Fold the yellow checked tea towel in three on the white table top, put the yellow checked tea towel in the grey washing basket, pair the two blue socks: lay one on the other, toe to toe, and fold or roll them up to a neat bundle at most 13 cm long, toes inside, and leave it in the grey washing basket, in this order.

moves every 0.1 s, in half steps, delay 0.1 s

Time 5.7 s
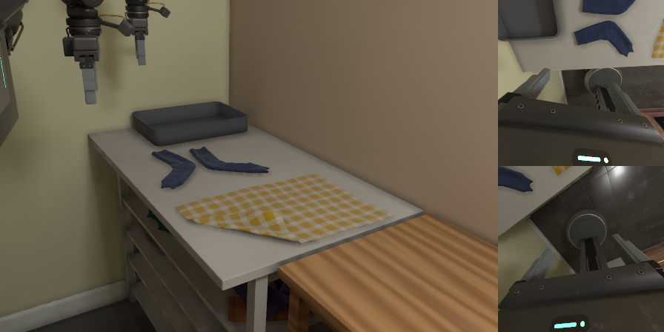C522 R417560495500600500527500404110e444476440 L419560609500600500527500404110e357473608

hold
B503500495
B510500482
L504500499 B521499464
R508502497 L510502497 B530499448
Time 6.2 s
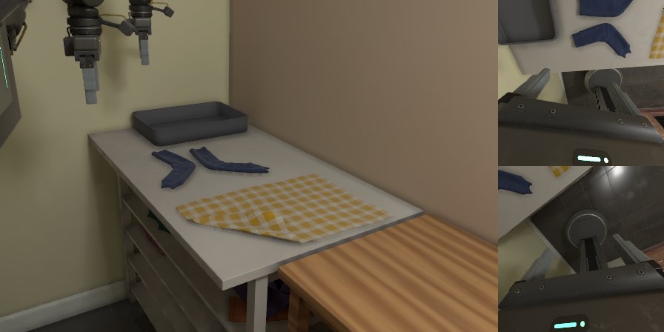C522 R420560493501600500522500403110e446476436 L428560606501600500523499403110e367473608

B537498437
L511502494 B540498432
B540497431
B538498436
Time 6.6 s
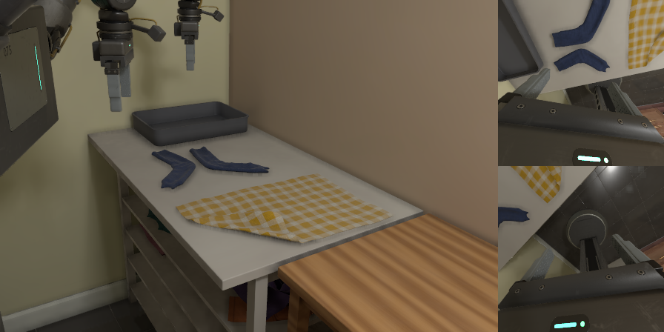C522 R440560480500600500504500400110e453476420 L469560589500600500504500400110e409473603

R496498499 B531498446
B522499463
L495498505 B512499478
L491498505 B506500499
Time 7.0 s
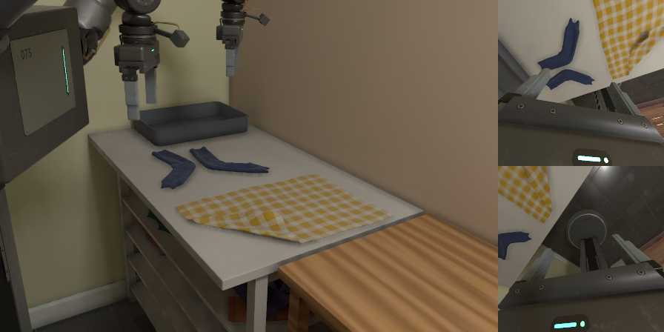C522 R451560470500600500492500400110e456476409 L493560575499600500492500400110e434473596

R491496505 L489498508 B506500517
R495498505 B512500534
L501502504 B519501549
R508504503 L506504503 B524501561
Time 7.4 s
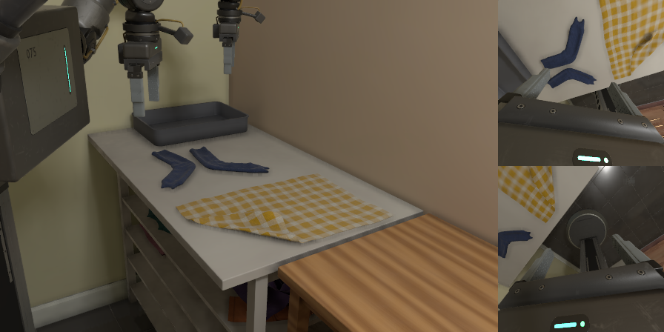C522 R454560476501600500500500400110e466476416 L486560585500600500500500400110e428473601

B527501569
L498500502 B529502572
B529502574
R496498501 B527502569
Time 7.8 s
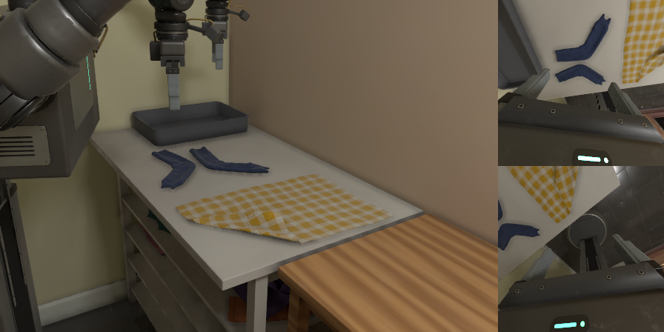C522 R464560494500600500520500402110e487476437 L473560607500600500520500402110e412473610

L500500500 B523501559
B518501548
B513500533
L499498496 B506500515
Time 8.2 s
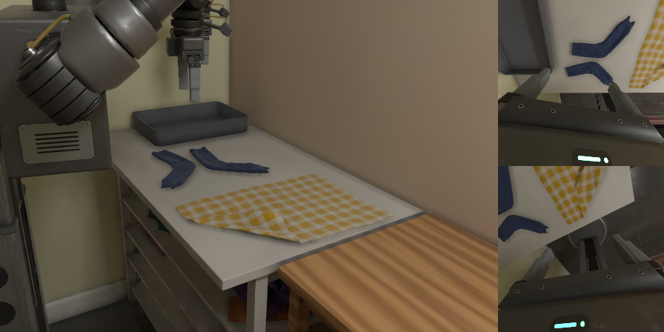C522 R468560507500600500533500406110e498476451 L463560620500600500533500406110e402473614

R497498494
hold
L501496496
hold
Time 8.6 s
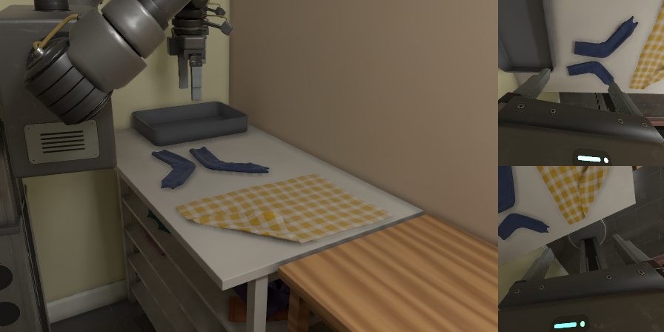C522 R468560507500600500535500406110e500476455 L461560620500600500535500406110e400473615

hold
hold
hold
hold
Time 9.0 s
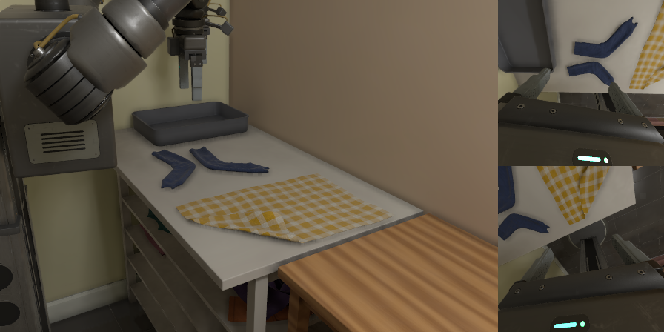C522 R468560507500600500535500406110e500476454 L462560620500600500535500406110e400473615

hold
hold
L500498502497502496500
L500494502497504492500
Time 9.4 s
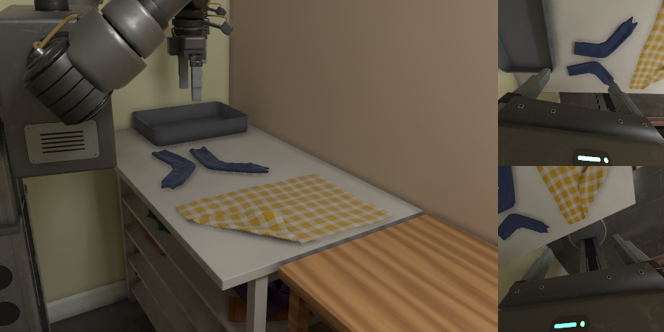C522 R468560507500600500535500406110e500476454 L462560620500600500535500406110e400473615

L499492504495506491500e472500504
L499490504494506487500e466500503
L499488504494508483500e456502506
L501486504493510479500e447510511
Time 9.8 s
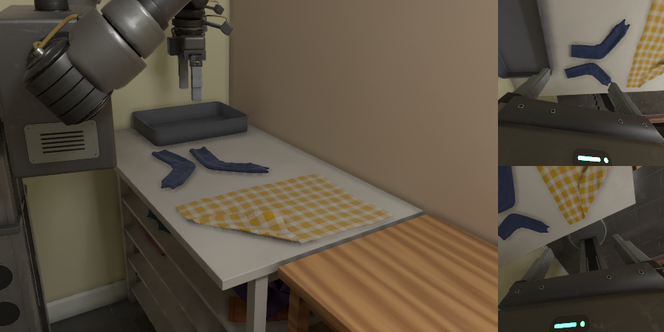C522 R468560507500600500535500406110e500476454 L462558621508600496531494405110e395473616

L501484504491514477500e443512512
L503482504488516473500e437518513
L506478501490518469500e433522513
L508476497489520465500e427530514
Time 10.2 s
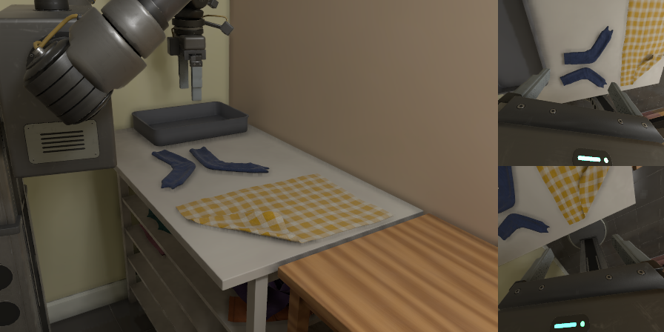C522 R468560507500600500535500406110e500476454 L462554622526596487517482403110e381477618

L509472493489522461500e425536514
L511468488488524457500e424544517
L514464484490526453500e426552518
L517462479491528449500e430562520
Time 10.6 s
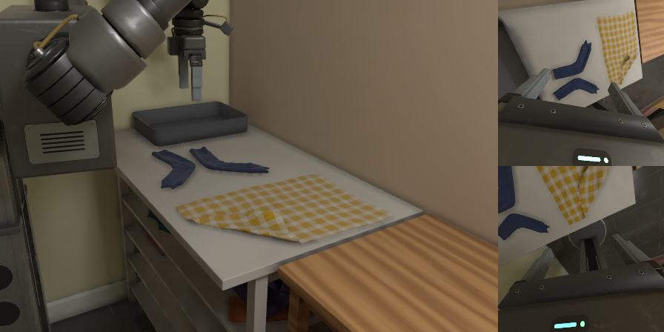C522 R468560507500600500535500406110e500476454 L464549620546585476498474404110e370482621

L519466477491528447500e437574523
L518482481485520450500e446598532
L517520494475506465500e466620543
L518566502464494485500e492634547
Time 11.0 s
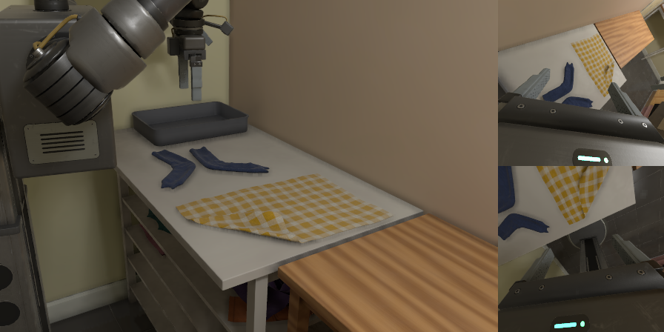C522 R468560507500600500535500406110e500476454 L467544617567563461473471408110e357497625

L522604499458488504500e514640546
L526624484456488514500e530644540
L533628463458492520500e549640532
L541626446463498521500e564636524
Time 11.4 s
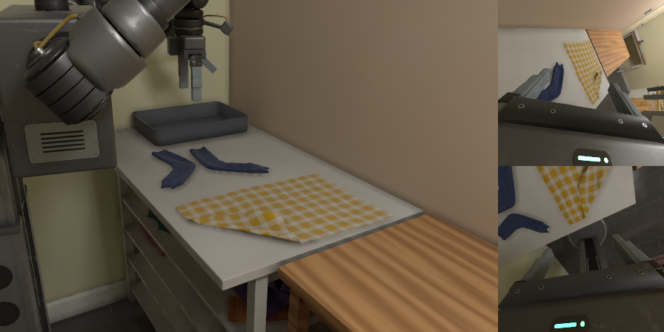C522 R468560507500600500535500406110e500476454 L473568614568551447481442421110e361531636

L552624438468502518500e579632515
L567616430478510513500e596620507
L578612423487516510500e613606499
L584602408495522507500e626590491
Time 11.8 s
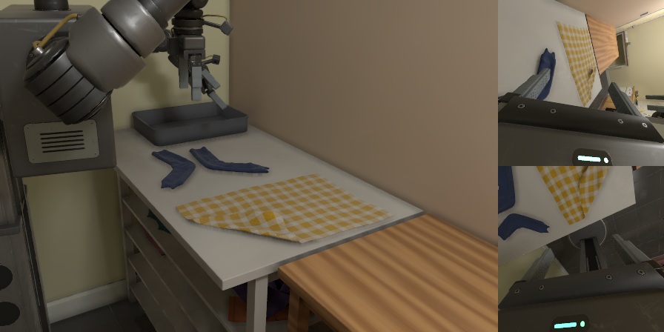C522 R468560507500600500535500406110e500476454 L483589602561547436485428432110e374550638

L582590394501528506500e639570483
L580582380507534507500e650552473
L574570375513538506500e655532465
L565562374519540505500e656514456
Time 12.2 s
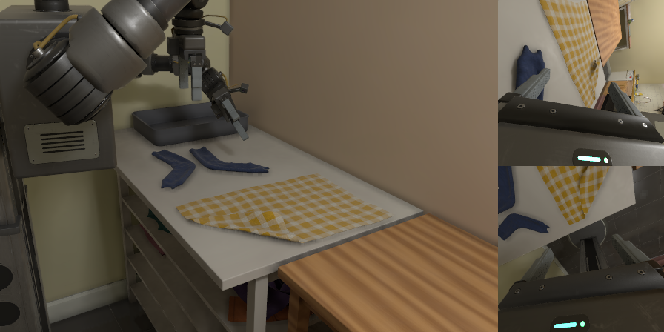C522 R468560507500600500535500406110e500476454 L501608578542551425472429436110e409567633

L554552382525540505500e648496449
L547544389531542504500e647478441
L539536402534544501500e638464435
L533532417538542499500e632452431
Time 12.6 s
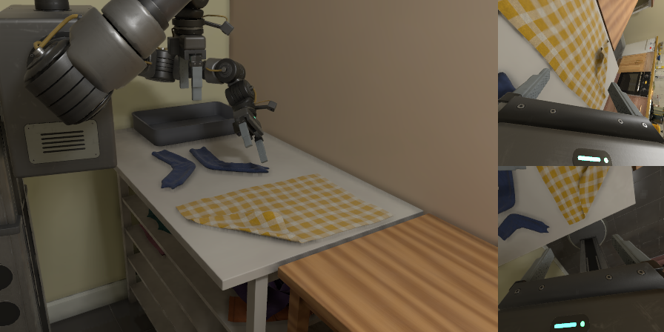C522 R468560507500600500535500406110e500476454 L511618556519566427455440434110e438564622

L529524435540540499500e617444427
L528518452542538498500e606438423
L526510468542536496500e593432425
L526504480544534496500
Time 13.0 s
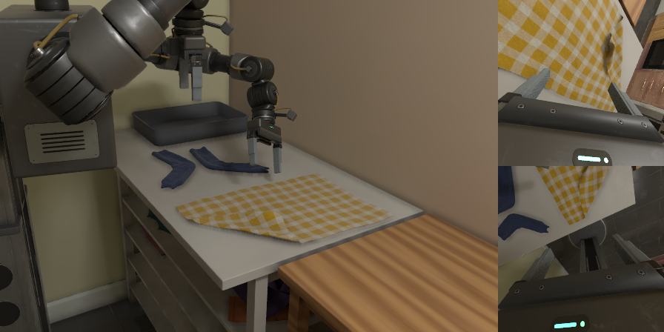C522 R469560507500600500535500406110e500476454 L516622546504582443438457434110e455556611

L525496493544530496500
L526490500542528494500
L525484509540524495500e547440431
L526480513536522495500e539440434
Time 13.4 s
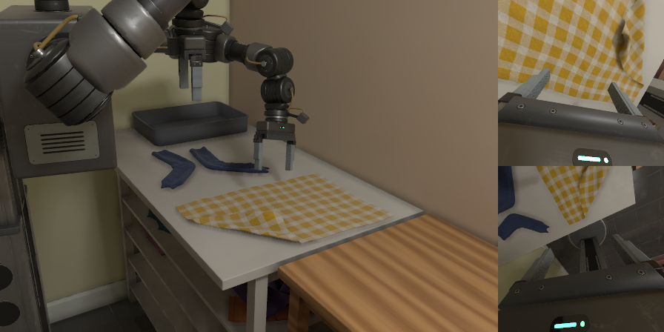C522 R469560507500600500535500406110e500476454 L522621545497596471422480440110e471540592

L526478515531518494500e531444443
L522478515529516494500
L520478515525512494500
L516482512522510497500
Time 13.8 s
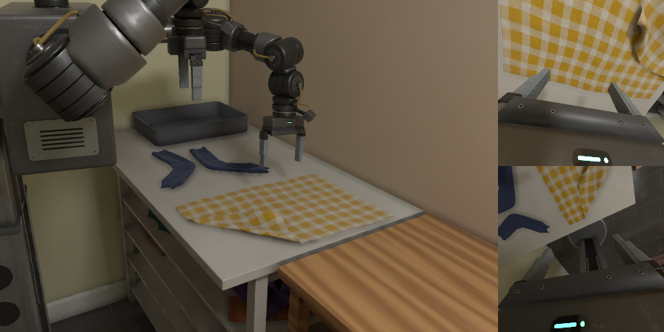C522 R468560507500600500534500406110e500475455 L527616548499600491415494447110e476531582

L514482510516508498500
L507488507510506499500
L505492503506502499500
hold
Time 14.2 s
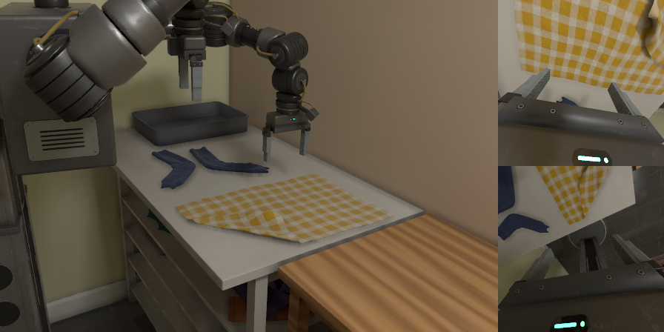C522 R468560507500600500535500406110e500475455 L529613549500600500413500450110e478528578

L500500500
hold
hold
R508510499500504500497 L500502500500500500497
R518526500500508500487 L502504502500500500489e500498500
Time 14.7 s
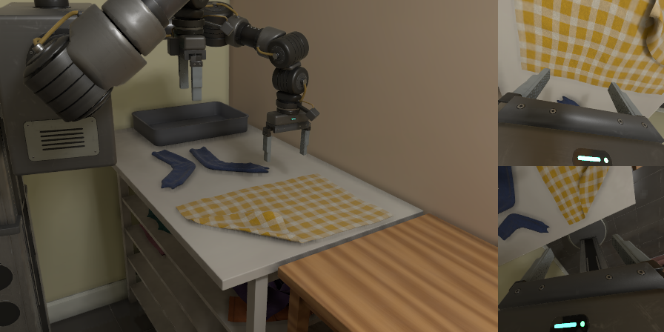C522 R469560507500600500534500406110e500475455 L529614549500600500413500450110e478528577

R538550499500514500500 L506510501e501496496
R554568499500520500479 L510514503500500500491e503496492
R564582497500526500500 L512518502e505504489
R568588497500528500489 L513518504500500498492
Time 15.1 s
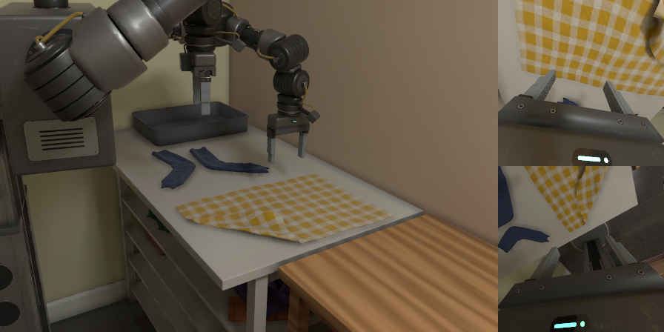C522 R478573507500600500522500402086e507485455 L530616550500600500413500450090e479528576

R568590497500528500500 L511518505
R568588499500528500489 L511518505500500500491
R568588499502528498500 L511516505
R570588498502528498490 L512516502500500500491
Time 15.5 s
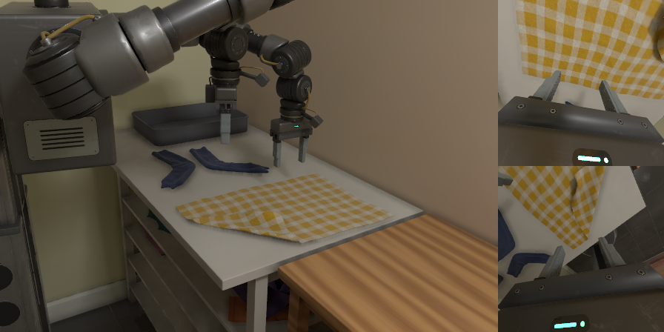C522 R492590507499600500502500400064e516499455 L532620551500600500413500450073e479531574

R568588497500528498500 L513518504
R568588497500528500489 L511518505500500500491
R568590499500528500500 L511518505
R568588499502528500490 L510516503500500498492
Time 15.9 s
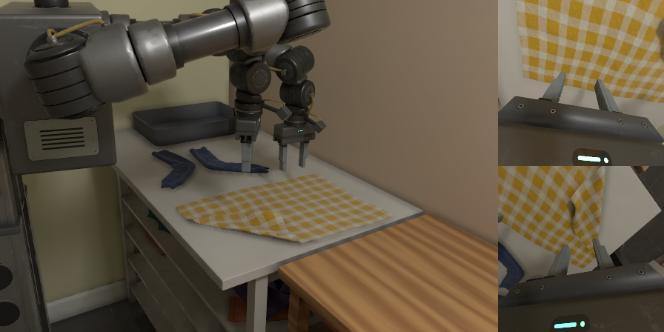C522 R505608506499600500483499401043e521513453 L535623552500600500413500450055e480533571

R566584499502528498500 L510516503
R560576498502524498497 L509516505500500500497
R546558500500518498500 L508512503
R530540500500512500500 L504508501
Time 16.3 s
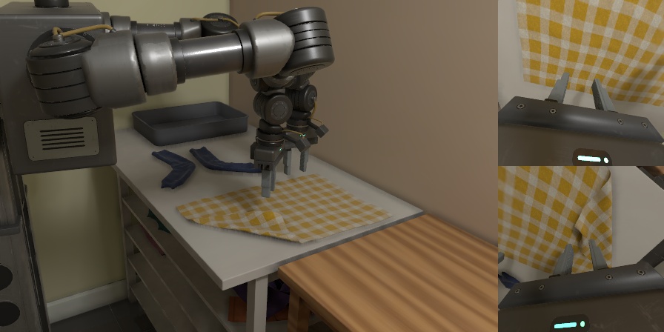C522 R516622506500600500468500405030e523523452 L537626552500600500413500450044e481535569

R514518500 L502502500
R504506499
R500498500502502498500
hold
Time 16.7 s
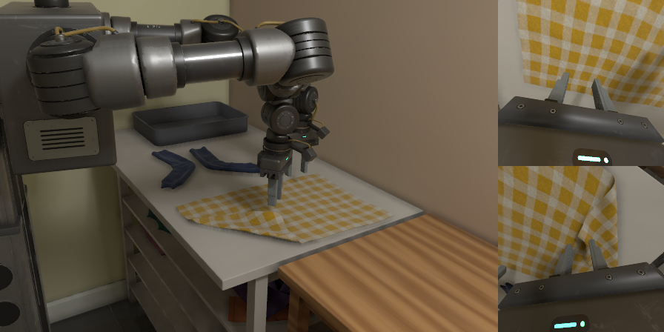C522 R519626506499600500465500406030e524528452 L537627552500600500413500450044e481537568

R500498500500500500500
R500502500500496500504 L500502500
R497504496500494500500 L500506500
R495510491500488500514 L500516500
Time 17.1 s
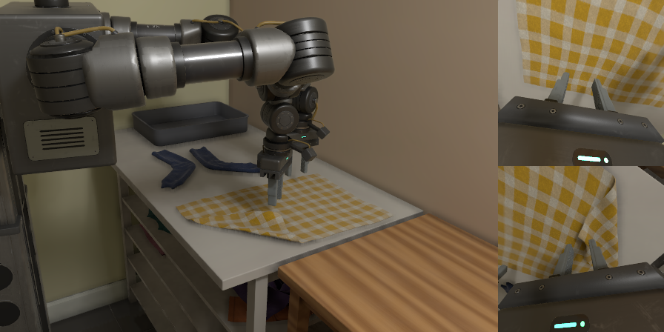C522 R519626506500600500466500406034e524528452 L537627552500600500413500450044e481537568

R496516484500480500500 L500524500
R496528484500478500500 L500536500
R497540490500484500500 L500544500
R497544494 L500546500
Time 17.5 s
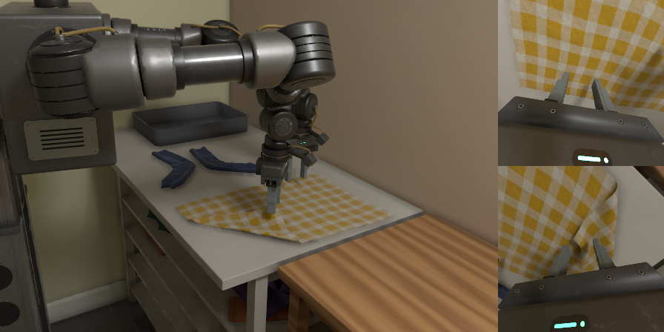C522 R518630503500600500477500403044e524529451 L537632552500600500413500450044e481540567

R500540498 L500542500
R500532500 L500532500
R498526500 L500524498
R500516500 L500514500
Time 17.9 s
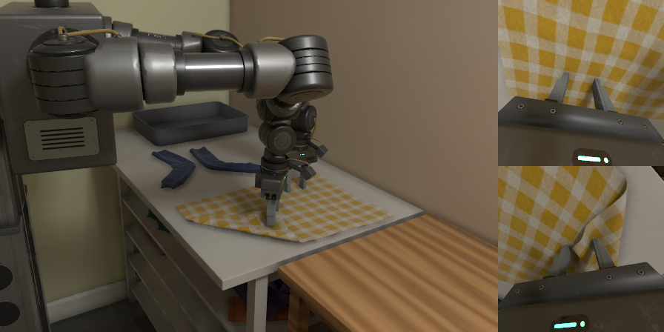C522 R518638503500600500479500402044e524535451 L537640552500600500413500450044e481546564

hold
L500514500
hold
hold
hold
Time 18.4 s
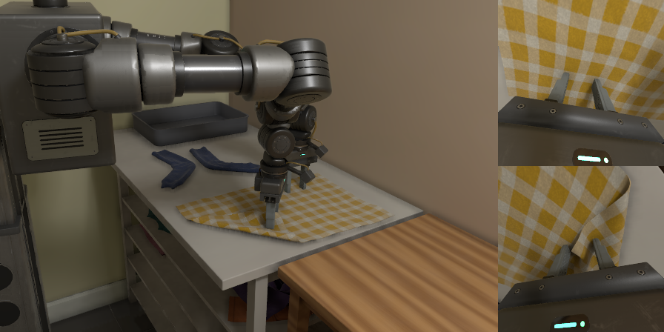C522 R518639503500600500478500402044e524536452 L537640552500600500413500450044e481547563

hold
hold
R504502501
hold
R502502502
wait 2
R502500500500500500494
R501500496500500500484
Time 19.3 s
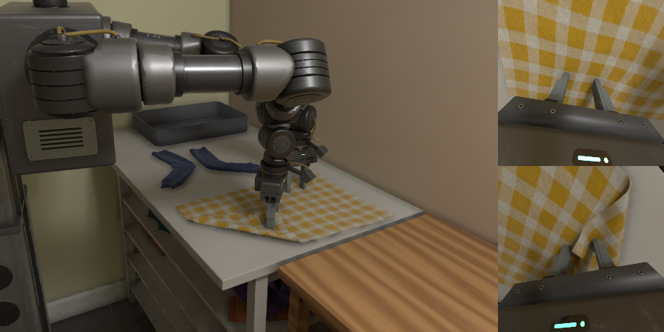C522 R518639503500600500478500402044e524536452 L537640552500600500413500450044e481547563

R501500494 L500512500
R499500492500500500475
R499500492
R499500492500500500491 L500510500
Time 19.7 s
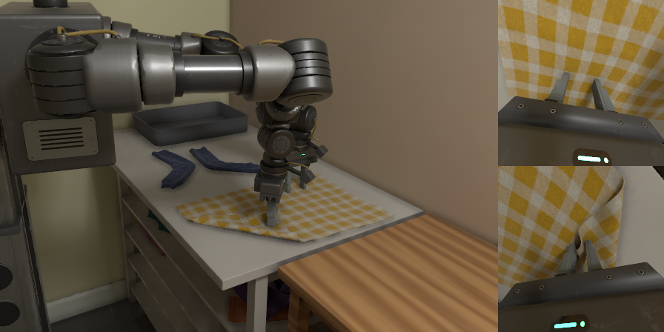C522 R518639501500600501478501402018e525536451 L537640552500600500413500450044e481547563

R501502492
R501502492498500500495 L500508500
R501502492e502494500
R499500494e502492500
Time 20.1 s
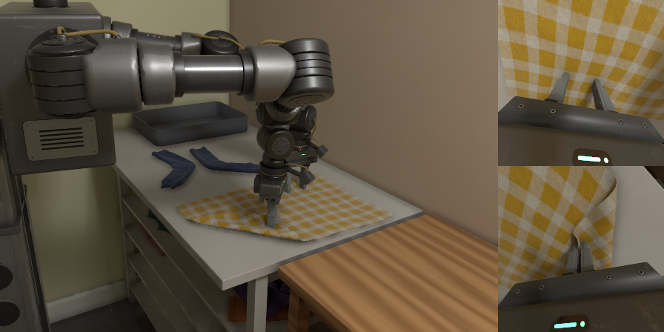C522 R518639499500600500478500402003e525536449 L537640552500600500413500450044e481547563

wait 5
R500502500
hold
hold
hold
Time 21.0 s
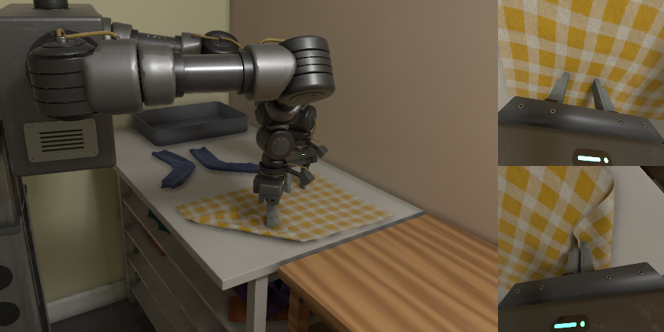C522 R517639499500600500478500402003e525535449 L537640552500600500413500450044e481547564

R499490494500502502500
R496478484500508502500
R489462467500516500500
R483456450500522500500
R479464434500528500500
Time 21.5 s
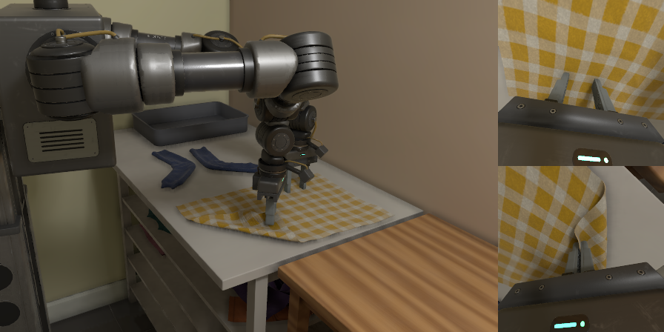C522 R516635496500600500474500404003e526532446 L537640552500600500413500450044e481547564

R476480427500532500500
R474504427500534500500
R477518433500532502500
R480532444498526502500
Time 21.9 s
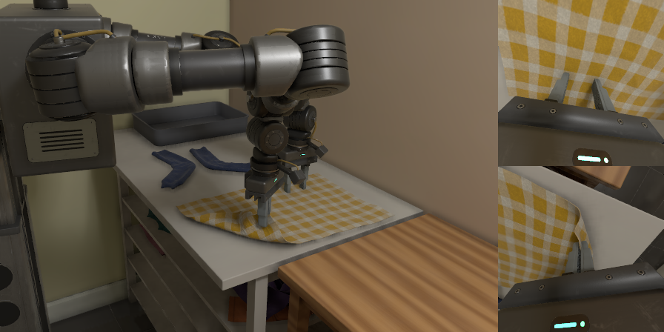C522 R511631480501600501452501412003e528531430 L537640552500600500413500450044e481547564

R486536457498520500500
R490536471500514500500
R493530479500510500510
R496520484500506500507
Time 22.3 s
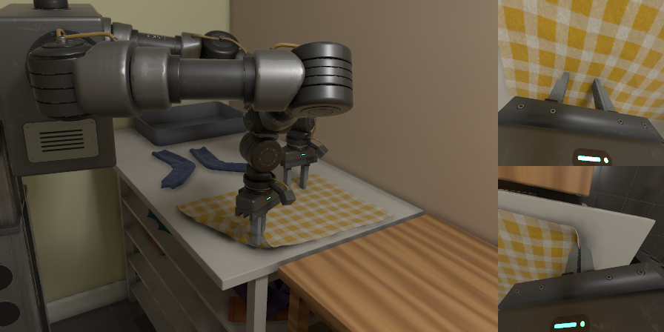C522 R508637473500600500442500419003e529535426 L537640552500600500413500450044e481547564

R494510489500502500515
R493504491
R493504491500500500512
R490504487
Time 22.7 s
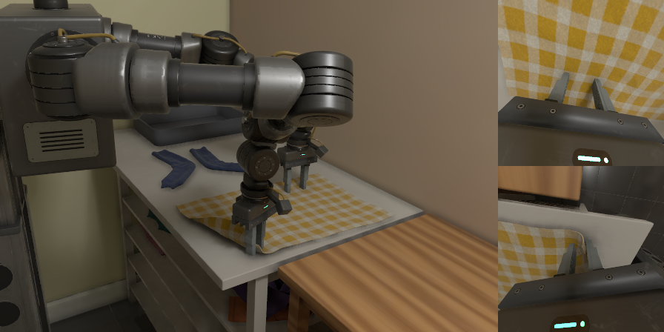C522 R507639470500600500440500420026e529538423 L537640552500600500413500450044e481547564

R487506482
R480504470
R473504463e500498482
R470504458e499500478
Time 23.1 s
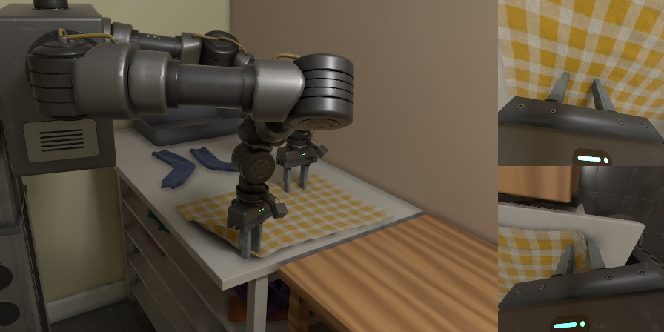C522 R503640466501600501440501420026e529538420 L537640552500600500413500450044e481547563

R468504456
R468506456
R468502456498498502503 L500506500
R474480461 L500496500
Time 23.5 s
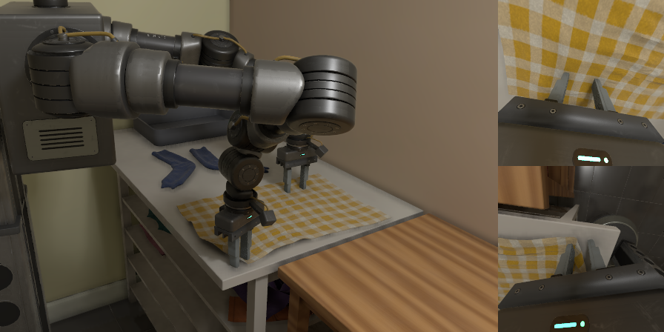C522 R497640458501600501439502420026e528539414 L537640552500600500413500450044e481546563

R485458476498500502505 L498484500
R516448510498506500500 L496472501
R546456540498510500500 L492468501
R571472563500512500500e501458524 L490476501
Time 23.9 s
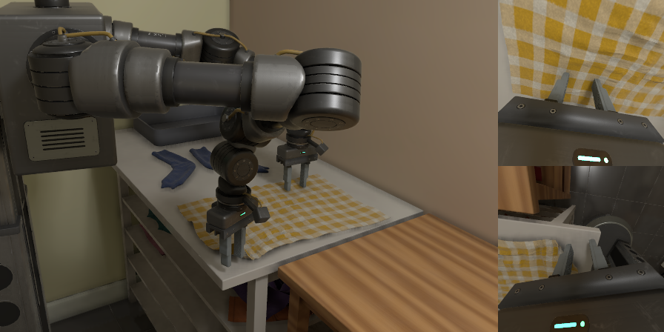C522 R497632455500600500438500421031e528531414 L537636552500600500413500450044e481543566

R584486571500514500504 L490486501500500500500
R591496576500516500500 L490490501
R591496578500516500500 L490488499
R589496577500516500500 L488488500
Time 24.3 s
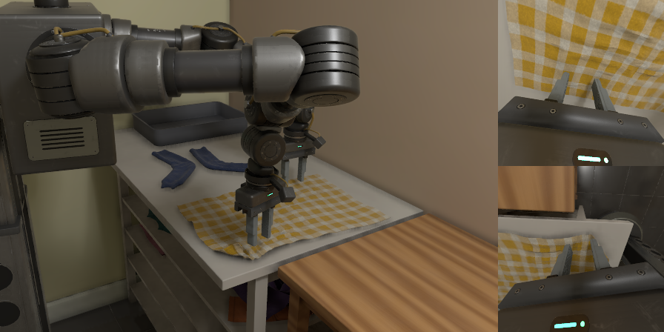C522 R511630468500600500432500427035e528528419 L535633552501600500413500450044e480541570

R589496577500516498504 L488488502500498500500
R591496576500516498500 L488490500
R591496576502516498500 L488490502
R591496576502516500500 L488488502
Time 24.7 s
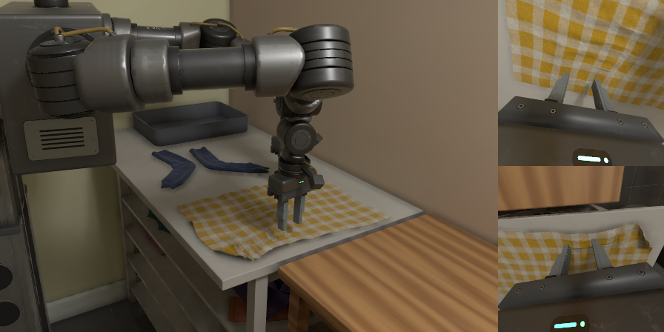C522 R531629485500600499423499436039e528529434 L533631552501600500414500449044e479539574

R589498577502516498504 L488488502
R587498575500516498500 L488488500e498482512
R584498569500514498500 L488490500e498486512
R566496556500510498500 L492492501e499490508
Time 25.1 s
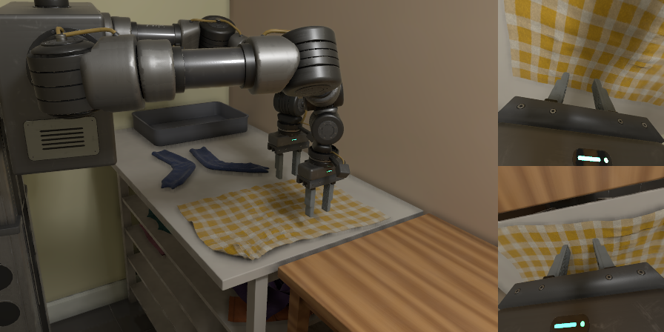C522 R547628498499600500417500444043e525531447 L531629553501600500414501449044e479537576

R546498538500508498500 L494494501
R523500519
hold
R502500500
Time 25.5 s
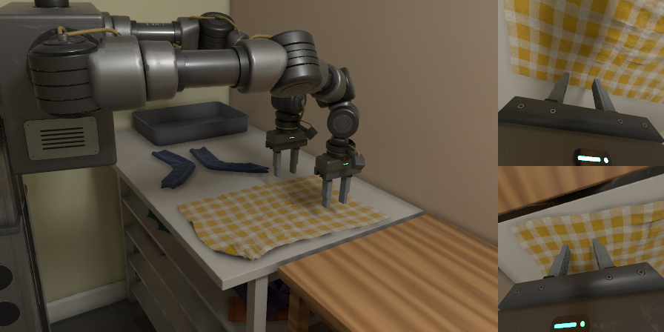C522 R557628507500600500414499449043e520535462 L529628553501600500414500449044e478535578

hold
hold
R485502494500496500500 L500502500
R466502485500490500493 L500506498
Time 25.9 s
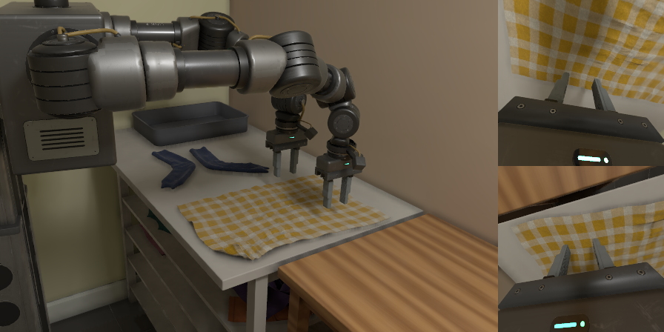C522 R557628506500600500414500449043e521534461 L529628553501600500414500449044e478535578

R435504471500482500500 L499510496
R412508460500476500487 L499514496
R395510454500472500500 L499516496
R391510452500470500494 L500518498
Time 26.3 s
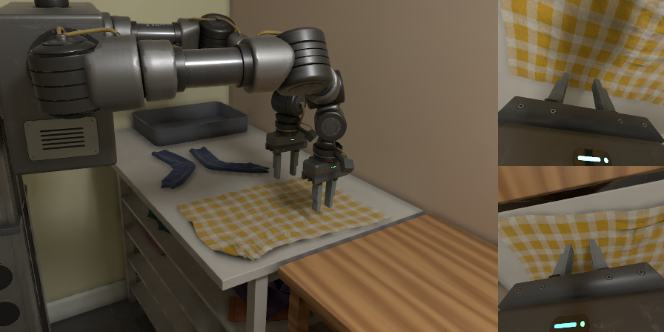C522 R544629501500600500422500438030e525531448 L529630552500600500414500449044e478537577

R389510453500470502500e511488448 L500518498
R391510452500470502494 L500518498
R389510453500470502500 L499518496500502500500
R390512450498470502496 L499518496
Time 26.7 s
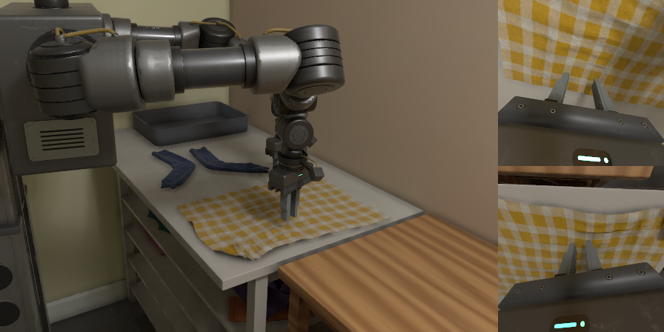C522 R522631491501600500436501423018e527529439 L529634552500600500414500449044e479540576

R398516447498474502500 L499520496
R413522441498478500500 L500522500
R439530436500486500500 L500524500
R461532435 L502522500
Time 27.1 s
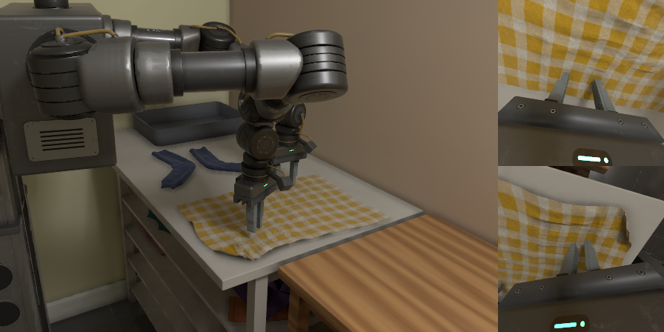C522 R503634480501600500450500413014e528533435 L529638551500600500413500450044e479543575

R475526437 L500516498
R480516442e503510461 L500508498
R482510446 L500506500
R483506450
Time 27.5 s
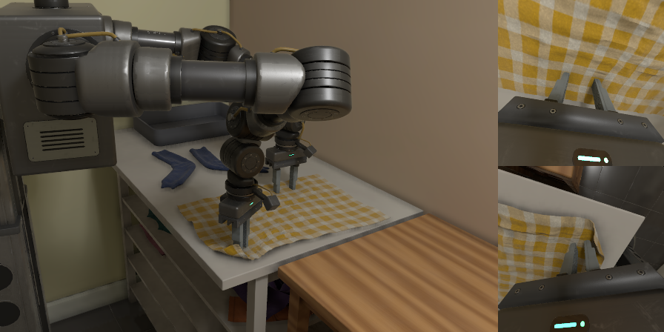C522 R498639468501600500451501413014e529536426 L530640551500600500413500450044e479544574

R486508459
R492506469
R496490482
R499470492498500500505
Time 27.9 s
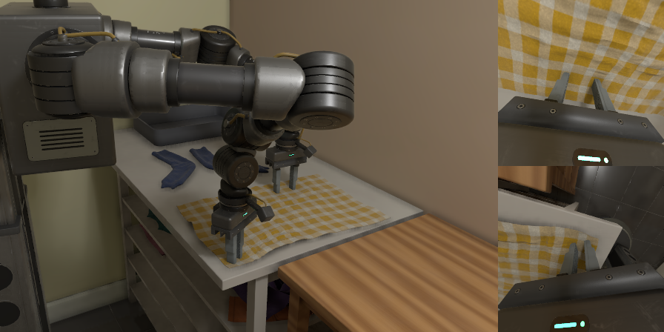C522 R496640461500600501451501413014e529537421 L530640551500600500413500450044e479544574

R502444498
R506430503500500500509
R534442524500508500500
R563466548500516502504e495458511
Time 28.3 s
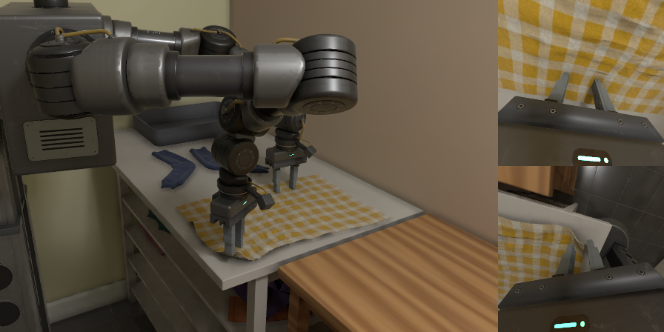C522 R496631460501600500451500413023e528530420 L530640551500600500413500450044e479544574

R586488565500522502500
R593498572500524500504
R595502574500526500500
R595504574500526500504
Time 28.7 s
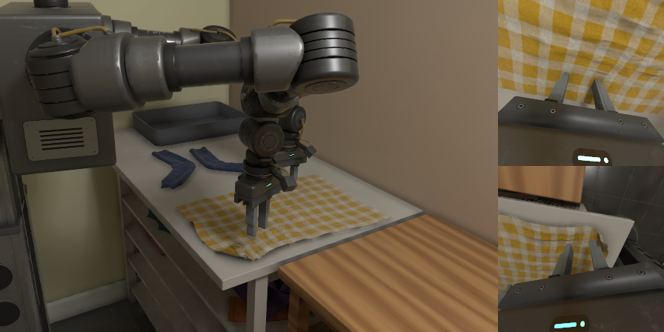C522 R512626473500600500438500421031e528524425 L530640551500600500413500450044e479544574

R595504574500526500500
R595504574500526498504
R595504574500524498500
R595504574502524498503
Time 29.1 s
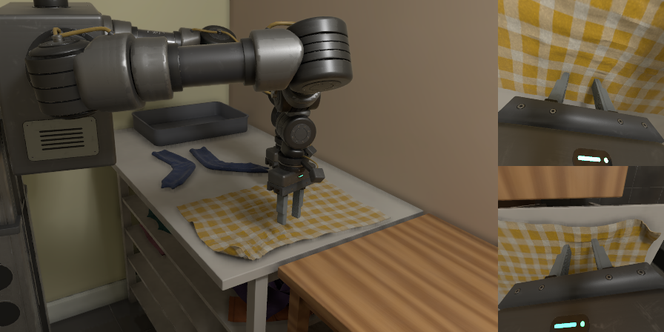C522 R531627487499600500425499434039e527527437 L530640551500600500413500450044e479544574

R593504572502524498500
R586504567500524498500
R568504555500518500500
R548504538500512500500
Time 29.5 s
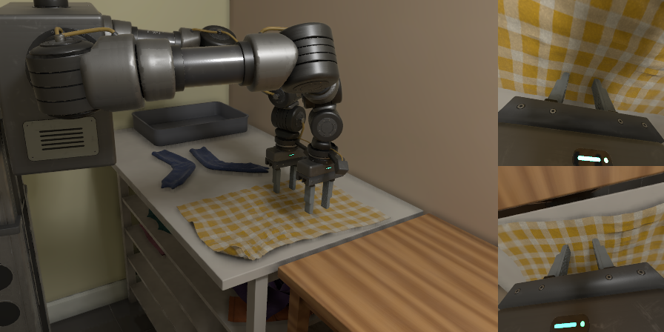C522 R548627501499600500415499447042e524531453 L530640551500600500413500450044e479544574

R527502519
hold
hold
hold
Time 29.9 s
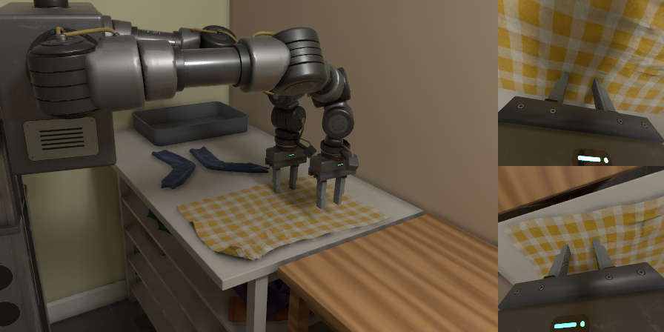C522 R553628505499600500414499450042e522533458 L530640551500600500413500450044e479544574

hold
R502516500
R502534500
R500552500
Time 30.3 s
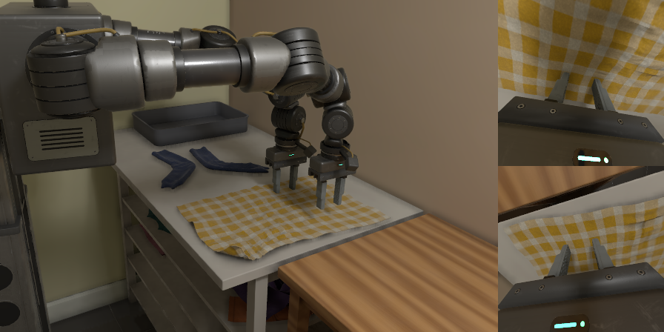C522 R553629505500600500414500450042e522535458 L530640551500600500413500450044e479544574

R500556500
R500548500
R500534502500500498497 L498506500500500500494
R500518500
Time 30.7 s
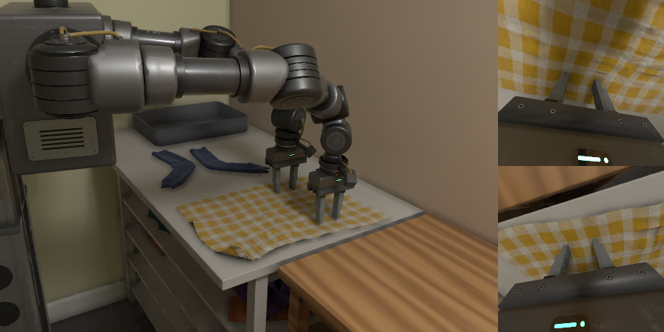C522 R553639505499600500414499450042e521541460 L530640551500600500413500450044e479544574

R498508498 L496506499500500500490
R495506495500500500492 L494506497500500500493
R493506495500500502490 L494506497500500500490
R493506495500500502493 L494506497
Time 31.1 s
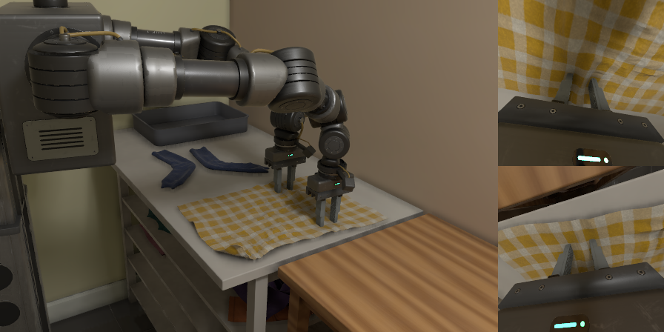C522 R552640504500600500414500450029e521541459 L529640551500600500413500450025e479544575

R493506495500500500490 L494506497500500500494
R493506495 L491506495
R493506495500500500492 L491506495500500500493
R491506495 L491506495
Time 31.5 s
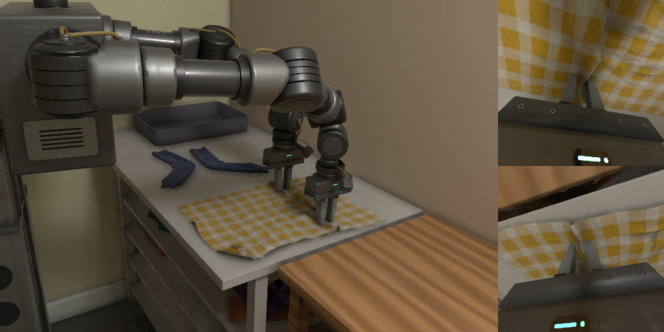C522 R551640504501600500414501450019e522541458 L528640550501600500413501450018e478544575

R493506495500500500496 L494506497500500500496
R491506495 L492506497
R493506495500500500495 L492508497
R493506495 L492506497
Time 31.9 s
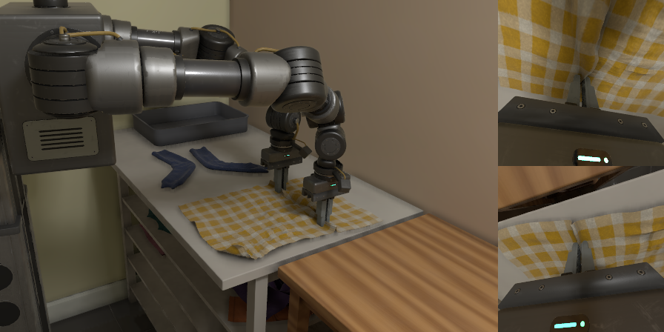C522 R550640503501600501414501450002e523540455 L526640549501600500413501450006e478544577

R493506495 L493506495
R495506497498500502500
hold
hold
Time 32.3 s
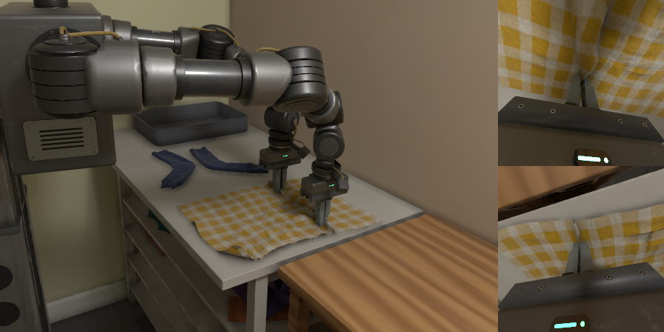C522 R549640502500600500414501450002e523540455 L525640549502600500413501450006e478544577

hold
R493492495 L492494497
R486476490 L485478492
R475446483 L472448486500500502495
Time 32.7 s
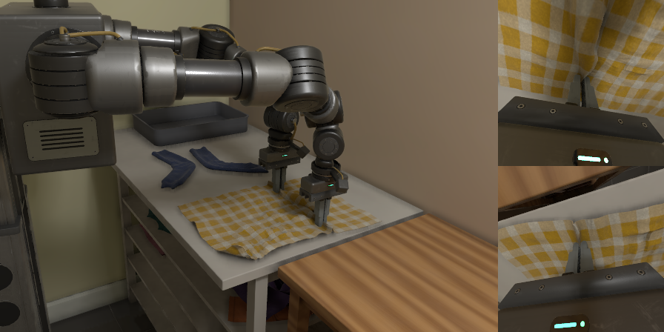C522 R548638502500600500414500450002e524539453 L524638548501600500413501450004e477543579

R461422479 L461422477e493440525
R445412469e512426444 L445412469500500500500e491420523
R432420461 L432420463e489426522
R423432456 L424432458e488434518
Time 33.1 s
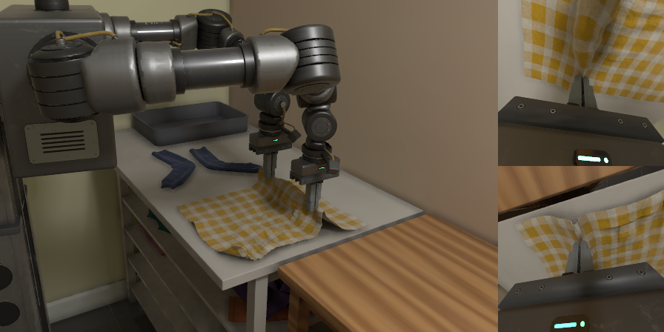C522 R538623496501600500414501450002e526525442 L515623543501600500413501450002e476529583

R417452451 L415452453e491444507
R412464449 L410464448e495456497
R408476446 L408478446e501476490
R406494446 L406494446e506498485
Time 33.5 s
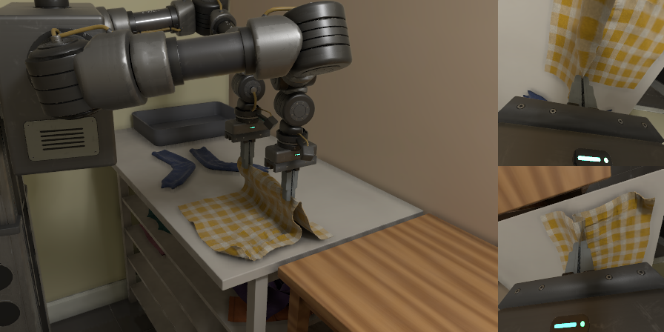C522 R524615488501600500414501450002e527520434 L500615534501600500413501450002e474522584

R410508448 L410508448e511512480
R412524449 L412522449e516522470
R415532451 L417532451e519528463
R421538454 L421538456e520534455
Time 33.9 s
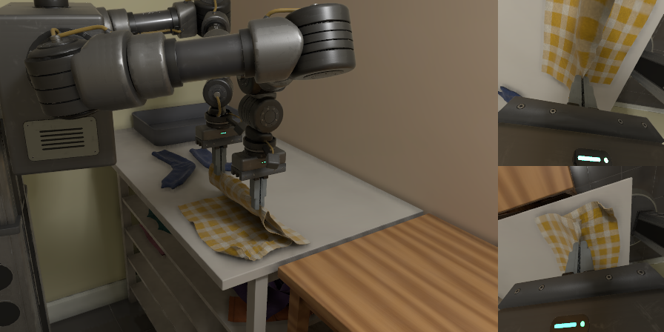C522 R504618476500600500414500450002e528522428 L480618523501600500413501450002e477524578

R428542459 L428544457e520544455
R439546466 L439548464e518548455
R448552471 L448552471
R456552474 L456552476
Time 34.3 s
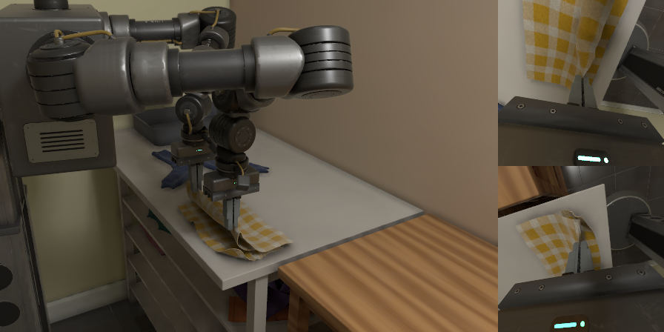C522 R492626470500600500414500450002e528528429 L469626516501600500413501450002e480531571

R461554477 L461554477
R467544482 L469544482
R476534487500500500510 L476532487500500500510
R487518492500500500508 L487518494498500500508
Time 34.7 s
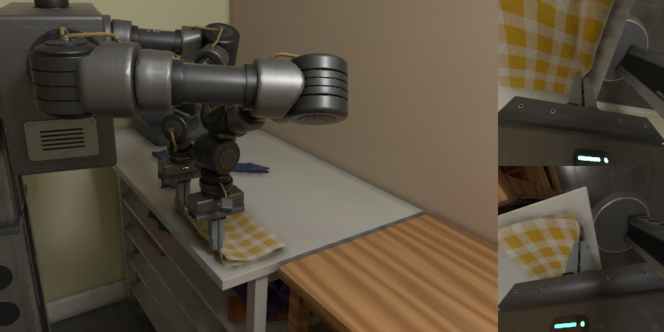C522 R485636465500600500414500450005e528541432 L461636512501600500413501450002e482543563

R494504497500500500523 L494504497500500500526
R498492498 L498494498500500500500
R498482500500500500528 L498482498500500500528e503476494
R500462500 L500462500e505440491
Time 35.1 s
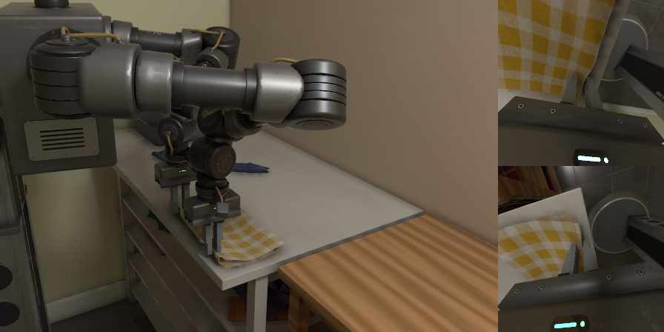C522 R484636465500600500413500450025e528541432 L460636511500600500413500450030e482542562

R509446505500500500518 L509446505500500500514
R535450519 L533450520500500502500e494432529
R561466536498500502504 L561466536499500504503e485454565
R581482547497500505500 L581482547497500505500e479470580
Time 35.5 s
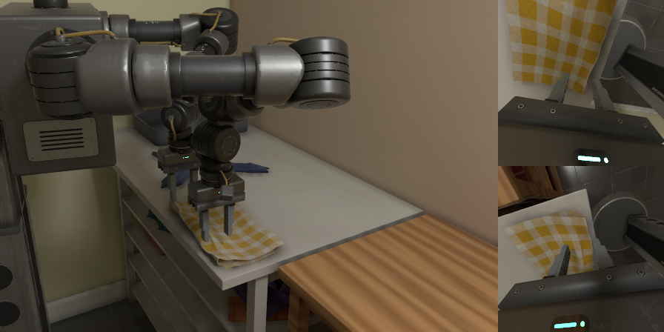C522 R488627467500600500413500450047e528533431 L464628514500600500413500450047e482532563

R588492553497500505503 L590492552497500505504e478484574
R588496553499500504500 L588496551e482490557
R581496547499500504500 L583496547498500502500e484492545
R565496535 L564496538e488494530
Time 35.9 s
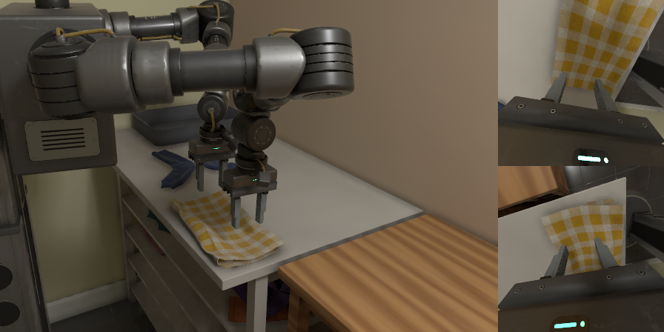C522 R507625478496600498414496450050e528528429 L483625525497600498413496450051e477527579

R544498524 L544498526e492496517
R524498513 L522498513500500500500
L509500505
R500500500
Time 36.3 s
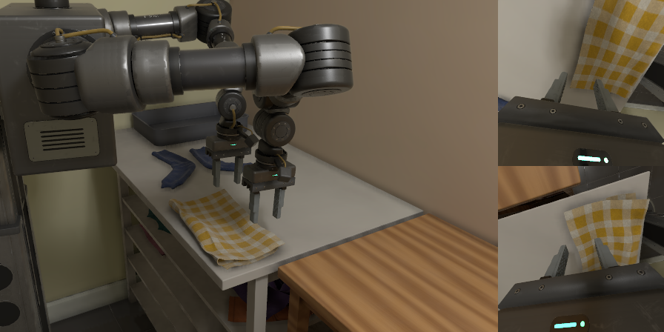C522 R513625481496600498414495450050e528528430 L489625528496600497413495450051e476526581

hold
hold
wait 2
R498498500
hold
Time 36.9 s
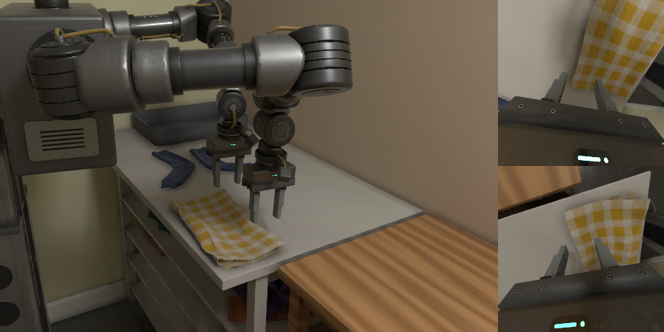C522 R513625481496600498414495450050e528528431 L489625528496600497413496450051e476526581

hold
hold
R497512496500502500500 L500512498500502500500
R497526494500506500500 L499526496500506500500
R495544491500510500500 L499544494500510500500
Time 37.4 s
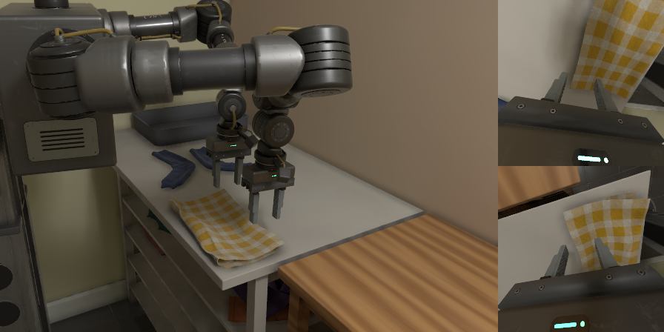C522 R512627481496600498413495451050e528530430 L489628528496600497413495452051e477528581

R495554493500512500500 L499554494500512500500
R497552492 L497552494
R499542496500504500500 L499540496
R498530498e499518508 L500528500
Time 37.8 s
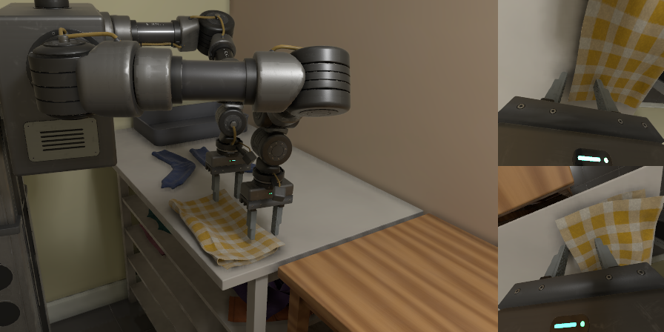C522 R512636480496600498410495456050e528536430 L489636527496600498410495456051e478535579

R498522500500500500496 L500522500500500500495
R496512501 L498514498
R496506499500500500490 L494506497500500500487
R491504495500500500490 L491504495
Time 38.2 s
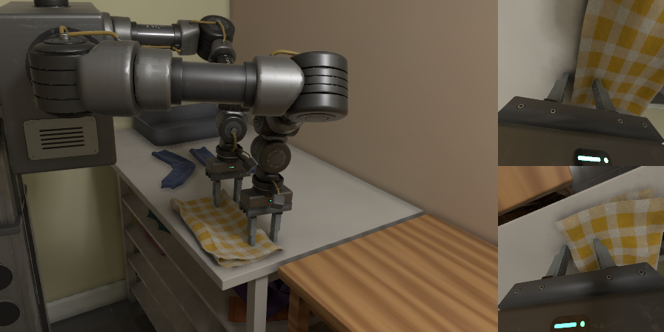C522 R511640480496600498410495456041e528538431 L488640527496600498410495456038e478538578

R491504493500500502490 L492504497500500500492
R491504495 L489504495
R491504495500500500490 L492504497500500500490
R489504495 L489504495
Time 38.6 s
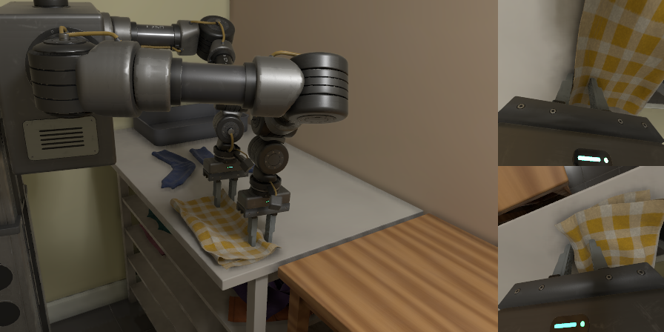C522 R510640479496600498410496456021e528539431 L487640526496600498410495457020e478538578

R489504493498500500492 L492506497500500500493
R489504493498500502500 L490506497
R491504495500500502493 L492506497500500500494
R491504493 L490506497
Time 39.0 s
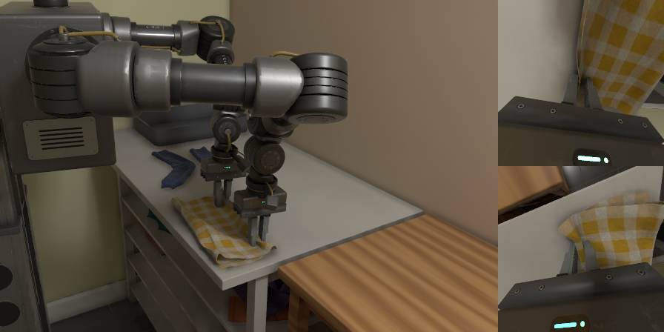C522 R508640478496600498410495456009e528539430 L485639525496600497410495456007e478538578

R491504493 L489508495
R491504493 L487506496
R493504495 L490506497
hold
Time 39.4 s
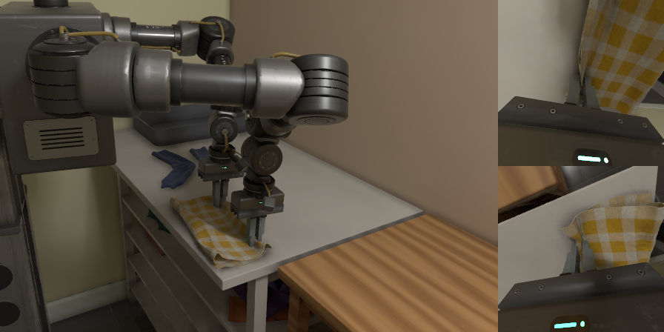C522 R506640477496600499410495456007e528539430 L484639524496600497410495456007e478539577

hold
hold
R499486496 L496490501e502486498
R499466496e501488496 L496468501e502468500
R502432498e501444494 L498436500500500500495e497442505
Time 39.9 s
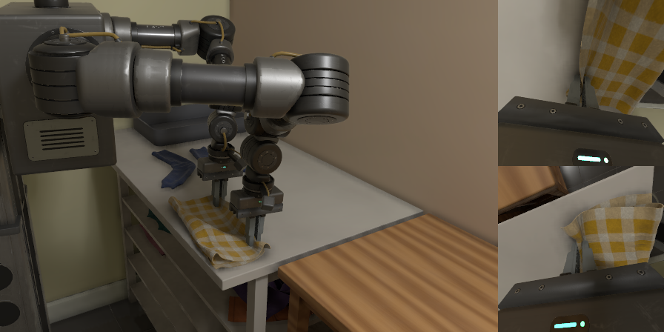C522 R506637477495600498410495456006e528538429 L483637524496600497410495457005e478536577

R502406500500500498500 L500408500
R512390502497498496500 L506392499499498496500
R521392503497496494500 L516390496499496494500
R541398504497492490500 L529396492497492490500
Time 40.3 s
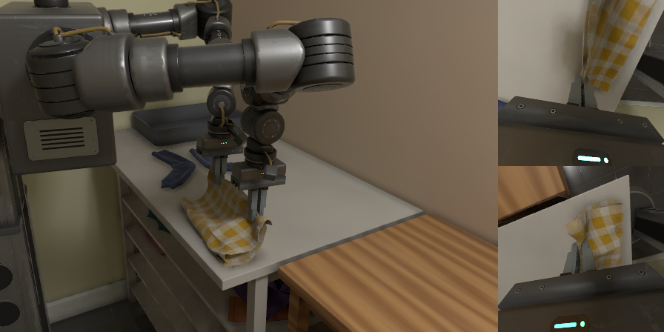C522 R508617477498600497411497455006e528521428 L485618524498600497411497455003e476520579

R559404504494490485500e477396507 L543404488494490485500
R580414507491486479500e472400520 L555414486493486479500
R594424511491484475500e473418524 L565424485493484475500
R607440512490480471500e479448525 L574440484490480471500
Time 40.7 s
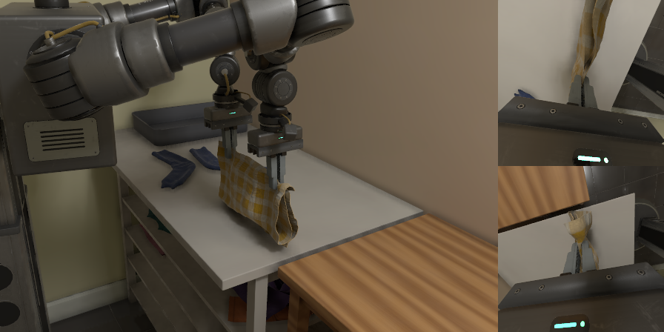C522 R520602478509599494414504449006e524507429 L493602522509599494414505449003e473511581

R616454510490480469500e483464526 L582454481488478469500
R625460511489478467495 L588460480487478467500
R625462513489478467500 L588462480489478467500
R623464513487476465500 L586462480489476467500e504490483
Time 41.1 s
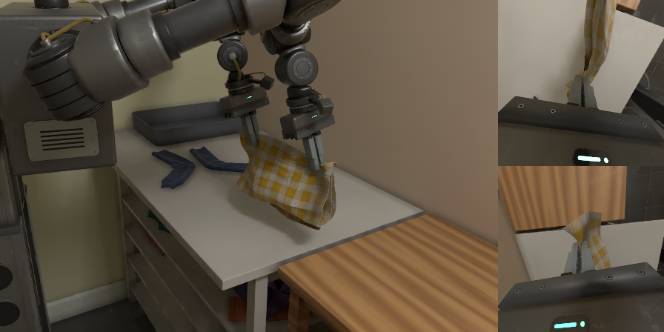C522 R543592481530595490425517437004e521498434 L509592518530595489424517437003e472506581

R623462513487476465500 L586462480489476465500e505492481
R621462514489478465500 L584462482489478467500e505496481
R617464514491480467500 L580464483490480469500e507502481
R592474510493484475500e503512510 L563472487491484475500e506502483
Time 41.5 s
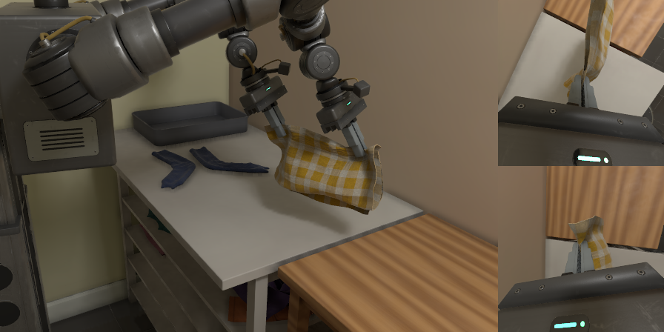C522 R567584483551585489440526424003e519497439 L526585514552585489440527425003e473505577

R563482505494488483500 L541480492494488483500e505502489
R533492502496494488500 L518490498497494490500
R514498498
L496500503
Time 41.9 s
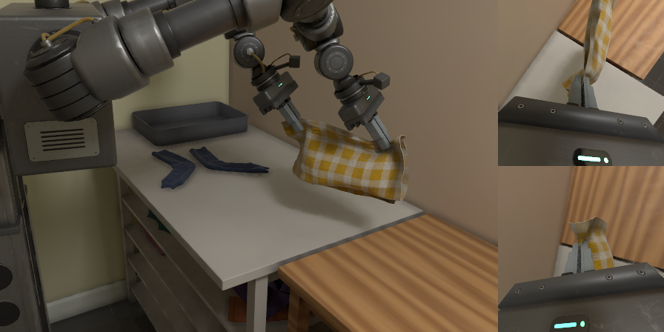C522 R578581485560579490449529420003e519498441 L534581513561579489448529420003e474505575

hold
hold
hold
hold
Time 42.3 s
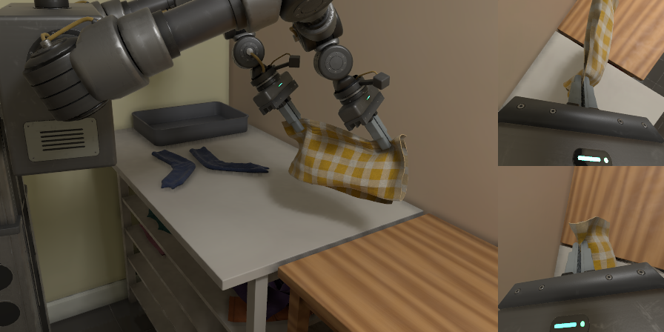C522 R578581485561579490449530419003e519498441 L534581513561579489448529420003e474505575

hold
hold
hold
hold
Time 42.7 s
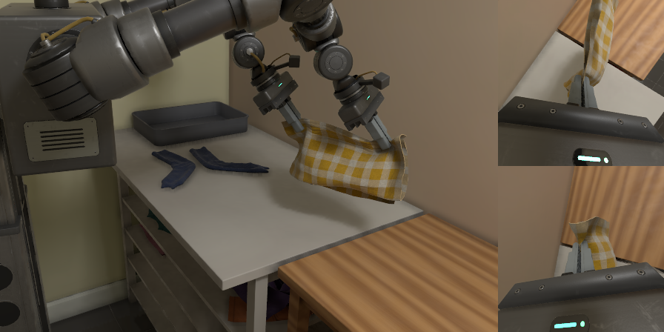C522 R578581485561579490449530419003e519498441 L534581513561579489448529420003e474505575

hold
hold
hold
hold
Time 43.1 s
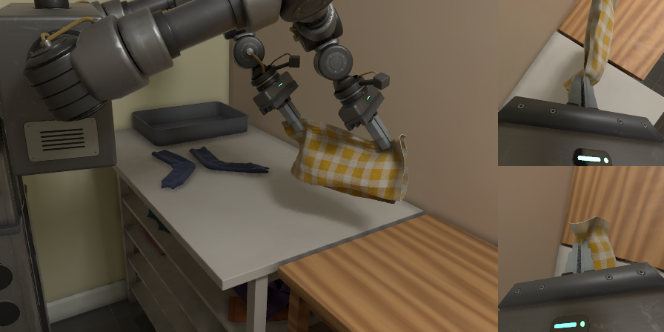C522 R578581485561579490449530419003e519498441 L534581513561579489448529420003e474505575

hold
hold
hold
hold
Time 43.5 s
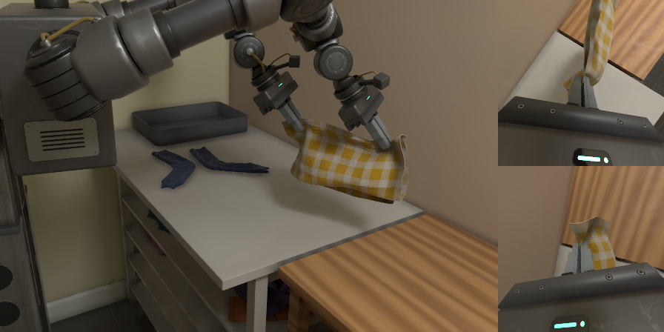C522 R578581485561579490449530419003e519498441 L534581513561579489448529420003e474505575

hold
hold
hold
B499500505
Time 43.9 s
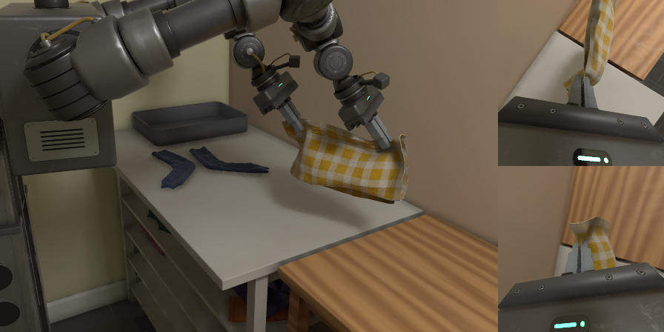C522 R578581485561579490449530419003e519498441 L534581513561579489448529420003e474505575

B497500515
B495500528
R498500502 B494500539
R499500504 L491500507 B492500549
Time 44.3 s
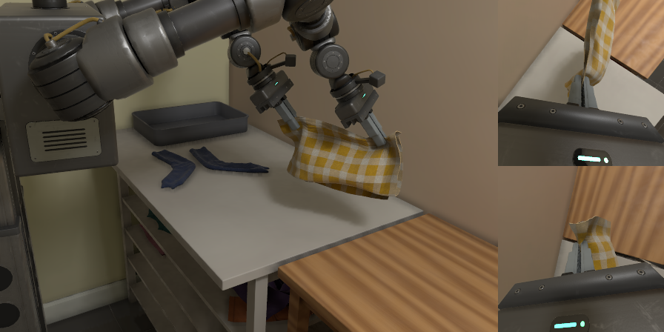C522 R575581497561579495454530416003e520498449 L530581521562579494454529416003e466505579

L493500507 B490499559
R500504500500500500500 L493500505502498500500 B488499567
B487499573
R500502498 B487499577
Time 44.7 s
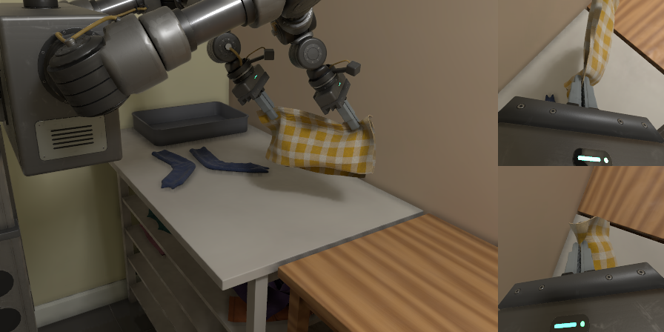C522 R564581529561579506471529409003e519498471 L515581544562578506471530409003e441505588

R502502498500500498500 L494500501500500500500 B486499581
B486499582
B486499581
B486499580
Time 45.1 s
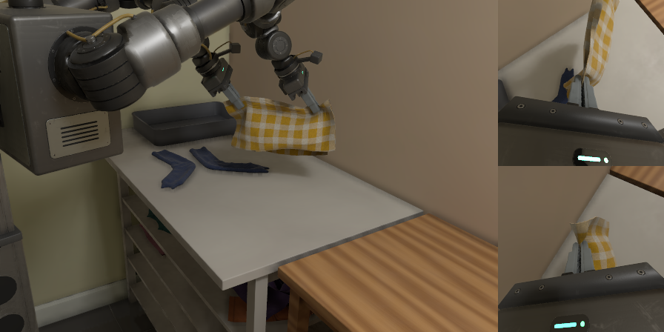C522 R543581565558579520493529405003e512498498 L491581568559578520493530405003e409505594

B487499576
B488499569
B490499562
R506506497 B491499554
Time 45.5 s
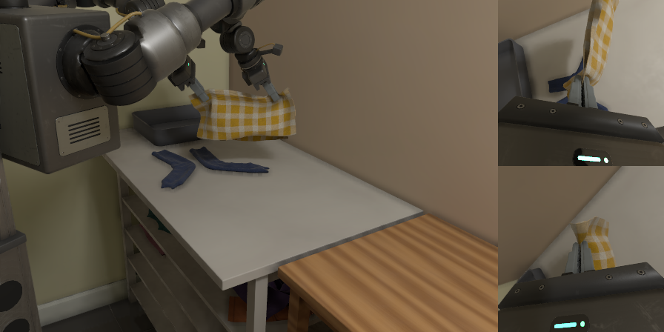C522 R517581590553579531512529405003e501498519 L466581583554578532513530405003e381505592

L497502496 B493499544
B494500532
R505502495 L499502496 B497500519
R507504495 L501502496 B499500510
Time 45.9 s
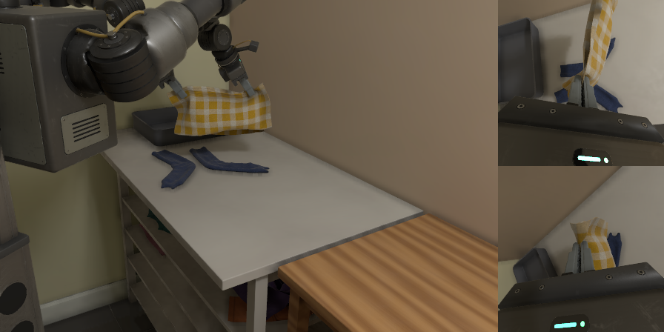C522 R504581600549579536521529407003e495498527 L453581589550578537522530407003e369505590

R510504497 L501502496 B502500509
B507500519
R502504502 B512500534
L490502503 B517500548
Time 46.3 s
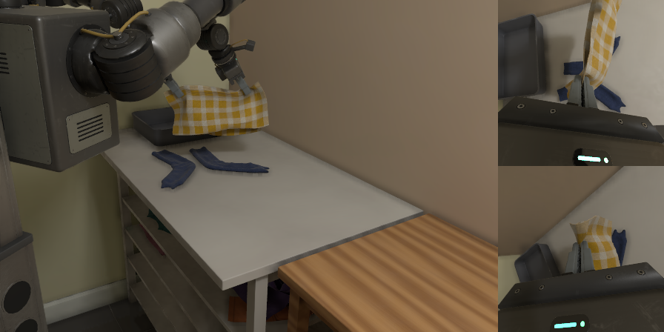C522 R499581608547579539526530408003e492498535 L449581594548578540527530408003e362505590

R495506507 B520501560
L490502503 B524501569
B526502576
R500502500 B528502580
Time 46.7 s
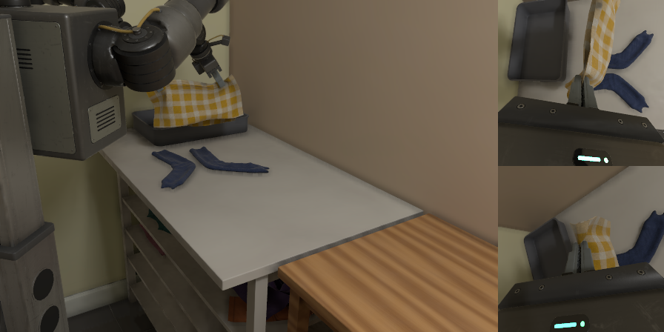C522 R472581637539579547543530415003e480498564 L426581613540578548543530415003e342505594

B528502581
B528502579
B526502574
B523502568
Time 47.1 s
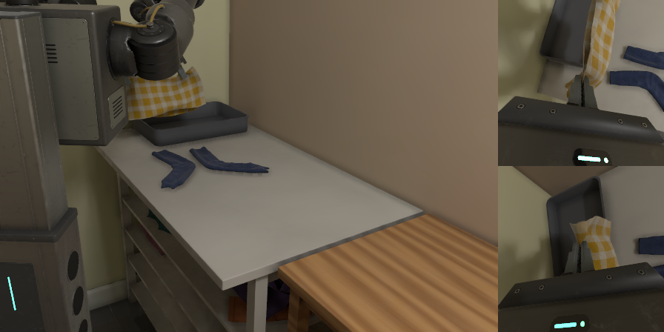C522 R435581664528579554561529426003e459498594 L395581631529578555561530426003e318505593

R504502497 B520501558
B516501545
R506502497 B512501531
R510502497 L503500494 B506501518
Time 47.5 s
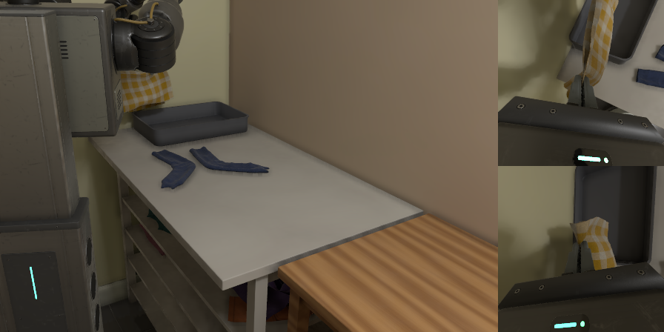C522 R411581675521579558570529434003e445498608 L376581637521578558570530435003e306505590

R512502498 L505500493 B504500501
B508500481
R508502499 B516500461
R509508505 L504504501498502500500 B523499446
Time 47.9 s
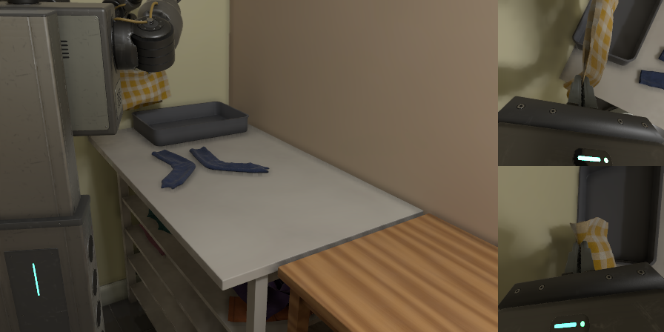C522 R413580677522579558569530434003e444498611 L377581639522578559569530434003e304505592

R509510509 B527499437
R509508505500502500500 B527499437
B523499446
B516500460
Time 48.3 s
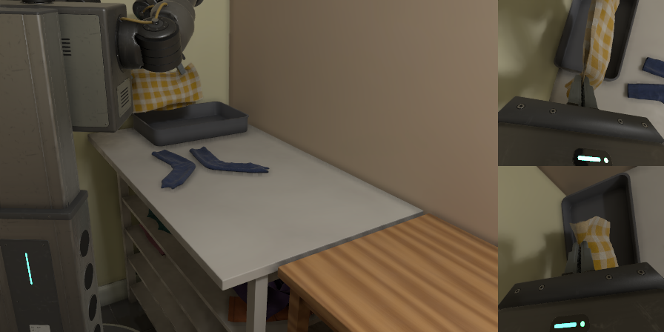C522 R448582681532579552555529422003e466498609 L405582651533579552555529422003e324506619

R497496494 B508500480
R495498497 L491498493
R494500499 L489498495
hold
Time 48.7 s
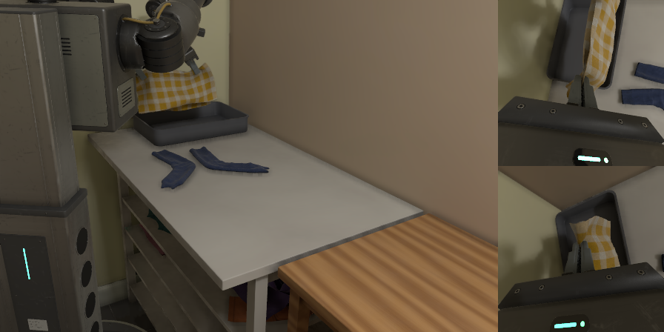C522 R454581680534579551552530420003e469498608 L410581652535578551552529420003e329505623

R502504500500500500500 L495502497500500502500
hold
L499502496
R502502500 L497500496
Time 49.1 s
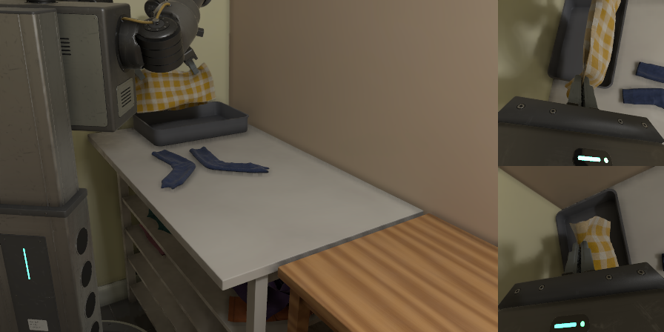C522 R453581680534579551552529420003e469498608 L410581652534579552552530420003e329505622

hold
hold
hold
R500500500500500500500 L500500500500500500500
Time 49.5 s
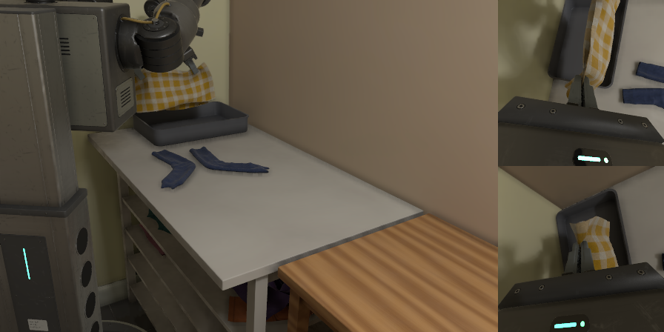C522 R453581680534579551552529420003e469498608 L409581652534578552552530420003e329505622

hold
hold
hold
hold
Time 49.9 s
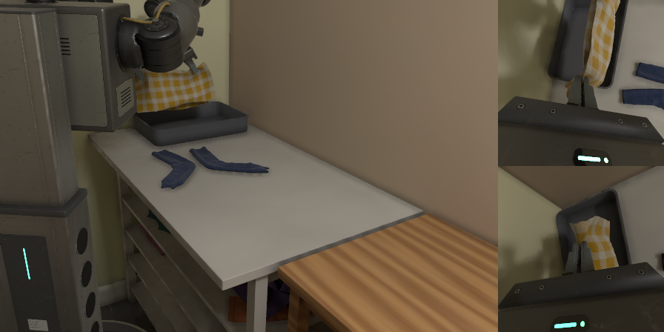C522 R452580680534579551553529420003e469498608 L409581652534578552553530420003e329505622

L500500498
hold
hold
hold
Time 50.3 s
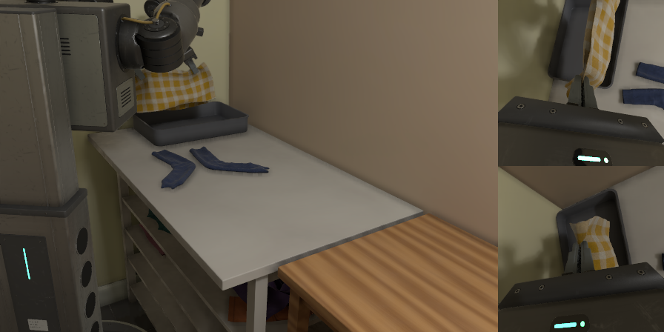C522 R452581680533579551552529420003e469498608 L409581652534578552553530420003e329505622

hold
R502500500
hold
hold
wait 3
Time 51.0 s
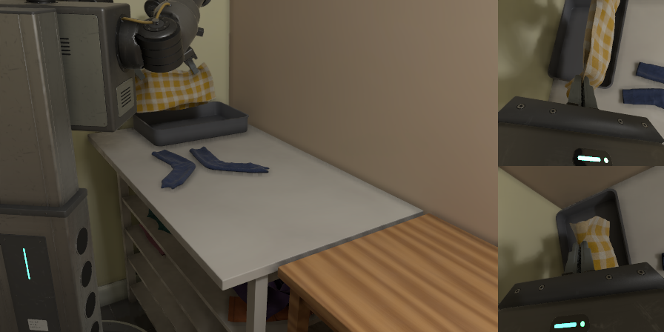C522 R453581680533579551552529420003e469498608 L409581652534578552552530420003e329505622

hold
hold
R500502518505500503500 L498500516505500503500
R501504540511500507500 L497504539511500507500
R502510576522500513500 L498508575520500513500
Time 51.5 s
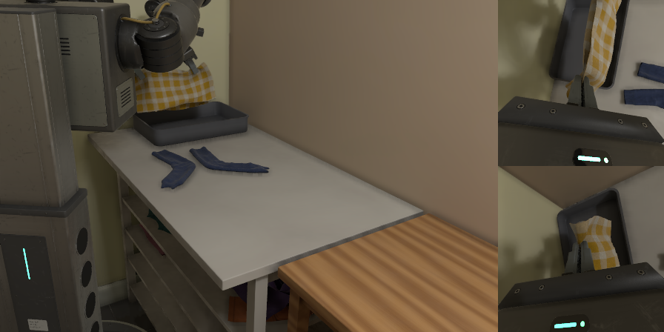C522 R452581683532578553552533421003e469499609 L409581655533577554552533421003e330506623

R500514605528500516500 L498512601527500519500e534514499
R501516623533500520500 L496512622533500522500e542516498
R501518623535500521500 L495516622534500524500e546526500
R499532613535500521500 L493530610533500522500e545540502
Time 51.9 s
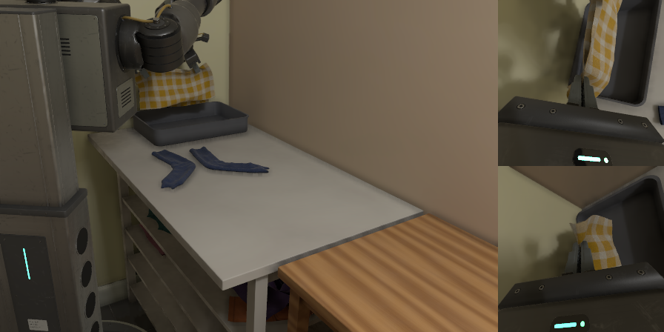C522 R452584705522570567546553429003e470510612 L409584677523570568546554429003e337510623

R499550593533500520500 L492550590531500520500e545556504
R498574561526500515500 L494574557524500515500e537566505
R502588530517500508500 L496588529516500510500e529568504
R508594501506500501500 L504594497504500501500e521564503
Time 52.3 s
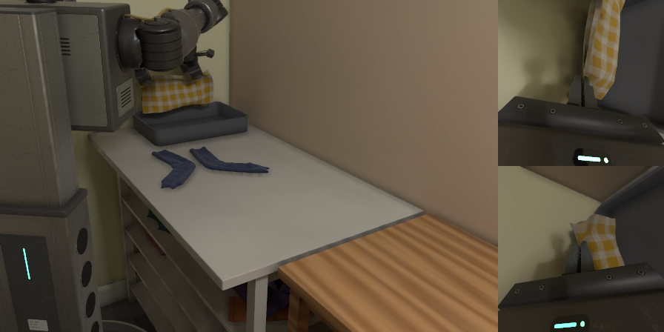C522 R452597718516561578540568439003e469526616 L408597690516560578540569439003e345521623

R515592480497500496500 L511592476495500497500e511570507
R525586462487500494500 L521586459487500494500e499574504
R534580451479498491500 L529580448479498491500e505564503
R541572444472496490500 L534572441473494492500
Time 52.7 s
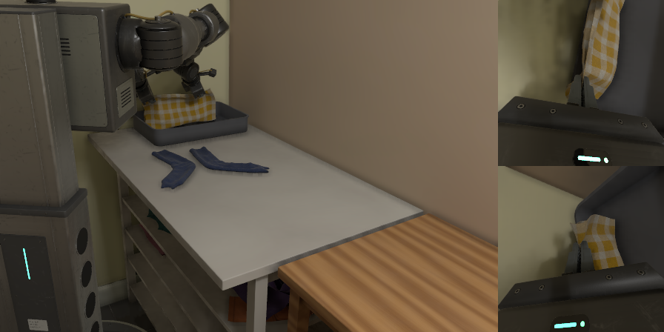C522 R456614712517565574542563435003e471533616 L412614684518565574542562434003e347535624

R544566437468494490500 L540566436469492492500
R545562433464494491500 L541562432465494493500
R546556435462494491500 L541556432460494491500
R542550438460494489500 L540550436460494489500
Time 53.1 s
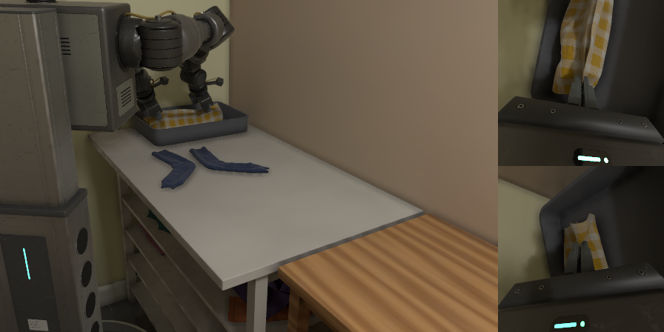C522 R464626700519579558549544425003e475534615 L420626671519579558549544424003e352543622

R540544438460496487500 L538544438460496487500
R537538443460498485500 L535536443460496485500
R531532449462498485500 L531528449462498485500
R525524460468498486500 L523520463470498488500
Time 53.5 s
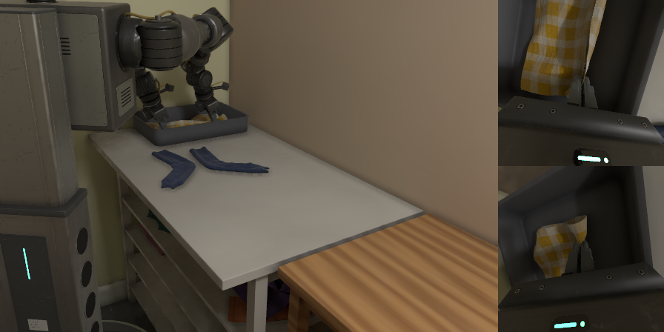C522 R470633690524589539553522418003e474535615 L427633661524589538553521418003e354548621

R517516474479500491510 L515514476481500491510
R510508484489500493507 L508506487491500495507
R505504489495500497520 L505500493497500496522
R501492496499500496500 L503492495e492490503
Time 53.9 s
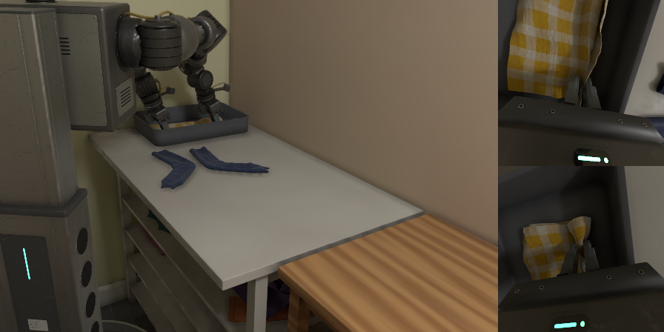C522 R473635685529592528555508417012e468537616 L430635657529592528555508417009e354551620

R503482495501500496518 L501482496501500496521e489484508
R501460494505502491500 L503460494505502491500
R505436491510502486507e518454496 L503436494510502486508
R507418489512502484500e523446493 L507418489512502484500
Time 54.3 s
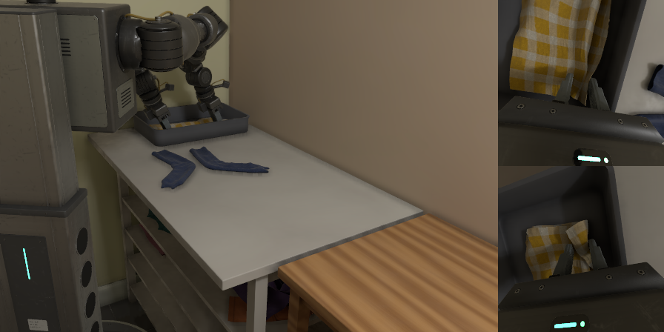C522 R474630684533590530554508416036e469534616 L430630656533590530554508416037e352548621

R511414480512502484507e533450489 L511414480512502484506
R518414469508502487500e544448482 L520416469510502486500
R525422462507500491500e549444477 L525422462507502491503
R524440466505500495500e541450478 L524438466505500495500
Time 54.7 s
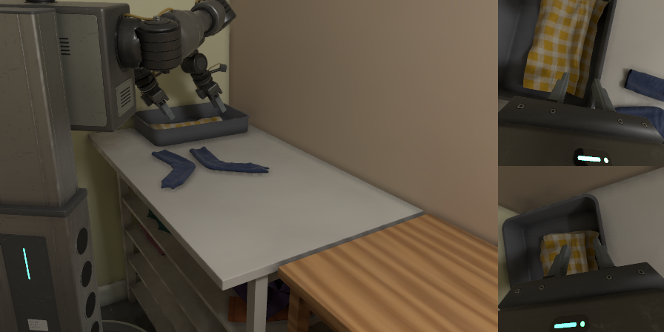C522 R477612679542583537555509417044e479521613 L433612650542583537554509416046e344538625

R519460473e528464484 L519460473
R508480487 L508480487
R502494498500500500503
hold
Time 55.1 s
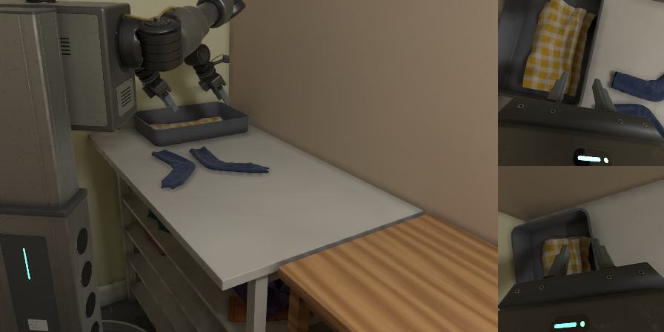C522 R480606675543582538555510417044e482516610 L436606647543582538555510417046e346535624

hold
hold
hold
R500500498
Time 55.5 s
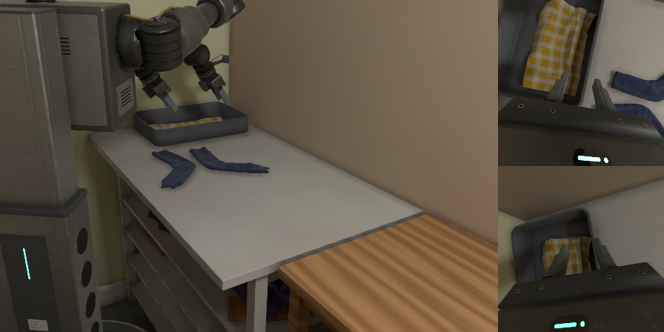C522 R480606676543582538555510417047e482516610 L436606647543582538554510417046e346535624

L500500500
hold
hold
hold
B499500494
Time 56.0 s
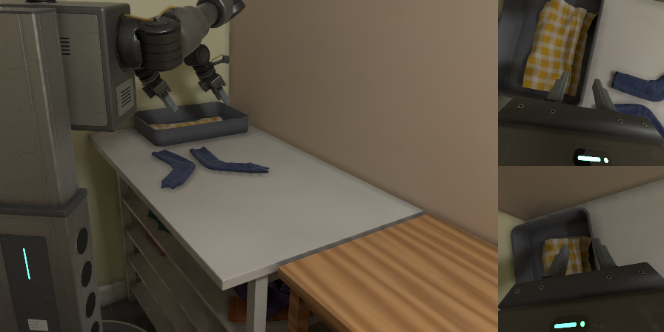C522 R480606675543582538555510417047e482516610 L436606647543582538554510417046e346535624

B498500483
B497500469
R506500497 L506500497 B496500457
L506500497 B495500446
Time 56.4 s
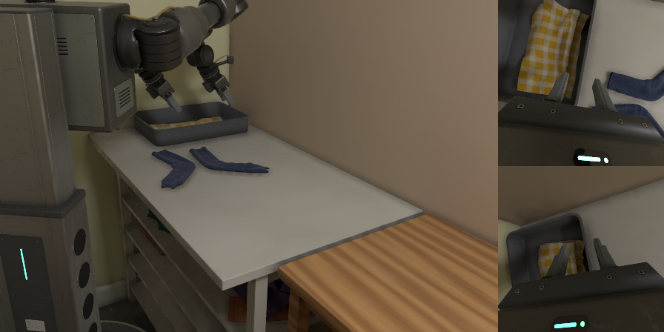C522 R486606671544582536551510415047e487516605 L441606644544582536551510414046e351535625

R506500497500502500500 B494500437
L502498498 B494500430
R499498496 B493501425
B492501421
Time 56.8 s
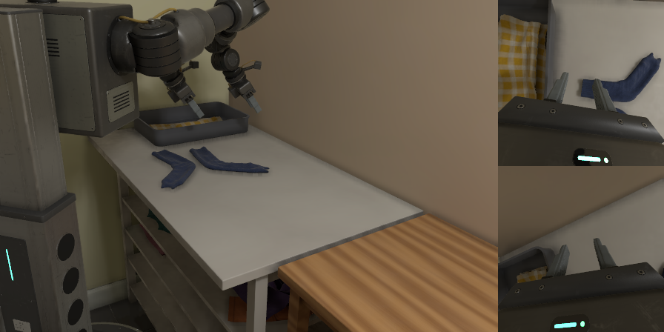C522 R513607648550582527535510407047e501516584 L464607629550582527535510407046e371535626

L500500498500502500500 B492501419
R502498498 B493501420
B493501423
B493501427
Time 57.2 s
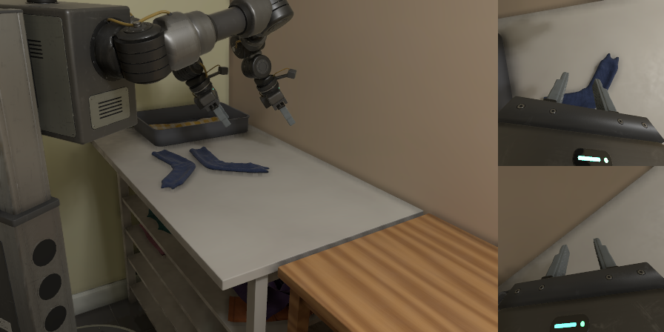C522 R544606606555582514510510401047e516516543 L491606601555582513509510401046e404535621

B494501435
R496498501 B495501442
L498498502 B496500454
R497500505 B497500464
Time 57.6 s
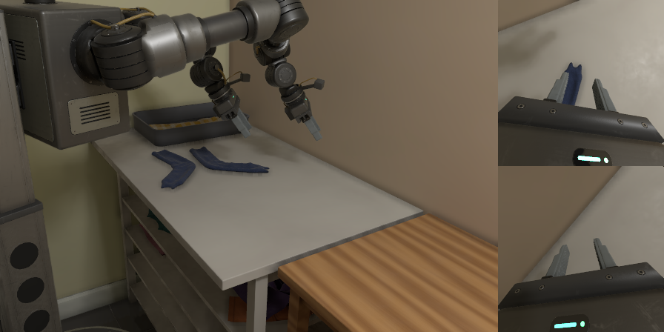C522 R558606573557582503491510401047e520516518 L505606577557582503491510401046e422535614

B498500477
L497500505 B499500489
R499500504 L497500505500498500500
hold
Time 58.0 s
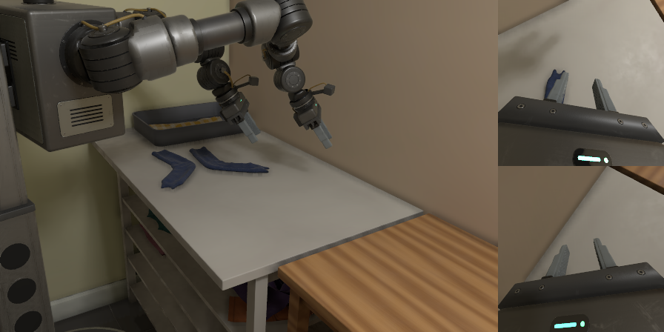C522 R561606562557582500486510402047e520516512 L509606570557582500485510402046e426535612

hold
R500498500
hold
hold
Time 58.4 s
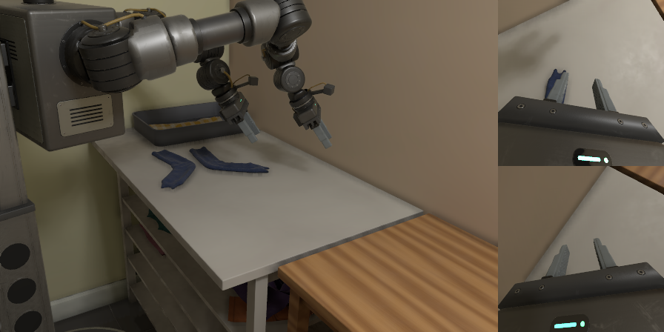C522 R561606563557582500486510402047e519516512 L509606570557582500486510401046e426535612

hold
R482502498500504502500 L487502506500504502500
R461506495503510506500 L471506512503510504500
R430510493505516507500 L451510523505516507500
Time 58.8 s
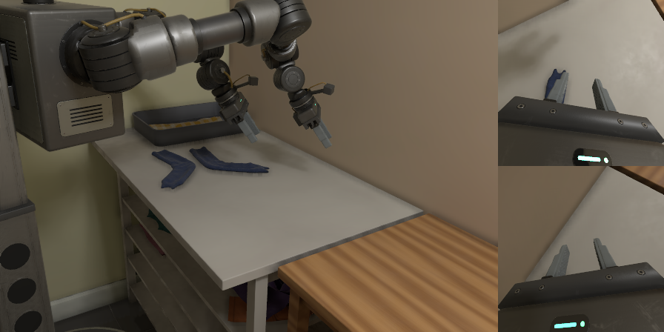C522 R560606563557582500485510402047e519516513 L508607570556583500486510402046e426535612

R410512494508522511500 L435512529508522511500
R394514492508526513500 L424514535508526513500
R388516491508528515500e480490529 L418516535508528515500e459486552
R384518490508528515500e474482534 L416518538508528515500e458484546
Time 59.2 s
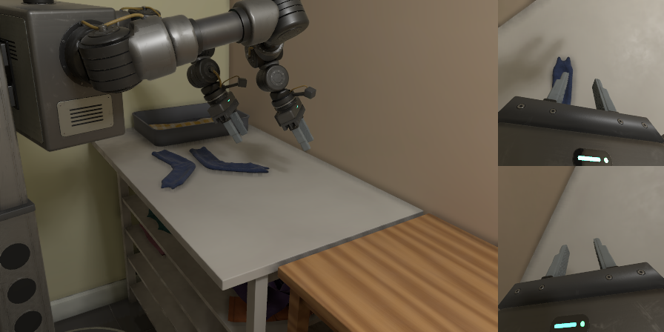C522 R541609561550587496468513406047e517516516 L494609576550587496469513406046e417534623

R382518490508530515500e471478536 L416518538510530517500
R382518490508530517500e474486532 L416518538510530517500
R382518490510530517500e478494529 L416516538508530517500
R384518490510530517500e474490530 L414518538508530517500
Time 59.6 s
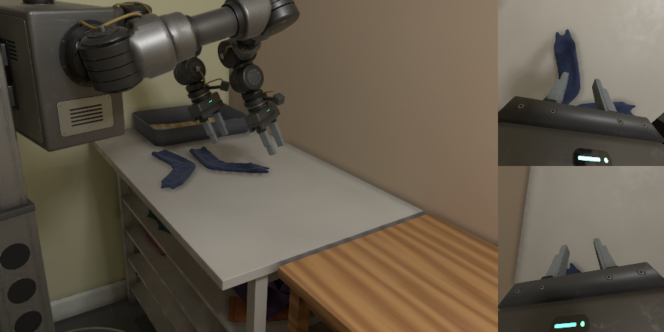C522 R518613559539592492449515415047e512513523 L478613584539592493449515415046e409531632

R384518492508530517497e474494532 L416516538508530515500
R382516490508532517500e478506529 L416518538510530515500
R380516492508532517500e483516526 L415516540510530517500
R382518492510530517500e481520527 L416516538510530517500
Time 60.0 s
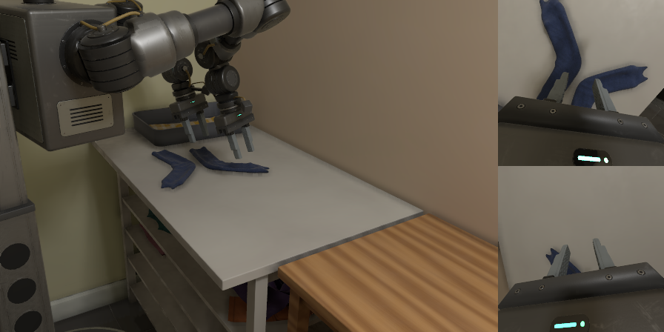C522 R495616557528596491431513429044e507513529 L461616591528596492432514428046e400529638

R384518492510530517500 L416516538508530517500
R382516490510530517500 L417518540508530515500
R382516492508530515500 L415516542508530515500
R382516494508530515500 L415516542510530515500
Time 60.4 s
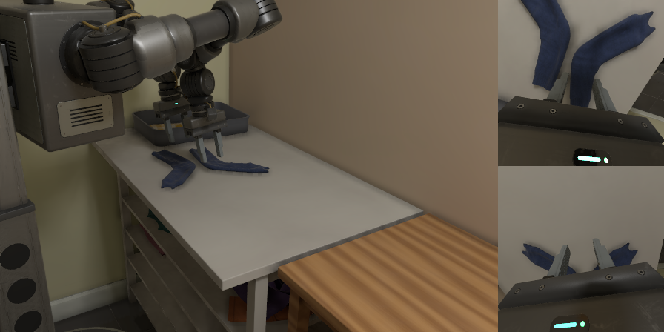C522 R474619556517598493419510443044e504517533 L447619598517598493419510443046e394528642

R384516494508528515500 L417516540510528517497
R388514493508528515500 L420514537508528515497
R398514494508526515500 L428512534508526513500e468490515
R419512495508520511500 L441510528506520511500
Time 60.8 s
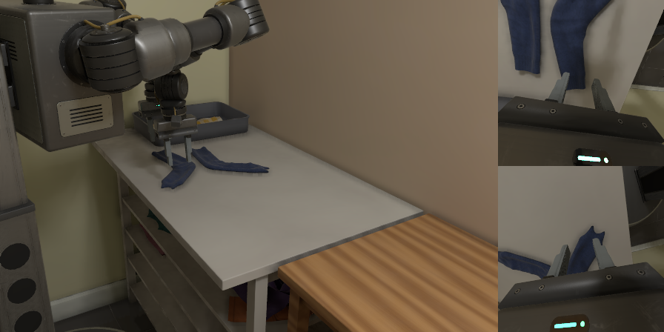C522 R449622554505600497407504463044e495525543 L428623607505600497407503463043e384527647

R443508496505514507500 L460508520505512507500
R471504496 L479504509503506506500
hold
R500500500
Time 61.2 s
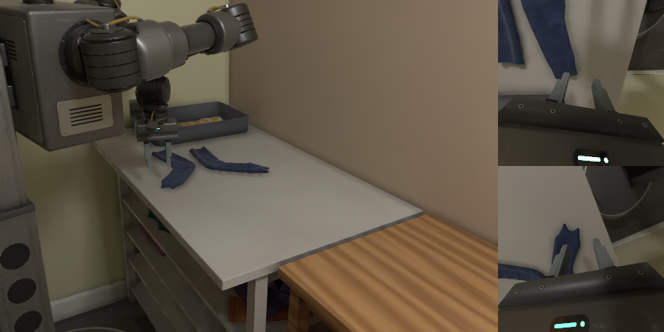C522 R439624554500600500404500471044e492527545 L421624611500600500405500470043e382527648

L502500500
hold
R500506502 L500508502
R502520502500502500500 L503520504500502500500
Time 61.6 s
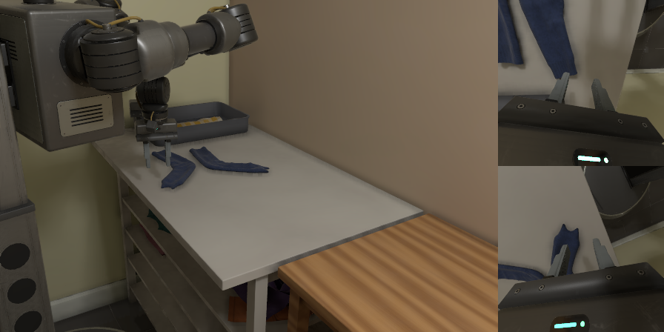C522 R439624554500600500404500470044e492527545 L421624611500600500404500471043e382526648

R503538504 L507538507
R503556504500504500500 L510556511500504500500
R503558504 L508560511
R502552502e500542500 L503552508
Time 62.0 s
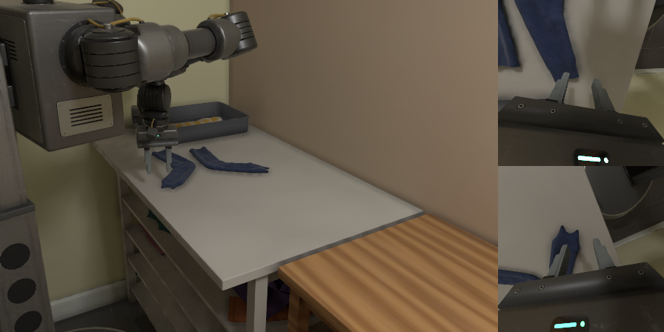C522 R439632554500600500404500472044e492536546 L423632612499600500404499472043e383534648

R500538502e498524502 L503536504
R500530500e500522500 L500528500
R502520498500500500494e502520498 L500520500500502498495
R504506501e504504497 L504508501
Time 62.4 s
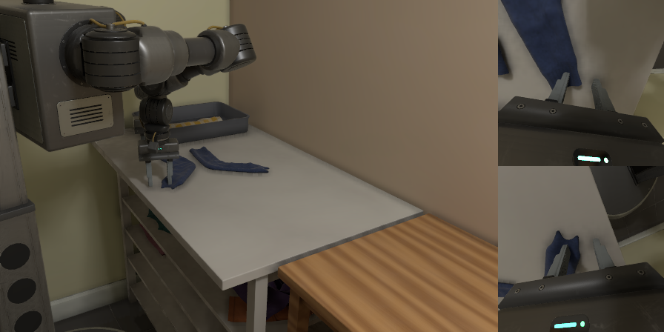C522 R439640555500600500404500472044e491540546 L423639613499600500404499472043e384539647

R506506501500502500486 L506506501500500500487
R508506503 L508506501
R510506503500500502492 L508506503500500502492
R512506502 L510506503
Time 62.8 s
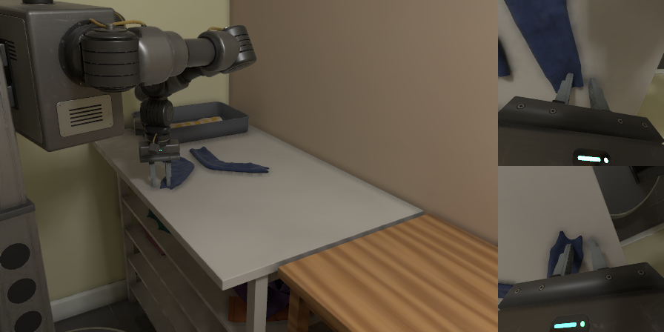C522 R440640555501600500404501473030e492541546 L424640613501600500404501473030e384539647

R510504503500500502492 L508506503498500502490
R510506503 L510506503498500500490
R510506503498500500494 L508506503500500502496
R511506505 L511506505
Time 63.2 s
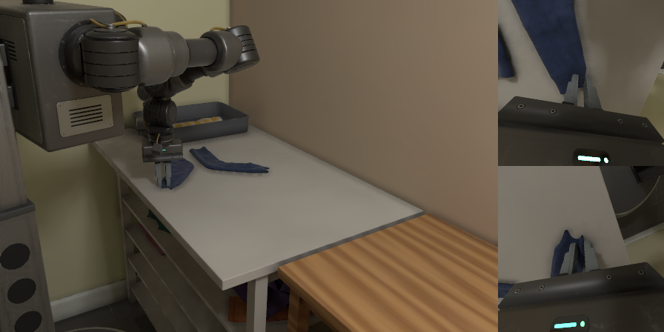C522 R442640555500600501404500473007e494540544 L426640614501600500404500473012e385539647

R511506505500500500495 L511506505500500500494
R513506504 L508506503
L506506503
hold
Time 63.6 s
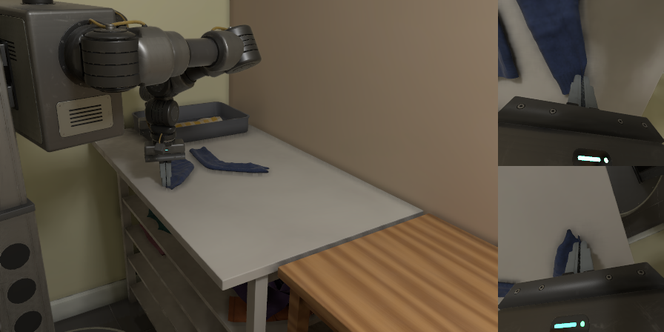C522 R444640556500600501404501473002e495540544 L427640614501600500404501473003e386539646

hold
hold
R508490503 L506490503
R515470504 L513472504
R521442505e507476493 L521442505e508452497
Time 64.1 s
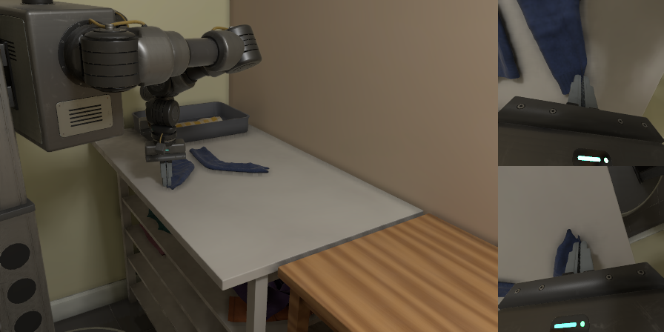C522 R445639556501600501404501473002e496538543 L428638615501600500404500473003e387537646

R527420506498498502500e523428479 L525420503500498502500e509436495
R542412508498492502500 L528410498498492502500e513432490
R560418512499486504500 L531418494499484504500
R577438516497476505500 L535438487497474505500
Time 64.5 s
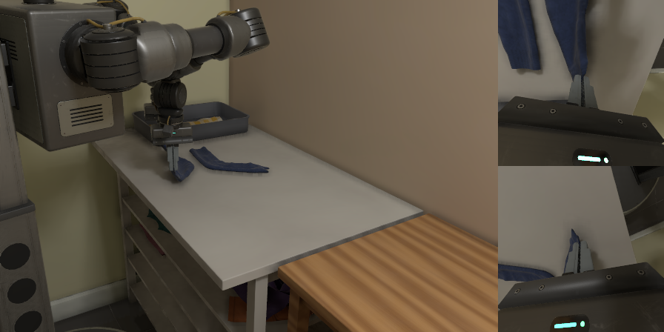C522 R451623558500600500405500469002e502523537 L433623615500600499405499470003e389525645

R593456517495468507500 L536458481495468507500
R599470519493462507500 L535470475493462507500
R599476519493462507500 L533476473495462507500e533480477
R598478521495460507500 L530480472495460509500e537474473
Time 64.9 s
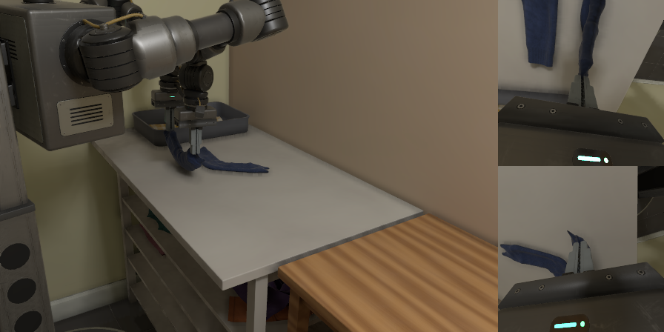C522 R469615561496600496414494450002e511517525 L440615611496600495414494449003e395521641

R597480519495460507500 L531480474495460509500e535478473
R597480517495460507500 L531480474493462507500e526490480
R593482517495462507500 L529480476495464507500
R571486515497470505500 L522486483495472505500
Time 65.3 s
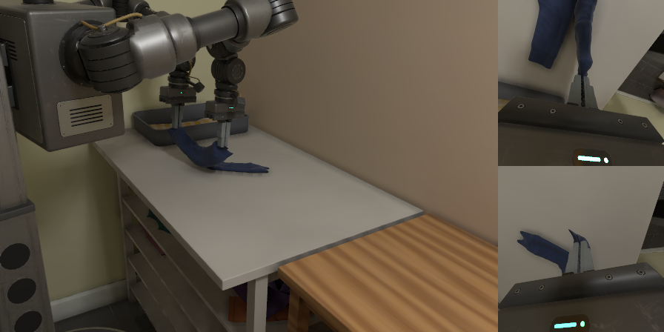C522 R489611565492599490430488429002e514513520 L446611606493599490431488429003e401518636

R548490510496480503500 L514490488497480505500
R523494503498488502500 L507494493
L501498496500496500500
R502500500 L500500498
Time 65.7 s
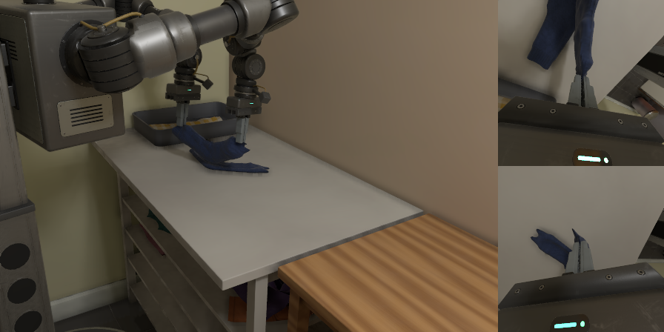C522 R497609567491599488440485422002e513512521 L449609604491599487440485422003e402518635

hold
hold
hold
hold
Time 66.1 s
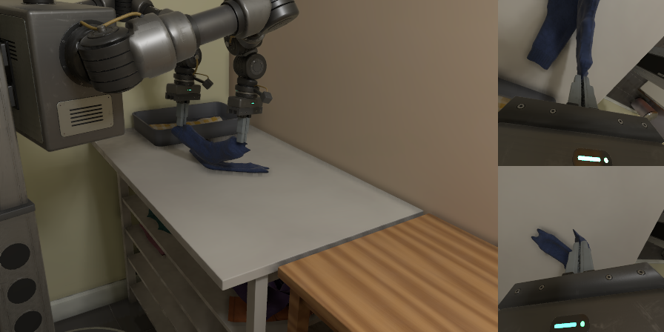C522 R497609567491599488440485421002e513512521 L449609603492599487440485421003e402519635

hold
R503512506 L505512505
R508524513 L508524513
R515540522502500498500 L515542524502500500500
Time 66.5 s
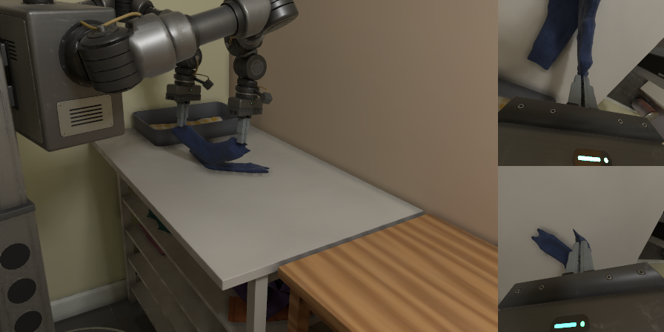C522 R498611568491599488440485421002e513514522 L450611604492599487440485421003e403520635

R522550531 L523550533504500497500
R525554537505500495500 L528554539505500495500
R528552541507500495500 L526552541507500495500
R526548541509500495500 L526548539507500495500
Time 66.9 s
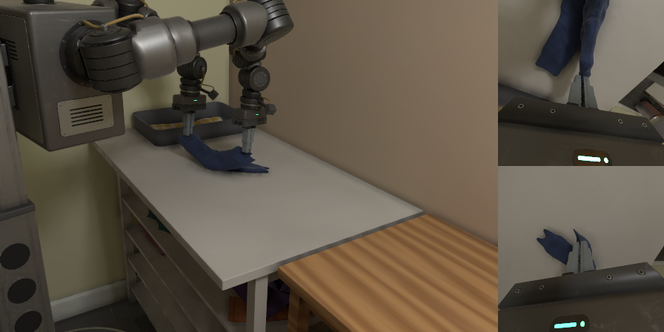C522 R503621575494599490440488421002e511521527 L455621612494599490440489421003e405527634

R527546537507500495500 L525546537507500495500
R525546535507498495500 L525544535507500495500
R523544535507498495500 L523544533507500495500
R523540533507500495500 L522540531507500495500
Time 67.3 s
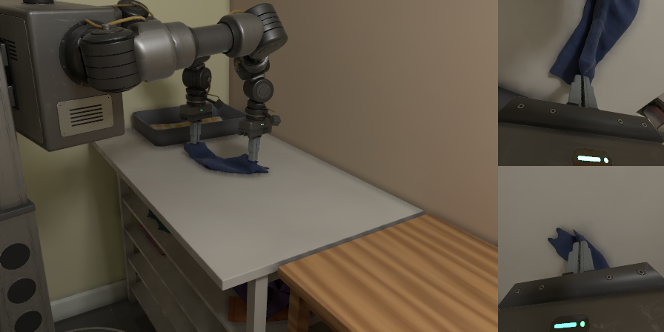C522 R508630582496600495440494420002e508529532 L459630618496600495440494421003e408533632

R520538530507500495500e490540514 L520540532507500495500
R518534526505500495500e490542514 L518534526505500495500
R513528520505500495510e491530509 L515526520504500497509
R510514513 L510514513504500497500
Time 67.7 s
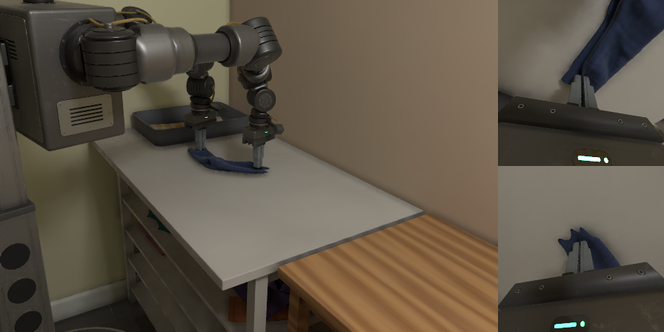C522 R511637587499600498440498420002e506535534 L463637623499600498439498420003e410537631

R505500507502500500530 L505500507502500498529
R503486504 L503486504502500498500
R503472504502500500527 L503472504502500500522
R503458504500506498500 L501458504502508500500e497464505
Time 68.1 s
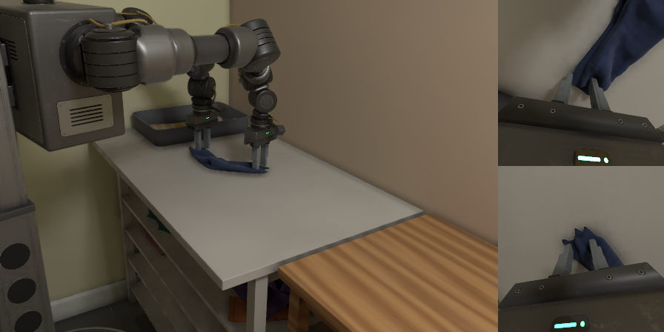C522 R512636588499600500439499420039e505536535 L464636625500600500439500421039e410537630

R502450502500512500500 L498450502500516500500e493456507
R500462498500520500500 L496462501500528498500e491462507
R501480496500528502504 L496482501500536498500e493476505
R501496496498530502500 L496496501500540498500e496484503
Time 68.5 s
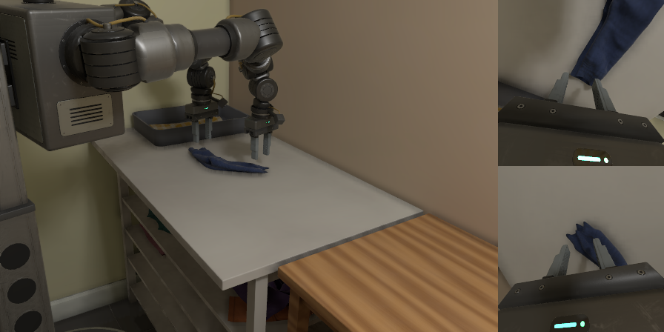C522 R512628588500600500430500429049e507530533 L463628625501600500427501432045e409529631

R504500497498530502500 L496498501500540500500
R502496500500530502500 L496494501500540498500
R499498496500530500504 L494498499500542498503
R501496496500530500500 L494496501500542498500
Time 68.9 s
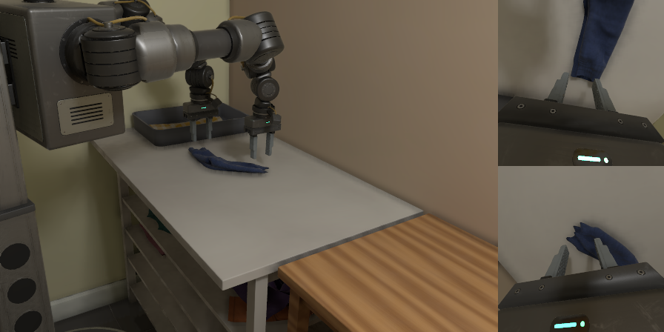C522 R513628588498600500417499445053e507532532 L463628626502600499411502455045e408527632

R499496496500530502500 L496496501500540498500
R501498496500530502500 L496498501500540498500
R502496498500528502504 L496498501500540500500
R502496498498528500500 L496496499500542500500e493496505
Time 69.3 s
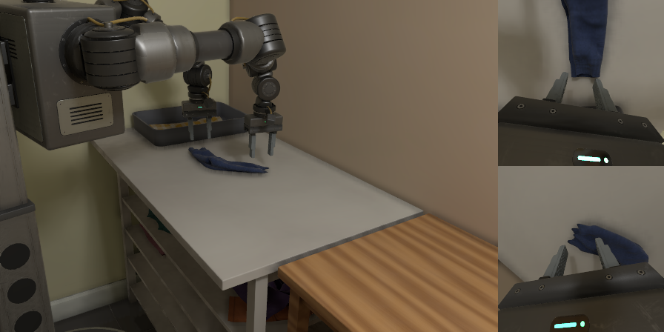C522 R513627587497600500407498463057e509533531 L462627626503600499402502481048e407525632

R502496498498528500500 L496496499500542498500
R500496498500530502500 L494496501500540498500
R502496498500530502504 L496496501500540498500
R501498496500528502500 L494496499500540498500
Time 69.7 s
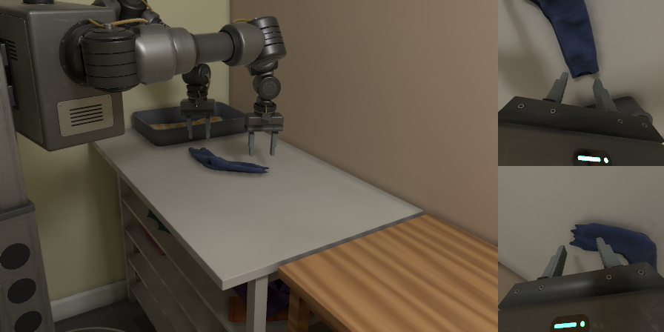C522 R513626587497600500402497480061e509533530 L461627626503600498400503506048e406524633

R501498496500528502500 L496496499500542498503e493494505
R502496498500530502500 L496496501502542498500
R502496498498530500504 L494496501502540498500
R502496498498530500500 L494496501500540498500e491502507
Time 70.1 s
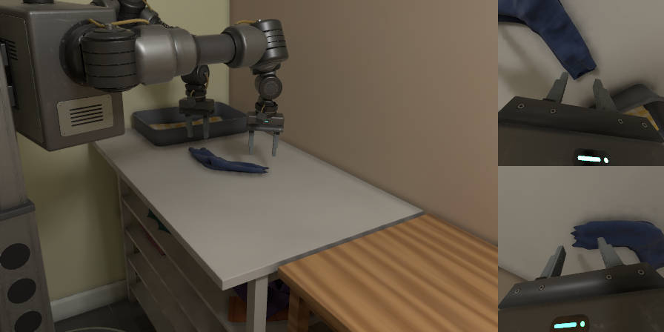C522 R514626586496600501400496502065e511535529 L460626626504600497407505537048e405522633

R499496496500528502500 L494496501500540498500
R500496498500530502500 L494498501500540498500
R502498498500530502504 L496496499500540498500
R503496495500530500500 L496496499500540500500e496496503
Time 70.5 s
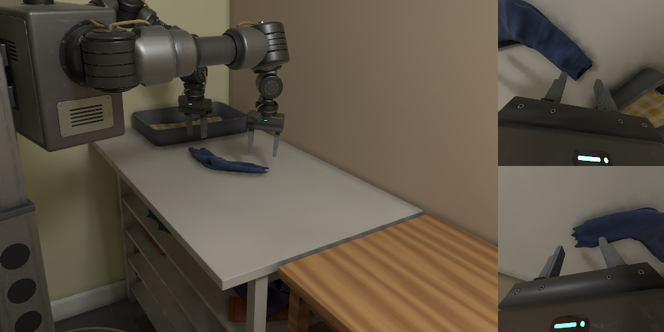C522 R514625586495600502402495520069e511535528 L459625626504600496419506558051e404522635

R503496495500526500500 L496496499500536500500
R500496498500520502500 L496498501500528500500
R500498500500514502500 L496498501500520498500
R500498500500508500500
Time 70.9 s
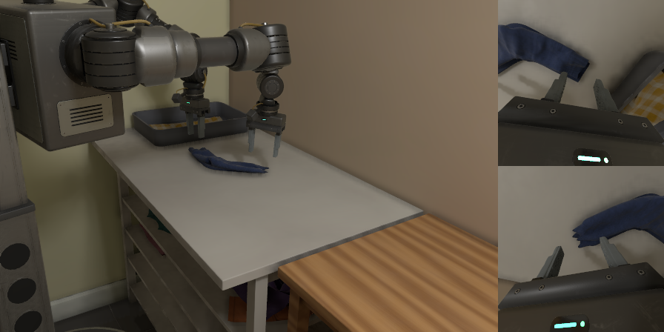C522 R514625585494600503407494537069e513536526 L458625626504600495435506576051e403521635

R500500500 L500500500500504500500
L500500500
hold
hold
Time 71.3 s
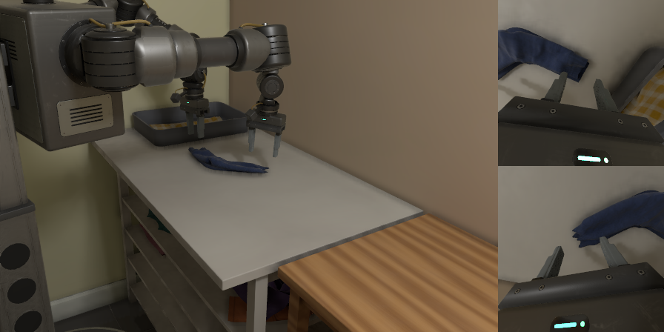C522 R515625585495600503408494538069e513536526 L458625626504600495437506577051e404521635

R498512498 L498512500
R496526499 L498528498e501526504
R494546499498502500500 L496548499e499552508
R494556499 L498556498e497558510
R496554499500502500500 L496552499
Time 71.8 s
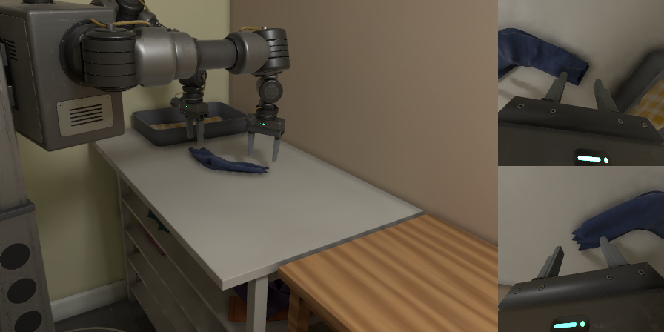C522 R514631585495600502408494539069e511541527 L458631625504600495437506577051e404529636

R498542498 L498540500
R500530498 L500530500
R500524498500500500492 L500524498500500500495
R496514503 L501514496500500498500
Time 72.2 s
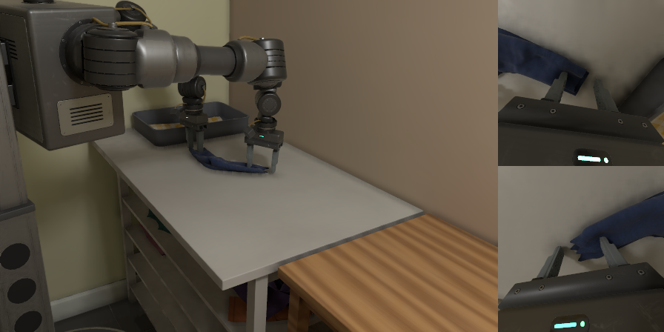C522 R513638585495600502408494539069e511545528 L457638626504600495437506577051e404534636

R493506505500500502482 L503506495500500498487
R489504506503500504500 L503506494498500498500
R488504504503500504490 L505504495498500498493
R487504506 L507504493498500498500
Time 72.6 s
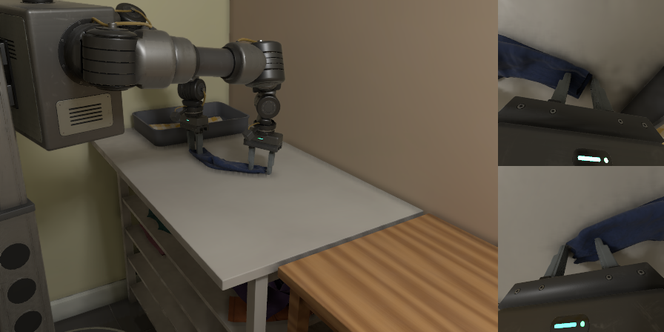C522 R512640586493600503408493539045e511546528 L458640624505600494437508577032e404535636

R485504506501500504490 L505504493498500498492
R483504506 L505504491496500499500
R487504506501500504490 L503506494496500499490
R487504506501500506490 L505506493496500499490
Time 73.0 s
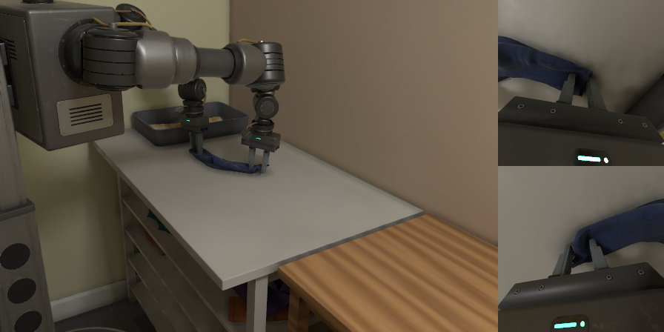C522 R509640587492600504408491539025e510547528 L460639623507599492437511577016e404536636

R490504503501500506490 L503506495498500498495
R489504506503500506490 L505506493495500497500
R487504506503500506490 L505506491495500497495
R489504506501500504493 L505506491
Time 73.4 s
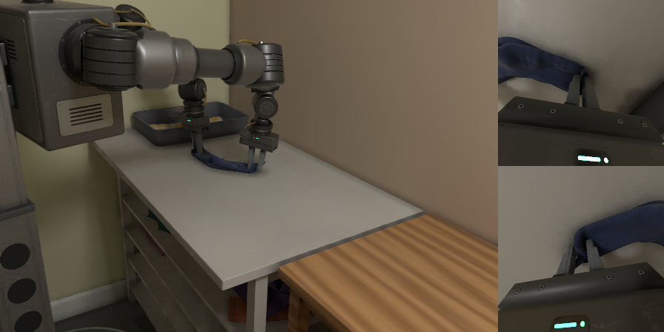C522 R508640587488599505409487539015e510547528 L460639622509599490437513577007e403536636

R491504505501500504494 L505506491496500499500
R492504503501500504494
hold
hold
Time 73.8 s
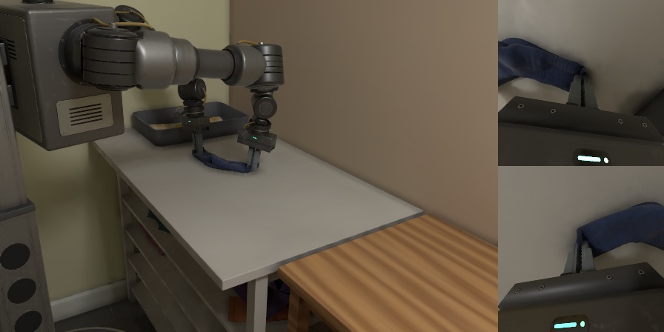C522 R505639588485599506409484539005e510548528 L461639621510599488437516576003e403537637

hold
hold
R500504500500500500490
hold
hold
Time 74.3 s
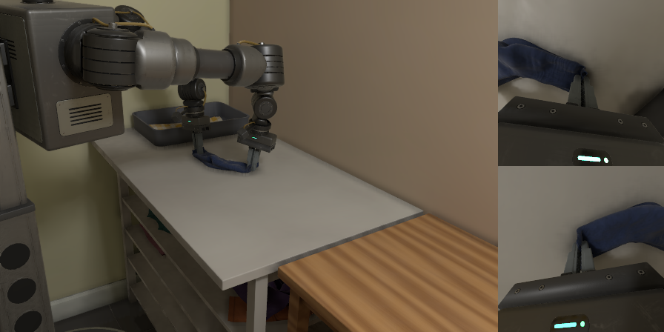C522 R505639588485599507409484539004e510548528 L461639621510599488437516576003e403537637

hold
R494492503 L502500498498500498500
R487476506 L502492498493500495500
R473454512e501464506 L501478496489500491500
R462438515 L501466496484500488500
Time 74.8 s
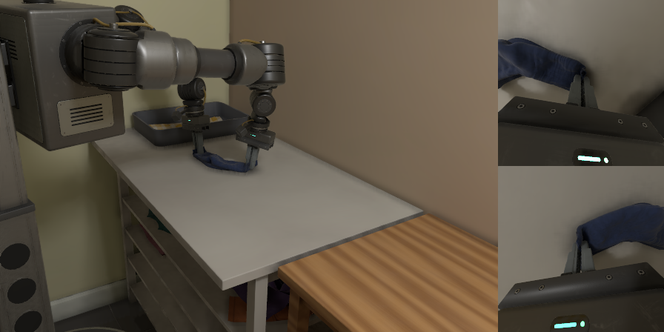C522 R503635590485599506409484539004e511545528 L462638621513598484438521575003e400536639

R446440521503500504500 L503460494479500483500
R437454525503500510500 L503462494475500479500
R433478529504500514500 L505466493470500476500
R433496529506500515500 L507470495470500476500
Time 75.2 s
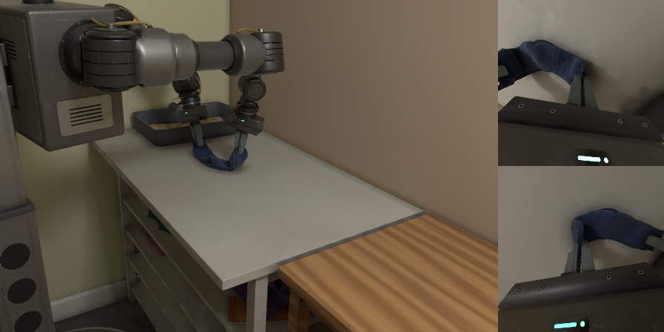C522 R492626594481598508410479539004e509540530 L462630619525592469442540571003e389536645

R437512527506500513500 L505478495475500479500
R443520524506500511500 L503482495480500485500
R450528519 L501490496488500489500
R458532516 L500494500493500495500
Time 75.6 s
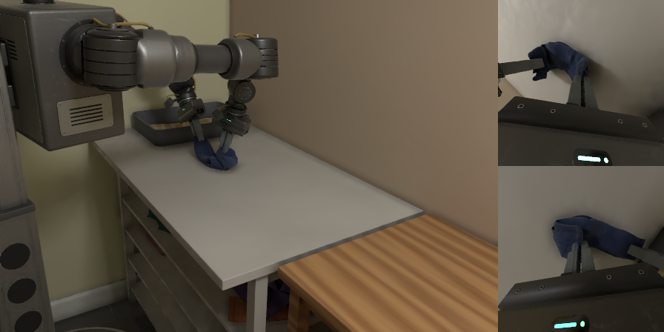C522 R480629599473596511412471538004e506545533 L463627619535583457447555564003e381540648

R468532515
R475526511500500500510 L500500500
R485514506500500502506
R490502503500500502523
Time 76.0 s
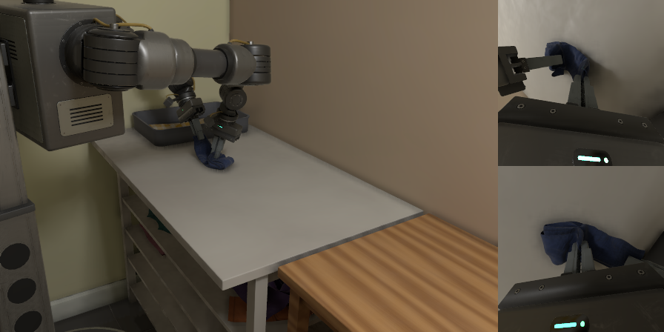C522 R475634601473596511412471538004e503548536 L463626619536582456447557564003e381540649

R494492503
R494484503502500500522
R498466500
R508450497500500498515
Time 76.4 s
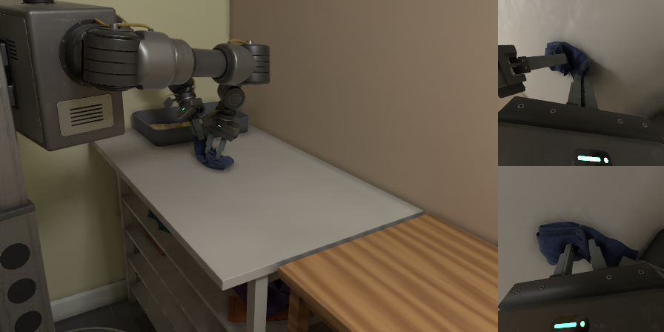C522 R474632602473595512412470537035e502548536 L463626618536583456447556564003e381540648

R529440488497500492500
R549442477494500487507
R576452467491500479500e514438488
R592462461489500475507e511430490
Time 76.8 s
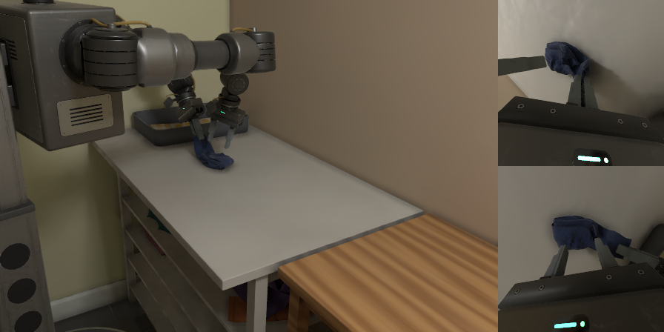C522 R480621599479597510411477538051e505540534 L463626618536583456447556564003e381540648

R597468458488500473500e505426491
R589470459489500475500e503436492
R570478468489500481500
R548484481494500487500
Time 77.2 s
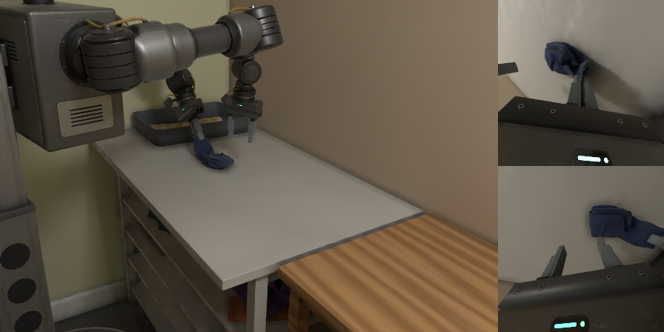C522 R500614591497600502408496539058e507525532 L463626618536583456447556564003e381540648

R523496491497500492500
R508498497499500496503
hold
hold
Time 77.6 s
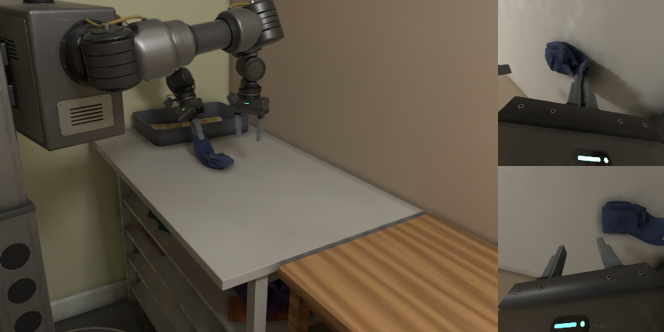C522 R503614590500600500408500539061e507524532 L463626618536583456447556564003e381540648

hold
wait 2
R502500484500500500503 L502498498502498502500
R504498467500500500511 L505494493507498505500
R509496444 L510490486511498509500
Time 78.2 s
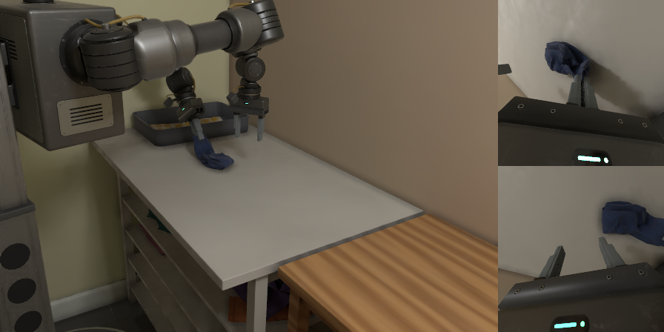C522 R503614588500600500408500539071e509524529 L463626618535583457446555564003e382539648

R511496430500500500507 L514488482514498514500
R511498422e540476438 L512488482516496516500
R511498420500500500508e536470437 L512488484516496516500e551462475
R509498420 L510488484516496516500e551460473
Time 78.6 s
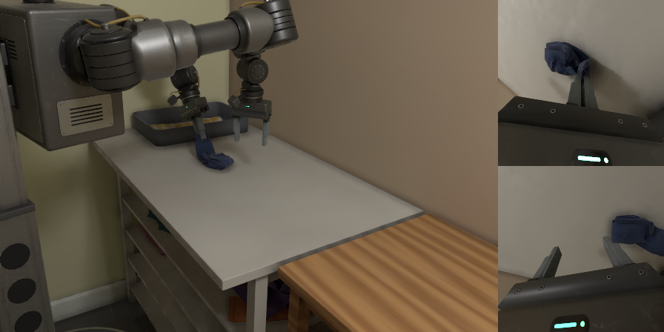C522 R505613576501600501408500539079e516522521 L465625616529589465442545567003e388535646

R509496420498500502508 L512486484516496516500e552466469
R511498420 L512488482518496516500
R511498422498500500505 L514488482519496518500
R509498432500500500500 L519492475521494519500
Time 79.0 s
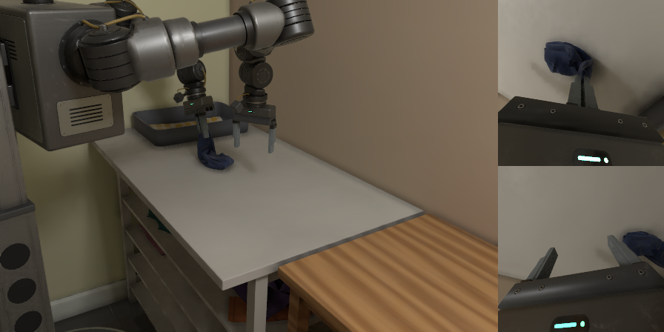C522 R507613561500600500408500539095e522518507 L468622613520595476436531570003e398529640

R507498447 L526498468525494523500
R504498467 L531508459528492524500
L534512457528492524500
L532520457525492521500
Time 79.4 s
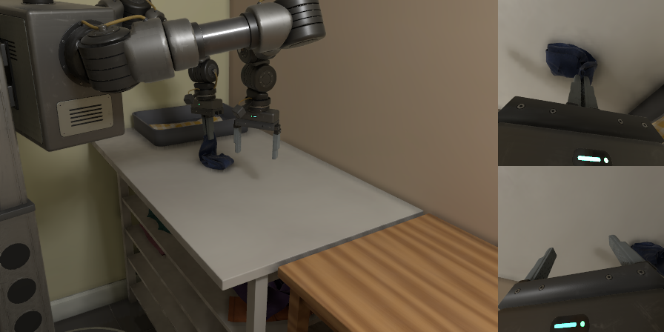C522 R508612549500600500408500539100e527518497 L473622605505600494429507570003e419525621

L527524462523492517500
L524528466518492512500
R500500500 L521530473513494508500
L515530480509496507500
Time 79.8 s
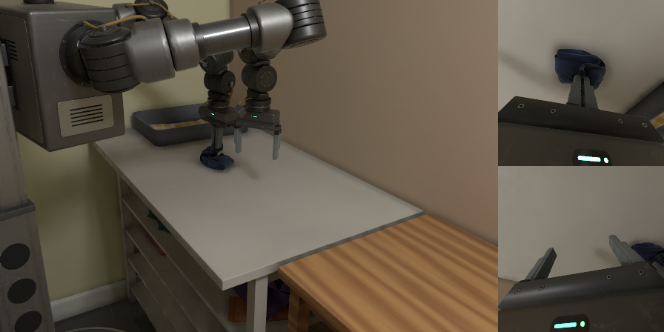C522 R508612549500600500408500539100e526518497 L479627598494599508425490566003e431530604

L512526484505496505510
L509514489503498504508
L507502493502500500522
L505494493
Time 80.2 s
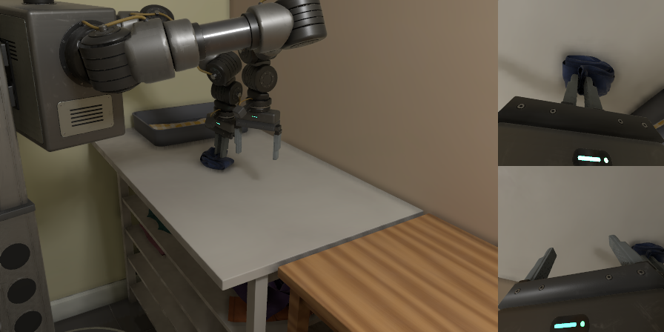C522 R509613549500600500408500539100e526518497 L481631595490599511425485564012e434534597

L505486495500500498532
L502468498495500497500
L496450503491500493540
L487440512488500489540
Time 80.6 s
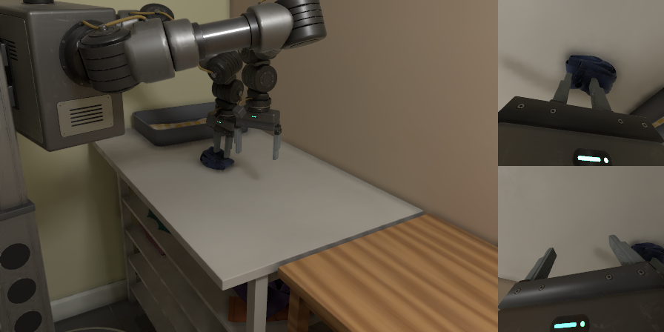C522 R509613549500600500408500539100e526518497 L482627594492599510425488564049e432529600

L480440519486500490540
L478452519487500492540
L482468515489500493500
L489486508
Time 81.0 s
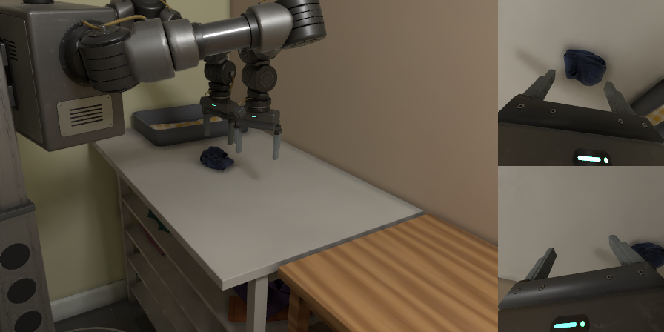C522 R508613549500600500408500539100e526518497 L478616597499600501424498565106e424522613

hold
hold
hold
hold
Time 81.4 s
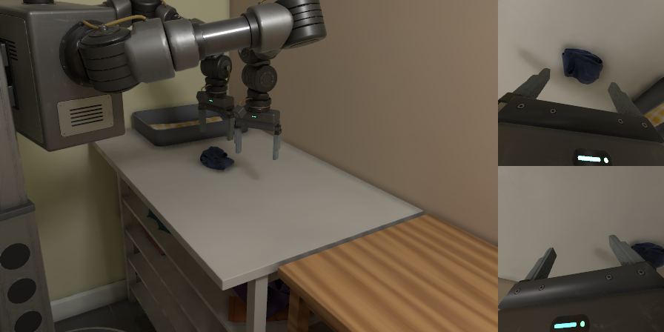C522 R509613549500600500408500539100e526518497 L477615598500600500424500565110e423522615

L498514500
L498528500
L498550502
L498562502e506538499
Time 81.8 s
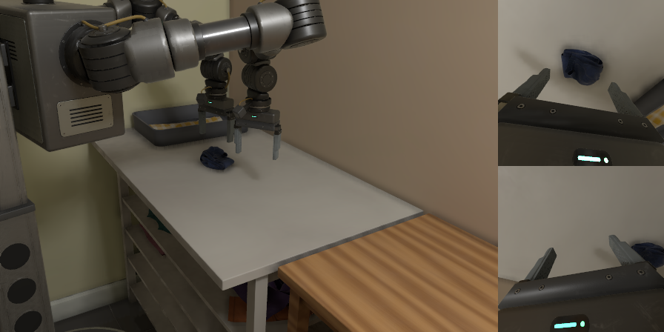C522 R508613549500600500408500539100e526518497 L477618598500600500424500565110e423523615

L498568502e508540497
L500562500
L500556500
L498548500
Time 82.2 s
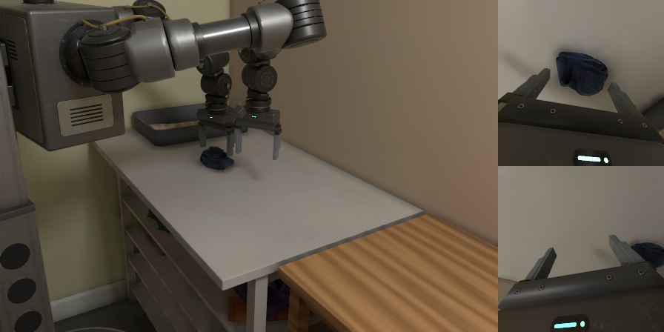C522 R509613549500600500408500539100e526518497 L477631599500600500424500565110e425533613

L498540500
L500532500500500498485
L500520500
L498508502500500500471
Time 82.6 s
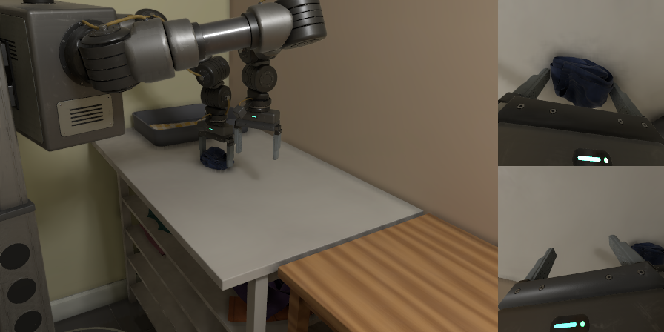C522 R509613549500600500408500539100e526518497 L477639599500600499424500565099e425538613

L496500503
L496498503500500500490
L496500503500500500490
L496500503500500500490
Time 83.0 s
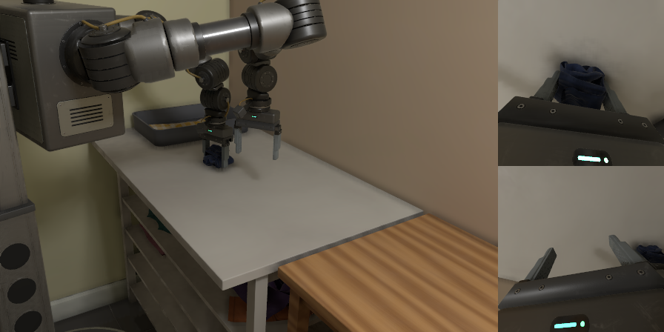C522 R509613549500600500408500539100e526518497 L477639599500600499424500565071e425538613

L496500503500500500490
L496498503500500500490
L496500503500500500490
L496500503500500500490
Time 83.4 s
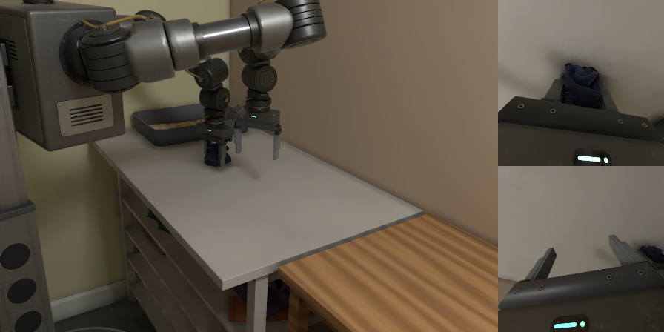C522 R509613549500600500408500539100e526518497 L476639600500600499424500565047e425538614

L498500502500500500490
L498500502500500500490
L500500500502500500490
L500500500502500500492
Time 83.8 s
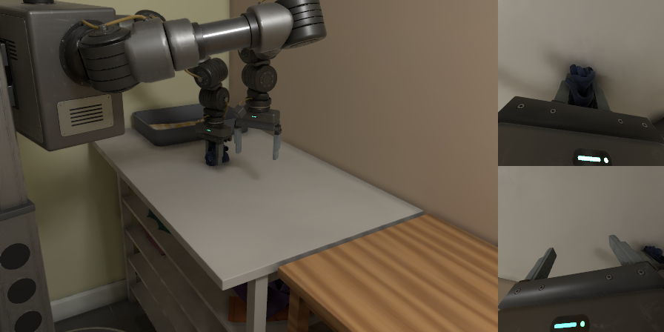C522 R509613549500600500408500539100e526518497 L476639600500600499424500565028e424538614

L500500500500500500500
hold
hold
hold
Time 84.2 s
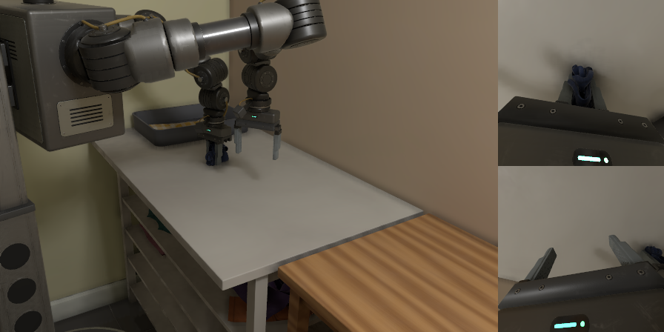C522 R509613549500600500408500539100e526518497 L476639600500600500424500565024e425538614

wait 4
L500486500
L500470500
L498442502
L495424509
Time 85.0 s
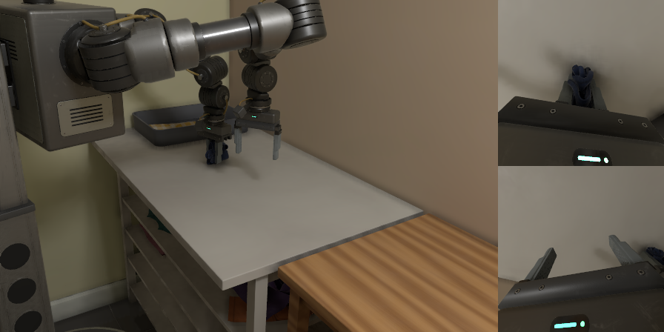C522 R509613549500600500408500539100e526518497 L476636600500600500424500565024e424534615

L489412524
L483416539
L475428556
L471440567
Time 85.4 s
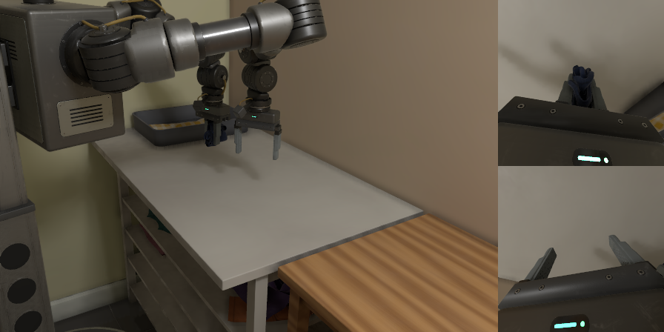C522 R509613549500600500408500539100e526518497 L473619605500600500424500565024e418522621

L476458558
L483474539e478476517
L492488517e491484505
L497494506
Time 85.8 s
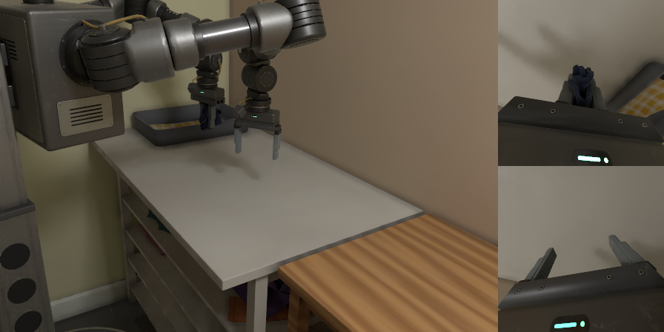C522 R508613550500600500408500539100e526518497 L469612616500600500424500565024e413517625

hold
hold
hold
L494500515
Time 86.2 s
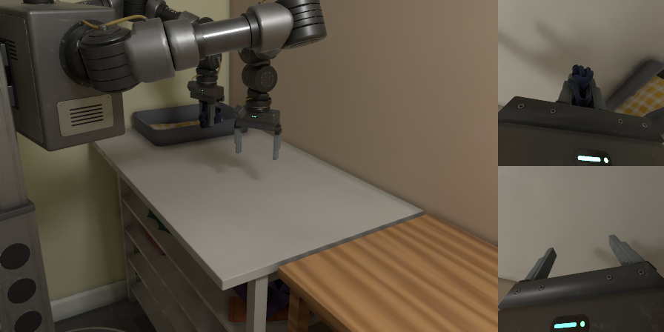C522 R509613549500600500408500539100e526518497 L469611616500600500424500565024e413517625

L486500532
L474498560
L465498584
L457498599
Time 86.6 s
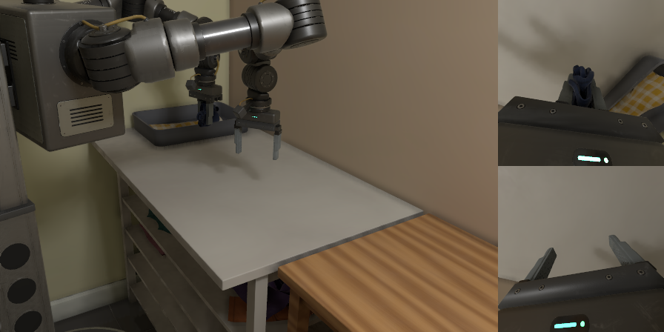C522 R509613549500600500408500539100e526518497 L466611624500600500424500565024e408517630

L456500603
L456498603
L456498605
L456498605
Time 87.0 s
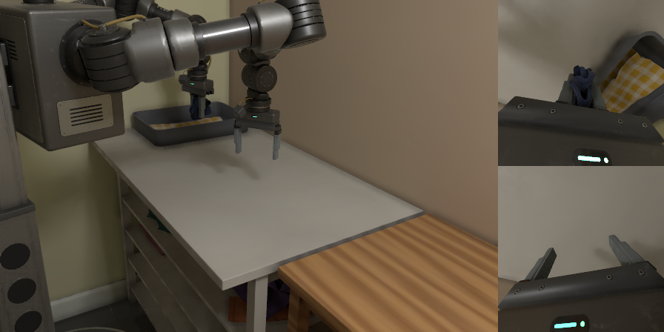C522 R508613549500600500408500539100e526518497 L458611642500600499424500565024e401517635

L456500605
L457504601e473526522
L459512597e480538519
L461532586
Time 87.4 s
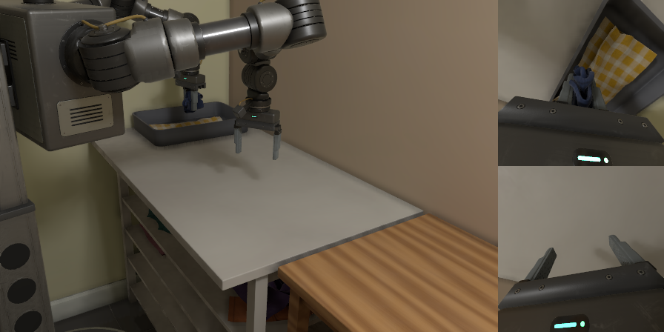C522 R508613549500600500408500539100e526518497 L449611662500600499424500565024e395519640

L469550571
L480570547e514568498
L488578530
L492576515
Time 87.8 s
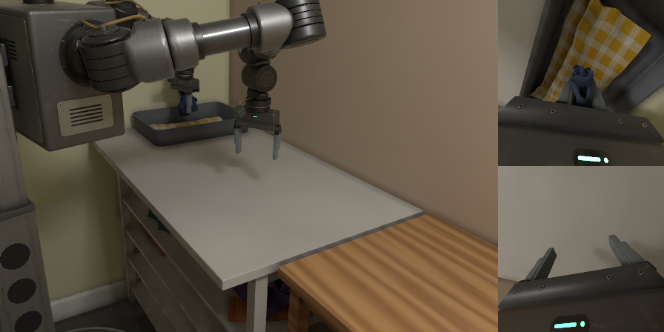C522 R509612549500600500408500539100e526518497 L443622677500600499424500565024e397534641

L495564511
L500550502
L502536500502500500513
L500518500
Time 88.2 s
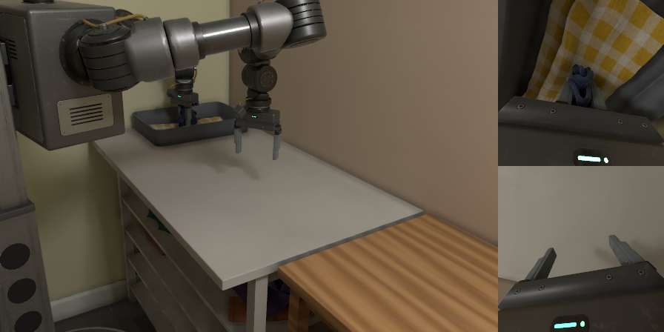C522 R508613549500600500408500539100e526518497 L442634679500600499424500565024e399542639

L500504500500500500524
L500496500
L500494500500500500516
L500492500
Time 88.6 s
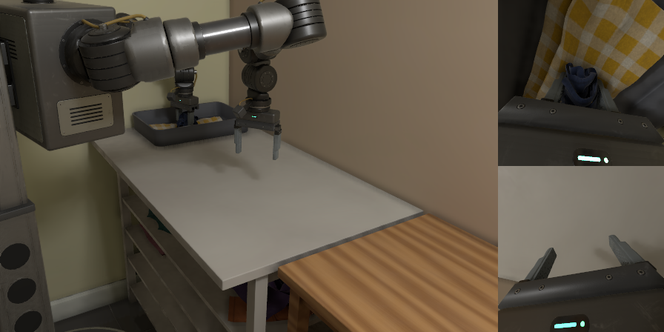C522 R508613549500600500408500539100e526518497 L442636679500600500424500565058e399542639

L500488500500500500518
L500474500
L500454500500500500517
L500428500
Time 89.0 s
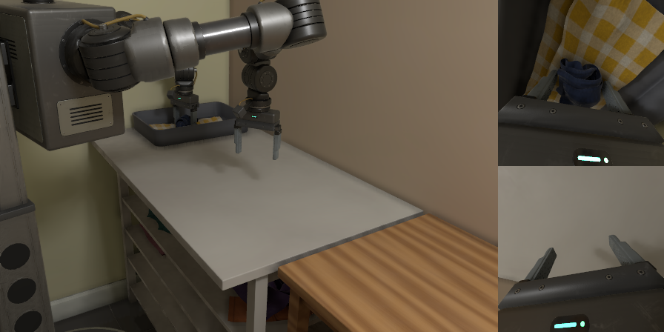C522 R509613549500600500408500539100e526518497 L442632679500600500424500565090e398539640

L499408494500500500511
L507402479
L515408462
L526426438
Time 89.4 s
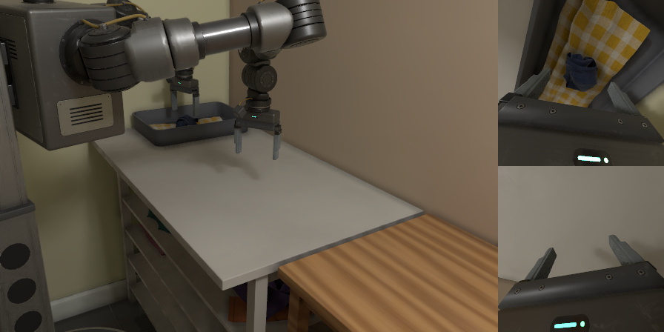C522 R508613549500600500408500539100e526518497 L443617678500600500424500565109e395528642

R500500500 L531440419
L534456411
L534462413e508464487
L527474432e510466484
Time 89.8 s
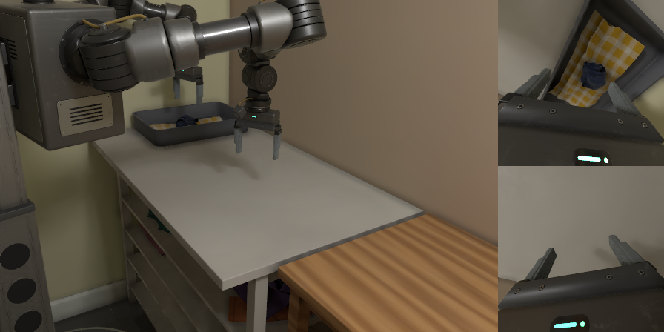C522 R508613549500600500408500539100e526518497 L448604663500600500424500565109e393518641

L518482453e510474486
L509492477
hold
hold
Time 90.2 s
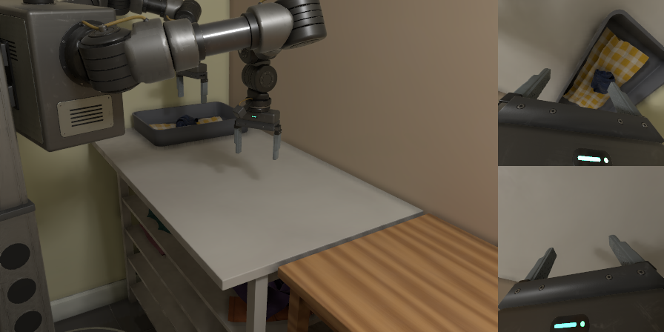C522 R509613549500600500408500539100e526518497 L452600653500600500424500565109e395513639

hold
hold
hold
hold
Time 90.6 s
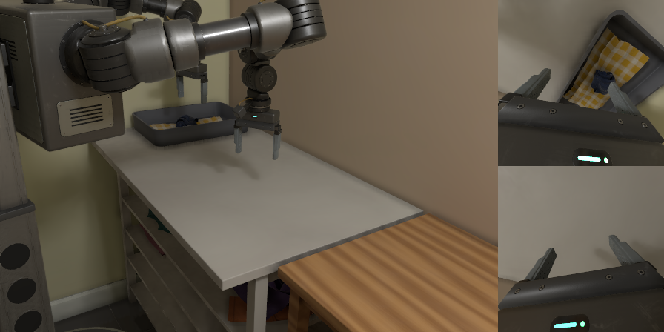C522 R508613549500600500408500539100e526518497 L452600653500600500424500565109e395513639

hold
hold
hold
hold
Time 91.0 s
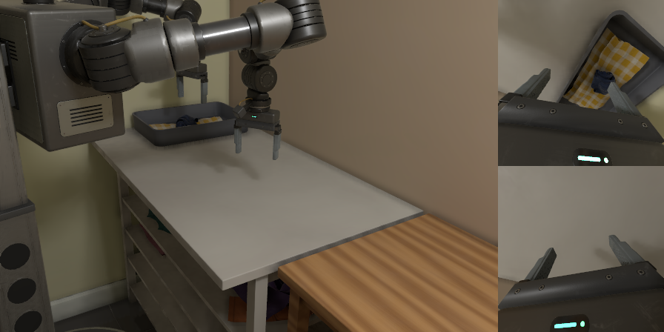C522 R508613549500600500408500539100e526518497 L452600653500600500424500565109e395513639

hold
hold
hold
hold
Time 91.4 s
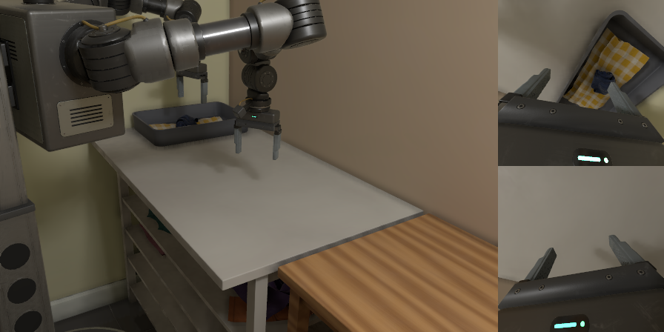C522 R508613549500600500408500539100e526518497 L452600653500600500424500565109e395513639

done
